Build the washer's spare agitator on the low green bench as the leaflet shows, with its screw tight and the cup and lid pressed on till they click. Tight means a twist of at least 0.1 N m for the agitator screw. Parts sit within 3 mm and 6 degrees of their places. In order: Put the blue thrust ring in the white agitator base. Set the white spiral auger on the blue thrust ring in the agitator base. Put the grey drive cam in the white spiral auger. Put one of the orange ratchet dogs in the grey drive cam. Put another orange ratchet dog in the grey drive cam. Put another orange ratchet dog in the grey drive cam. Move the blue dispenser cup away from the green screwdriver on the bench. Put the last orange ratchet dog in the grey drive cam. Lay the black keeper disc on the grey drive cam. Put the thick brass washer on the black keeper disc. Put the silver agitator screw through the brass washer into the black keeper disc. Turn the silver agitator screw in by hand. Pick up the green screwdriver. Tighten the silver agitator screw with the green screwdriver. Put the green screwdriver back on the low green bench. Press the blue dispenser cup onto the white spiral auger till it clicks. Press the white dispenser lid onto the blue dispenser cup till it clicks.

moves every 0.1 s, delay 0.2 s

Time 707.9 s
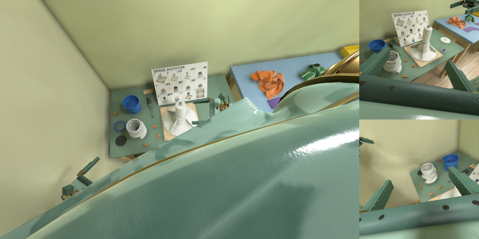C565 R512661333404528508510506599110e588601277 L421663269546531583586509449110e434607176 E469565

hold
B500498498
B499493493
B498485487
B496478480
B495472474
B494467469
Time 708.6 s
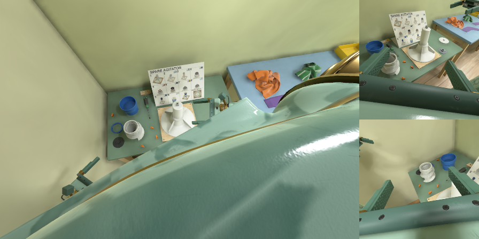C565 R512661333404528508510506599110e589601277 L422664269546531583586509449110e435607177 E469565

B493463466
B493461463
B493460462
B493460463
B493461465
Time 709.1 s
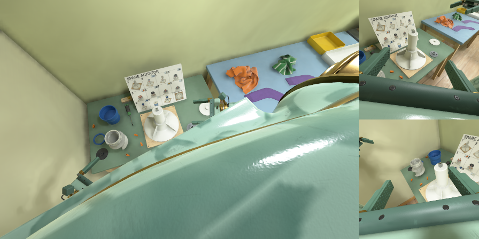C565 R512661333404528508510506599110e588601277 L421664269546531583586509449110e434607176 E469565

B494464468
B495469472
B496476478
B497482484
B498490491
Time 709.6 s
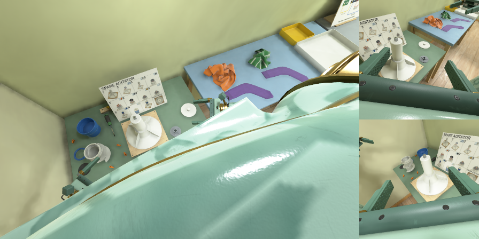C565 R512661333404528508510506599110e587601277 L421663269546531583586509449110e433607176 E469565

hold
hold
hold
hold
hold
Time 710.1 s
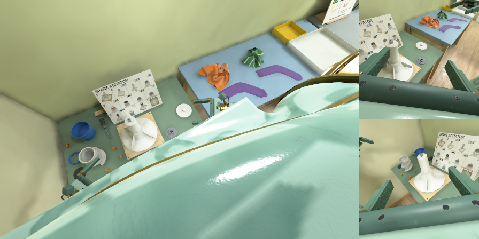C565 R512661333404528508510506599110e589601277 L422664269546531583586509449110e435607177 E469565

hold
hold
hold
R501486496 L498486504
R504470491 L496470508
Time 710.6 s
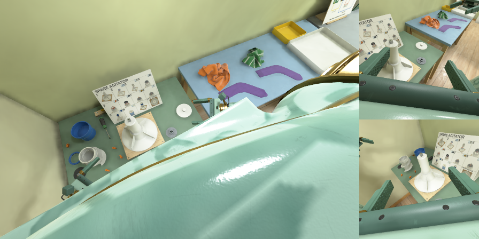C565 R512661333404528508510506599110e588601277 L421663269546531583586509449110e434607176 E469565

R507454486 L494454512
R508444483 L492444514
R508437482 L491438517e480490489
R508435482 L491436518e477491493
R508435482 L491435519e472490497
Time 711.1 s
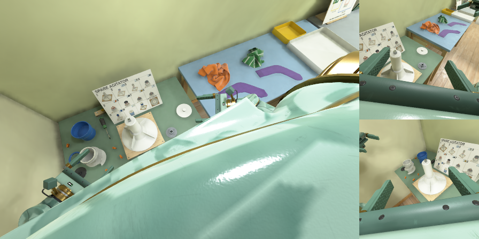C565 R515638327405529508510506599110e604589269 L418640276546531583586509449110e427603170 E469565

R508437482 L491437518e468489500
R507440482 L491440516e467489504
R506447484e514472482 L492448514e470490507
R504457488e506484480 L494458511
R503470492e500494482 L495471508
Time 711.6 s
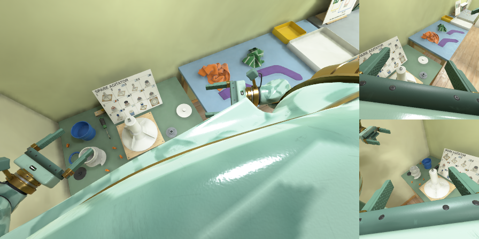C565 R520607318405529508510506599110e617569261 L414609284546531583586509449110e411597170 E469565

R502484495e498500488 L497484505
R501494498
L501499500
hold
hold
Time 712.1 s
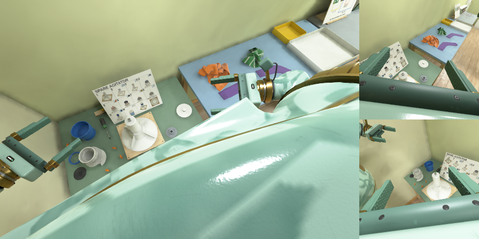C565 R521598315404528508510506599110e617567256 L412601287546531583586509449110e406595172 E469565

hold
R500500500 L500501500e497498499
R500503500e498506499 L500504500e491496497
R500508500e497513497 L500509500e486496496
R500514500e497518497 L499514500e485500495
R500518500e498521498 L499517500e486505496
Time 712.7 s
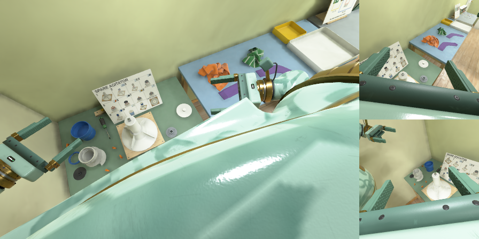C565 R521599315404528508510506599110e617568255 L412601287546531583586509449110e403592171 E469565

R500522500e498524498 L500521500e487508497
R500525500e497526498 L501525500e489511497
R500525500e497526499 L500526500e491513498
R500524500e498525499 L500524499e493514499
R500522500e499523499 L500522499e493515499
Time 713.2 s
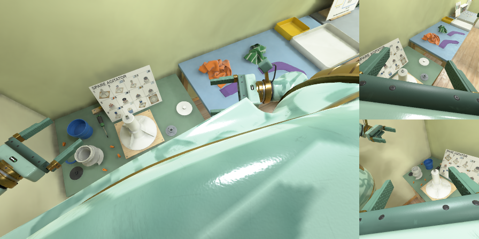C565 R521600315404528508510506599110e615569254 L412603287546531583586509449110e397585169 E469565

R500522500e499523499 L500522500e493515499
R500522500e499523499 L500522500e494516500
R500522500e499523499 L500522500e495516500
R500521500e499522499 L500521500e495516500
R500520500e499522499 L500520500e495515500
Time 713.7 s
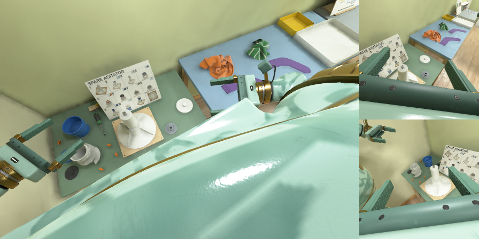C565 R521600315404528508510506599110e615571253 L413603286546531583586509449110e394583169 E469565

R500519500e499521499 L500520500e495515500
R500519500e500520499 L500519500e495515500
R500521500e499521500 L500521500e496516500
R500521500e499521499 L500521500e496516500
R500520500e499521499 L500520500e496516500
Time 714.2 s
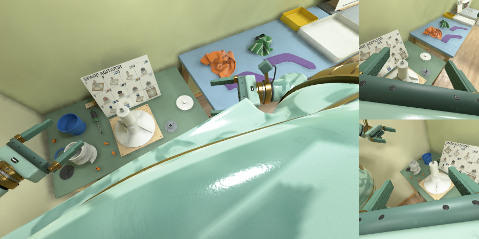C565 R521600315404528508510506599110e615572252 L413603286546531583586509449110e392580168 E469565

R500520500e499521499 L500520500e496516500
R500520500e499521499 L500520499e496516500
R500520500e499521499 L500520499e496516500
R500520500e499521499 L500520500e496516501
R500520499e499521499 L500520500e496516501
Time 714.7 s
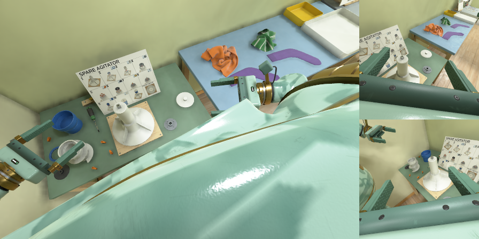C565 R522600314404528508510506599110e614572251 L413603285546531583586509449110e390578168 E469565

R500521500e499522499 L500521500e495516501
R500521500e498522499 L500521500e495516501
R500521500e498522499 L500521500e496516501
R500521500e498522499 L500521500e496516501
R500520500e498521499 L500520500e494515501
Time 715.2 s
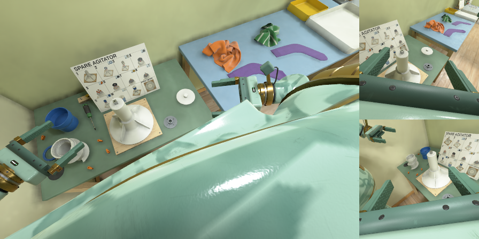C565 R522600313404528508510506599110e614572250 L414603284546531583586509449110e388575167 E469565

R500516500e499520499 L500516500e492512501
R501512500e499516499 L500512500e493507501
R500506500e499509499 L500506500e495502501
R500502499 Le498499501
hold
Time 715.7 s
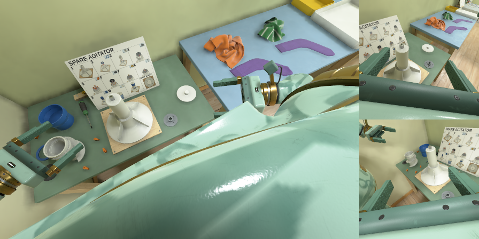C565 R523598312404528508510506599110e614571248 L414601283546531583586509449110e386570167 E469565

hold
hold
hold
R500501500
R500504500e499505500 L500503499e498502500
R500508500e498510500 L500508500e497505501
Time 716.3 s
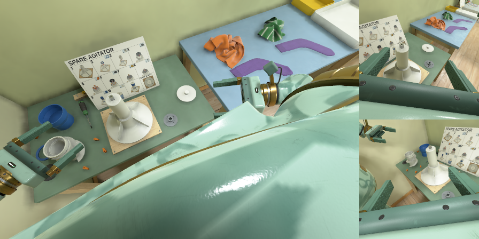C565 R523599312404528508510506599110e614571248 L414601283546531583586509449110e385570167 E469565

R500512501e498514499 L500513500e496509501
R500516501e498517499 L500517500e497513501
R500522500e498521499 L500523500e497518501
R500525500e497522499 L500525500e498521502
R500529500e496523500 L500529500e500524501
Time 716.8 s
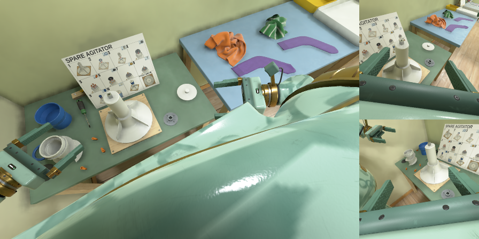C565 R524599311404528508510506599110e614572246 L415601282546531583586509449110e385569166 E469565

R500526500e497522500 L500526500499500499500e500522501
R500522500499500500500e497520499 L500522500e498519501
R500520499e498519499 L500520500500500500500e498518501
R500522500e498519499 L500522500e498519501
R500521500e498519499 L500521500e498519501
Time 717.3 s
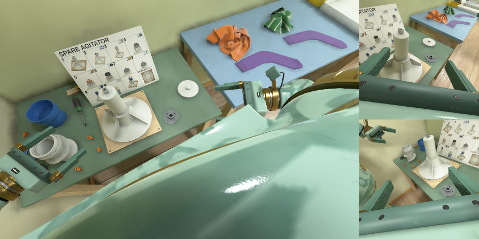C565 R525600309404528508510507599110e613571243 L416603280546531583586508449110e385568164 E469565

R500521500e497519499 L500521500e498519501
R500523500e497520499 L500523500e499520501
R500522500e497519499 L500522500e499519501
R500520500e497518499 L500520500e498518501
R500521500e497518499 L500521500e498519501
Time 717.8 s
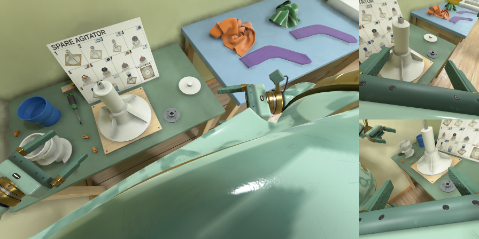C565 R527600306404528508510507599110e614570240 L418603277546531583586508449110e386567162 E469565

R500520500e497518499 L499521500e498519501
R500523500e496519499 L500523500e499521501
R500524500e495520499 L500524500e499521501
R500521500e496518499 L500521500e499520501
R500520500e496517499 L500520500e499519501
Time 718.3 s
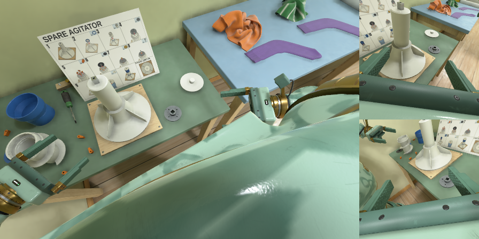C565 R529600302404528508510507599110e614567235 L420603273546531583586508449110e388564159 E469565

R500522500e495518499 L500522500e499520501
R500522500e495518499 L500522500e500520501
R500519500e495516499 L500519500e500518500
R500519499e495515499 L500518500e500518500
R500520499e495516499 L501520499e500519500
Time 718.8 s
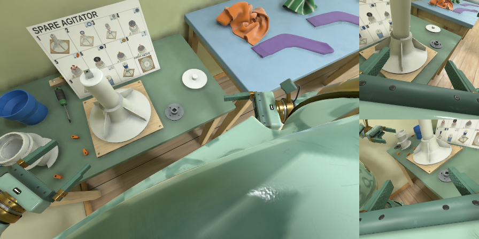C565 R531600298404528508510507599110e614564231 L423602269546531583586508449110e390563155 E469565

R500521500e494517499 L500521500e500520500
R500518500e494516499 L500519500e500518500
R500514500e494513498 L500514500e499515500
R501510499e496509498 L501509499e500510499
Le501506499
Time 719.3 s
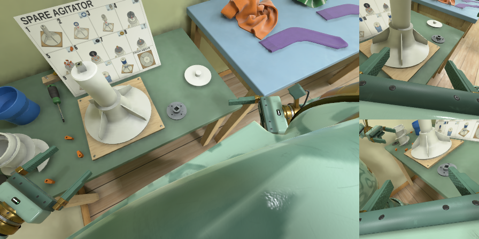C565 R534597293404528508510507599110e614561225 L426600264546531583586508449110e392560150 E469565

hold
hold
hold
hold
E510496
E535484
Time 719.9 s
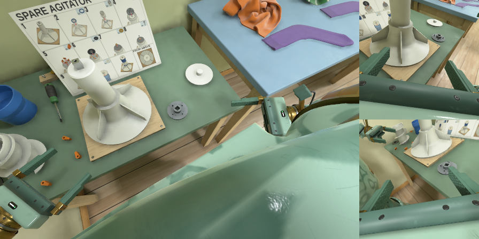C565 R535597293404528508510507599110e613561225 L426600264546531583586509449110e393561150 E469565

E569470
E599457
R500500500501500500500 E612451
L500500500 E605454
E578466
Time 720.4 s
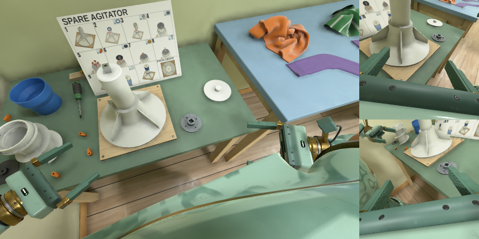C558 R549599278410528534537507593110e606563191 L437602281568531567568508427110e373563180 E485558

hold
hold
hold
hold
hold
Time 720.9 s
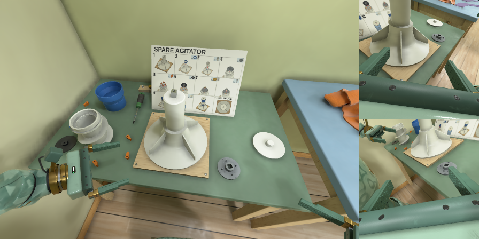C550 R561602257426528562565506576110e586566155 L456604296586531541541508409110e363565221 E504550

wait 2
R501508509498498498500e505516509 L495491514509494501500
R502517520496496494487e518525520 L490482529517489502500
R500523533493494490500e539525535 L486474540523485503500
R496525542491492486460e555521550 L484469544526482503500
R488522548491490484500e562518566 L481464542528481502500
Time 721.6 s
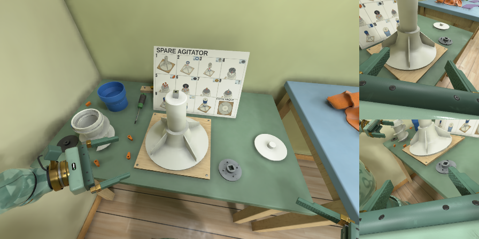C550 R561606262426534558563506578097e594573163 L453599303581525553549523416110e364569220 E504550

R482515549491490483478e559513578 L480461537528481502500
R481509544493492484500e550503580 L480461529525483501500
R484507538494494485500e538496576 L482464522522485501500
R486506533495494487500e521501570 L483465518521486501500
R486505533495494487500e506512566 L481459516523485501500
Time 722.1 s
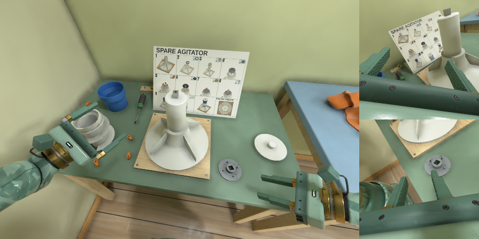C550 R554615286430561538550503587047e621578201 L444581322559496581568557454110e371581218 E504550

R485505534495494487500e495518563 L479454514525483501500
R487503527497495490500 L479454509525483501500
R490501520498496492500 L480455504524485501500
R494501511499497495500 L481455498524485502500
R497501506 L480452494526483502500
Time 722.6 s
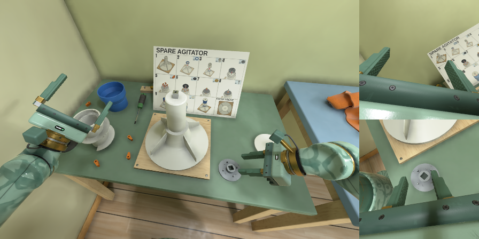C550 R546618303442577526541500591047e620585230 L432557329534458584572569505110e384597219 E504550

L481451489528482503500
L482451484529482504500
L484455479529482504500
L487458475529482504500
L491461472528483505500
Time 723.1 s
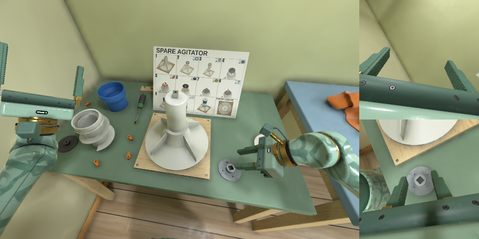C550 R545619304443579525539499592047e619586233 L423535324516426565560560553110e389602227 E504550

L494464469528483507500
L498469467528483507500
L502474465529484508500
L506479465528484509500
L508483466528484511500
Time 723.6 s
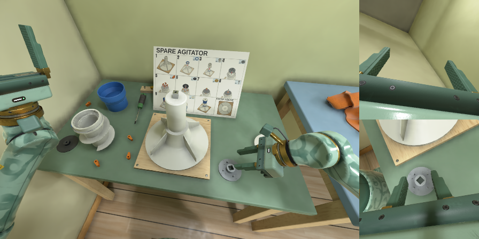C550 R545619304443579525539499592047e619586233 L420517309512404525532527591110e391604237 E504550

L511487467528484511500
L515493470527484512500
L518499474526484513500
L519503477526483515500
L520507481525483516500
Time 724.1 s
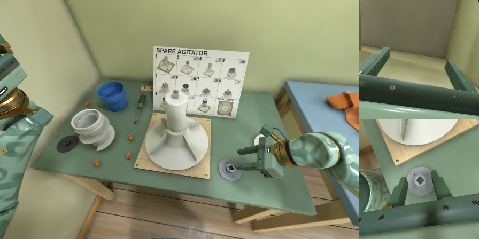C550 R545619304443579525539499592047e619586232 L426510292530406482503482598110e390601246 E504550

L521511486524484516500
L520515492524484517500
L519518497523483517500
L517521503522483518500
L515524509521483519500
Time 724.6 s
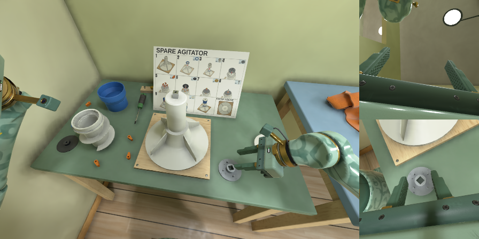C550 R545619304443579525539499592047e619586232 L437516285563434460487440579110e384595252 E504550

L513526515521482520500
L509528520521481520500
L505529525520481520500
L500531530520481520500
L495532535519481520500
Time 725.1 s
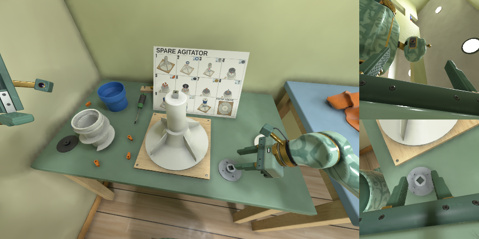C550 R545619304443579525539499592047e619586232 L443529292591475468492412546110e376584254 E504550

L490532539519481521500
L485532541519482521500
L480533543519482521500
L475534545519482522500
L469535547519482522500
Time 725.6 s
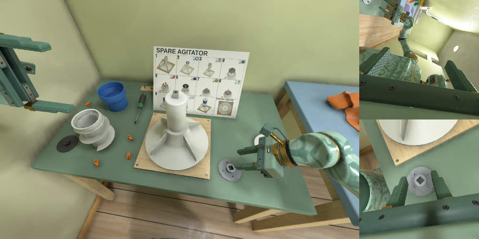C550 R545619304443579525539499592047e619586232 L438546312598517498517403514110e368572252 E504550

L465535547519483522500e494488496
L461536546519484523500e495492496
L458536544519486524500e496493496
L455538543519487525500e497495496
L453538540519489526500e499498496
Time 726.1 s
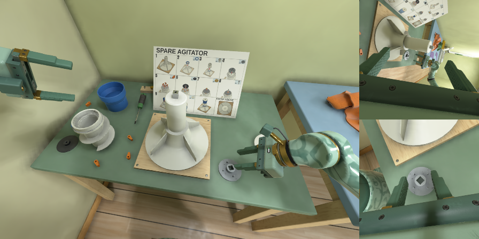C550 R545618304443579525539499592047e619585232 L420564336579548537554416492110e364566250 E504550

L453541536518490527500e500502497
L453541533517492528500e501505497
L455541528516494529500e502508497
L456541524516497530500
L458540519515499530500
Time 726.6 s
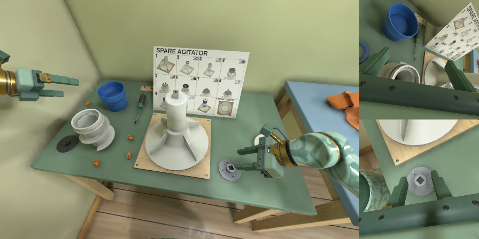C550 R545618304443579525539499592047e619585232 L393587356540562567591462482110e364567249 E504550

L469536517512499525500
L488532515507499515500
L498533505504499507500
L495539488
L492541478
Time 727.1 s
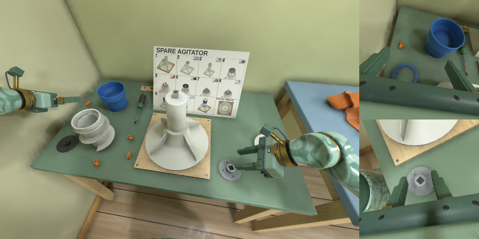C550 R545618304443579525539499592047e619585232 L380604364517560578598499479110e368574249 E504550

R499499499 L493533480
L497522487
L499510495
hold
hold
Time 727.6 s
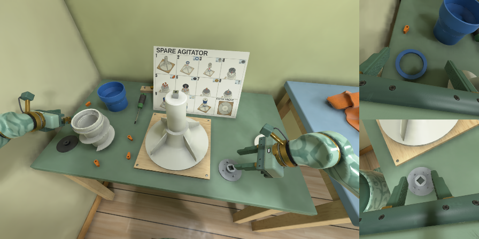C550 R545618304443579525539499592047e619585232 L377620356516560579598500480110e369579241 E504550

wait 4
L501499499
hold
hold
hold
L496511505
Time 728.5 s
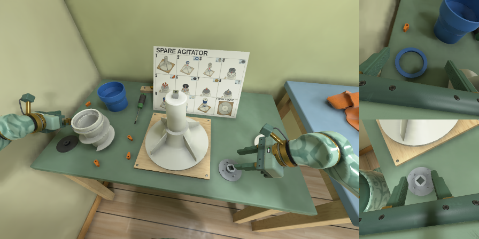C550 R545618304443579525539499592047e619585233 L377620356516560579598500480110e369579241 E504550

L493522511499501500500
L495529513
L499528512
L502527509
L503523508
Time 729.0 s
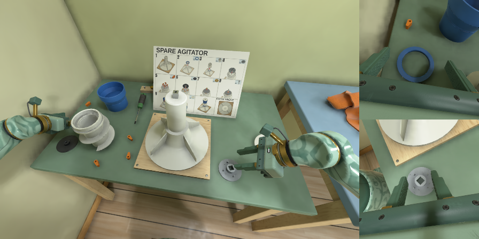C550 R545618304443579525539499592047e619585232 L375631361517561578598500479110e373584248 E504550

L502514505
L501506502500500500460
L499501500500500500460
L500500500500500500460
L500500500500500500490
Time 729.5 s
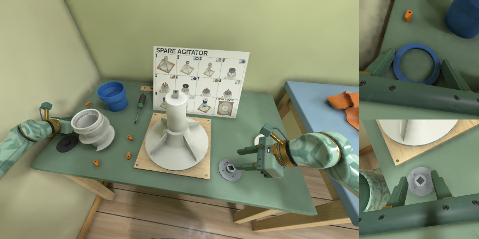C550 R545618304443579525539499592047e619585233 L376638364517561578598500479090e377588251 E504550

L500497500500500500490
L500486499500500500490
L501471499e491490495
L505456498500503500500
L509445497500506500500
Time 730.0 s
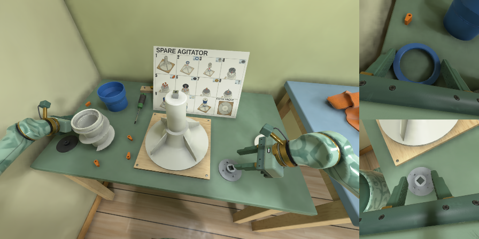C550 R545618304443579525539499592047e619585232 L376632364517561578598500479090e375585250 E504550

L514438496500508499500
L519435496500509499500
L524434495500510499500
L528438493500511500500
L535442491500512500500
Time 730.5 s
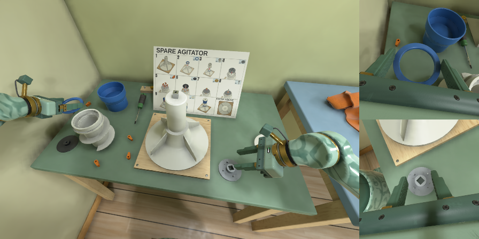C550 R545619304443579525539499592047e619586233 L386598362528560574594500465090e366570249 E504550

L542446490500513499500
L550454489500513499500
L556460487500513499500e503497514
L560467485500513500500
L563471484501513500500
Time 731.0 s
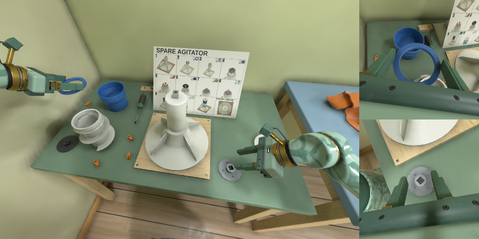C550 R545619304443579525539499592047e619586233 L407576357542561567585500447090e363560253 E504550

L564473484501513499500
L565474484500514499500
L565476484500514500500
L565478483500514500500
L566482482500513499500
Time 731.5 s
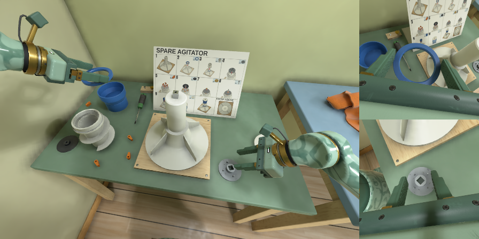C550 R545619304444579525539499592047e619586233 L443561348557561555569500428090e370563267 E504550

L567486483500513499500
L567494483500513500500
L566500483500513500500e538509535
L561506484501512499500
L553509486500510499500
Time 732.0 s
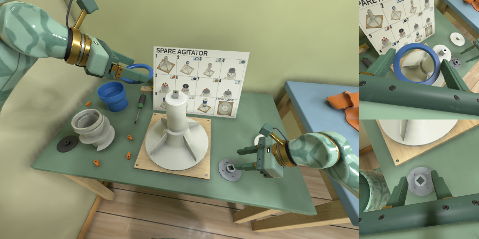C550 R545619304443579525539499592047e619585233 L478558340569561540551500414090e386565287 E504550

L542508489500508499500
L530506492500505500500
L516504496
L505502498501501500500
L500500499
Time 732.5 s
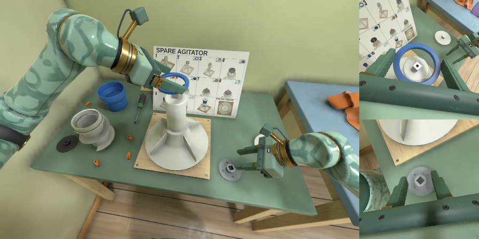C550 R545618304443579525539499592047e619585232 L494561336572561533542500409090e399568295 E504550

hold
hold
hold
L501507500499500500500
L502514500
L502516500
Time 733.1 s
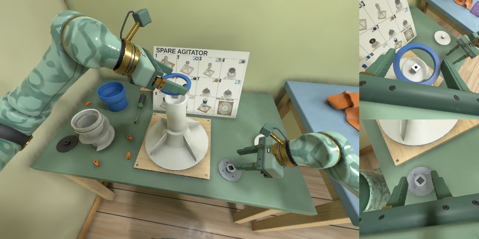C550 R545618304443579525539499592047e619585232 L494562336573560533541500409090e399569294 E504550

L500515499
L499515499
L500515500
L500518500
L500522499
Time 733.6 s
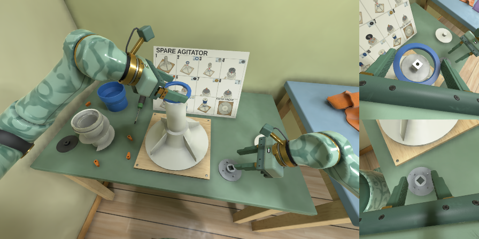C550 R545618304443579525539499592047e619586233 L495570336573561533541499409090e398573292 E504550

L500528499
L500533499
L500535499
L500536499
L500536499
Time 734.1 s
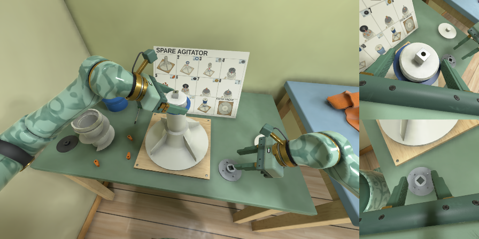C550 R545618304443579525539499592047e619585232 L495585336572561533541499409090e397581286 E504550

L500535500
L500532499
L500528499
L500520499
L500513499
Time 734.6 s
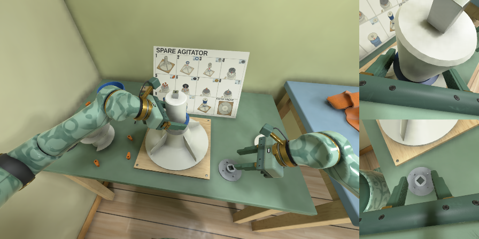C550 R545618304443579525539499592047e619585232 L495603336572561533541500409090e397588279 E504550

L500506499
hold
hold
L501500500499500500520
hold
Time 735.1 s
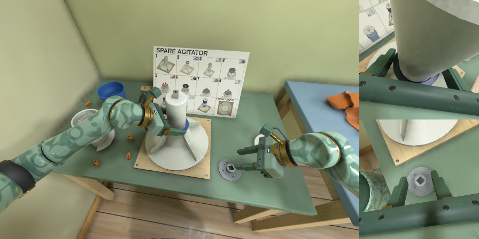C550 R545618304443579525539499592047e619585232 L495608336572561533542500409090e397590278 E504550

hold
hold
L498497499
L492489496
L483479493
L468473490e473485490
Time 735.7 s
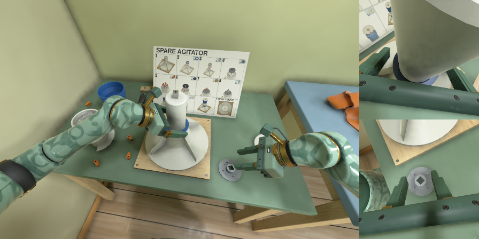C550 R545618304443579525539499592047e619585232 L495607335572561532542499409110e396589278 E504550

L455472489500499501500e464479483
L444478493498499503500e460473480
L438485500497498505500
L436490505497498506500
L435491507497498506500
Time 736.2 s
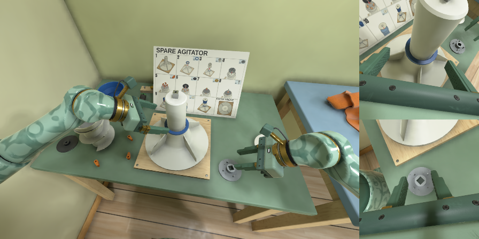C550 R545618304443579525539499592047e619586233 L473595332570563533543499410110e378577269 E504550

L434492507497498506500
L434493507497498506500
L434497507497498506500
L435502507497498506500
L440508506497498506500
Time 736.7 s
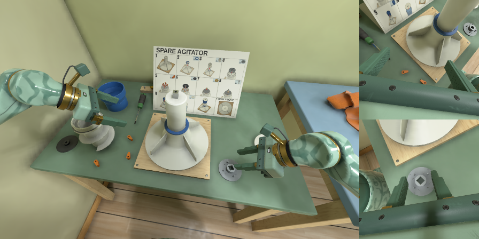C550 R545618304443579525539499592047e619585232 L436590335561573532547500412110e365560257 E504550

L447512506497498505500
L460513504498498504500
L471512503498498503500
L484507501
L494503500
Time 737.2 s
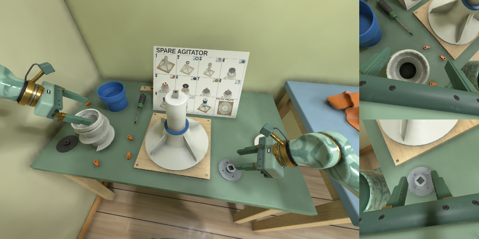C550 R545618304443579525539499592047e619585232 L413595338555578531550499413110e361553252 E504550

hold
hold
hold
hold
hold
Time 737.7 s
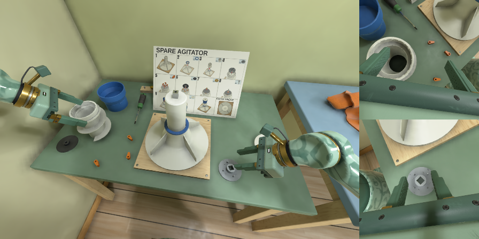C550 R545618304443579525539499592047e619585232 L410597338553579530550499414110e361553252 E504550

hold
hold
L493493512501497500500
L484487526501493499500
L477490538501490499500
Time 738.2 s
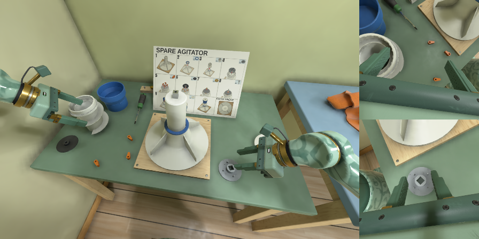C550 R545618304443579525539499592047e619585233 L410596338553579531550499414110e362553252 E504550

L474498543502488499500
L477506537502489499500
L483509526501492499500
L490507514501495500500
hold
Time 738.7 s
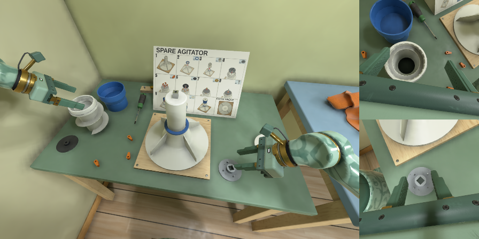C550 R545618304443579525539499592047e619585232 L399595356549577541565499424110e367560263 E504550

hold
hold
L500509500
L500518500
L501522499
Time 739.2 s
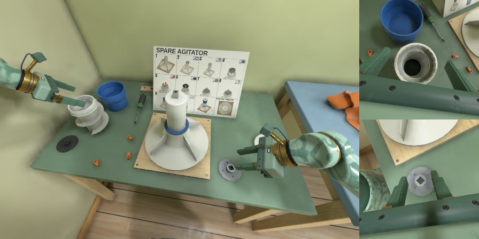C550 R545618304443579525539499592047e619585233 L397596359548577543567500426110e368561263 E504550

L501518499
L500512499
L500505499500500500460
L500501500500500500460
L500500500500500500460
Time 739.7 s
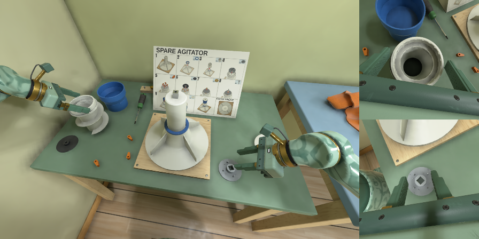C550 R545618304443579525539499592047e619585232 L397605359548577543567500426110e368564263 E504550

L500500500501500500490
L500497499501500500490
L500486499500500501490
L503471498
L515457491500502500500
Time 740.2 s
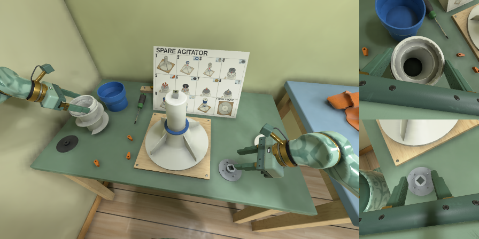C550 R545618304443579525539499592047e619585232 L397605358548577543567500426099e368564263 E504550

L528449483501503499500
L536446480501504500500
L539446480500504500500
L542446482500505500500
L544446484500505499500
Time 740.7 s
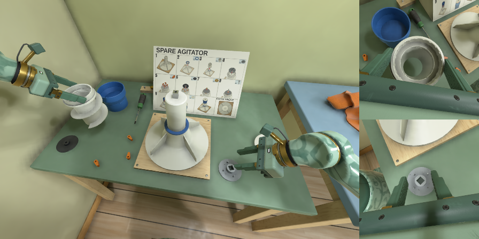C550 R545618304443579525539499592047e619585233 L409582352548577541564501423099e365555262 E504550

L545446486500505499500
L546446488501504499500
L546447491501504500500
L546448492500505500500
L548448492500505499500
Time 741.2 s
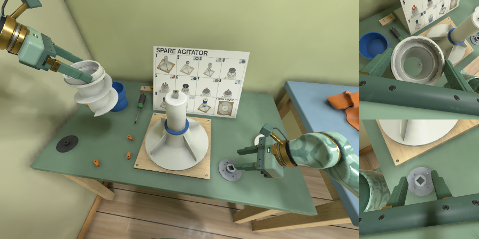C550 R545618304443579525539499592047e619585232 L432555345552577537558500419099e371550275 E504550

L550450491501505499500
L553455490501505500500
L557462490501505500500
L561476489501505499500e542485530
L564488488501505499500
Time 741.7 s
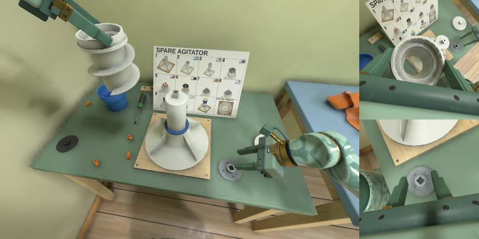C550 R545618304443579525539499592047e619585232 L458530341555577532551500414099e388536294 E504550

L562503489500505499500
L555512491500504500500
L542514493500503500500
L528511495501503499500
L514507497
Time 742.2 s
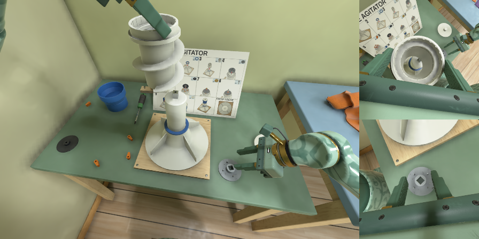C550 R545619304443579525539499592047e619586232 L489529336557577528543500410099e408535305 E504550

hold
L500500499
hold
hold
hold
L498506500499500501500
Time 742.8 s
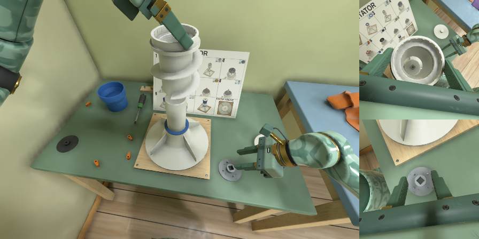C550 R545619304443579525539499592047e619586232 L495532335558577527541501409099e410537306 E504550

L498513500498500501500
L498516499498500501500
L499515499
L499516499e498515499
L500518499
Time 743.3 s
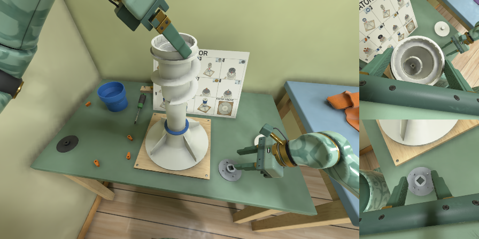C550 R545619304443579525539499592047e619586232 L494539335557578525542499409099e409540305 E504550

L500525499
L500531499
L499534499
L499534499
L499535499
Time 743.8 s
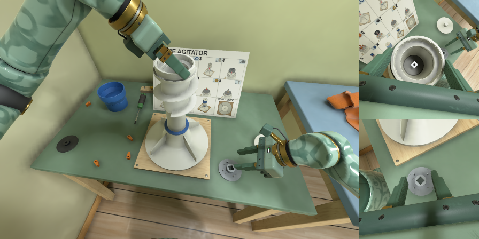C550 R545619304443579525539499592047e619586232 L494553335557578526542499409099e407551303 E504550

L500534498
L500531498
L500526499
L500519499e499516494
L499512498e500512496
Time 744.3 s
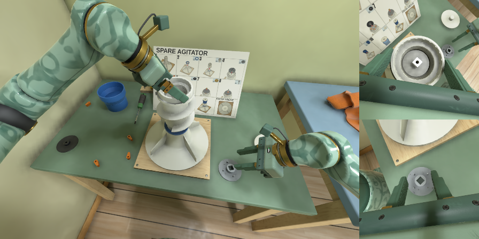C550 R545619304443579525539499592047e619586232 L494570335557578526542500409099e404562299 E504550

L500505498e499506498
hold
L500498498499500500500
hold
R499501499
R495511499499500500500
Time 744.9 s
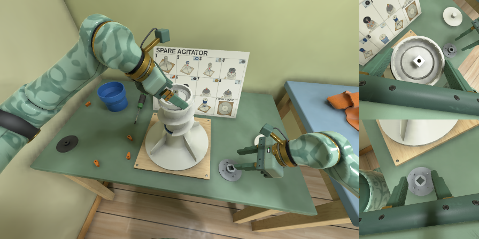C550 R545618304443579525539499592047e619585232 L494574335557578526542499409099e404565298 E504550

R491521499
R493527499
R497528498500501500500
R500526498
R500522499
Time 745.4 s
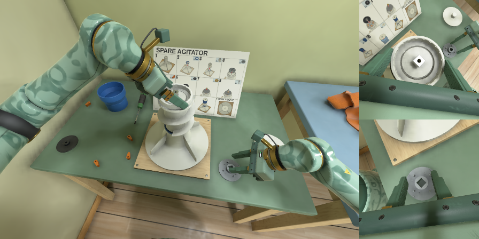C550 R542630304443579524540500592047e615590231 L494574335557578526542499409099e404565298 E504550

R500514499
R500506500500500500460 L500499498500500500514
R500501499500500500460
R500499499500500500468 L499499499
hold
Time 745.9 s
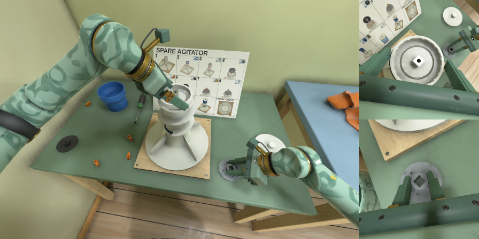C550 R542636304443579524540500592031e614592230 L494574335557578526542499409110e404565299 E504550

R500497500 L500497500
R500486500 L500487500
R499471501 L498476498
R495455504500502500500 L487473491500499500500
R490445507500503500500e502492522 L474479483500497499496
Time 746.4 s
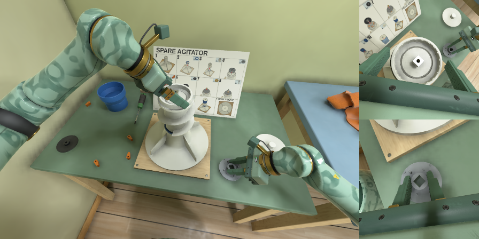C550 R542628304444579525540500592031e615590231 L493567335557578526542499409110e404562300 E504550

R487438509500504500500e499492530 L458492476500495499500
R486436509500505500500e498490537 L450508473500493500479
R486435510500505500500e496487543 L452529481500492500500
R486435511500505500500e492483548 L458546491499492500482
R485436512500505500500e488478550 L467555503499493500500
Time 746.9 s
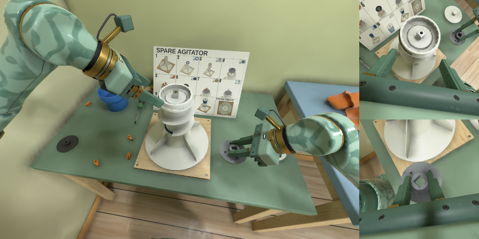C550 R536598308446579529547500588031e615585248 L474568325555577532551500414085e385563287 E504550

R483435512500505500500e485473553 L473559510500493500480
R480437513500505501500 L475560514500493500500
R477441516500506501500 L473559515500492500495
R469446521501507500500 L470558517501492500500
R461456524501507500500 L468555516501492500500
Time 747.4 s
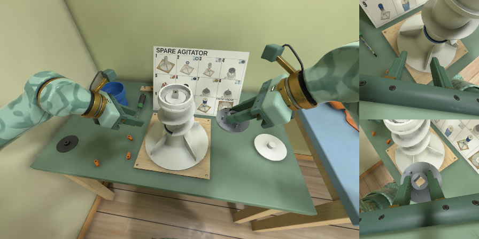C550 R527566315449579533556501583031e606569275 L459599330551577538562499421042e375574267 E504550

R451473529501507500500 L469552516501492500500
R447492531501507501500e461474529 L473546514501493500500
R449507530501506501500e467480521 L479536511500494500500
R456515526501505501500e471489515 L485526508500496500500
R466516519501504501500e476496510 L492514505
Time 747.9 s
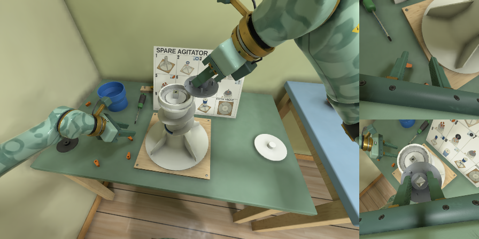C550 R503555329454580539565500576031e586552294 L444624337546577545571499429042e373579257 E504550

R476513514501503501500e484497506
R487507507e492498502 L500500500
R495504502
hold
R501501500
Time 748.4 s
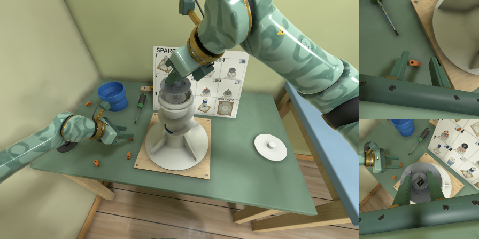C550 R491561336455579542569500573031e579551297 L442628339545577546572499430042e374580256 E504550

hold
hold
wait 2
R501499499
hold
hold
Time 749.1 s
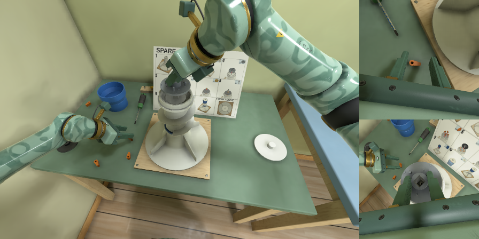C550 R491561336455579542569500573031e579551297 L442628339545577546572499430042e374580256 E504550

R500499499
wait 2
R500501499
R500503498500499500500
R499505498
R499505498
R499505499
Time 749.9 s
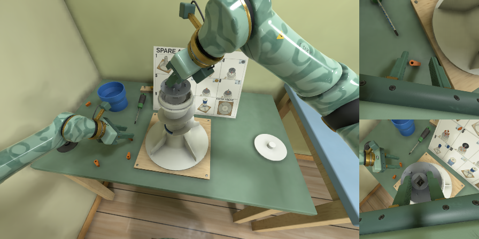C550 R491562335455579541568501573031e579552297 L442628339545577546572499430042e374580256 E504550

R500505499
R501505499
R501505499
R500505499
R499505499
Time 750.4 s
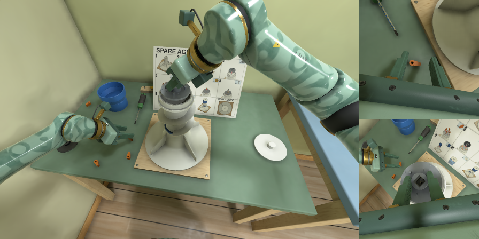C550 R491565335455579541568501573031e580554296 L442628339545577546572499430042e374580256 E504550

R500505499
R500505499500499500500
R500505499
R500506499
R500505499
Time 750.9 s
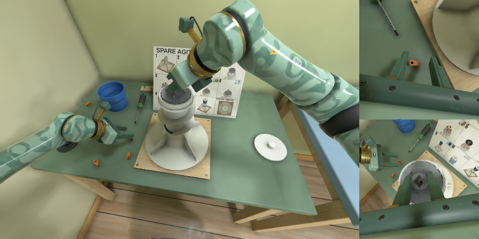C550 R491568335455579541567501574031e580556296 L442628339545577546572499430042e374580256 E504550

R500505499
R500504499e502498500
hold
hold
hold
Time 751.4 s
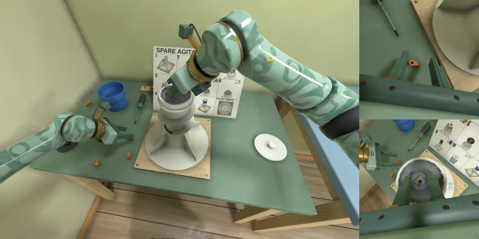C550 R491571335454579541567500574031e581556295 L442628339545577546572499430042e374580256 E504550

L500509500500499501500
L499518501501499501500
L499521501501499500500
L499518500
L500512500
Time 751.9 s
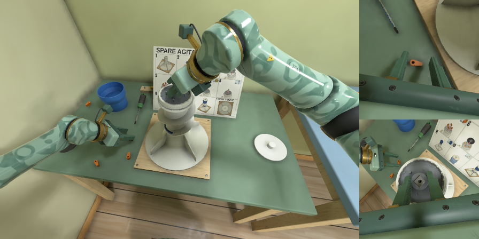C550 R491571335454579541567501574031e581556295 L442634339544577547573500431042e375583256 E504550

R500500499500500500514 L500506500500499500460
R500500499500500500511 L500501500500499500460
L500500499500500500460
R500499500
R500497500 L500497499
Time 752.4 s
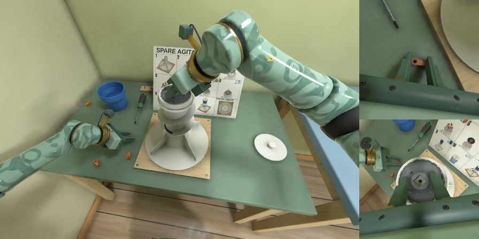C550 R491571335454579541567501574042e581556295 L442637339544577547573500432027e377585255 E504550

R500488500 L500485500
R503478499 L501471500500502501500
R515472495 L507455499500510501500
R529472491 L515444499500519500500
R543477487 L521438498500525500500
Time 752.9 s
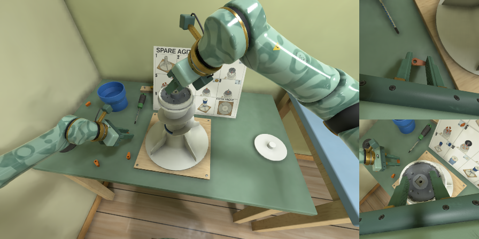C550 R494563334454579541567500574042e583551296 L443627339546577545569501428027e374580258 E504550

R551484484500501501500 L524436498500527500500
R556493483 L525435497500528499500
R558500482e547510466 L526434497499528499500
R557506482501500500500 L525435497499529500500
R555510482 L527437497500529500500
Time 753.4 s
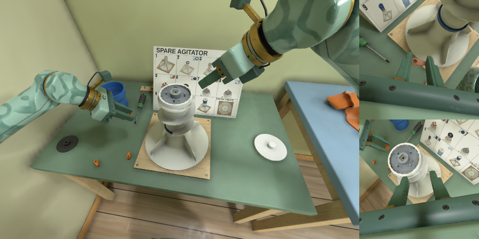C550 R519557327454578542568501573042e604551284 L455594338561577519530500405027e376568274 E504550

R551511484 L535442495500529500500
R544509486500500500500 L543450493500527500500
R534508489 L548464492500524500500
R524506492 L548477491500521499500
R513503495500500500500 L540488493500516499500
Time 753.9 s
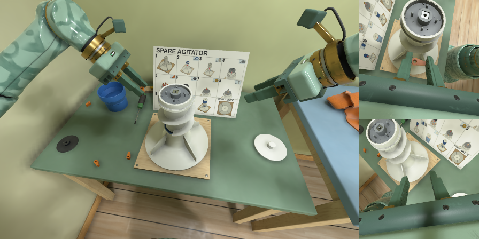C550 R545562319454577544568500573042e623554262 L477566335562577485477500403027e393554296 E504550

L529493495500510500500
L516497497500505500500
hold
L500501499
hold
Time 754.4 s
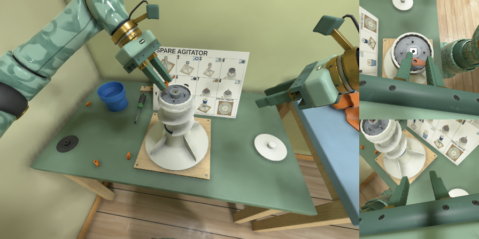C550 R547562319454577544568500573042e625554258 L487564334560577477464500407027e405551303 E504550

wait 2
L499500500
L499503500500499500500e500506499
L499505499500498500500
L500505499500498500500
L499505499
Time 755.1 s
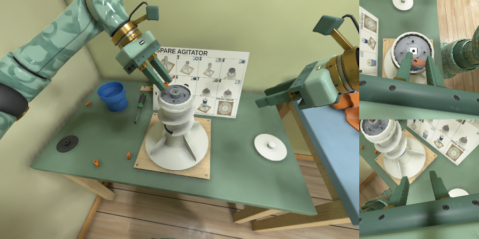C550 R547562319454577544568500573042e625554258 L487565334560577477465500406027e405553302 E504550

L499505499
L500505500
L500506500
L500506499
L500505499
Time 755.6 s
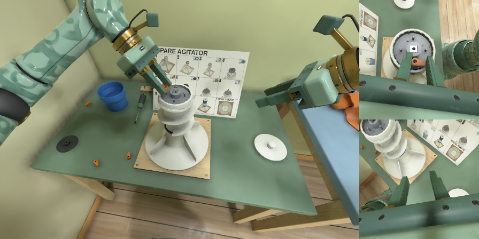C550 R547562319454577544568500573042e625554258 L487568334560577478466500406027e404554302 E504550

L500504499
hold
hold
hold
L500499500500500500515
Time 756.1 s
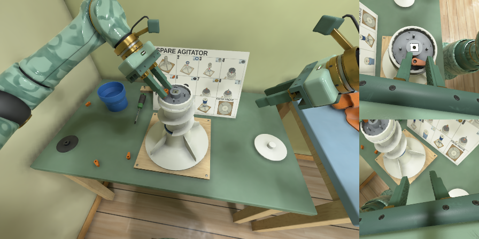C550 R547562319454577544568500573042e625554258 L487570334560577478466500406027e404555301 E504550

L500499500500500500507
hold
hold
L500493499
L499482499
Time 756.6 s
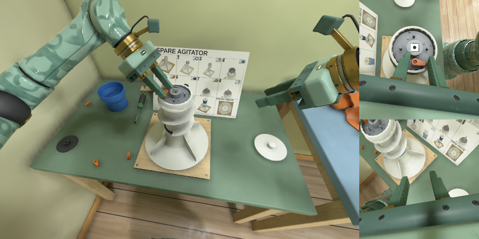C550 R547562319454577544568500573042e625554258 L487570334560577478466500406034e404555302 E504550

L489476498501496502500
L470478495502491505500
L452487492503486509500
L442499489503482511500
L441514487501480513503
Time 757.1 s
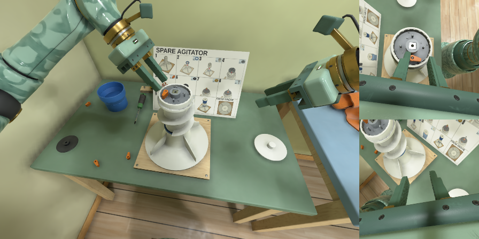C550 R547562319453577544568500573042e625554258 L476561332557581487477500403034e395549298 E504550

L445530486500480514500
L451542485500481514500e466510465
L458549484499482513500
L461552484498482512504
L463552485497483511500
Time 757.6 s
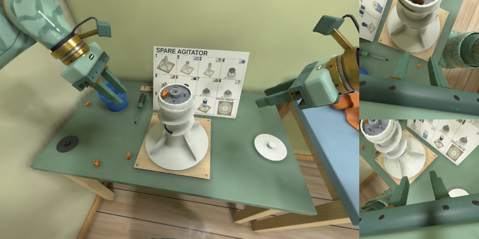C550 R547562318453577544568500573042e625554258 L451574325540591504509500400037e375552280 E504550

L464553484497483512500
L464552484496483512500
L464553483495483511500
L465552483495483510500
L467550483495484510500
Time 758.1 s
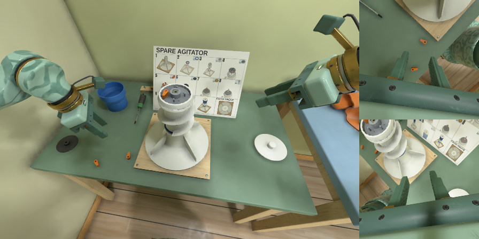C550 R547562318454577544568500573042e625554258 L432602318519598508540500408041e367555265 E504550

L471545484495486509500
L477538487496488507500
L482529491497491505500
L489518494498495504500
L495508497499498502500
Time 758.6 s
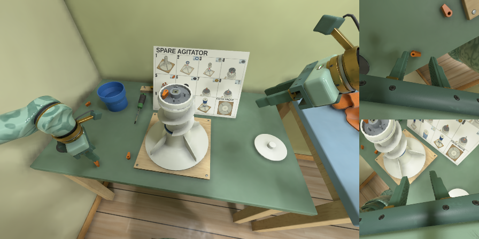C550 R547562318454577544568500573042e625554258 L417626310503600502562500422041e365558259 E504550

hold
hold
hold
L500508500
L500517500
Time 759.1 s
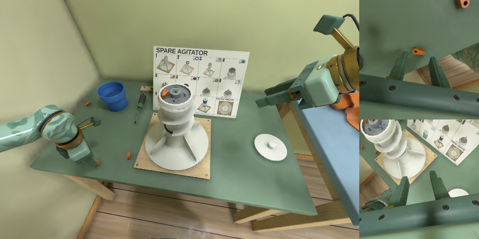C550 R547562318454577544568500573042e625554258 L415630309500600500565500424041e365558259 E504550

L499521499
L499518499
L500511500
L500505500500500500460
hold
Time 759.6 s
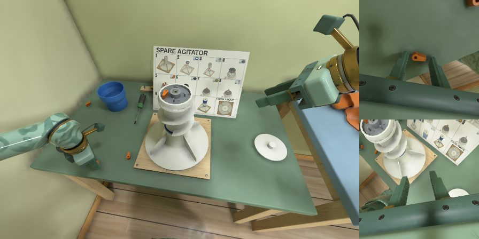C550 R547562318454577544568500573042e625554258 L415638309500600500565500424041e366562259 E504550

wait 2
L500498500
L500487500
L503472500500499500500
L514458499500497500500
L526451499500494500500
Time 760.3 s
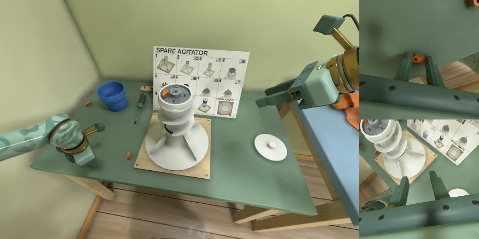C550 R547562318454577544568500573042e625554258 L415635309500600500565500424027e366560259 E504550

L535447500500492500500
L539447501500492500500
L541447502499492501500
L542447502499491501500
L542446503500491500500
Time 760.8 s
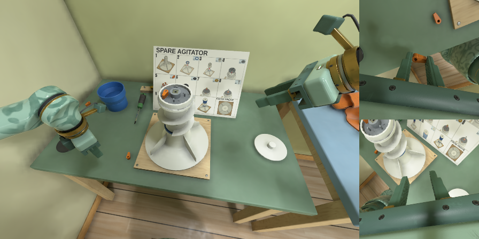C550 R547562318454577544568500573042e625554258 L430609309500600501573500432027e371558271 E504550

L542446503500491500500e532478544
L541447503499491500500e533468541
L542447505499491500500e536462538
L545451508500491500500e542462535
L549458512500491500500e546466531
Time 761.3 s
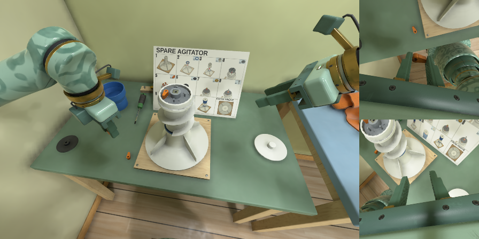C550 R547562319454577544568500573042e625554258 L452582311500600500583500445027e388545293 E504550

L554469518500492500500
L557479522501492499500
L554490524501493499500e552485517
L548497524501494499500e547489512
L538500520501495499500
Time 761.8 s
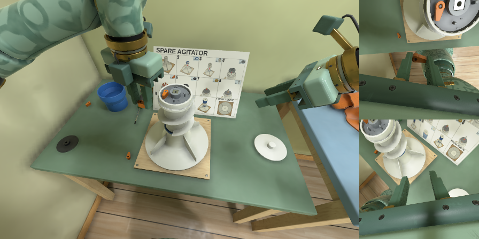C550 R547562319454577544569500573042e625554258 L479565319500600499591500458027e415531307 E504550

L527502515502497499500
L515502508
hold
hold
L499500501
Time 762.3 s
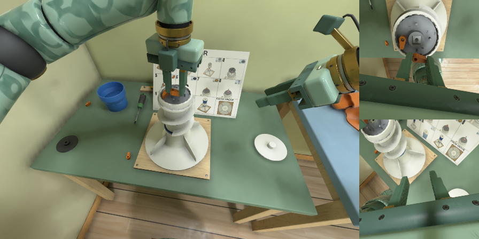C550 R547562318454577544568500573042e625554258 L494565327500600500593500464027e427530309 E504550

hold
hold
L500500499
L500502499500499500500
L500504499
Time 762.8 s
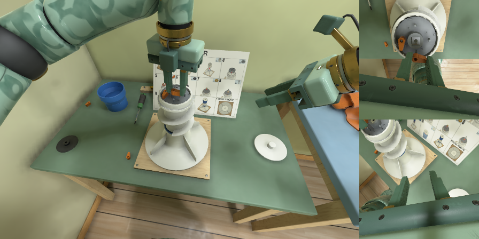C550 R547562318454577544568500573042e625554258 L494565327500600501593500464027e427530309 E504550

L500505499500499499500
L499505499
L499505499
L500505499
L500505499
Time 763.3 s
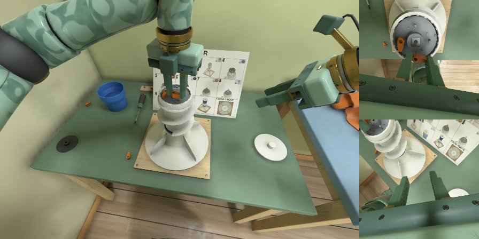C550 R547562318454577544568500573042e625554258 L494567327501600501594499465027e426532309 E504550

L500505499
L500505500
L500505500
L500504500
L500504499
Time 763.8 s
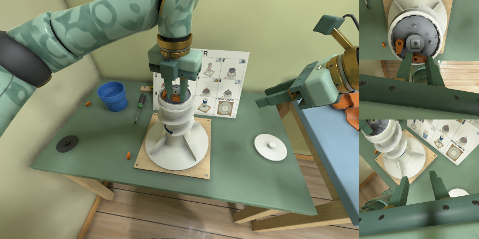C550 R547562318454577544568500573042e625554258 L494570327501600500594499465027e426534309 E504550

hold
hold
hold
L500500500500500500515
L500500500500500500507
hold
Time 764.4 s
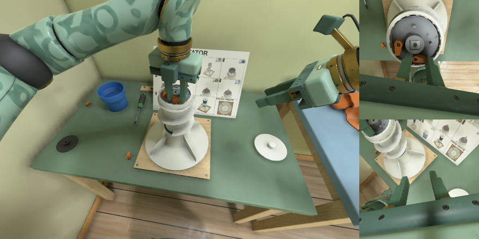C550 R547562318454577544568500573042e625554258 L494571327501600501594499465027e426535309 E504550

L499499499
L499492499
L499480499
L490473493502504499500
L474475482505511497500
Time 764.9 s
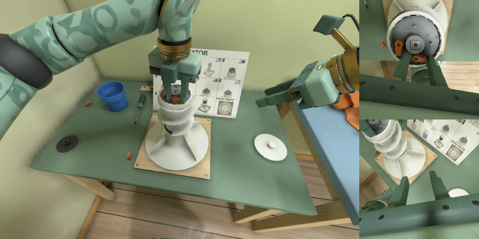C550 R547562318454577544568500573042e625554258 L494569327501600500594499465034e426532309 E504550

L459485474509518495500
L451500472511523493500
L452519477511526492504e432532474
L457538485511526491500
L465552493509524490504
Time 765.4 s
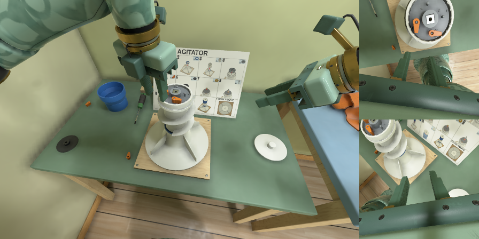C550 R547562318453577544568500573042e625554258 L477563317511598513580499440034e400536301 E504550

L471558498507523490500
L475558500506522490500
L476559501506521489500
L475560501505520489500
L476559501505520488500
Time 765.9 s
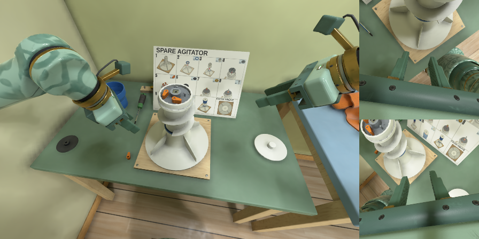C550 R547562318453577544568500573042e625554258 L460591315535592518548499412040e373557276 E504550

L477557502504519488503
L479553502503517489500
L483545502502514492500
L487534501501511494500
L492522501501507496500
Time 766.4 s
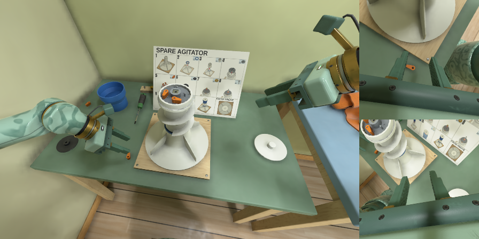C550 R547562318454577544568500573042e625554258 L448620316557582509516499401043e367562261 E504550

L497510500
hold
hold
hold
L500508501
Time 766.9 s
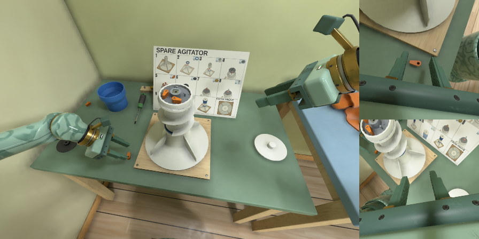C550 R547562319454577544568500573042e625554258 L446628316561579505507500400043e368564261 E504550

L500517501
L500521501
L500518501
L501511501500500500500
L500505500500500500460
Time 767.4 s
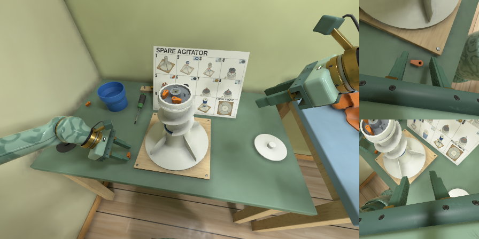C550 R547562318454577544568500573042e625554258 L446635317561579504507500400043e369568262 E504550

L500501499500500500460
L500500499500500500463
hold
L500497500
L500487500
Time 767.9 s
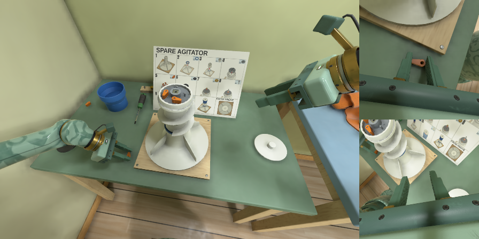C550 R547562319454577544568500573042e625554258 L446637317561579504507500400027e370569262 E504550

L501473501
L504458503500502500500
L509448505500505500500
L513442508500507500500
L516439509499507500500
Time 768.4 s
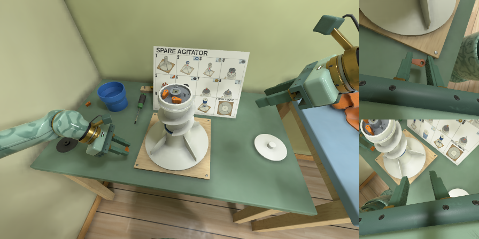C550 R547562319454577544568500573042e625554258 L448618319561579502503500400027e368563263 E504550

L517438509499508500500
L518438509500508499500
L518439509500508499500e513483528
L519439510500508500500
L521441510500508500500
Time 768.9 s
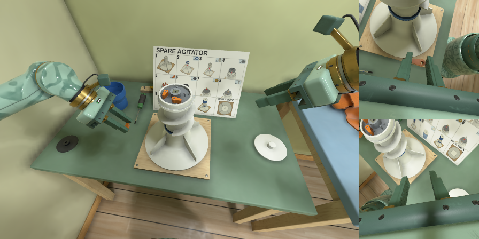C550 R547562318454577544568500573042e625554258 L457586324561579493490500401027e373556275 E504550

L525442510500508500500
L533449511500508500500
L543458512500509500500
L553474512501509500500
L558491512501508500500
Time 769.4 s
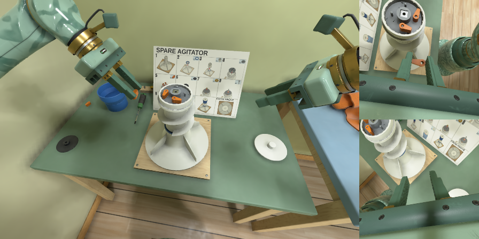C550 R547562318454577544568500573042e625554258 L472561329560579484476499403027e389545294 E504550

L556504511501506499500
L550510509501505499500
L539511507501503499500
L527509505501502499500
L514507502
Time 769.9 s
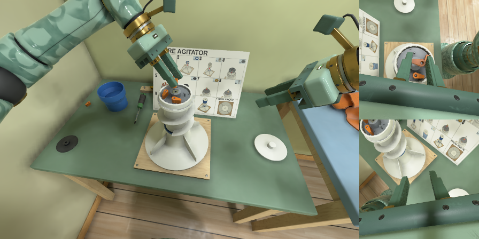C550 R547562318454577544568500573042e625554258 L500562335557579477464499407027e412543306 E504550

hold
L500501500500500500500
hold
hold
hold
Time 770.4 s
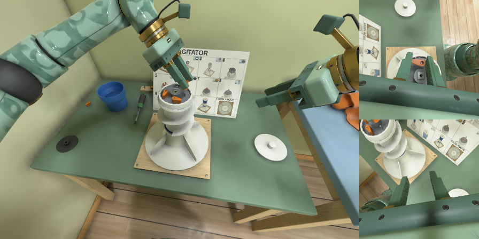C550 R547562318454577544568500573042e625554258 L502564335557579477463500407027e416543307 E504550

hold
hold
hold
L499500499
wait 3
L500501499500499500500
L501503499
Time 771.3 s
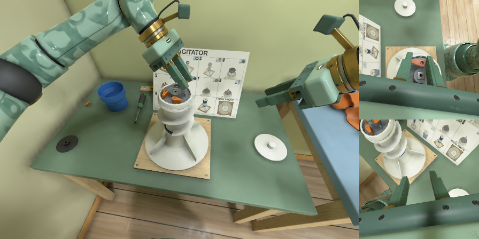C550 R547562318454577544568500573042e625554258 L502564335557579477464500407027e415544307 E504550

L501504499500498500500
L501505499500498500500
L500505499
L500505500
L500505500
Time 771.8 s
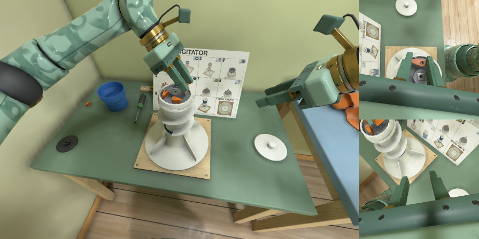C550 R547562318454577544568500573042e625554258 L502566335558579479466499406027e415545307 E504550

L500505499
L500505499
L500505499
L500504499
hold
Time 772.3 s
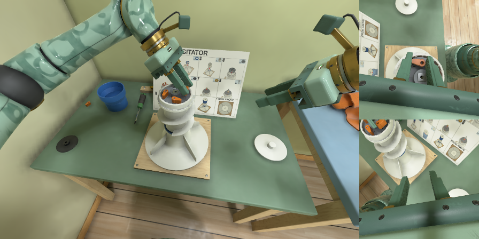C550 R547562318454577544568500573042e625554258 L502569335558579479466499406027e414547307 E504550

hold
hold
L500500500500499500514
L500500500500499500507
hold
L500499499
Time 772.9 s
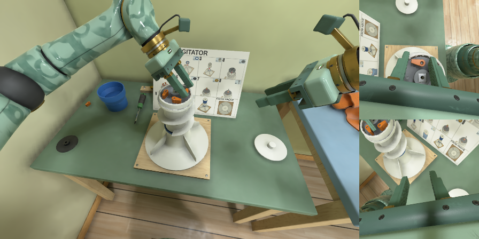C550 R547562318454577544568500573042e625554258 L502570335558579479467499406041e414548307 E504550

hold
hold
L499492500
L499480500
L489473501500494500500
L471474504500483499500
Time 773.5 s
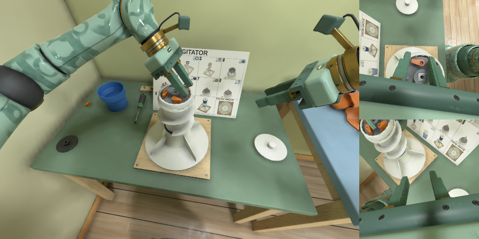C550 R547562318454577544568500573042e625554258 L502566335558579479467499406034e414545307 E504550

L454479507500474499500
L445486509500470499500
L443493509500469499500
L442500509500468499500
L442507509500468499503
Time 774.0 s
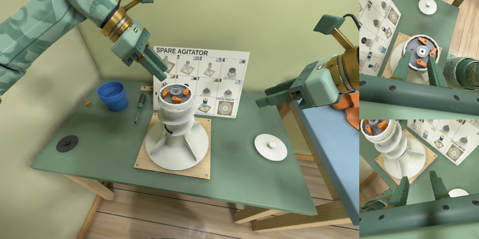C550 R547562318453577544568500573042e625554258 L480557339563578506510500401034e392545297 E504550

L441515509500468500500
L439521509500467500500
L439525508500467500500
L439528508500468499500
L439530508500468500500
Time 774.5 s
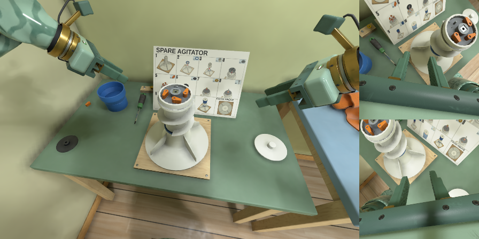C550 R547562318453577544568500573042e625554258 L445567344547577544569499427037e371548275 E504550

L438530507501468500503
L437530506501467500500
L437529506501467500500
L437530506501467501500
L437530505501468501500
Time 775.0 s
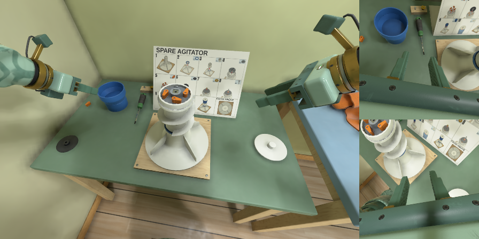C550 R547562318454577544568500573042e625554258 L416581347519576562596499472040e362546256 E504550

L437531504500467500500
L439530503500468500500
L444529503501471501500
L453525502501476501500
L465519501500481501500
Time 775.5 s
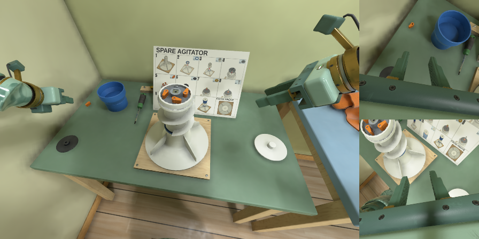C550 R547562318454577544568500573042e625554258 L384596349483575564596499527040e360546250 E504550

L478512500500488501500
L490506500500494501500
L498501500
hold
hold
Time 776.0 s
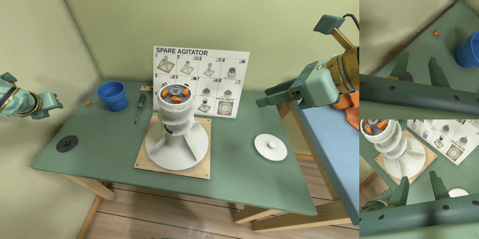C550 R547562318454577544568500573042e625554258 L373602350470574560590500544040e361548252 E504550

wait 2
B502500499
B506499496
B511499493
B516499491
B519499489
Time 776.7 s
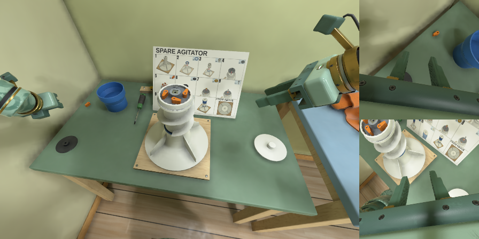C550 R547562318454577544568500573042e625554258 L373602350470574560590500544040e361548252 E504550

B522499487
B524499486
B525499485
B525498485
B525498485
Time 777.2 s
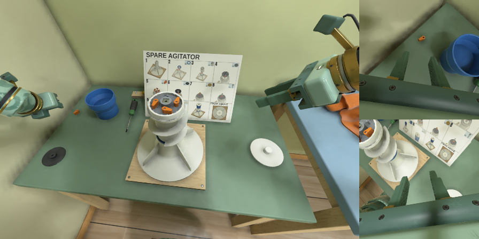C550 R547562318454577544568500573042e625554258 L373602350470574560590500544040e361548254 E504550

B523499487
B521499488
B517499490
B513499493
B508500495
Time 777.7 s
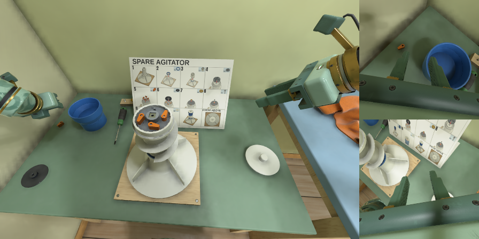C550 R547562318454577544568500573042e625554257 L373602349470575560590500544040e361548252 E504550

hold
hold
hold
hold
hold
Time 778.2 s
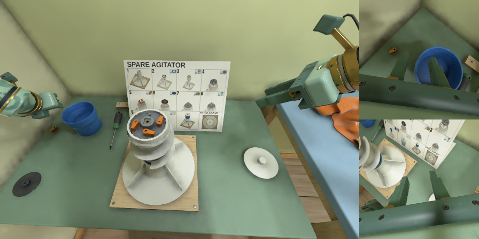C550 R547562318454577544568500573042e625554258 L373602350470574560590500544040e361548252 E504550

hold
hold
L501510501
L502521502
L502526501
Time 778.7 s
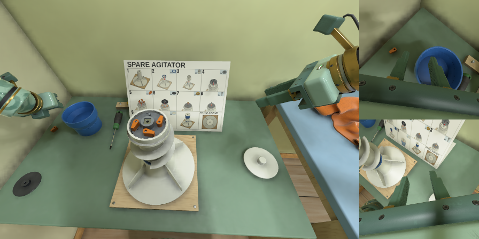C550 R547562318454577544568500573042e625554258 L373604350470574560590500545040e361549252 E504550

L501526500
L500523500
L500520499e502504504
L500512499e501498504
L500505500501500500460e500497502
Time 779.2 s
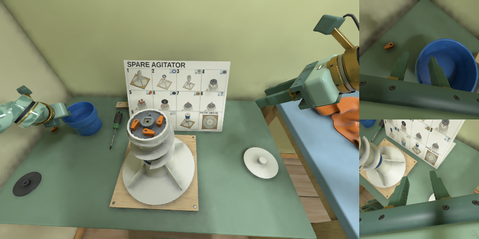C550 R547562318454577544568500573042e625554258 L374617350470575560590500544040e362554255 E504550

hold
hold
hold
L500497500
L500487500
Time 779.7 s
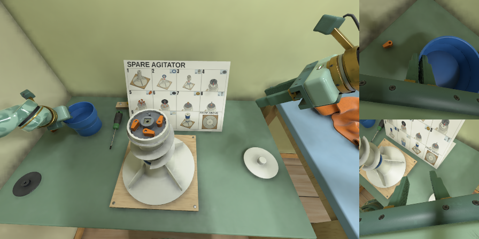C550 R547562318454577544568500573042e625554258 L374618350470574560590500544005e362553255 E504550

L499476502
L493471515
L485474531
L479486545
L476499549
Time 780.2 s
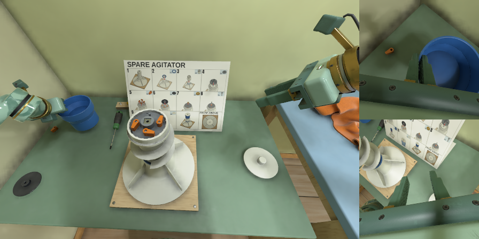C550 R547562318454577544568500573042e625554258 L370608357470574560590500544005e363552258 E504550

L477509547
L481514539
L487516526
L492515516
L496514507
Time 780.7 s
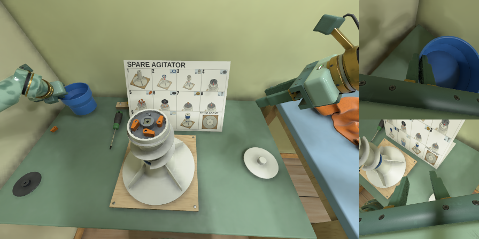C550 R547562318454577544568500573042e625554258 L359614379470575560589500545005e373560274 E504550

L499512502
L501507499500501500500
hold
L500499499
hold
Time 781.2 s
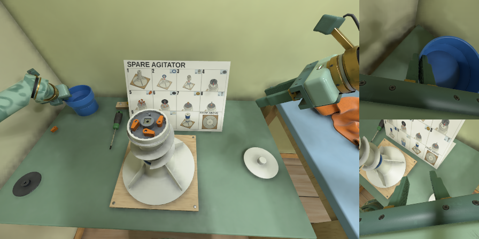C550 R547562318454577544568500573042e625554258 L359618380471574560590500544005e376563276 E504550

hold
L500500499
L500502500500500500529
hold
hold
hold
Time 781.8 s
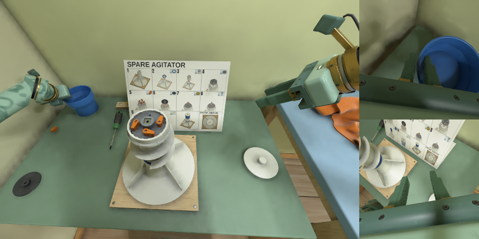C550 R547562318454577544568500573042e625554258 L359619380470574560590500544034e376563276 E504550

R501502499 L500498499
R506514498499500499500 L500487499
R512529496498501498500 L499475498500499500500
R519545494497502497500 L497469493500497499500
R524557492497502496505 L493470485498493499503
R526561491496502496500 L485482469496484497500
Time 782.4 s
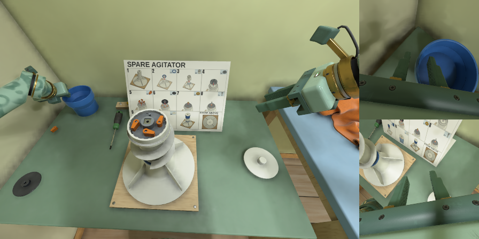C550 R552573317456579542570500572042e628556251 L358610379470575559589500546034e374560275 E504550

R528564491496502496503 L480496455494475495504
R527563492496503496500 L483515452493471494500e491492488
R527563491496503495500 L489529457493469493500
R526558492496502496500 L493538466493470493500
R523553493496502496500 L494543472494471493500
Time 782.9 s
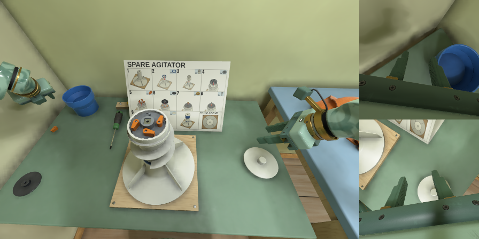C550 R564603314463584538572500569050e631559236 L352610361458581540567499574041e368555268 E504550

R518542495497502497500 L494538480496476494500
R513530495498501498500 L495528487497483495500
R507516497 L497515493498491497500
R503506499 L499506497
hold
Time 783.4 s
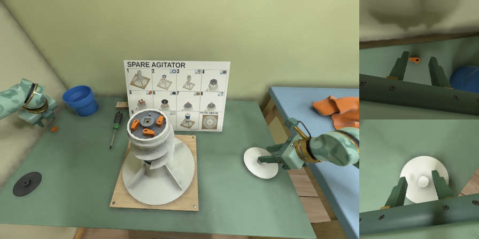C550 R574627311468588535574501568050e631562233 L348628350456589515531500595041e372561272 E504550

hold
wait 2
R499499500
hold
R499499500
hold
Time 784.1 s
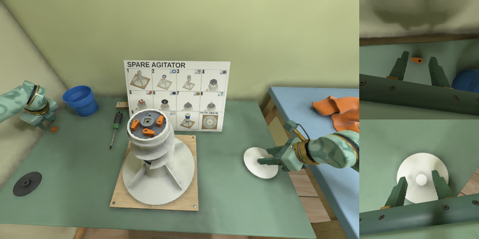C550 R574627311468588535574500567050e631562233 L349629350456589514531500595041e373561272 E504550

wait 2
L500508499
L500517499500501501500
L501520499
L501517499501502500500
L501511499501501500500
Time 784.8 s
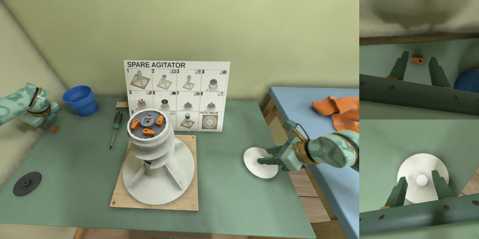C550 R574627311468588535574500567050e631562233 L348633350455588514531500595041e374564273 E504550

L500505500500500500460
L500501500500500500500
hold
hold
L500497500
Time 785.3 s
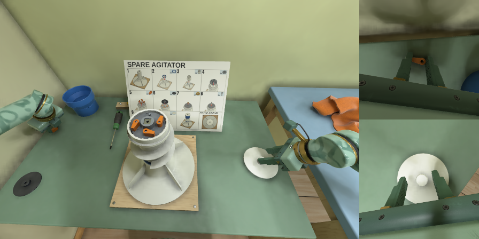C550 R574627311468588535574500567050e631562233 L349637350456588515532500595027e374565273 E504550

L500487500
L504474499500501500500
L517465495500506500500
L532462492500512500500
L543460490500516500500
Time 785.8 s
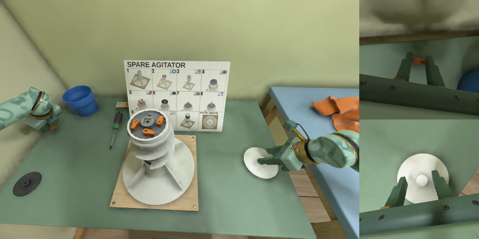C550 R574627311468588535574500567050e631562233 L350630350456588517534499594027e371561270 E504550

L548460489499518500500
L551461488499519500500
L551462487499518499500
L553462487499518499500
L552462487499519500500
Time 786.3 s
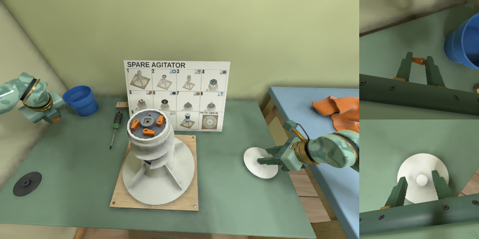C550 R574627311468588535574500567050e631562233 L374610345462588529561500580027e365552263 E504550

L553462487499519500500
L552461487499519500500
L552461488500519499500
L553461488500519499500
L553462487499519500500
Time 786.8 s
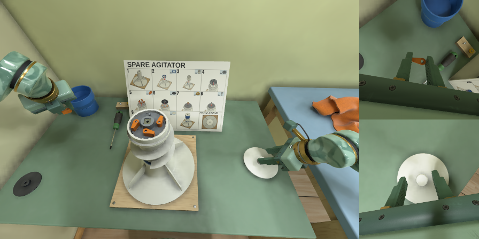C550 R574627311468588535574500567050e631562233 L403588337475588541585500552027e365547265 E504550

L554463486499519500500
L555465485500519500500
L556467484500519500500e519483530
L558473482499520500500e523478531
L560479481499520500500e528480532
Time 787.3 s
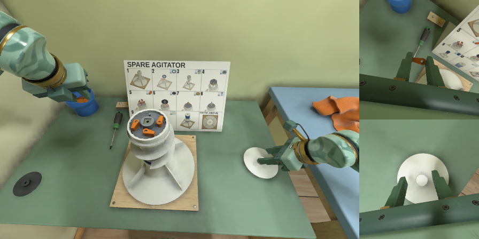C550 R574627311468588535574500567050e631562233 L431569330489588547598500521027e373541278 E504550

L562486479499520500500
L562492477500519499500
L558499477500518499500e537492529
L551502480500516499500e535492524
L541503484499512500500
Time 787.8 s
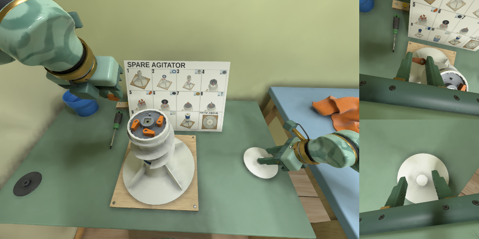C550 R574627311468588535574500567050e631562233 L462563320505588547599501488027e390534295 E504550

L530503488499509499500
L516502493500505499500
hold
hold
hold
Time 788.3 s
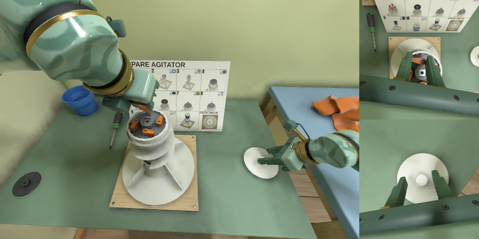C550 R574626311468588535574500567050e631562233 L475564314512588546597500475027e400532301 E504550

L500501500
L500503500500499500500
L500505500500498500500
L500505501
L500505501500499500500
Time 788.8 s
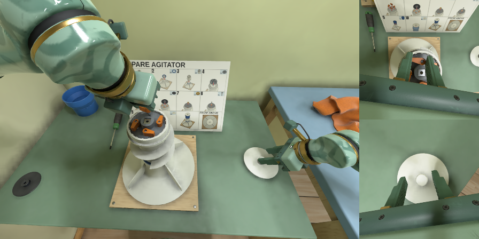C550 R574626311468588535574500567050e631562233 L475566315511588546597500476027e400533301 E504550

L500505500
L500505499
L500504499
L500504500
L500505500
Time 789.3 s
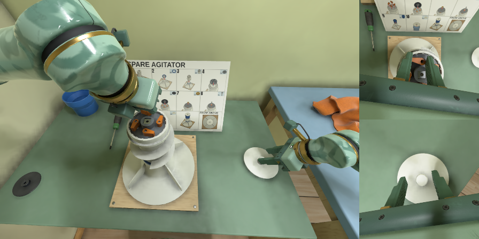C550 R574626311468588535574500567050e631562233 L475568315511588546597500477027e400535301 E504550

L500504499
L500502499
hold
hold
hold
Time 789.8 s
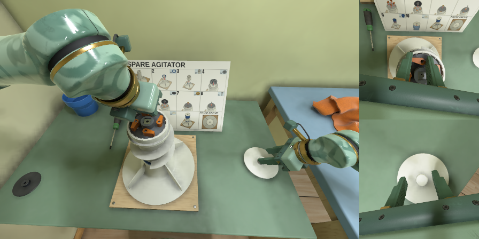C550 R574626311468588535574500567050e631562233 L475570315511588546597500477027e400536301 E504550

L500499499500500500515
L500499499500500500507
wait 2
L500493500
L499481500
L489474502500499500500
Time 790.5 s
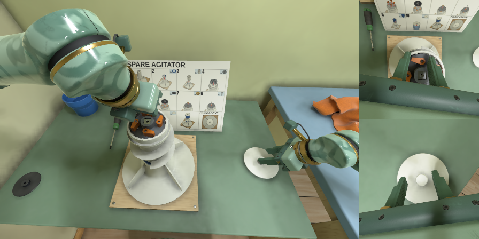C550 R574626311468588535574500567050e631562233 L475570315511588546597500477034e400535301 E504550

L470476504500498500500
L452482507500497500500
L441487508501496500500
L438495508501496500500
L437504507501495500500
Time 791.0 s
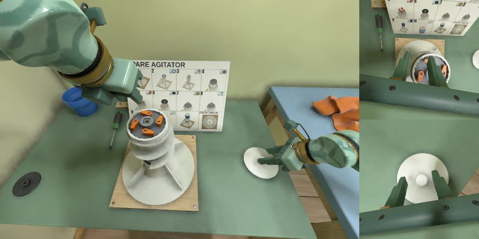C550 R574626311468588535574500567050e631562233 L461559317510588546598500480034e384531290 E504550

L437513506500495500503
L439521503500496500500
L443528500501496500500
L445532497501496500500
L448535493501496500500
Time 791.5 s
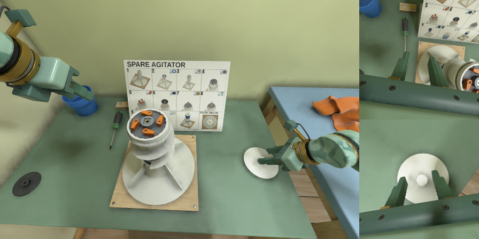C550 R574626311468588535574501567050e631562233 L429565320507587548599499487037e362538259 E504550

L449538490501496500500
L451540486501496500500
L453540483501496500503
L454541480501495500500e504490455
L455540478501496500500e505493459
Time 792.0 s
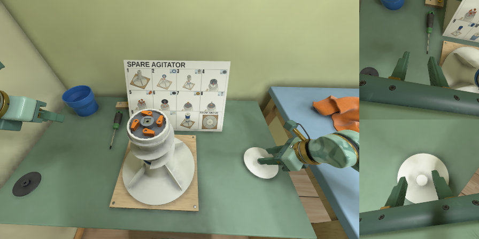C550 R574626311468588535574500567050e631562233 L399587315503587550600500495040e358533227 E504550

L456540477501496500500
L457541475501496500500
L458542474501496500500
L459541474501496500500
L461540475501496500500
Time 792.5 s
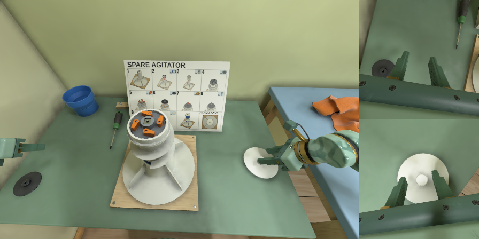C550 R574627311468588535574500567050e631562233 L379607304500586551600500501040e361531211 E504550

L464537477501497501500
L471531481500498501500e500507497
L478523486500498500500
L486514491
L494506496
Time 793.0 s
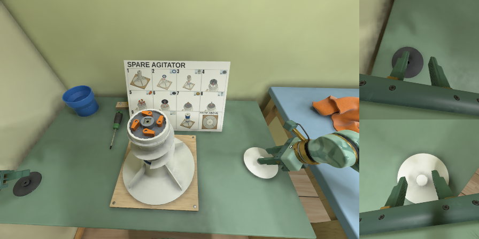C550 R574627311468588535574500567050e631562233 L360626292497585552600500506040e361532209 E504550

L499501499
L500500500
hold
hold
hold
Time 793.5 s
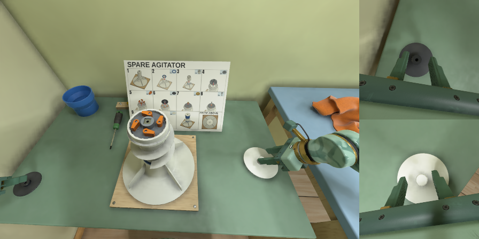C550 R574627311468588535574500567050e631562233 L358629291496585552600500507040e361533209 E504550

hold
hold
hold
L501499500
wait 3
L499509501
L498517502501500501500
L498520503
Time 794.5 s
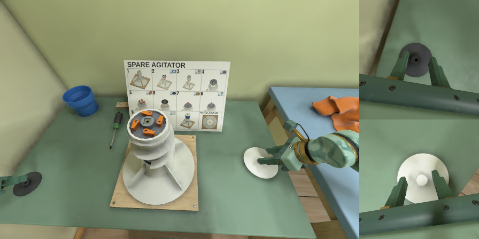C550 R574627312468588535574500567050e631562233 L358629291496585552600500507040e361534210 E504550

L499517501
L500511499
L500505499500500500460
hold
hold
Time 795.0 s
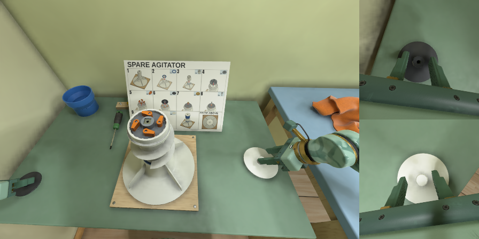C550 R574627311468588535574500567050e631562233 L358637292496585553600500507040e360539212 E504550

hold
L501498500
L501487500
L503474501500501500500
L515464506500505500500
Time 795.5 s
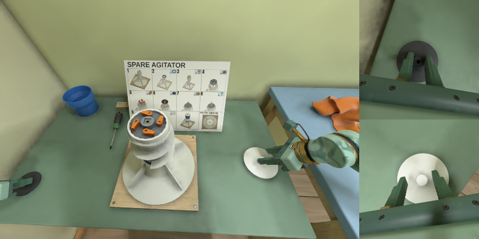C550 R574627311468588535574500567050e631562233 L358635292496585553600500508023e361538211 E504550

L528458512500509499500
L537456516500511500500
L542455517500513500500
L544454517500514500500
L545455516500514499500
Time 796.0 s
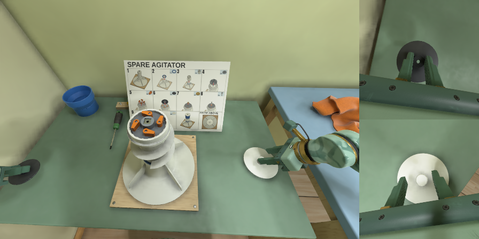C550 R574627312468588535574500567050e631562233 L374611299505585553599501490023e362527209 E504550

L546456516500515499500
L547456516500515499500e497502511
L547456515500515499500e496506516
L546456514500514499500e494508520
L547456513500514500500e492511527
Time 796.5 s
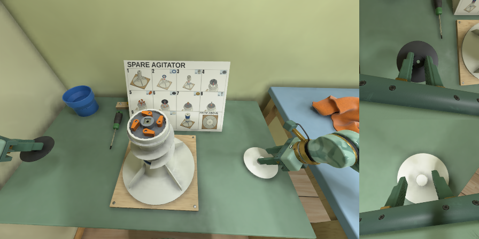C550 R574627311468588535574500567050e631562233 L396591306517585550594500467023e361525214 E504550

L547457512501514500500
L550457510501515499500
L551459508500514499500
L554463506500514500500
L557468504500515500500
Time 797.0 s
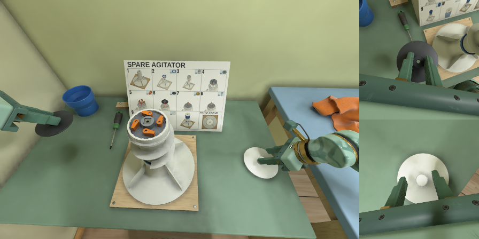C550 R574627311468588535574500567050e631562233 L424567312530585543582501443023e358532233 E504550

L561477501500515499500
L564486498500515499500e529517577
L565495494500514500500
L564503492500513500500
L558509491500512499500
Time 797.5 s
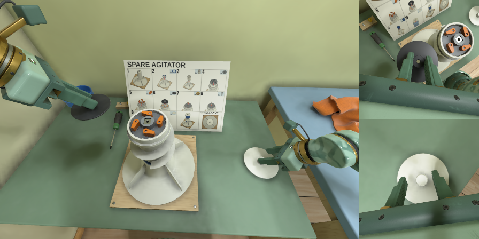C550 R574627311468588535574500567050e631562233 L452558311539585535566500425023e369543272 E504550

L551511491501510499500
L539509492501508499500
L528507494500506499500
L515505497
hold
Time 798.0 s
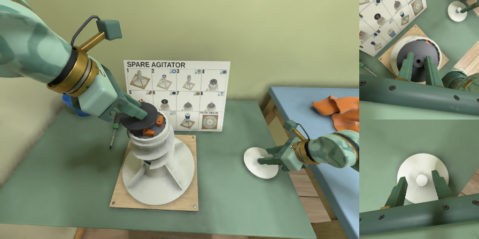C550 R574627311468588535574500567050e631562233 L476563307545585528552500415023e386546292 E504550

hold
hold
hold
L500503500
L500506500499500500500
L499507500
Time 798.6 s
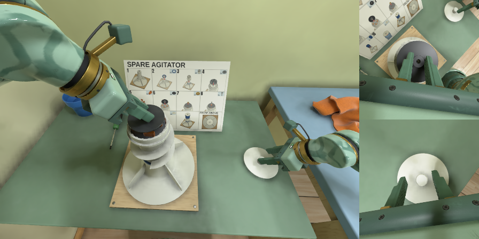C550 R574627311468588535574500567050e631562233 L478564307545585527552500415023e387547293 E504550

L499506500499500500500
L500504499
hold
hold
L500500500499500500514
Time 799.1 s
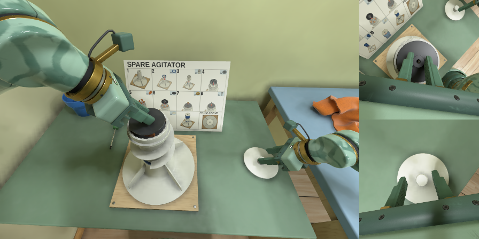C550 R574627311468588535574500567050e631562233 L478567307546585526552499415023e387549292 E504550

L500500500499500500511
hold
hold
L499492499
L499480500
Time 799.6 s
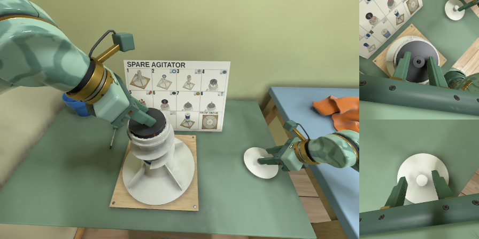C550 R574627311468588535574500567050e631562233 L478567307545585526552498415034e387549292 E504550

L492473509501500499500
L479473524501499498500
L466480538501499498500
L460489546502499497500
L458501549503498497500
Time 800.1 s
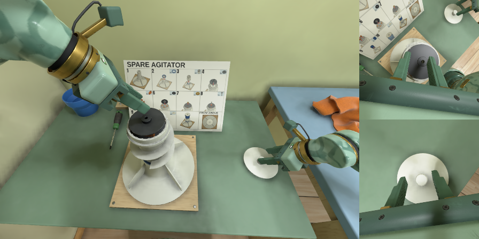C550 R574627311468588535574500567050e631562233 L470556316547584527553498415034e382544288 E504550

L459513548503498497500
L461526547502498497500
L464535544502498498500
L467541541503498498500
L469544539503498498500
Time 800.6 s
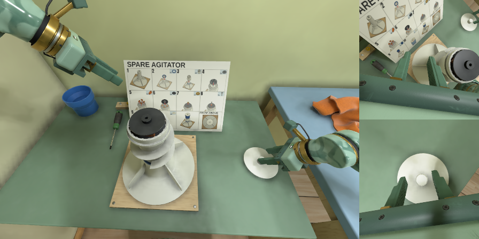C550 R574627311468588535574500567050e631562233 L451562339551581531554498416034e374549278 E504550

L471547539502498498500
L472548540502499498500
L477548539503499497503
L480550540503498498500
L486551541503498498500
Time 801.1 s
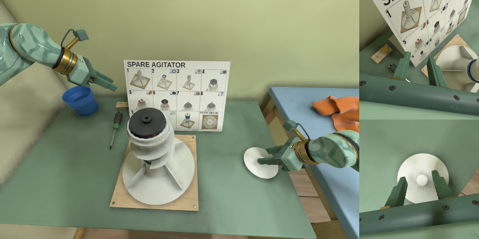C550 R574627311468588535574500567050e631562233 L433588362554577535556498417037e375558278 E504550

L492553543503498498500
L498551541502498498500
L502548537502498498500
L505540530502498499500
L505531523502498500500
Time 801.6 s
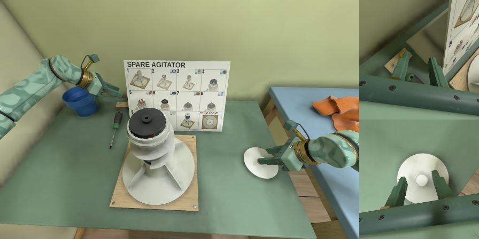C550 R574627311468588535574500567050e631562233 L429611381556573538558498418037e392568290 E504550

L504519515502499500500
L503509507
L502503502
hold
hold
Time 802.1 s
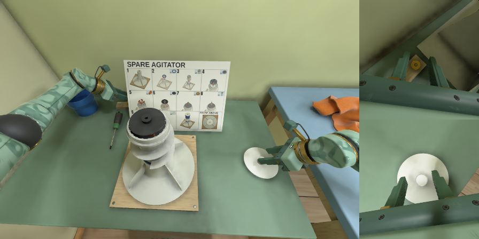C550 R574627311468588535574500567050e631562233 L430623390557572541559499419037e403570296 E504550

hold
L500509499
L500517499
L501520499
L500517500
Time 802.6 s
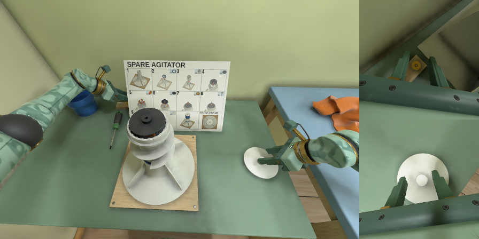C550 R574627311468588535574500567050e631562233 L430626390556572541559500419037e405571297 E504550

L500511499500500501500
L500505500500500501463
hold
L500499500
hold
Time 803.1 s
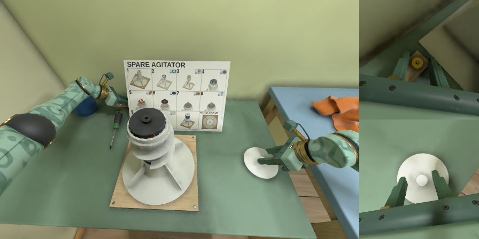C550 R574627311468588535574500567050e631562233 L430632389556572541559500419021e410571299 E504550

L500497499
L500486499
L499473496500501500500
L498460485500503500500
L497453471500506499500
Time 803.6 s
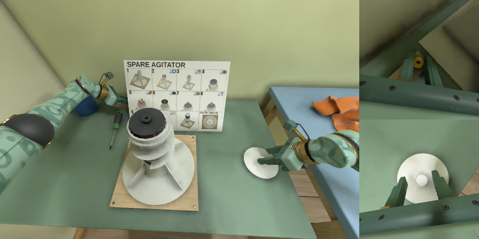C550 R574627311468588535574501567050e631562233 L430627389556572541559500419020e404571296 E504550

L499450461499508499500
L502448458499509499500
L507447457499510499500
L511448457499510499500e474484479
L516449457499510499500
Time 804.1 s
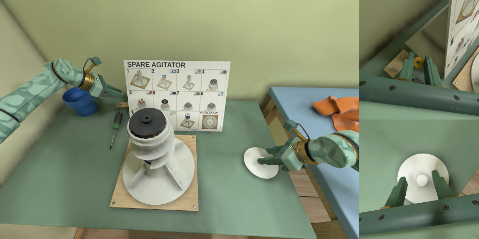C550 R574627311468588535574500567050e631562233 L430603373559572535550501413020e381564282 E504550

L521450458499510499500
L524451459499509499500
L527452460499509500500
L529453459500510500500
L532455458500510499500
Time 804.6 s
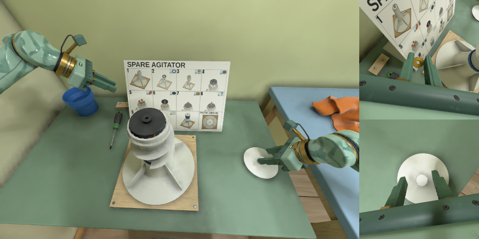C550 R574627311468588535574500567050e631562233 L442575350565572524534500406020e373556276 E504550

L535461455499510499500
L537469453499510500500
L541480450500510500500
L543491450500510499500
L541501453499509499500
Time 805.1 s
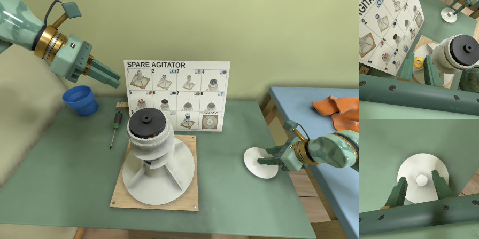C550 R574627311468588535574500567050e631562233 L460558327567573513518500402020e374551278 E504550

L537507458499508499500
L528508467500506499500
L520507477500504499500
L511504487
L504502495
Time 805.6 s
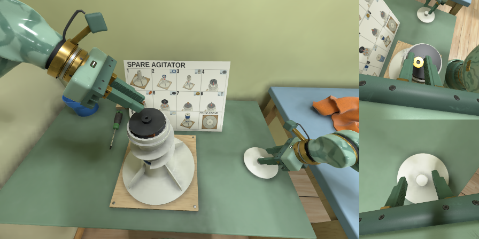C550 R574627311468588535574500567050e631562233 L476561309569572505507500400020e379554283 E504550

L501500499500501500500
hold
hold
hold
L500503500
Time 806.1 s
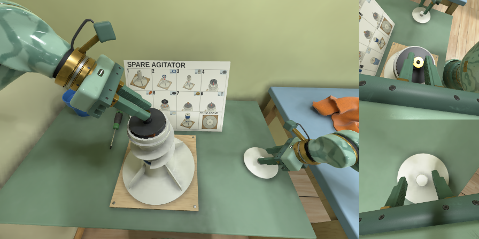C550 R574627311468588535574500567050e631562233 L478562307569572503505500400020e380555284 E504550

L500506500
L499507500
L499506499
hold
hold
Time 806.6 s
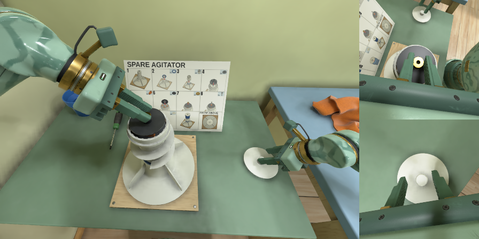C550 R574627311468588535574500567050e631562233 L478564307569572504505500400020e379556283 E504550

L500500500
hold
L500500500500500500515
L500499500500500500511
hold
L500499499
L500498499
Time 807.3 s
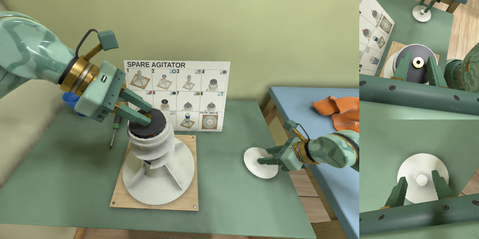C550 R574627311468588535574500567050e631562233 L478565307569572503505500400031e379556283 E504550

L500487500
L497476503500498500500
L485473517500493501500
L472478533500487501500
L463488545500482501500
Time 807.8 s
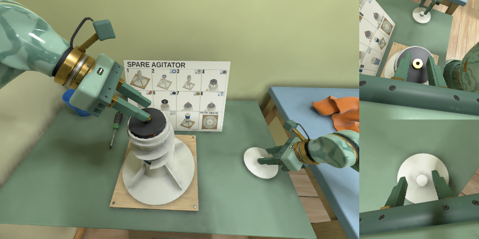C550 R574627311468588535574500567050e631562233 L477558308569572505508500400031e379552284 E504550

L459500550500479501497
L459514551500478501500
L459527550500478501500
L462537545500480501500
L464543543500481502500
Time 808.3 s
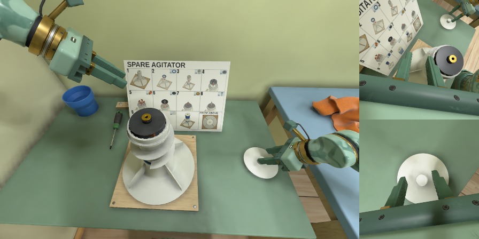C550 R574627311468588535574500567050e631562233 L457558332562573527540499409028e372550276 E504550

L467545540500482502500
L468548540500482501497
L469549540500482501500
L471548540500482501500
L472549541500482501500
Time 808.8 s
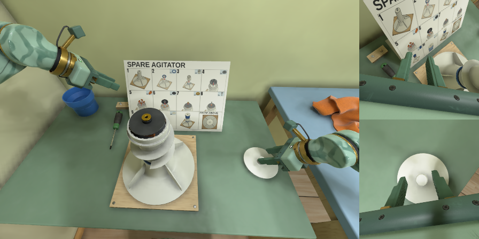C550 R574627311468588535574500567050e631562233 L439580354550575544567499426025e372557273 E504550

L474549541500482502500
L475551542500482502500
L478550541500483501500
L481548538500484501500
L485542533500486501500
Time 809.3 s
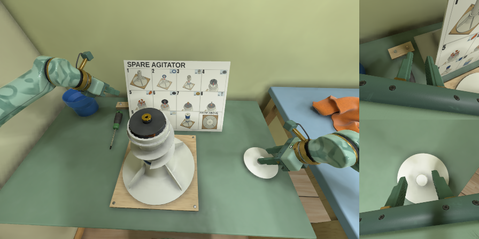C550 R574627311468588535574500567050e631562233 L425605376533576556587499451025e381568279 E504550

L489534526501489501500
L492524518501492501500
L496513509501495501500
L499505503
L500501500
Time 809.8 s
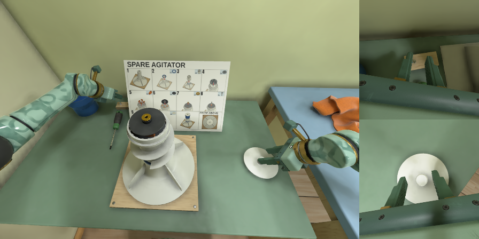C550 R574627311468588535574500567050e631562233 L418623389521577561595499469025e391574286 E504550

L500500500
hold
hold
L500508500
L500516500
L500520499499500500500
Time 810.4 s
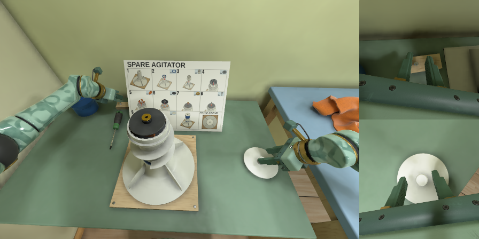C550 R574627311468588535574500567050e631562233 L418624390520576562595500470025e392575286 E504550

L501517499
L500511499
L500505500500500500475
hold
hold
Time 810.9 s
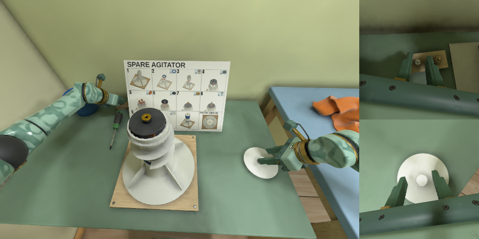C550 R574627311468588535574500567050e631562233 L418633390520577561595500469025e395578287 E504550

hold
L500497499
L499487499
L500474499
L501465497500501500500
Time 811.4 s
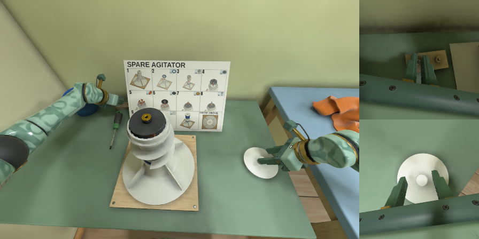C550 R574627311468588535574500567050e631562233 L418631390520577561595500470010e394577286 E504550

L504461491500503500500
L509456480500507500500
L514452469500511500500
L518450462500514500500
L521450460499515500500
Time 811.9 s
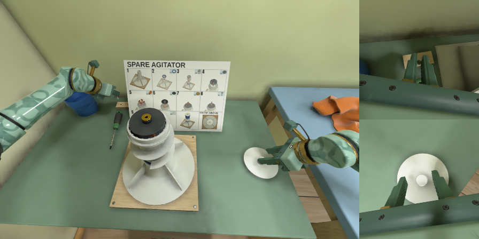C550 R574627311468588535574500567050e631562233 L423607381526576559591501459010e383569282 E504550

L523451460499515499500
L525453460499515499500
L527453460499515500500
L528452461499515500500
L529452461499515499500
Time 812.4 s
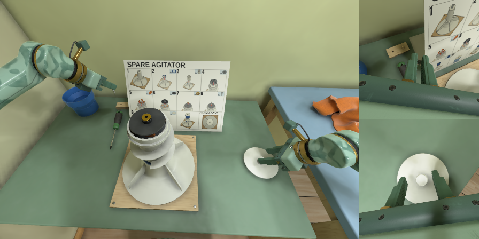C550 R574627311468588535574500567050e631562233 L435582360539577550578501438010e374558275 E504550

L529453461499515499500
L530454461500515500500
L532456460500515500500
L535461457499515500500
L538468454499516500500
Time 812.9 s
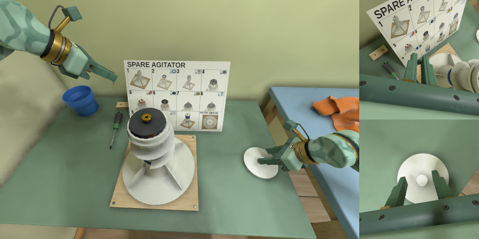C550 R574627311468588535574500567050e631562233 L451559340551577539560501420010e373549277 E504550

L540480451499516499500
L541491449500516499500
L539500451500514499500
L535505457499512500500
L528507466499510500500
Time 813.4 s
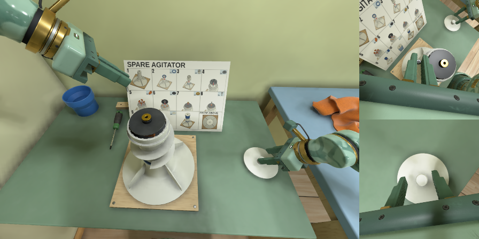C550 R574627311468588535574500567050e631562233 L469552318559577526540501408010e378547284 E504550

L520506476500507499500
L511504487500504499500
L504502494
hold
hold
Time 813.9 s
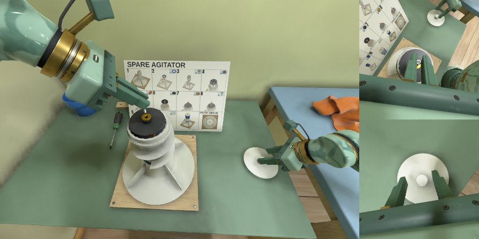C550 R574627311468588535574500567050e631562233 L478555307561577519530500405010e382548288 E504550

hold
L500500500
L500502500499500500500
L500503500
L500504500499500501500
L500504499499500501500
L500504499
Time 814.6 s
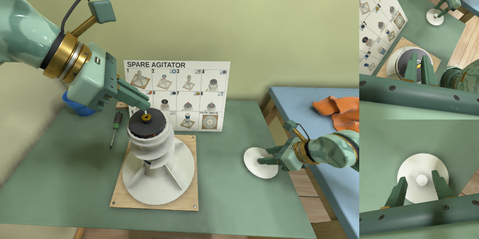C550 R574627311468588535574500567050e631562233 L478556307561577518530499405010e382549288 E504550

L499504499499500500500
L499503499
L500503500
L500503500
L500504499
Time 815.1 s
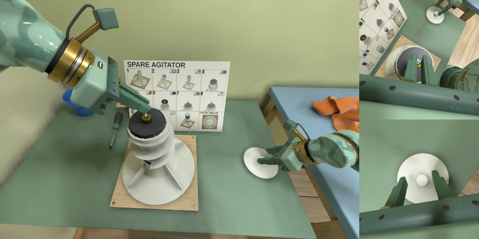C550 R574627311468588535574500567050e631562233 L478558307561578517530498405010e382550288 E504550

L500504499
L500503499
L500503500
L500504500
L500505500
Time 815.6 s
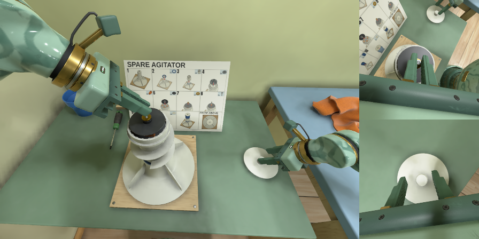C550 R574627311468588535574500567050e631562233 L478561307561578517530498405010e382551287 E504550

L500505499
L500505499
L500503499
hold
hold
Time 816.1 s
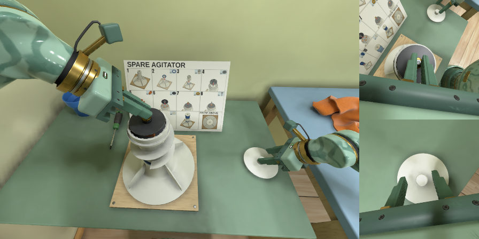C550 R574627311468588535574500567050e631562233 L478563307561578517530498405010e381552286 E504550

L500500500500500500514
hold
hold
hold
L499495499
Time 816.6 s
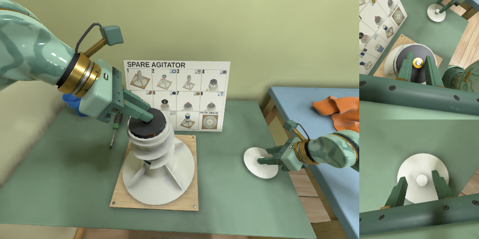C550 R574627311468588535574500567050e631562233 L478564307561578517530498405024e381553286 E504550

L499485499499500501500
L499483500498496506500
L499490501496489514500
L499496501493483520500
L498498501491481522500
L497498500490482521500
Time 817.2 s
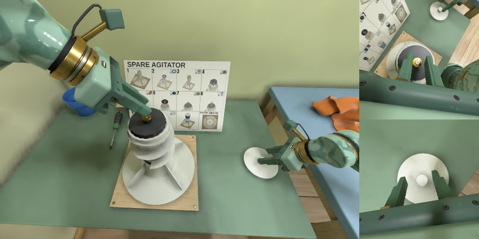C550 R574627311468588535574500567050e631562233 L478559307548586519540498408024e389542294 E504550

L497498499488482520500
L497497498487482519500
L498497497486482519500
L499498497489486514500
L499500498494493507500
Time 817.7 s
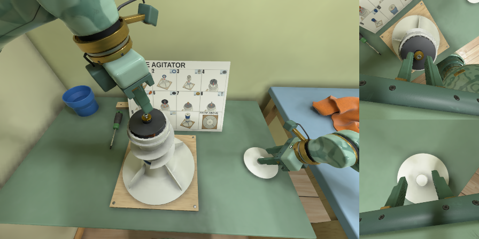C550 R574627311468588535574500567050e631562233 L477558307506600505570499429024e405525302 E504550

hold
hold
hold
hold
L501507499
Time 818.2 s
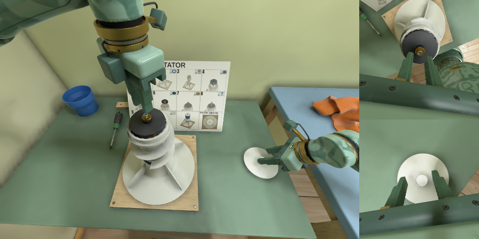C550 R574627311468588535574500567050e631562233 L476558307500600500575500433024e408523303 E504550

L501513499
L501515499
L501512499501500500500
L500508499
L500504499
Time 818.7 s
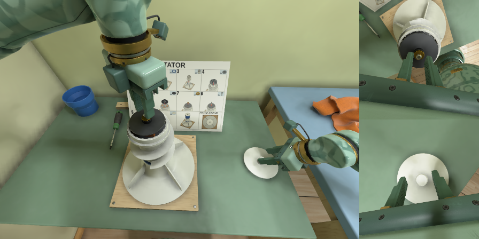C550 R574627311468588535574500567050e631562233 L477563307500600500575500433024e408527304 E504550

hold
hold
L500500500500500500476
hold
hold
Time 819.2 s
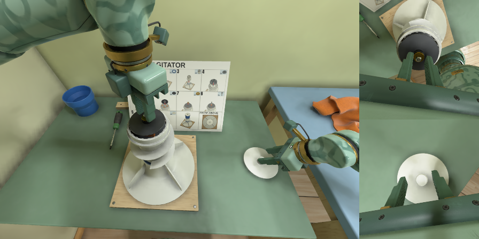C550 R574627311468588535574500567050e631562233 L477565307500600500575500433015e408528304 E504550

hold
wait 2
L500500499500521500500
L500500499500541500500
L500500499499550500500e498493498
L500500499499551500500
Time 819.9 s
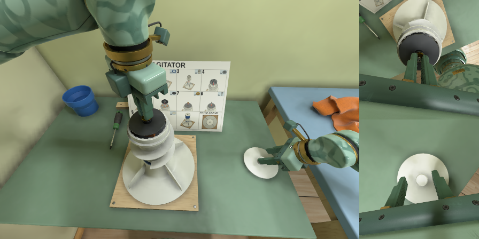C550 R574627311468588535574500567050e631562233 L477565307500600501560501420010e407526303 E504550

L500500499499552500500
L500500499499551500500
L500500500499551500500
L500500500499551500500
L500500500500552500500
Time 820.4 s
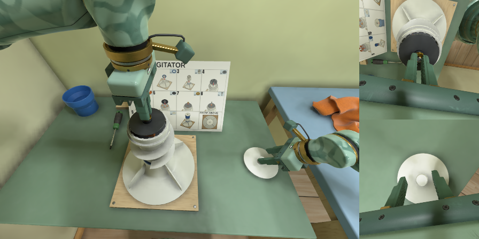C550 R574627311468588535574500567050e631562233 L477565306500600500465500406010e406521302 E504550

L500500500500551500500
L500500500499551500500e498495498
L500500501499550500500
L500500501500551500500
L500500501500551500500
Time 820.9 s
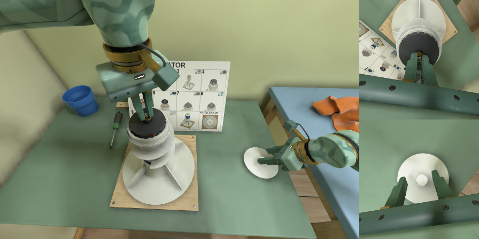C550 R574627311468588535574500567050e631562233 L477564306500600500407500464010e406517301 E504550

L500500501500551500500
L501499501500548500500
L501499501500531500500
hold
hold
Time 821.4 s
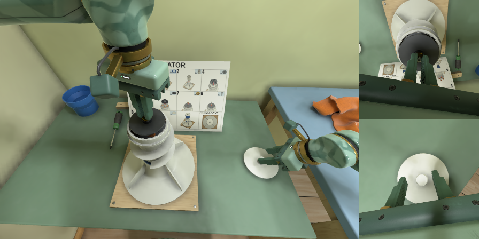C550 R574627311468588535574500567050e631562233 L477565306500600500413500549010e406513299 E504550

hold
L500500500500500500500
hold
hold
hold
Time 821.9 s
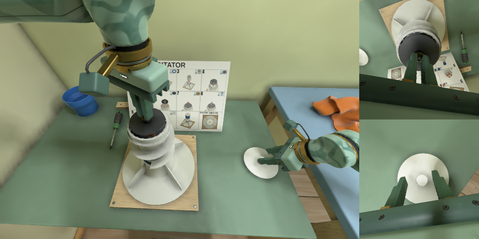C550 R574627311468588535574500567050e631562233 L477565306499600499415500553010e405513299 E504550

L500500500500500500500
hold
hold
hold
L501500500501501500514
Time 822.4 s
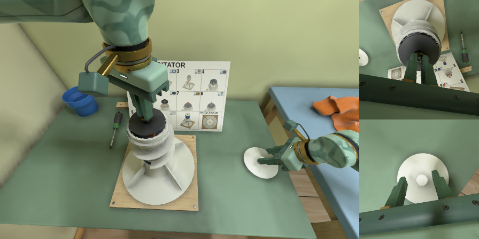C550 R574627311468588535574500567050e631562233 L477565306499600499415500553010e405513299 E504550

L501499501501498499506
L501499501501479499500
L500500500501458500500
L500500499501446500500
L500500499501444500500
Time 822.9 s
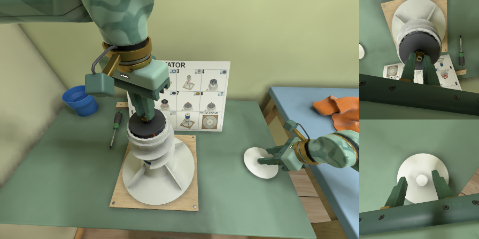C550 R574627311468588535574500567050e631562233 L477564307500600500404500526016e405514299 E504550

L500499500500445500500
L500500500500444500500
L500500499501445500500
L500500499501444500500
L500500499501444500500e501512504
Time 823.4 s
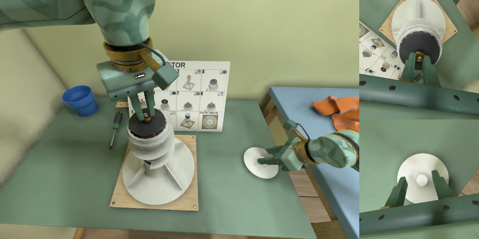C550 R574627311468588535574500567050e631562233 L477564307500600500426500433016e406517301 E504550

L500500500501445500500
L500500499501445500500
L500500499501444500500
L500499499501444500500
L500500500501444500500
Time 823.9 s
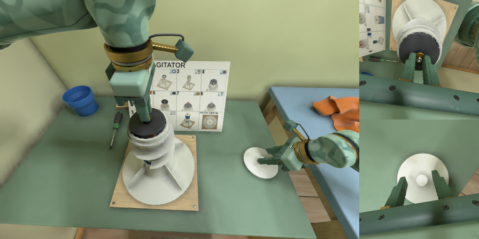C550 R574627311468588535574500567050e631562233 L477565306500600500518500402016e407523303 E504550

L500500500501444499500
L500500499500444499500e503516504
L500499499500444500500
L500500500500444500500
L500500500501445500500
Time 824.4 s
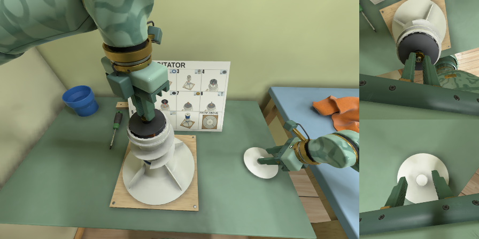C550 R574626311468588535574500567050e631562233 L477564306500600500593500464016e408529304 E504550

L500500499501444500500
L500500499500445501500
L500500499500444500500e503504501
L500499500501445500500e500500500
L499499499501444500500e501499500
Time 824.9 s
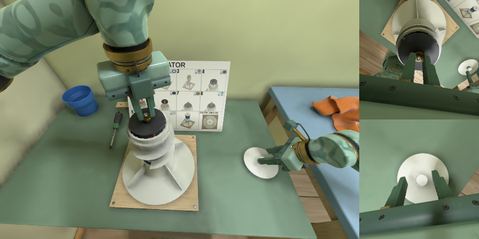C550 R574626311468588535574500567050e631562233 L477565306500600500581500559016e409534305 E504550

L500500499500444500500e500499500
L500500500500444500500
L500499500500444500500e500500500
L500500499500447500484
L500500499500465500500
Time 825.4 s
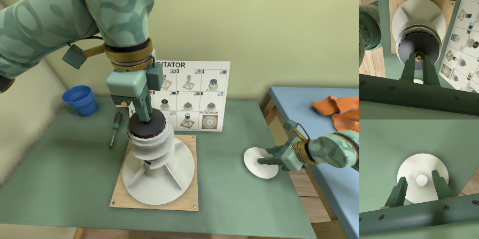C550 R574627311468588535574500567050e631562233 L477565307500600500493500600016e409535305 E504550

L500500499500488500500
L500500499500519500500
L500500499500544500500
L500500499500555500500
L499500500500556500500
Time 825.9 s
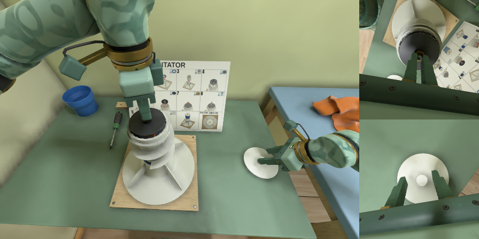C550 R574627311468588535574500567050e631562233 L477565307500600500492500600010e409533305 E504550

L499500500499556500500
L499500500500557500500
L500500501500557500500
L500500501500556501500
L500500501500556500500
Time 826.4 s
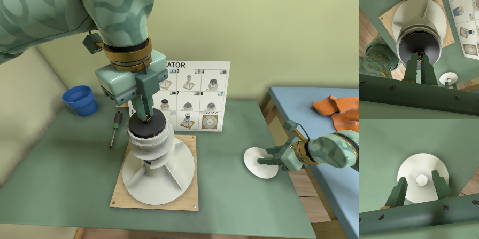C550 R574627311468588535574500567050e631562233 L477565306500600500582500558010e407526303 E504550

L500500501500557500500
L500500501500556500500
L501500502500557499500
L501500502500557499500
L501500501500557499500
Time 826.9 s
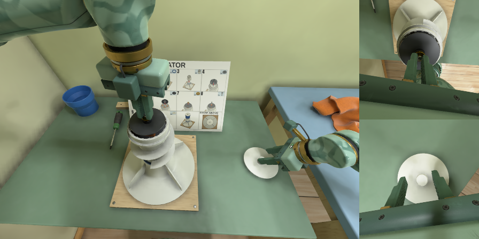C550 R574627311468588535574500567050e631562233 L477565306500600499587500451010e406520302 E504550

L502500501500557499500
L502500501500557499500
L502500501500557499500
L502500500500557499500
L502500500500557499500
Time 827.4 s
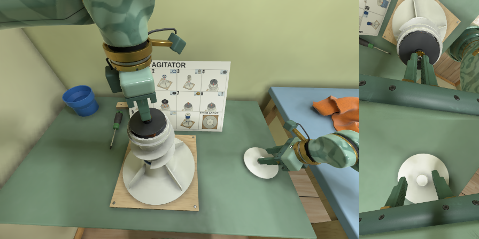C550 R574627311468588535574500567050e631562233 L477565306499600500503500400010e406515300 E504550

L502500500499557500500
L502500500499556500500
L502500499499557500500
L502500499499558499500
L502500499499558500500
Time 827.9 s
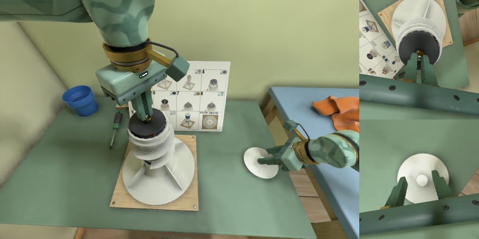C550 R574627311468588535574500567050e631562233 L477565307499600500422500437010e406511298 E504550

L501500499499556500500
L501500498499557500500
L501500498499557500500
L500500498499553500500
L500500499499534500500
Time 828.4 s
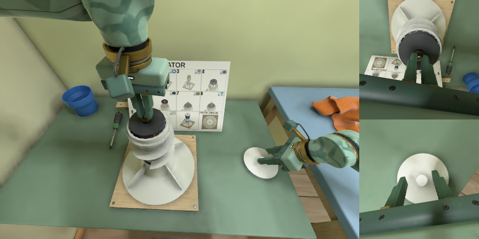C550 R574627311468588535574500567050e631562233 L477565307500600501406500535010e406509297 E504550

L500499499500513500500
hold
L500499499500500500500
L500499499500500500514
L499499499500502500506
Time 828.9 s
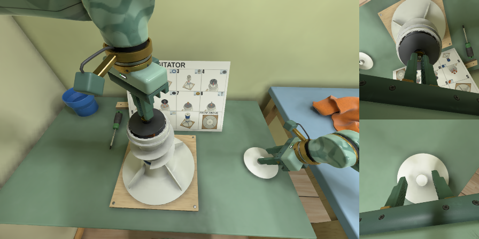C550 R574627311468588535574500567050e631562233 L477565307500600500421500562010e406508297 E504550

L499500499500499500500
L500500499500479500500
L500500500500457500500
L500499500501446500500
L500499499501443500500
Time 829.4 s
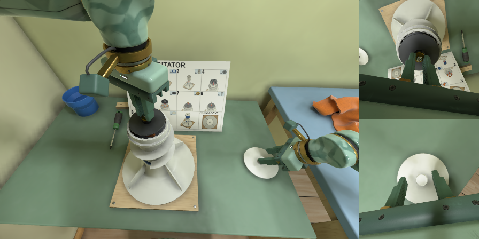C550 R574627311468588535574500567050e631562233 L477565307500600500404500527016e405509297 E504550

L500500499500444500500
L500500500500444500500
L499500500501443500500
L499499499501443500500
L500499499501444500500e499510504
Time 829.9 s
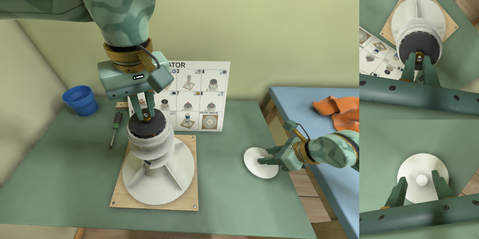C550 R574627311468588535574500567050e631562233 L477565307500600500421500439016e405511298 E504550

L500500499501444500500
L500500499501444500500
L500499500501443500500
L500500499501443500500
L500500500501444500500
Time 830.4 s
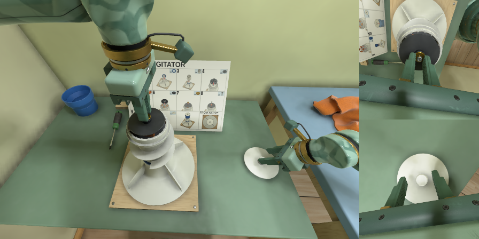C550 R574626311468588535574500567050e631562233 L477564306500600500511500401016e405515300 E504550

L500500499501443500500
L500499500501444500500
L500500499500444500500
L500500500501443500500
L499500499501443500500
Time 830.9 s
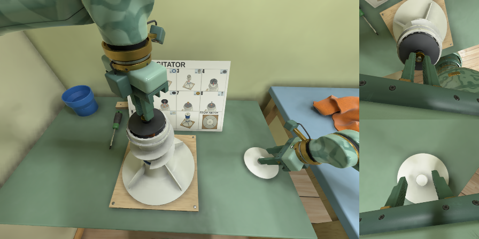C550 R574626311468588535574500567050e631562233 L477564306500600500590500457016e406519301 E504550

L499499499501443500500
L500499499501444500500
L500500500500444500500
L500500500500443500500e503516504
L500500499501443500500
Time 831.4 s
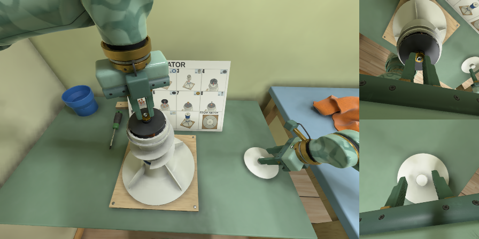C550 R574626311468588535574500567050e631562233 L477564306500600500584500555016e406524303 E504550

L500500499501443500500
L500500499501444500500
L500500500500444500500
L500500499500447500484
L500499499500465500500
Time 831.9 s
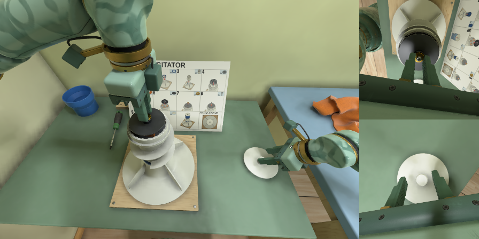C550 R574627311468588535574500567050e631562233 L477565306500600500496500600016e408532305 E504550

L500499499500488500500
L500499500500519500500
L500499500500544500500
L500499500500555500500
L500499500500557500500
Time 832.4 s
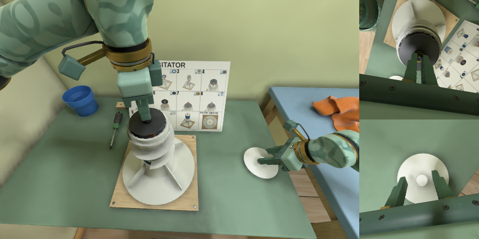C550 R574627311468588535574500567050e631562233 L477565307500600500495500600009e408532305 E504550

L500499500500557500500
L500499500500557500500
L500499500500557500500
L500499500500557500500
L500499500500557500500
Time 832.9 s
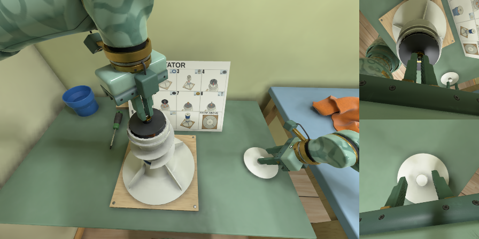C550 R574627311468588535574500567050e631562233 L477565306500600500583500556010e406525303 E504550

L500499500500557501500e499492498
L500499500500557501500
L500499500499557500500
L500499500499557500500
L500499500500557500500
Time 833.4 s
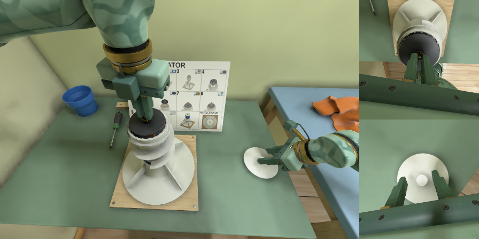C550 R574627311468588535574500567050e631562233 L477565307500600500590500457010e406520302 E504550

L500499500500557500500
L500499500500557500500
L500499500499557500500
L500499500499556500500
L500499500499556500500
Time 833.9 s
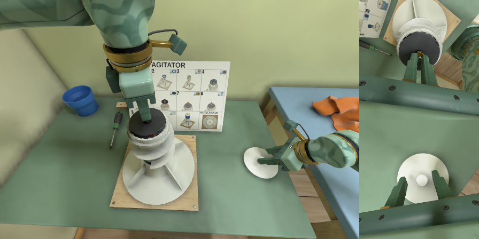C550 R574627311468588535574500567050e631562233 L477565306500600500509500400010e405515300 E504550

L499499500500557500500
L499499500499557500500
L499499500499556500500
L500499500499556500500
L500499500500558500500
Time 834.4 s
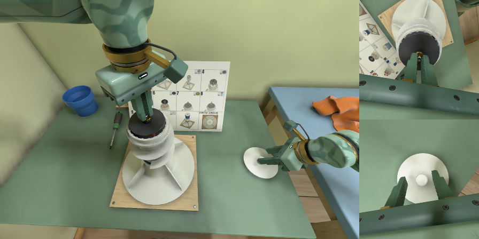C550 R574627311468588535574500567050e631562233 L477565306500600500420500440010e405512298 E504550

L499499500500557500500
L499499500500557500500
L499499500500556500500
L499499500500553500500
L499499500500535501500
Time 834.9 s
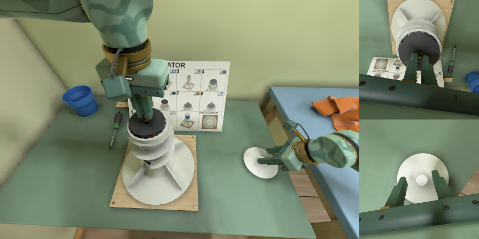C550 R574627311468588535574500567050e631562233 L477565306500600500407500538010e405509297 E504550

hold
L499499500500502500500
hold
hold
L499499500500501501514
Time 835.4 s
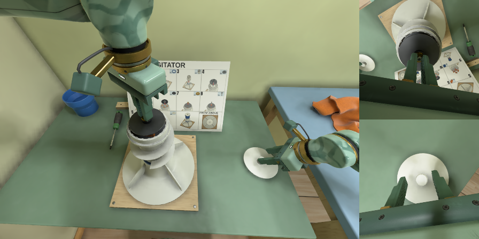C550 R574627311468588535574500567050e630562233 L477565306500600500424500565010e405509297 E504550

L499499500500498501506
L500499500500478500500
L500500499501457500500
L500500499501446500500
L500500499501443500500
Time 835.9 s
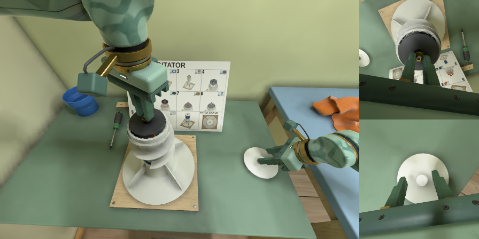C550 R574627311468588535574500567050e631562233 L477565307500600500408500539016e405509297 E504550

L500499500500443499500
L500499500501443499500
L499500500501443500500
L500500499500443500500
L500500499500443500500
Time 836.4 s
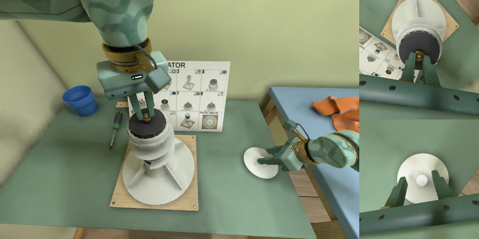C550 R574627311468588535574500567050e631562233 L477565307500600500425500433016e405512298 E504550

L500499499501443500500
L500499500501444500500
L500500500501443500500
L500500500501443500500
L500500499501444500500
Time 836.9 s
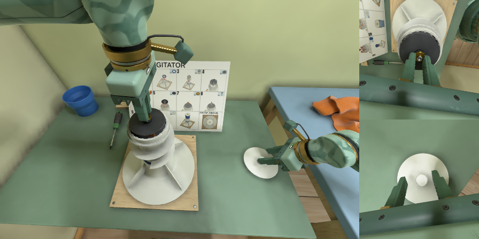C550 R574627311468588535574500567050e631562233 L477565307500600500509500400016e405515300 E504550

L500499499501444500500
L500500499500443500500e500512504
L500499500501443500500
L500500500501443500500
L500500499501444500500
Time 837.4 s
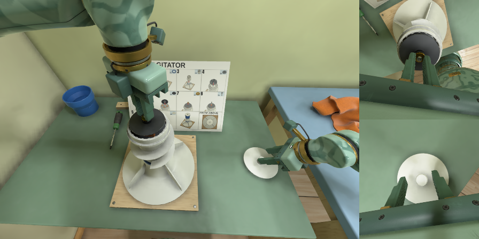C550 R574627311468588535574500567050e631562233 L477565307500600500590500457016e406520301 E504550

L500500499500443500500
L500500500500443500500
L500499500501443500500
L500499499501444500500
L500500499501443500500
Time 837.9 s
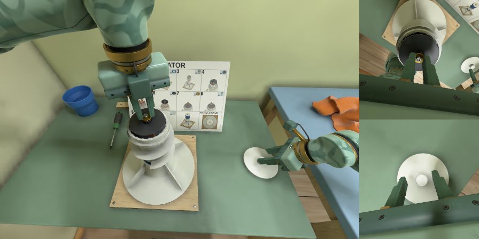C550 R574627311468588535574500567050e631562233 L477565307500600501577500563016e406525303 E504550

L500500500500443500500
L500500500500443500500
L500500499500444500500e504516504
L500500499501447500484
L500500499501464500500
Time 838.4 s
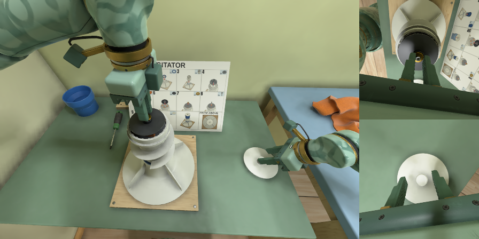C550 R574627311468588535574500567050e631562233 L477565307500600500486500599015e408531305 E504550

L500499501500487500500
L500499501500519500500
L500499501500544500500
L500499501500556500500
L499499501500558500500
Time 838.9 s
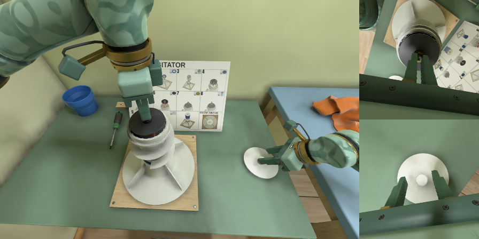C550 R574626311468588535574500567050e631562233 L477565307500600500493500600009e408532305 E504550

L499499501500558500500
L499499501500558500500
L499499501500558500500
L499499501500559500500
L499499501500558500500
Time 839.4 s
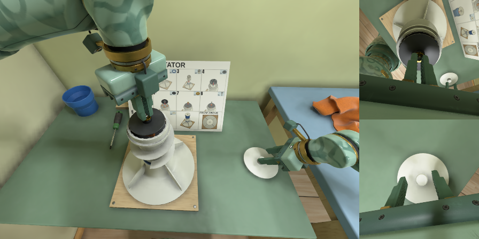C550 R574627311468588535574500567050e631562233 L477565306500600500582500557009e406525303 E504550

L499499501500559500500
L499499501500558500500
L499499501500558500500
L499499501500558500500
L499499501500558500500
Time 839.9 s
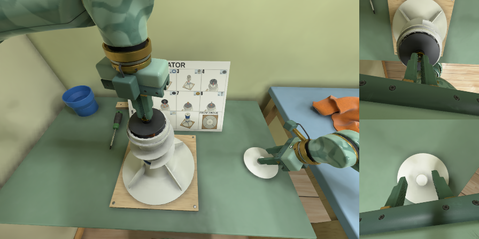C550 R574627311468588535574500567050e631562233 L477565306500600500591500459009e405519301 E504550

L499499501500558500500
L499499501500558500500
L499499501500558500500
L499499501500557500500
L499499501499558500500
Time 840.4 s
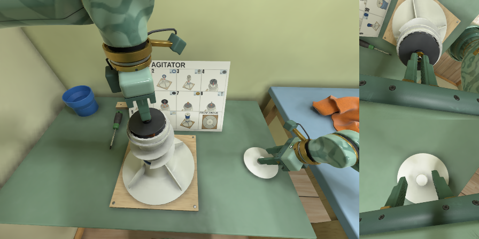C550 R574626311468588535574500567050e631562233 L477565306500600500511500401009e405514300 E504550

L499499501499558500500
L499499501500559500500
L499499501500559500500
L499499501500558500500
L499499501500558500500
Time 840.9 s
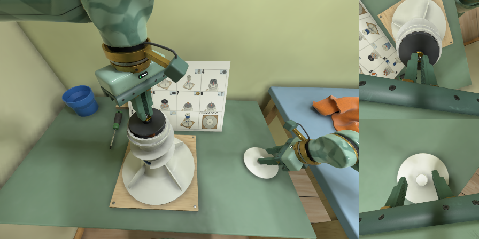C550 R574627311468588535574500567050e631562233 L477565306500600500420500439009e405511298 E504550

L499499501500558500500
L499499501500558500500
L499499501500558501500
L499499501500555501500
L499499501500535501500
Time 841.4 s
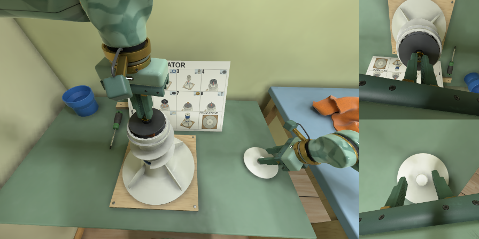C550 R574627311468588535574500567050e631562233 L477565306500600500407500537009e405509297 E504550

L499499501500515500500
hold
hold
L500500500500500500500
hold
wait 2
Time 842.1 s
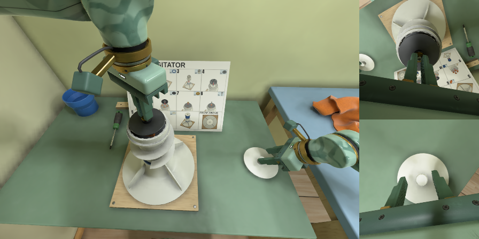C550 R574626311468588535574500567050e631562233 L477565306500600500423500564009e405508297 E504550

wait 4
L500500500500500500515
L500499500500501500507
L499499500500499500500
L499499500501480500500
L499499500501458500500
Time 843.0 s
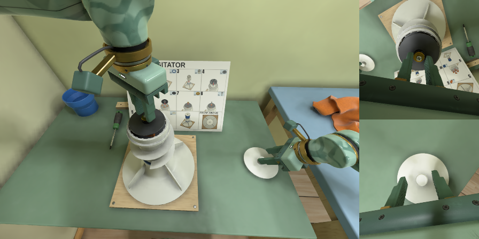C550 R574627311468588535574500567050e631562233 L477565307500600500423500564016e405508297 E504550

L500500500501445500500
L500500500501443500500
L500500499500443500500
L500499499500444500500
L500500499501443500500
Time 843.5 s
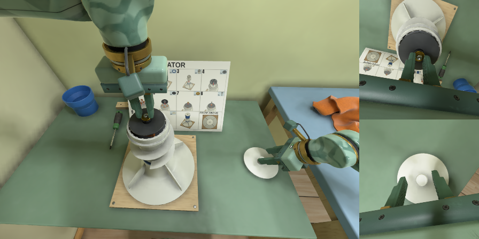C550 R574626311468588535574500567050e631562233 L477565307500600500405500469016e405510298 E504550

L500500499501443500500
L500500499501443500500
L500499500501443500500
L500500500501443500500
L500500499501443499500
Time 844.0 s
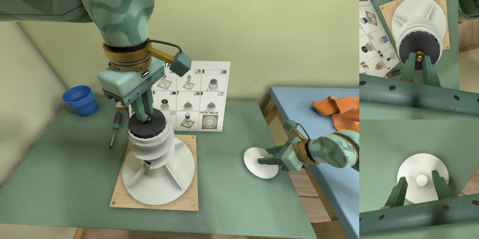C550 R574626311468588535574500567050e631562233 L477565307499600500468500405016e405513299 E504550

L500500499501443500500
L500500499501444500500
L500499500501443500500
L500499500501443500500
L500500500500443500500
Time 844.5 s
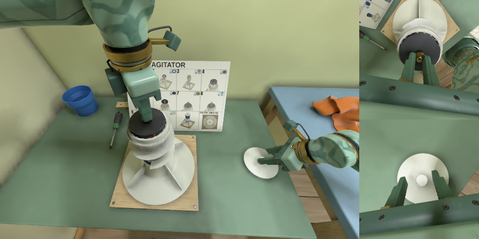C550 R574627311468588535574500567050e631562233 L477565307500600501565501424016e405516300 E504550

L500500499501443500500
L500500499501444500500
L500499499501444500500
L500500500500443500500
L500500500500442500500
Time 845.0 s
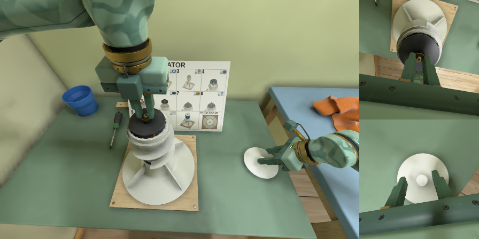C550 R574626311468588535574500567050e631562233 L477565307500600500597500526016e406521302 E504550

L500500499501443500500
L500500499501443500500
L500499499501443500500
L500500500500443500500
L500500500500443500500
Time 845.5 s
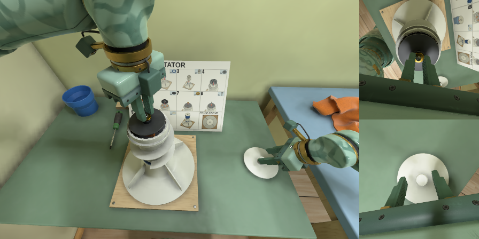C550 R574626311468588535574500567050e631562233 L477565307500600501527499596016e407526303 E504550

L500500499501446500484
L500499499501466500500
L500500501500488500500
L500500501499519500500e499500500
L500500501500543500500
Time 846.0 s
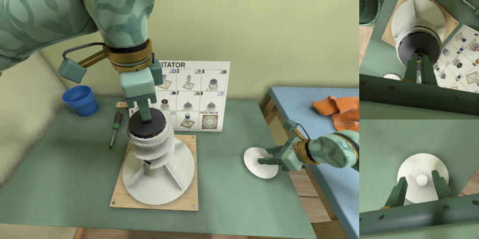C550 R574626311468588535574500567050e631562233 L477565307500600500466500594009e408530305 E504550

L500500501500556500500
L499500501500557500500
L499500501500559500500
L499500501500558500500
L499500501500558500500
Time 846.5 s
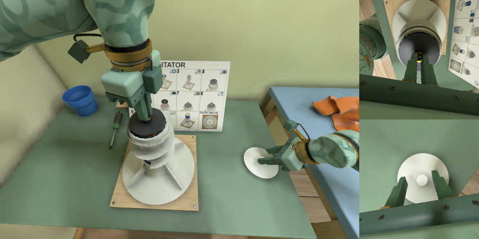C550 R574626311468588535574500567050e631562233 L477565306500600500552500585009e406525303 E504550

L499500501500558500500
L500500501500558500500
L500500501500559500500
L500499501500558500500
L500499501500558500500
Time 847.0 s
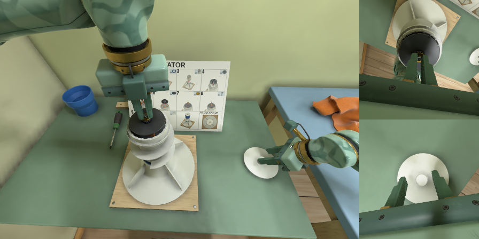C550 R574626311468588535574500567050e631562233 L477565306500600500600500498009e406520301 E504550

L500499501500558500500
L500499501500559500500
L500499501500558500500
L500499501499558500500
L500499501499558500500
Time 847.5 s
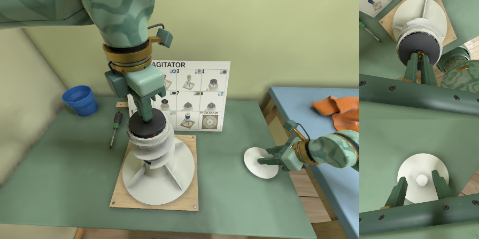C550 R574626311468588535574500567050e631562233 L477565306500600500550500413009e405515300 E504550

L500499501500558499500
L500499501500558499500
L500499501500558500500
L500499501500558500500
L500499501499558500500
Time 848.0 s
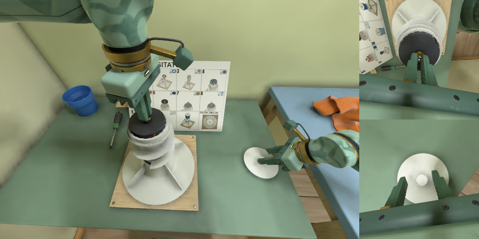C550 R574626311468588535574500567050e631562233 L477565306500600500443500418009e405512298 E504550

L500499501499558500500
L500499501500559500500
L499499501500558500500
L499499501500558500500
L499499501500558500500
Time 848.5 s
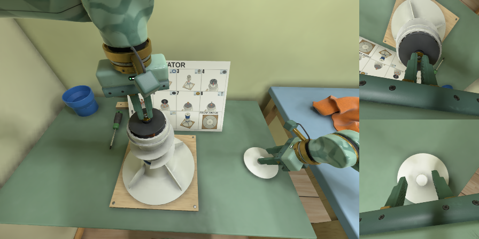C550 R574626311468588535574500567050e631562233 L477565306500600500400500497009e405509297 E504550

L499499501500555500500
L499499501500536500500
hold
hold
hold
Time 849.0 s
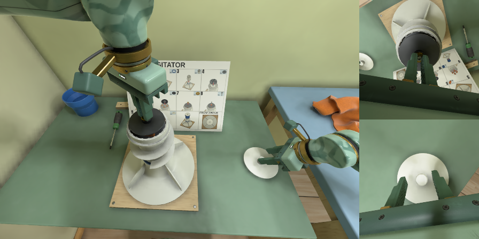C550 R574626311468588535574500567050e631562233 L477565306500600500423500563009e405508297 E504550

L499500500500500500500
hold
hold
hold
L500500500500500500500
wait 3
L499499500500502500514
L499499501501500500507
L499499500501481500500
L499500499501458500500
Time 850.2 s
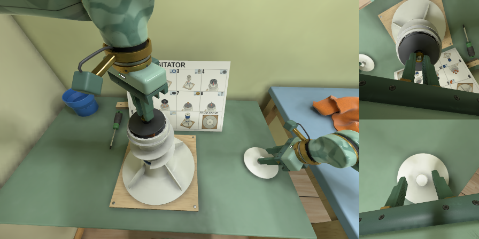C550 R574626311468588535574500567050e631562233 L477565307500600500423500563018e405507296 E504550

L500500499500446500500
L500500500500444500500
L500500500501443500500
L500499499501443500500
L500499499501444500500
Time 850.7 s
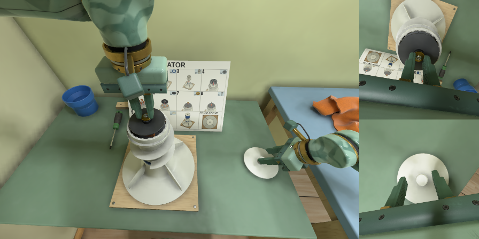C550 R574626311468588535574500567050e631562233 L477565307500600500402500479016e405509297 E504550

L500500500501443500500
L500500500501443499500
L500500499501443499500
L500500499500443500500
L500500499500443500500
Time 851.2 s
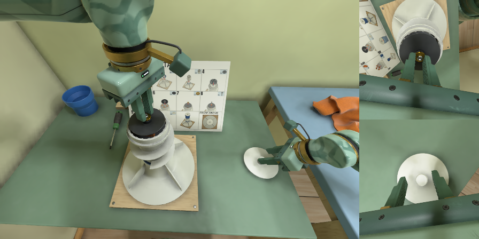C550 R574626311468588535574500567050e631562233 L477565307500600501467501405016e405512298 E504550

L500500500501444500500
L500499499501443500500
L500499499501443500500
L500500500501444500500
L500500500501444500500
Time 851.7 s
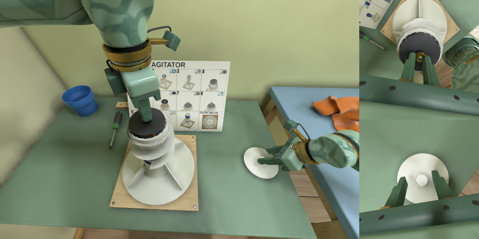C550 R574626311468588535574500567050e631562233 L477565307500600500565500424016e405516300 E504550

L500500499500443500500
L500500499500444500500
L500500499501443500500
L500499500501443500500
L500500500501443500500
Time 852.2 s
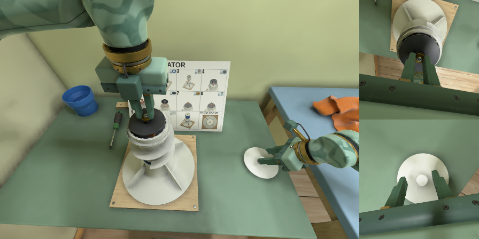C550 R574626311468588535574500567050e631562233 L477565307500600500599500516016e406520301 E504550

L500500499500443500500
L500500499500444500500
L500499500500443500500
L500499500501444500500
L500500499501443500500
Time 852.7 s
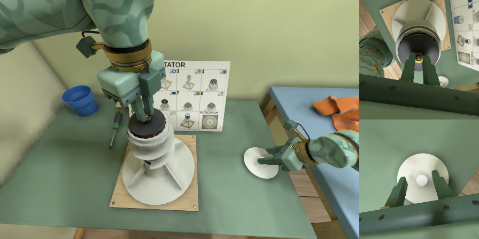C550 R574626311468588535574500567050e631562233 L477565307500600500537500593016e406525303 E504550

L500500499500446500484
L500500499500464500500
L500500501500488500500
L500500501500519500500
L500500501500544500500
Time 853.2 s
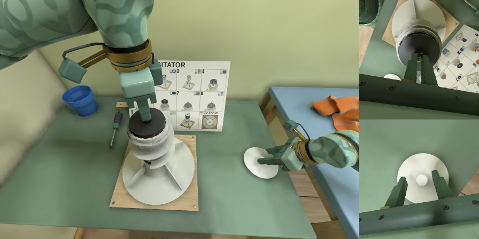C550 R574626311468588535574500567050e631562233 L477565306500600500466500594009e407530304 E504550

L499500501500556500500
L499500501500558500500
L499500501500558500500
L499500501500558500500
L499500501500559500500
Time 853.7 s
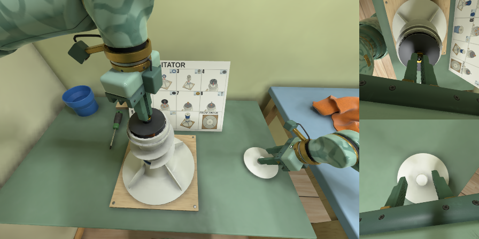C550 R574626311468588535574500567050e631562233 L477565306500600500561500579009e406524303 E504550

L499500501500559500500
L499500501500558500500
L499500501500558500500
L499500501500558500500
L499500501500558500500
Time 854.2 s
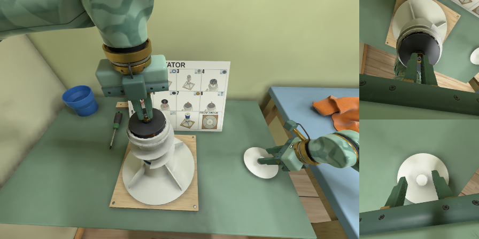C550 R574626311468588535574500567050e631562233 L477565306500600500600500498009e405519301 E504550

L499499501500558500500
L499499501500558500500
L500499501500558500500
L500499501500558500500
L499499501500559500500
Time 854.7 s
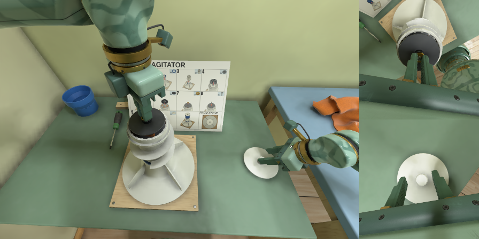C550 R574626311468588535574500567050e631562233 L477565306500600500550500413009e405514299 E504550

L499499501500559500500
L499499501499558500500
L499499501499557500500
L499499501500558500500
L499499501500558500500
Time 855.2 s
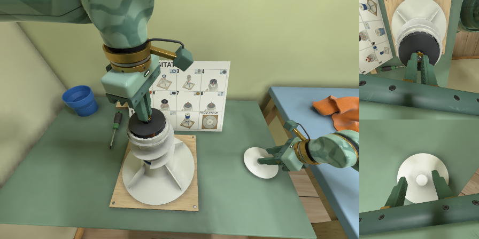C550 R574626311468588535574500567050e631562233 L477565306500600500451500413009e405511298 E504550

L499499501500558500500
L499499501500558500500
L499499501500558500500
L499499501500558500500
L499499500500558501500
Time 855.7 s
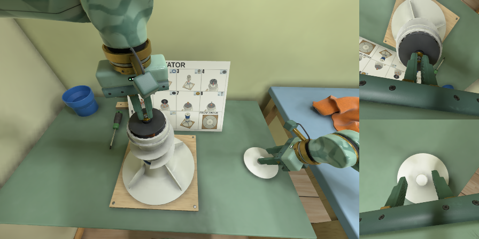C550 R574626311468588535574500567050e631562233 L477565306500600500400500508009e405509297 E504550

L499499500500554501500
L499499500500535501500
L499499500500514500500
hold
hold
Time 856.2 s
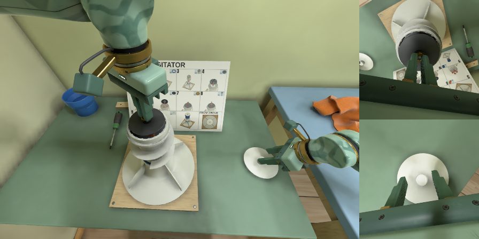C550 R574626311468588535574500567050e631562233 L477565306500600500423500564009e405507296 E504550

L499499500500502500514
L499499500500500500507
L498499500500481500500
L498499501501460500500
L498499501501449500500
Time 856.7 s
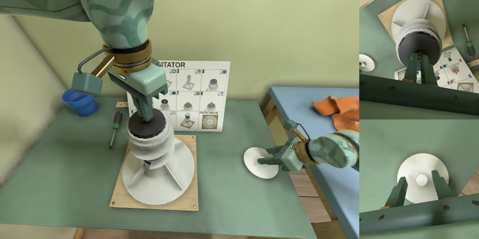C550 R574626311468588535574500567050e631562233 L477565306500600500418500557009e405507296 E504550

L499499500500446500500
L500500499500446500500
L500500499501446500500
L499500500501446500500
L499499500500449500484
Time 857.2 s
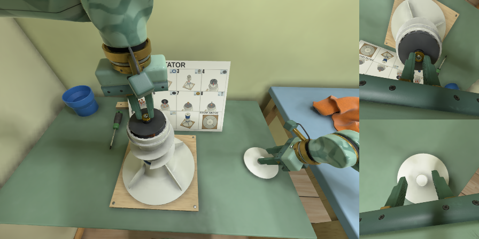C550 R574626311468588535574500567050e631562233 L476565307500600501406500466016e405509297 E504550

L500499500500467500500
L501500499500489500500
L501500499500518500500
L501500499500541500500
L500500499500553500500
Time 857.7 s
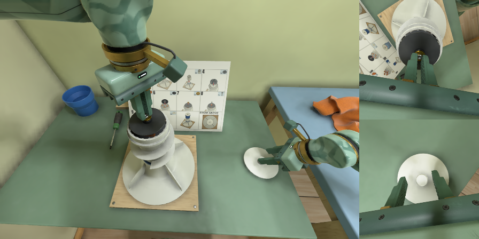C550 R574626311468588535574500567050e631562233 L476565307500600500421500438009e405510298 E504550

L500500500499555500500
L499500499499554500500
L499500499499554500500
L498500499500555501500
L498500499500551501500
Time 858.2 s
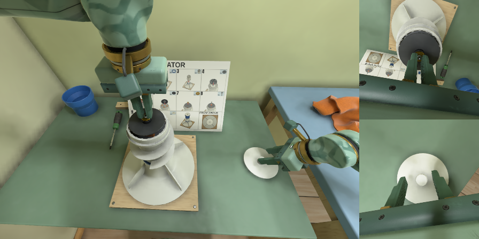C550 R574626311468588535574501567050e630562233 L477565307501600500405501531009e405508297 E504550

L498500499500533501500
L497500500499513501500
hold
hold
L499500500500500500500
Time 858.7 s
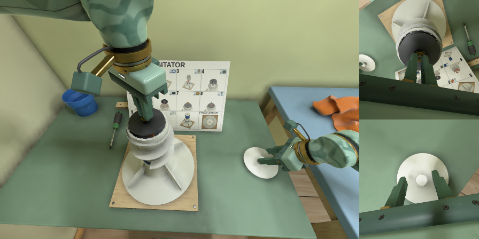C550 R573626311468588535574501567050e630562233 L477565307500600500424500565009e405507297 E504550

hold
hold
hold
L500500500500500500500
hold
hold
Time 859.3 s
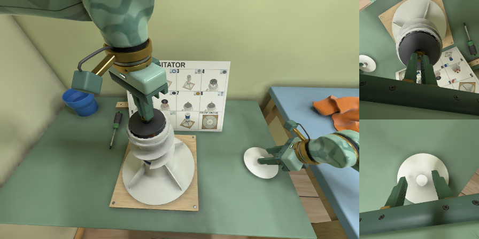C550 R574626311468588535574500567050e631562233 L477565307501600500425501566009e405508297 E504550

hold
L499500500500500500514
L500500500500500500510
hold
L499491499501499500500
L497479500501498501500
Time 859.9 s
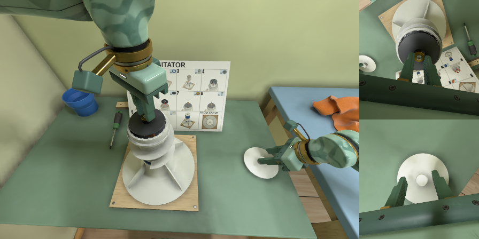C550 R574626311468588535574500567050e631562233 L477565307500600499425501566019e406508297 E504550

L491474504501491501500
L484478509501480500500
L479485513501471499500
L477490515502468500500
L477494515502468501500
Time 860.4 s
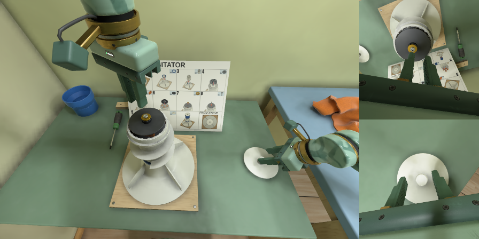C550 R574626311468588535574500567050e631562233 L471555310500600501410500544019e401503292 E504550

L478496515502468501503
L478500515502468500500
L478503515502468501504
L478507515502468501500
L479510514502468501505
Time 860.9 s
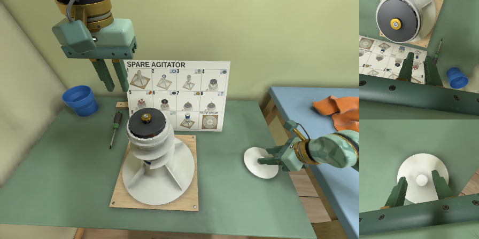C550 R574626311468588535574500567050e631562233 L458554319498600504402498482026e394505288 E504550

L479514514502468501500
L478517514502468501504
L479520513501469502500
L479522513501468502504
L480524513501468502500
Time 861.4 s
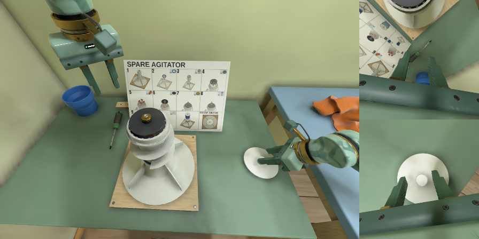C550 R574626311468588535574500567050e631562233 L448562326494600503424498435035e389510288 E504550

L480525513501468501505
L480527513501468502500
L480527513501468502504
L481528512501468502500
L481528512501469501504
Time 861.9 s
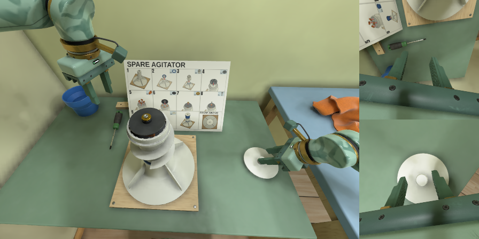C550 R574626311468588535574500567050e631562233 L438576333490600499473497404048e386519289 E504550

L482528513501469501500
L482527513500469502503
L484528513500468502500
L485529514500468502500
L487529515500468501500
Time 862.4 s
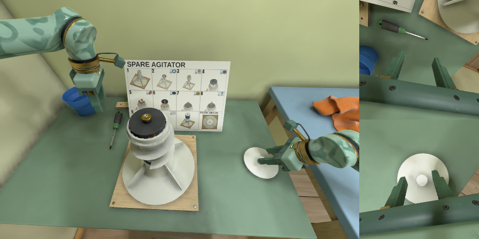C550 R574626311468588535574500567050e631562233 L428591340490599493530496405055e386528291 E504550

L488528515500469501500
L490529515500468501500
L491531516500468501500
L494532518499468500500
L495532518499469500500
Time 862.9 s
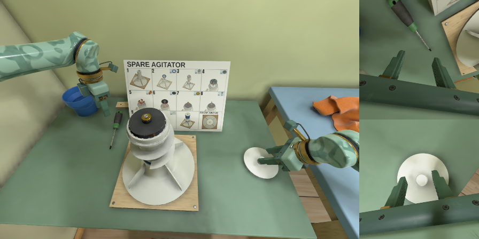C550 R574626311468588535574500567050e631562233 L422607348494599486578496438055e389538295 E504550

L497533519500469500500
L498533519500469501500
L499531518500471500500
L500527516500475500500
L500517510500484500500
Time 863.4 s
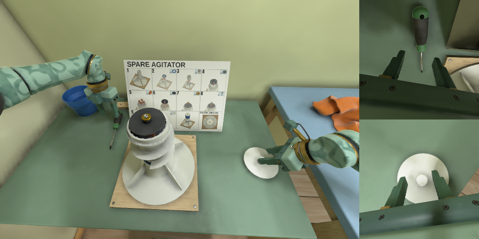C550 R574626311468588535574500567050e631562233 L420624358503598482599495490055e400551300 E504550

L501507505501493500500
hold
L500499500
hold
hold
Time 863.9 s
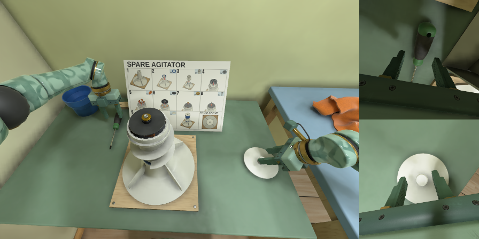C550 R574626311468588535574500567050e631562233 L420629360506598483600495505055e404554302 E504550

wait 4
L499499499
hold
hold
hold
L504509498
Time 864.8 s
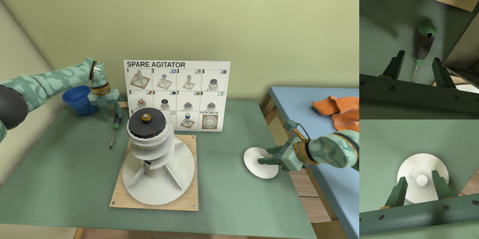C550 R574626311468588535574500567050e631562233 L420629360506598483600495504055e403554301 E504550

L507518497500499500500
L505522498
L501519499
L500513499
L500505500500500500460
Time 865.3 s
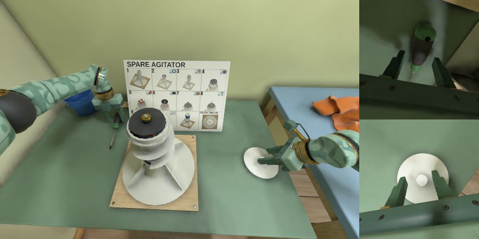C550 R574626311468588535574500567050e631562233 L421637359506598483600495505055e406559302 E504550

L500501500500500500460
L500500500500500500466
hold
L500498499
L499487499
L498474499502501500500
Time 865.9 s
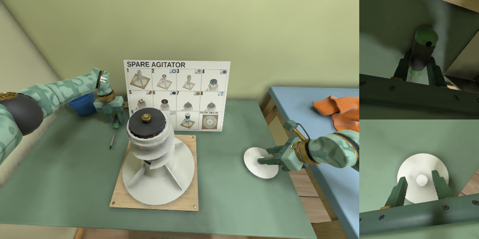C550 R574626311468588535574500567050e631562233 L421638360506598483600495505032e407560302 E504550

L501463495507503500500
L505459489511506500500
L511454485515509499500
L516448483519511498500
L521443482522512497500
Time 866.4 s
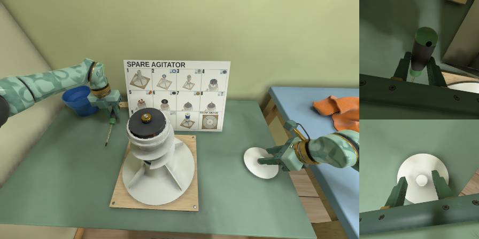C550 R574626311468588535574500567050e631562233 L422623357504600495600496499032e390549294 E504550

L524444484522512496500
L528444486522513496500
L532444487522513495500
L534444488522512493500
L535444489522512492500
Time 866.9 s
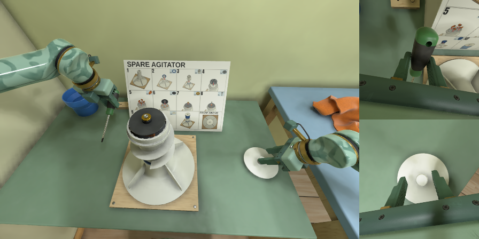C550 R574626311468588535574501567050e631562233 L435594349512594533597496475032e375540281 E504550

L535444489521513492500e494490491
L536443489521513491500e496490493
L536443488521512489500e497493494
L537442486521513488500e497495495
L537443485520513488500e500496499
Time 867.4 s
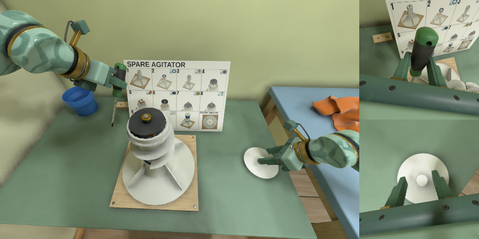C550 R574626311468588535574500567050e631562233 L453565343534572560588497453032e371536276 E504550

L536442485520513487500e502496501
L534446486518512487500
L532450486516511487500
L527459488513509489500
L520469491510507491500
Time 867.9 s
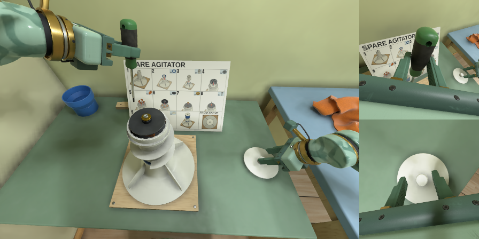C550 R574626311468588535574500567050e631562233 L472536336561539570576499434032e372534277 E504550

L512482495506504495500
hold
L501498499
hold
hold
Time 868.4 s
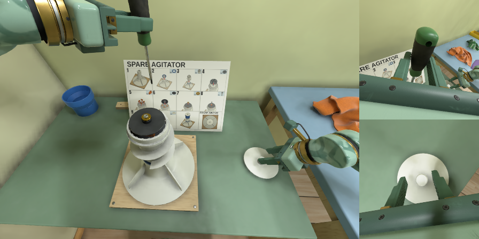C550 R574626311468588535574500567050e631562233 L479525332570523568570500428032e374534279 E504550

hold
B495500500
B482499500
B466499500
B455498500
B452498500
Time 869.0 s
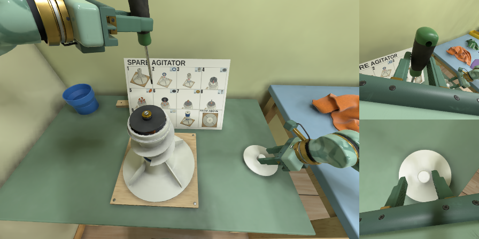C550 R574626311468588534574501567050e631562235 L479525332570524568570500428032e374534281 E504550

B458498500
B471499500
B486499500
hold
hold
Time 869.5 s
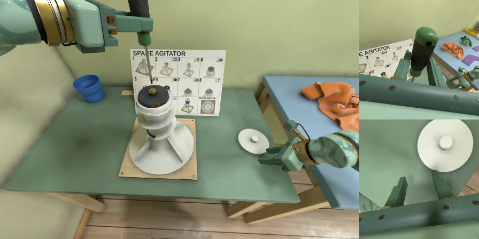C550 R574626312468588535574500567050e631562234 L479525332569523568570500429032e374534280 E504550

hold
hold
hold
hold
hold
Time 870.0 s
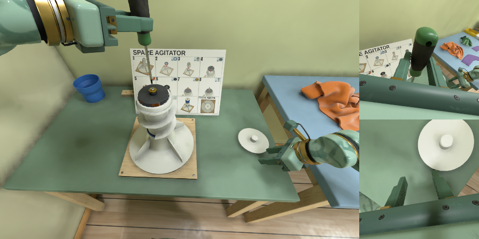C550 R574626311468588535574500567050e631562233 L479525332569523568570500428032e374534279 E504550

L500501497
L499503496
L499504496500500499500
L499503496
L499503498
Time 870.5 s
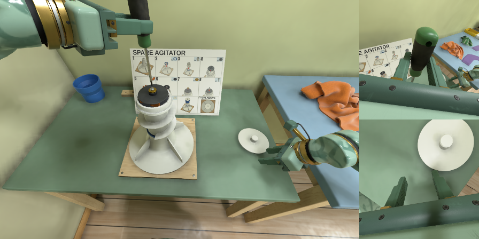C550 R574626311468588535574500567050e631562233 L479526331570523568570500428032e373535279 E504550

L499503499
L500503501
L500502502
L500501502
L499501502
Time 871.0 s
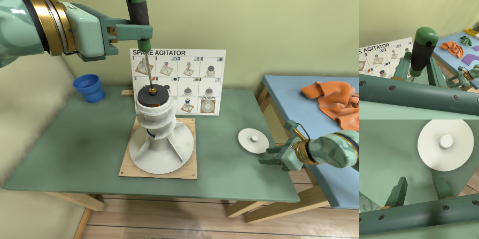C550 R574626311468588535574500567050e631562233 L479528331570523568570500428032e373536278 E504550

L499501502
L499501502
L499501502
L499501502
L499502502
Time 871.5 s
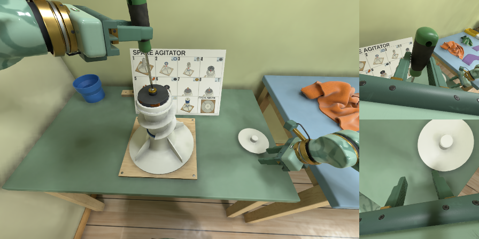C550 R574626311468588535574500567050e631562233 L478529333570523568570499428032e373537278 E504550

L500500500500500500500
L500500499
hold
hold
hold
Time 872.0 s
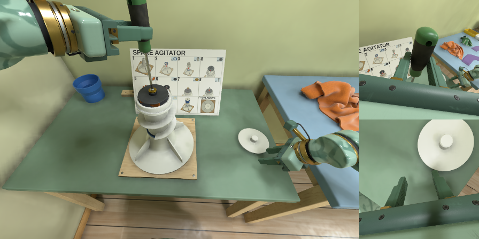C550 R574626311468588535574500567050e631562233 L478529333570523568570499428032e373537278 E504550

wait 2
L500501499
L500503499
L500503499501506500500
L500502499500513501500
L500503500499517501500
L501502499500518501500
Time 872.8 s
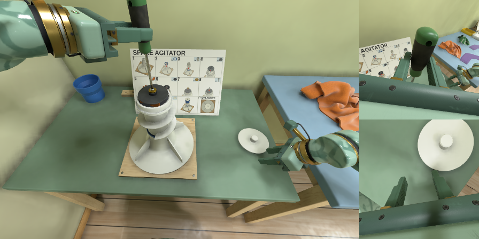C550 R574626311468588535574500567050e631562233 L478529332576522561563499422032e371538276 E504550

L501502499500518501500
L500502500500518501500
L500502500500518500500
L500502499500518500500
L501501499501518500500
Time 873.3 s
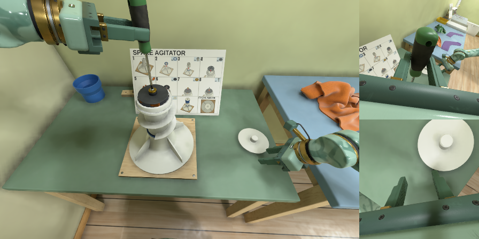C550 R574626311468588535574500567050e631562233 L478529332591523534535499406032e371540276 E504550

L501501499501518501500
L501501499501518500500
L501501499500518500500
L501502499500518500500
L501502499501518500500
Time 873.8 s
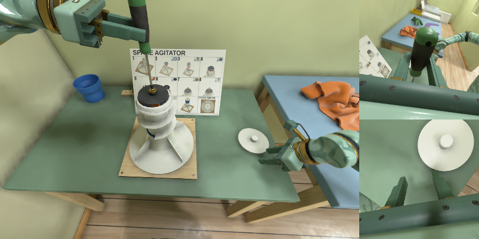C550 R574626311468588535574500567050e631562233 L479529332597523501501499400032e378545284 E504550

L501502499501519500500
L501502499501519500500
L501502499500518500500
L501502499501518500500
L501502499501518500500
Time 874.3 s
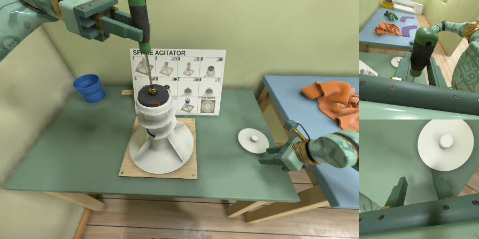C550 R574626311468588535574500567050e631562233 L479529331592523470469499405032e388545293 E504550

L501502500501518500500
L500502500500518500500
L500502499501519500500
L501502499501519499500
L501502499501519500500
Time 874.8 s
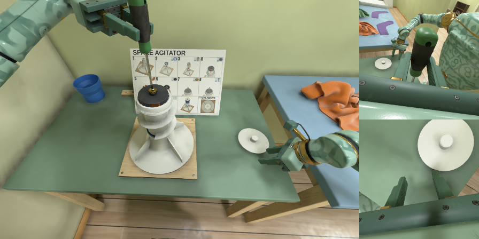C550 R574626311468588535574500567050e631562233 L478529331580523445443499418032e401540302 E504550

L501502499501518500500
L501502499500518500500
L501501499500512499500
hold
hold
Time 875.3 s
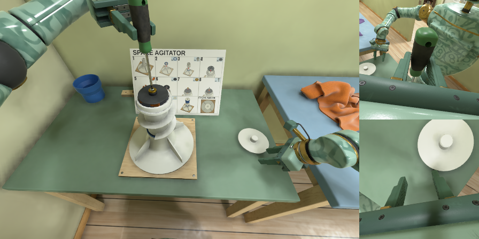C550 R574626311468588535574500567050e631562233 L478530331561523424422498437032e417532308 E504550

hold
L501502499501498500500
L501501499501496500500
L500496500501496499500
L500491500
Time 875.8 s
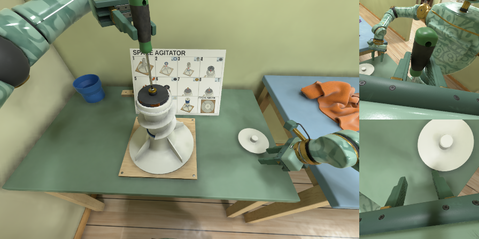C550 R574626311468588535574500567050e631562233 L479530331563523426424499435032e416533307 E504550

L500487499
L501488499
L500492499
hold
hold
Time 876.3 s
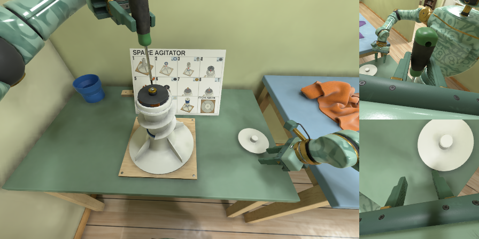C550 R574626311468588535574500567050e631562233 L479525331564523427425499434032e416532307 E504550

hold
L498499498
L497499496500498499500
L498500497500491499500
L499501499500483499500
L500500500500477499500
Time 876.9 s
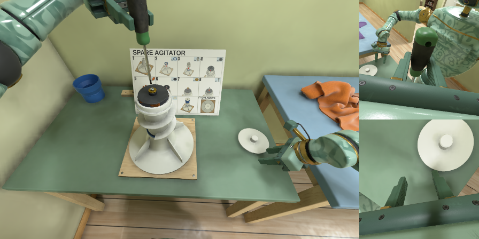C550 R574626311468588535574501567050e631562233 L478525330568523430428500431032e411534306 E504550

L500499500500476500500
L500498500500476500500
L500498500500478499500
L500498500500486499500
hold
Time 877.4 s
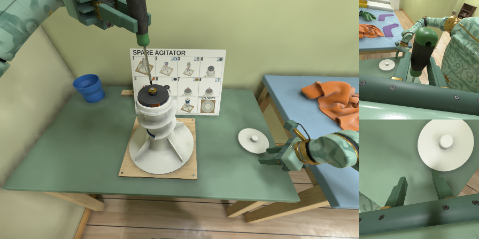C550 R574626311468588535574500567050e631562233 L478525330590523463461500408032e392543297 E504550

L500500500499499500500
hold
hold
hold
hold
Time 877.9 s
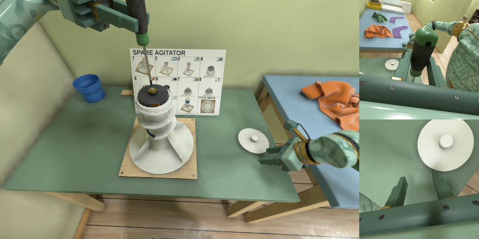C550 R574626311468588535574500567050e631562233 L478525330592522467466500406032e390544295 E504550

L500502498501499500500
L501504497
L501504496501499500500
L501503497
L500504498501499501500
L500504500
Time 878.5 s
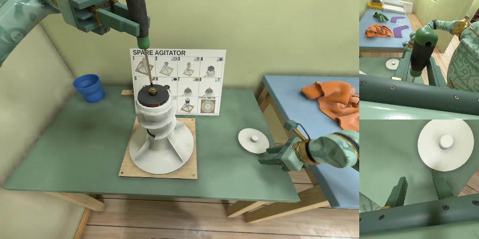C550 R574626311468588535574500567050e631562233 L479527329592523469468501405032e389545294 E504550

L499503501
L499502502
L499501502
L500501502
L500501501
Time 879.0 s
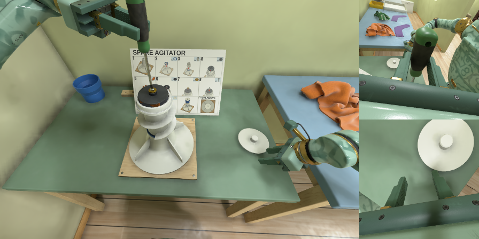C550 R574626311468588535574500567050e631562233 L478528330592524469468501405032e389545294 E504550

L499501502
L499501502
L499501502
L499501502
L500499499
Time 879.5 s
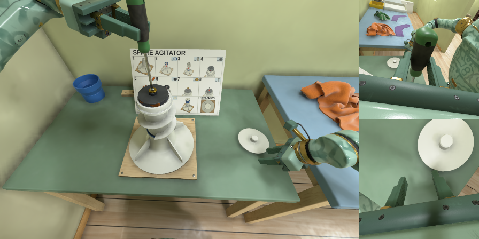C550 R574626311468588535574500567050e631562233 L478529331592523469468501405032e389545295 E504550

L501499498
hold
hold
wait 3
L500502499
L500503499500502499500
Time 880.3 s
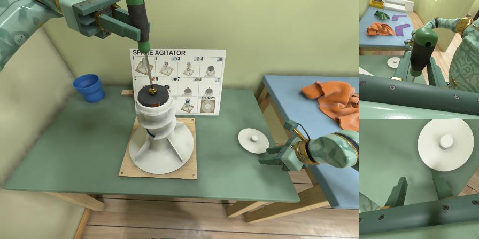C550 R574626311468588535574500567050e631562233 L478529331592524469468501405032e389545294 E504550

L500504499500507499500
L500503500500512500500
L500503500500515501500
L500502500500516501500
L500502499501516501500
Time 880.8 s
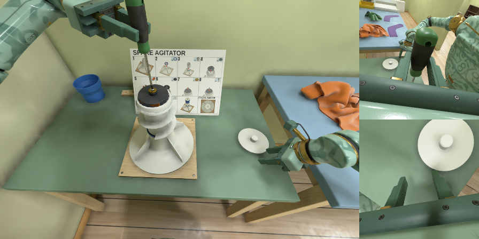C550 R574626311468588535574500567050e631562233 L478529331587523456454502411032e395544298 E504550

L500502499501516501500
L500502499500516500500
L500502499500516500500
L500501499500516500500
L500501499501515501500
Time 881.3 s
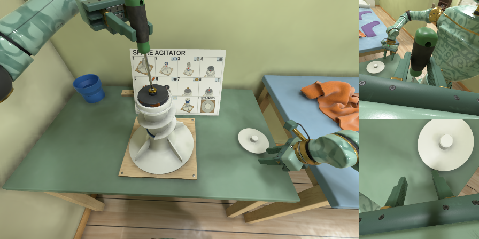C550 R574626311468588535574500567050e631562233 L477529330571523433431502428032e408538305 E504550

hold
L500501500500503500500
hold
hold
L500501498501498501500
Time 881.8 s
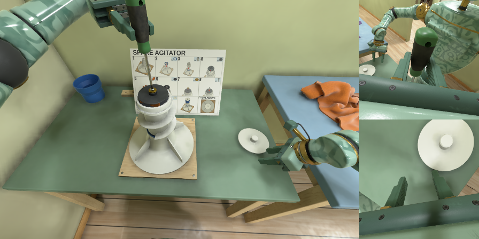C550 R574626311468588535574500567050e631562233 L477530331561523424422501437032e416533307 E504550

L500500498501496500500
L500493499500496500500
L500486500500498500500
L501480499
L500481499
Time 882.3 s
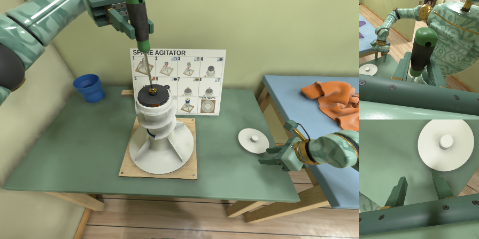C550 R574626311468588535574500567050e631562233 L477527330564523427425501434032e414534307 E504550

L500488499
hold
hold
hold
B501500500
B504500500
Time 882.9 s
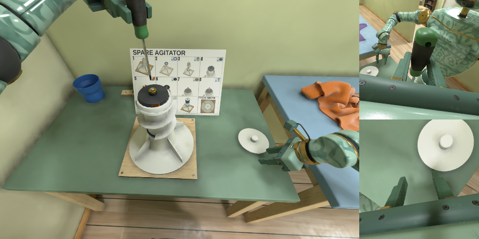C550 R574626311468588535574500567050e631562233 L478522330564523427425502434032e415531307 E504550

B507500500
B511501500
B515501500
L499499500 B518501500
B520501500
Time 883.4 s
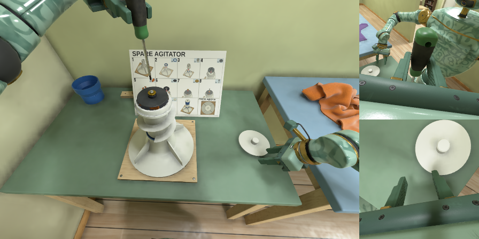C550 R574626311468588535574500567050e631562232 L478522330565523427425502434032e415531306 E504550

B522502500
B522502500
B523501500
B522501500
B520501500
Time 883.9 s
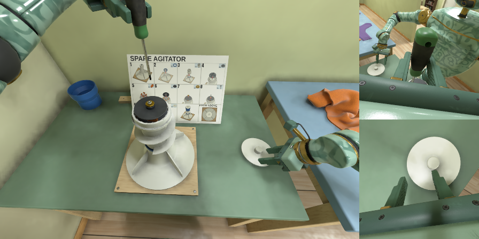C550 R574626311468588535574500567050e631562233 L478522330565523427425502434032e415531307 E504550

B518501500
B515501500
B511501500
B507501500
hold
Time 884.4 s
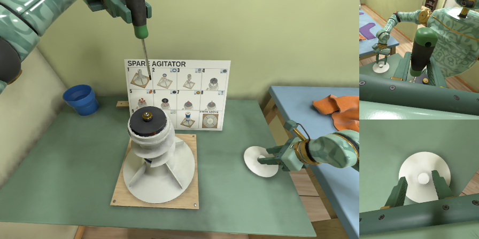C550 R574626311468588534574501567050e631562233 L477522330565523427425502434032e415531306 E504550

hold
hold
hold
hold
L493513503503492504500
L486527506507483509500
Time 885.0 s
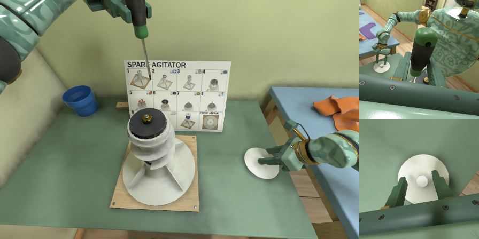C550 R574626311468588535574500567050e631562233 L478522330565523427425502434032e415531307 E504550

L479536510509476511500
L477540512509473514500
L476542512508472515500
L475543513507472516500
L474543513505472517500
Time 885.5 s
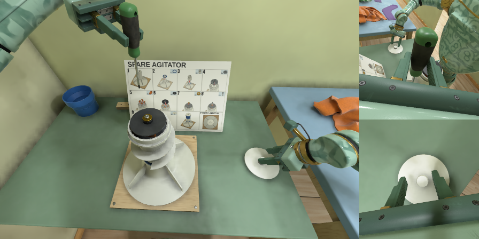C550 R574626311468588535574500567050e631562233 L469538335579544457452499412032e392540297 E504550

L474543513503472518500
L473543512501472518500
L473541511500473517500
L472541510498473517500
L471542510496472517500
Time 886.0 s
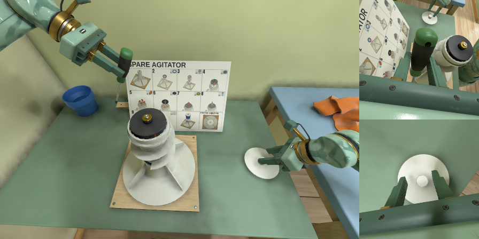C550 R574626311468588535574500567050e631562233 L456561342572570500501498400032e377543283 E504550

L471541510494472517500
L471541509493472516500
L472541508491472515500
L472541508490472515500
L474541508488472514500
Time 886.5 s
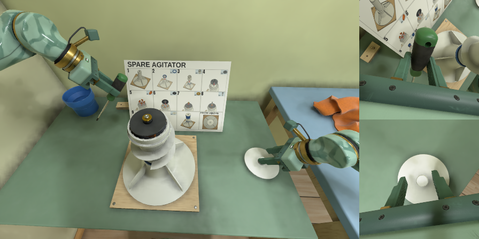C550 R574626311468588535574500567050e631562233 L441583347543588521550496414032e374545279 E504550

L475542508487472513500
L477542508486472511500
L479542509485472509500
L482543510484472507500
L485542510484473506500
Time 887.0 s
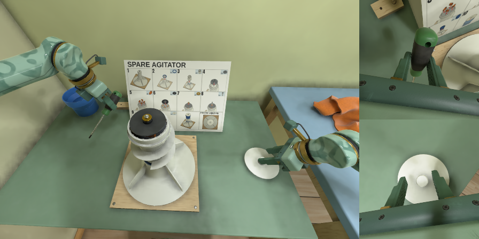C550 R574626311468588535574500567050e631562233 L428605351513598512587495450032e381549286 E504550

L488543510483473505500
L490542511484474503500
L493538509488480502500
L496531505493488501500
L499523501497494500500
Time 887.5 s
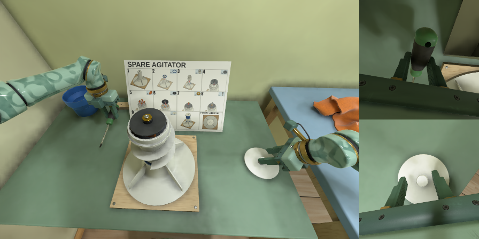C550 R574626311468588535574500567050e631562233 L420628357505599487600494498032e398558298 E504550

L501517500
L501509500
hold
hold
hold
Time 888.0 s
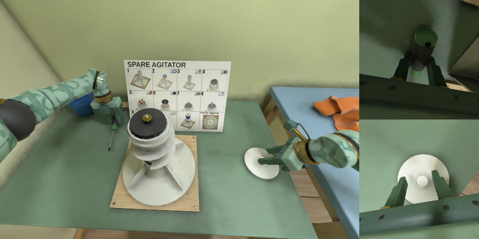C550 R574626311468588535574500567050e631562233 L420638358506598483600495506032e403562299 E504550

L500500499500500500520
hold
hold
L500499500
L500493500
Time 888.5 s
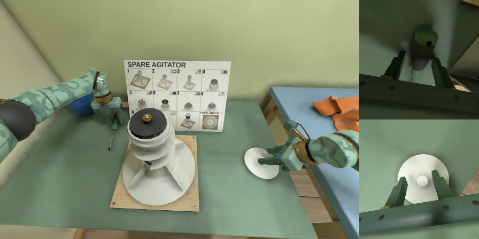C550 R574626311468588535574500567050e631562233 L420638358506598483600495506052e403562299 E504550

L500481499
L497471500501500500500
L493465501504499500500
L482462503509497501500
L468458505515495502500
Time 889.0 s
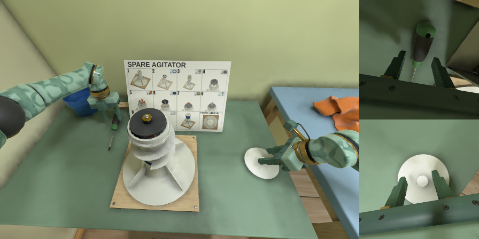C550 R574626311468588535574501567050e631562233 L418626358506599487600495506052e397557298 E504550

L458457508520494502495
L453457512523493503500
L450464515523493504492
L445471520524493505500
L441483525525492506500
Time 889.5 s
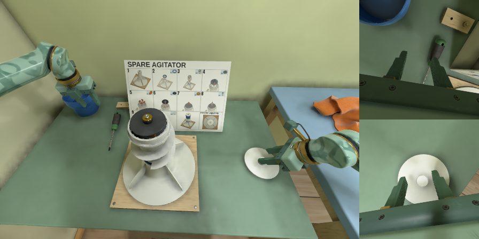C550 R574626311468588535574500567050e631562233 L397606363500598521599497515042e377548283 E504550

L441497528525492507500
L445508529523493507500
L451515527520494506500
L460515522517495505497
L471513516513496505500
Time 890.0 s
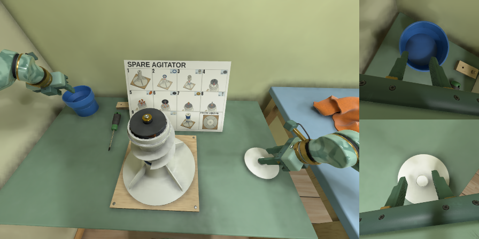C550 R574626311468588535574500567050e631562233 L366606378484579559596499528040e371552274 E504550

L482509510508497503500
L492506504
L498502501501500501500
hold
hold
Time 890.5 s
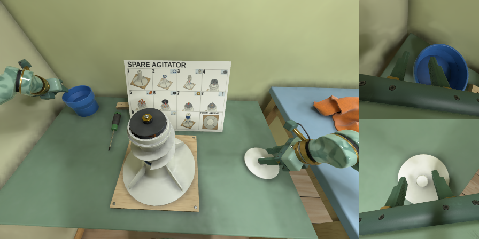C550 R574626311468588535574500567050e631562233 L359609382479572566595500531039e372556274 E504550

hold
hold
L501501500
hold
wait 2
L499508498
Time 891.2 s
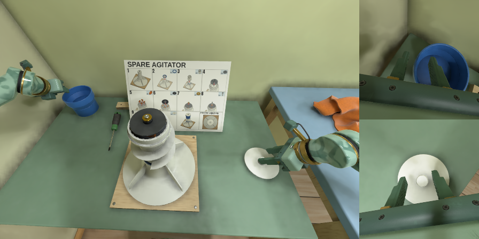C550 R574626311468588535574500567050e631562233 L359609382479572566595500531039e372556274 E504550

L498516497
L498520498
L499516499500499500500
L500510499
L500504499500500500461
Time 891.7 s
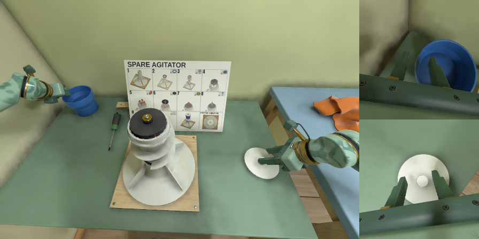C550 R574626311468588535574500567050e631562233 L359616381479572566595500531039e374559275 E504550

L500501499
hold
L500500500
L500498500
L501487499
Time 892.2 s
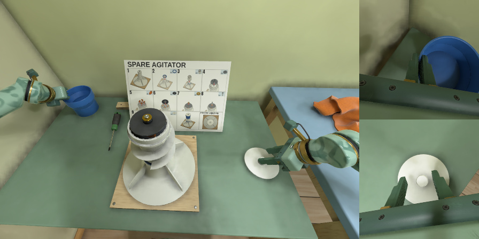C550 R574626311468588535574500567050e631562233 L359618381478572566595500531006e374560275 E504550

L503473498501501499500e492486494
L515460492501505499500e486479487
L528454485500509500500
L537453480500512500500
L540452478500514499500
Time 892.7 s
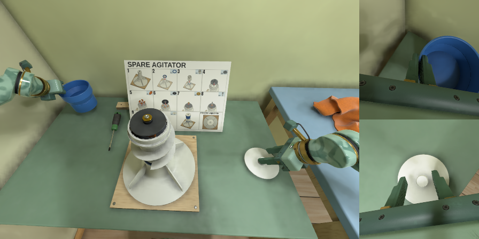C550 R574626311468588535574500567050e631562233 L367601377484572568597501523006e369553270 E504550

L542452477500515499500
L544451477500515499500
L544453477500515499500
L544453477500515499500
L545453476500515500500
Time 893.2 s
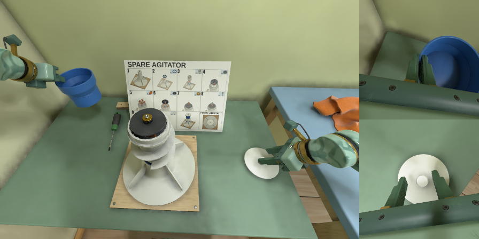C550 R574626311468588535574500567050e631562233 L389577365502572570600500497006e363544260 E504550

L544453476500515500500
L544453476500515499500
L545453476499515499500
L547453475499515500500
L547455475500515500500
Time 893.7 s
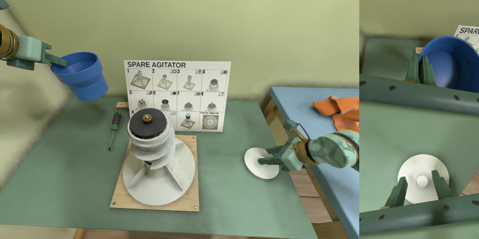C550 R574626311468588535574500567050e631562233 L412553353520572566596500471006e363539260 E504550

L548457473500516499500e507486515
L550461471500517499500
L553468469500518499500
L556477468500518499500
L559488466500519499500
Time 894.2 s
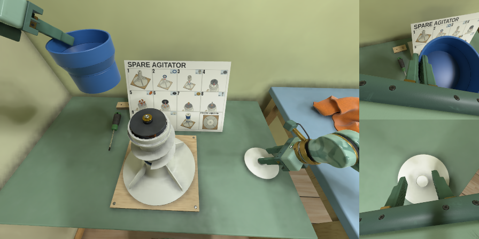C550 R574627311468588535574500567050e631562233 L435536340536572559585500447005e367533269 E504550

L559499464500519500500
L553508467500517500500
L547513470499515499500
L537514477499512499500
L527511483500509499500
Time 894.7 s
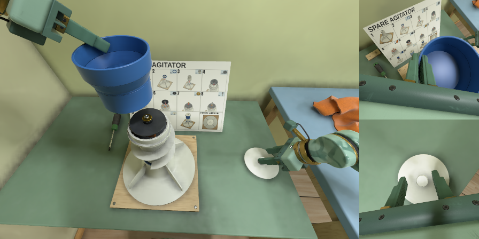C550 R574627311468588535574500567050e631562233 L463536324552572546566501425006e374532280 E504550

L515506491500505499500
L505502496
hold
hold
hold
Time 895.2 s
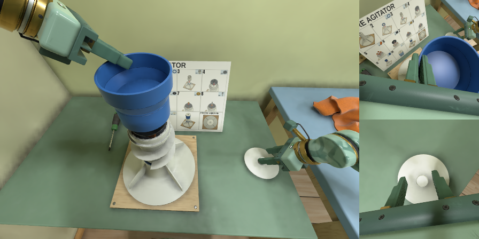C550 R574627311468588535574500567050e631562233 L470539320556572541559500420006e377533283 E504550

hold
hold
L499499499
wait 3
L500500500
L500502500
L500504499
L500505499
L500505499
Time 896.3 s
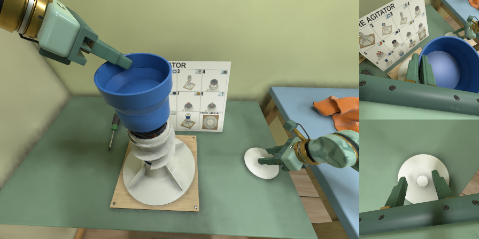C550 R574627311468588535574500567050e631562233 L470540320556572541559500420006e376534283 E504550

L500505499
L500505499
L500505500
L500505500e499499498
L500505499
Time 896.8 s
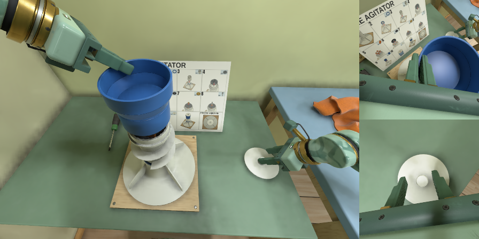C550 R574627311468588535574500567050e631562233 L470543320556572542559500420006e376535282 E504550

L499504499
L500504499
L500505499
L500505499
L500505499
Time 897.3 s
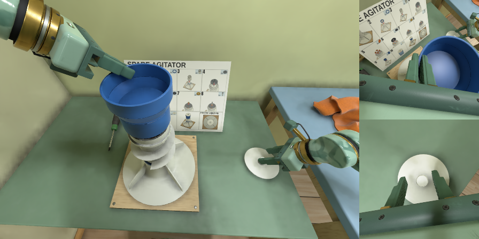C550 R574626311468588535574500567050e631562233 L470546320556572542560500420005e375536281 E504550

L500505499
L500505500
L499505500
L499505499
L500505499
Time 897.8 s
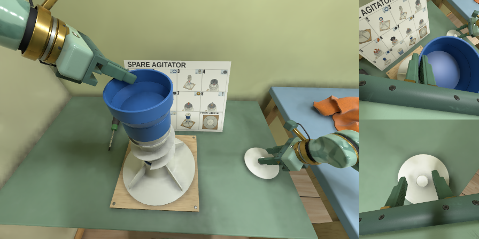C550 R574626311468588535574500567050e631562233 L470549320556572541559500420005e374537280 E504550

L500505499
L500504499
L500504499
L500505499
L500505500
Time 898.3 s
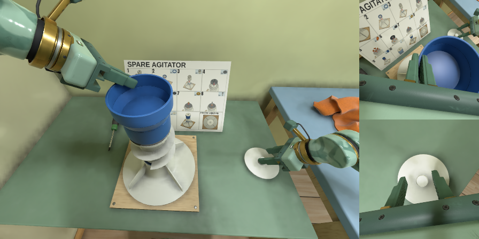C550 R574626311468588535574500567050e631562233 L470552320556572542560500420005e374538280 E504550

L500505500
L500504499
hold
hold
R501508500
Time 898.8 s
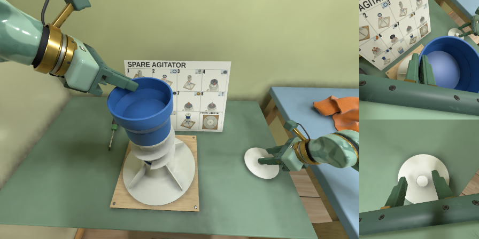C550 R574626311468588535574500567050e631562233 L470553320556572542560500420005e374539280 E504550

R501517499
R502520499
R502517499500500499500
R501511500 L500501499
R500505500500501500460 L500500500500501500529
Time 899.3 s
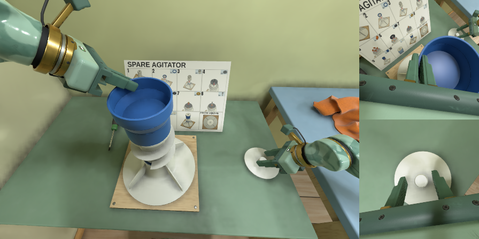C550 R574633311468588535574500567050e630565233 L470553320556572542560500420005e374539279 E504550

R500501500500501500460 L500499500
R500500500500500500471 L500499500500500500500
hold
R500497499 L500498499
R500486499 L500488499
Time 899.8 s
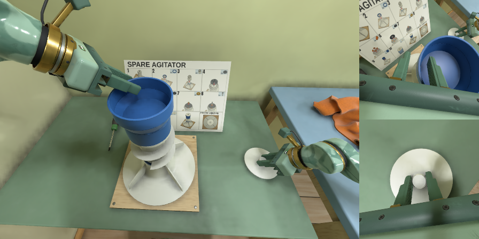C550 R574635311468588534574500567027e629566233 L470553320556572541559500419034e374539280 E504550

R498473500 L499477499
R489459499 L494470500
R479450498500499500500 L486471500
R472445498500498500500 L467477500499501501500
R469444498500498500500 L450486501498502502500
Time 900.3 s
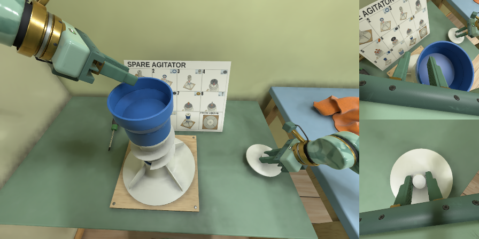C550 R571622311469588535574500567027e631561234 L468544320556572541559500419034e374535279 E504550

R468443497500498500500 L441496500498503502500
R467442497 L439503499498503502500
R467443498500498501500 L444506499498502502500
R466442498 L450507499498502503500
R466442498500498500500 L460507499
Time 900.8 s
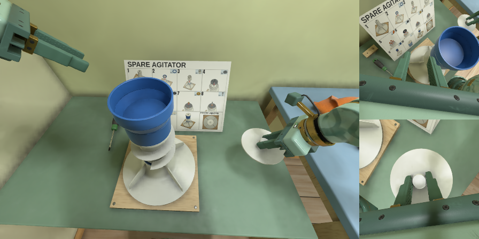C550 R556593309468588534572500569027e628560248 L441540320555574537556500417034e362536258 E504550

R466444498499498500500 L472505499
R465444498499498500500 L485503500499500501500
R464443498500498500500
R462445498
R460448498500498501500 L500500499
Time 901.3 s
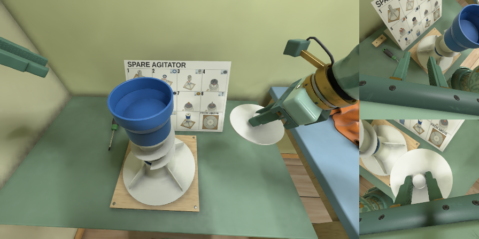C550 R538564308467589533570500571027e615549274 L426542320554576535554500416034e360536249 E504550

R457450498500498501500
R454455498500498501500
R448464498501498501500
R442475498501498501500
R437488498501497500500
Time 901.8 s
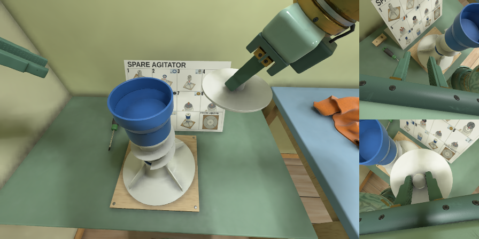C550 R516538307466589531568500574027e593528291 L426542320554577535555500416034e360536249 E504550

R437500498e442493517
R442509499501498501500
R450514499
R461514499
R472511499500499501500
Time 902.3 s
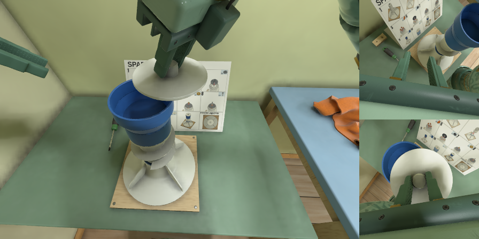C550 R485536306465589530565499576027e565523299 L426543320554577535555500416034e360536249 E504550

R485507499
R495503500500499501500
hold
hold
hold
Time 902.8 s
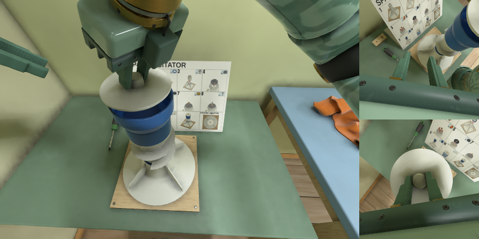C550 R475540306464589530564500577027e559525300 L426542320554577535555500416034e360536249 E504550

hold
R501501500
R501503500
R501505500
R501505500
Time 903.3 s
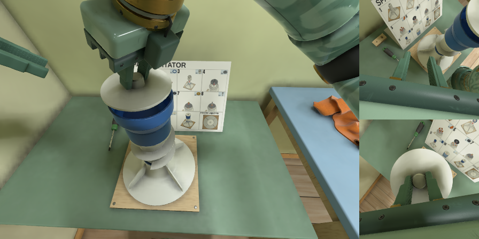C550 R475541306464588530564500577027e559526300 L426542320554577535555500416034e360536249 E504550

R501505500
R501505499499500499500
R501506499
R500506499500500500500
R500505500
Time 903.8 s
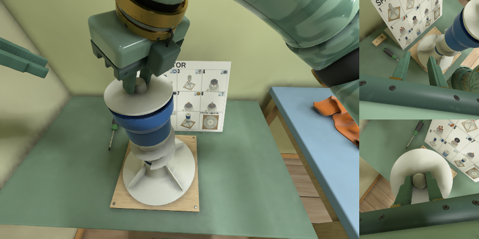C550 R476544306465589529564500577027e559527300 L426542320554577535555500416034e360536249 E504550

R500504500
R500505499
R500505499
R500507499
R500509500
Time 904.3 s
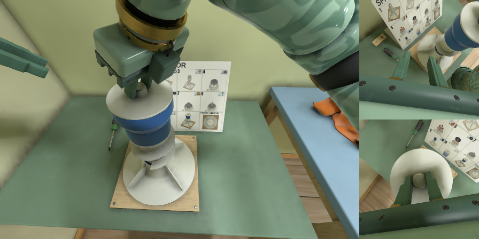C550 R475546306464588530564500577027e560529300 L426542320554577535555500416034e360536250 E504550

R500510500
hold
R500500500
hold
hold
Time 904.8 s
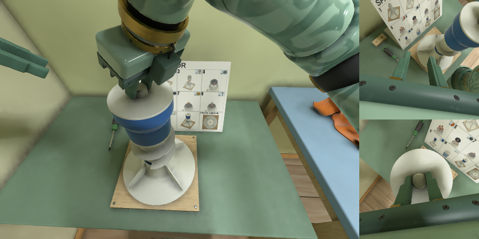C550 R476546306464589530564500577027e560529300 L426543320554577535555500416034e360536249 E504550

hold
R500500499500500500500
hold
R500500500500500500519
hold
hold
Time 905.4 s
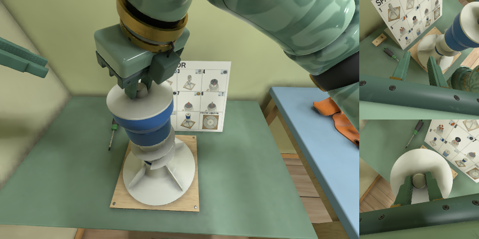C550 R475546306464589530564500577027e560529300 L426542320554577535555500416034e360536249 E504550

hold
R500494499
R500484499
R507475499
R521471501501499501500
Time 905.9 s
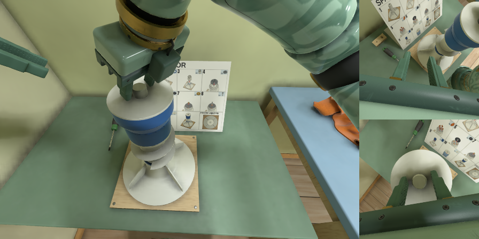C550 R475544306464589530564500577046e560527300 L426542320554577535555500416034e360536249 E504550

R537473501502499503500
R550478499503499504500
R556485497504499504500e552509490
R558494494504498504500
R558503491503498505500
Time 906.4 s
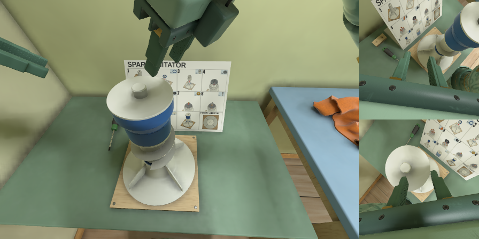C550 R495532306459585533563500578046e578524297 L426542320554577535555500416034e360536249 E504550

R558509488503498505500
R555512487503499504500
R548512488503499503500
R539511490502499502500e536525471
R530509492501499502500
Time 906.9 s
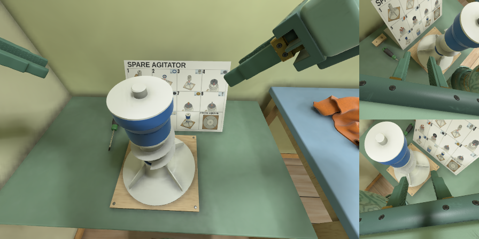C550 R523535301451579537561500580046e606538283 L426543320554577535555500416034e360536249 E504550

R520506494501499501500
R510502497
hold
hold
hold
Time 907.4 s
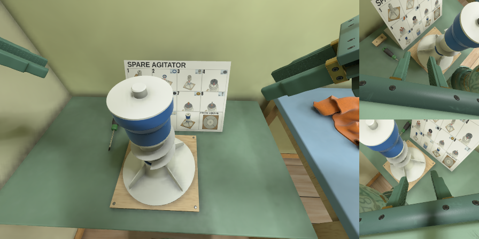C550 R533538299449577538560500580046e614544275 L426542320554577535555500416034e360536249 E504550

hold
hold
hold
hold
hold
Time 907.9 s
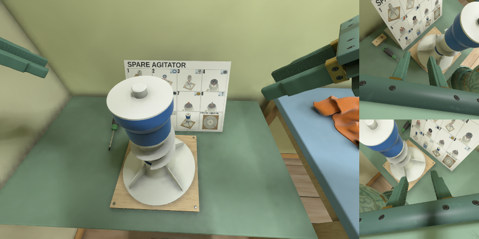C550 R532538299449577538560500580046e614544275 L426542320554577535555500416034e360536249 E504550

hold
hold
hold
hold
hold
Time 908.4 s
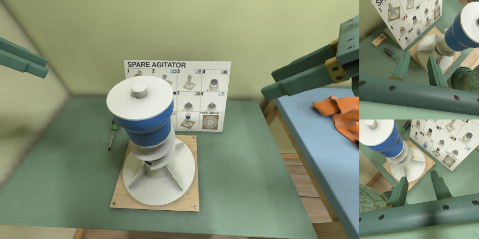C550 R532538299449577538560500580046e614544275 L426542320554577535555500416034e360536249 E504550

done
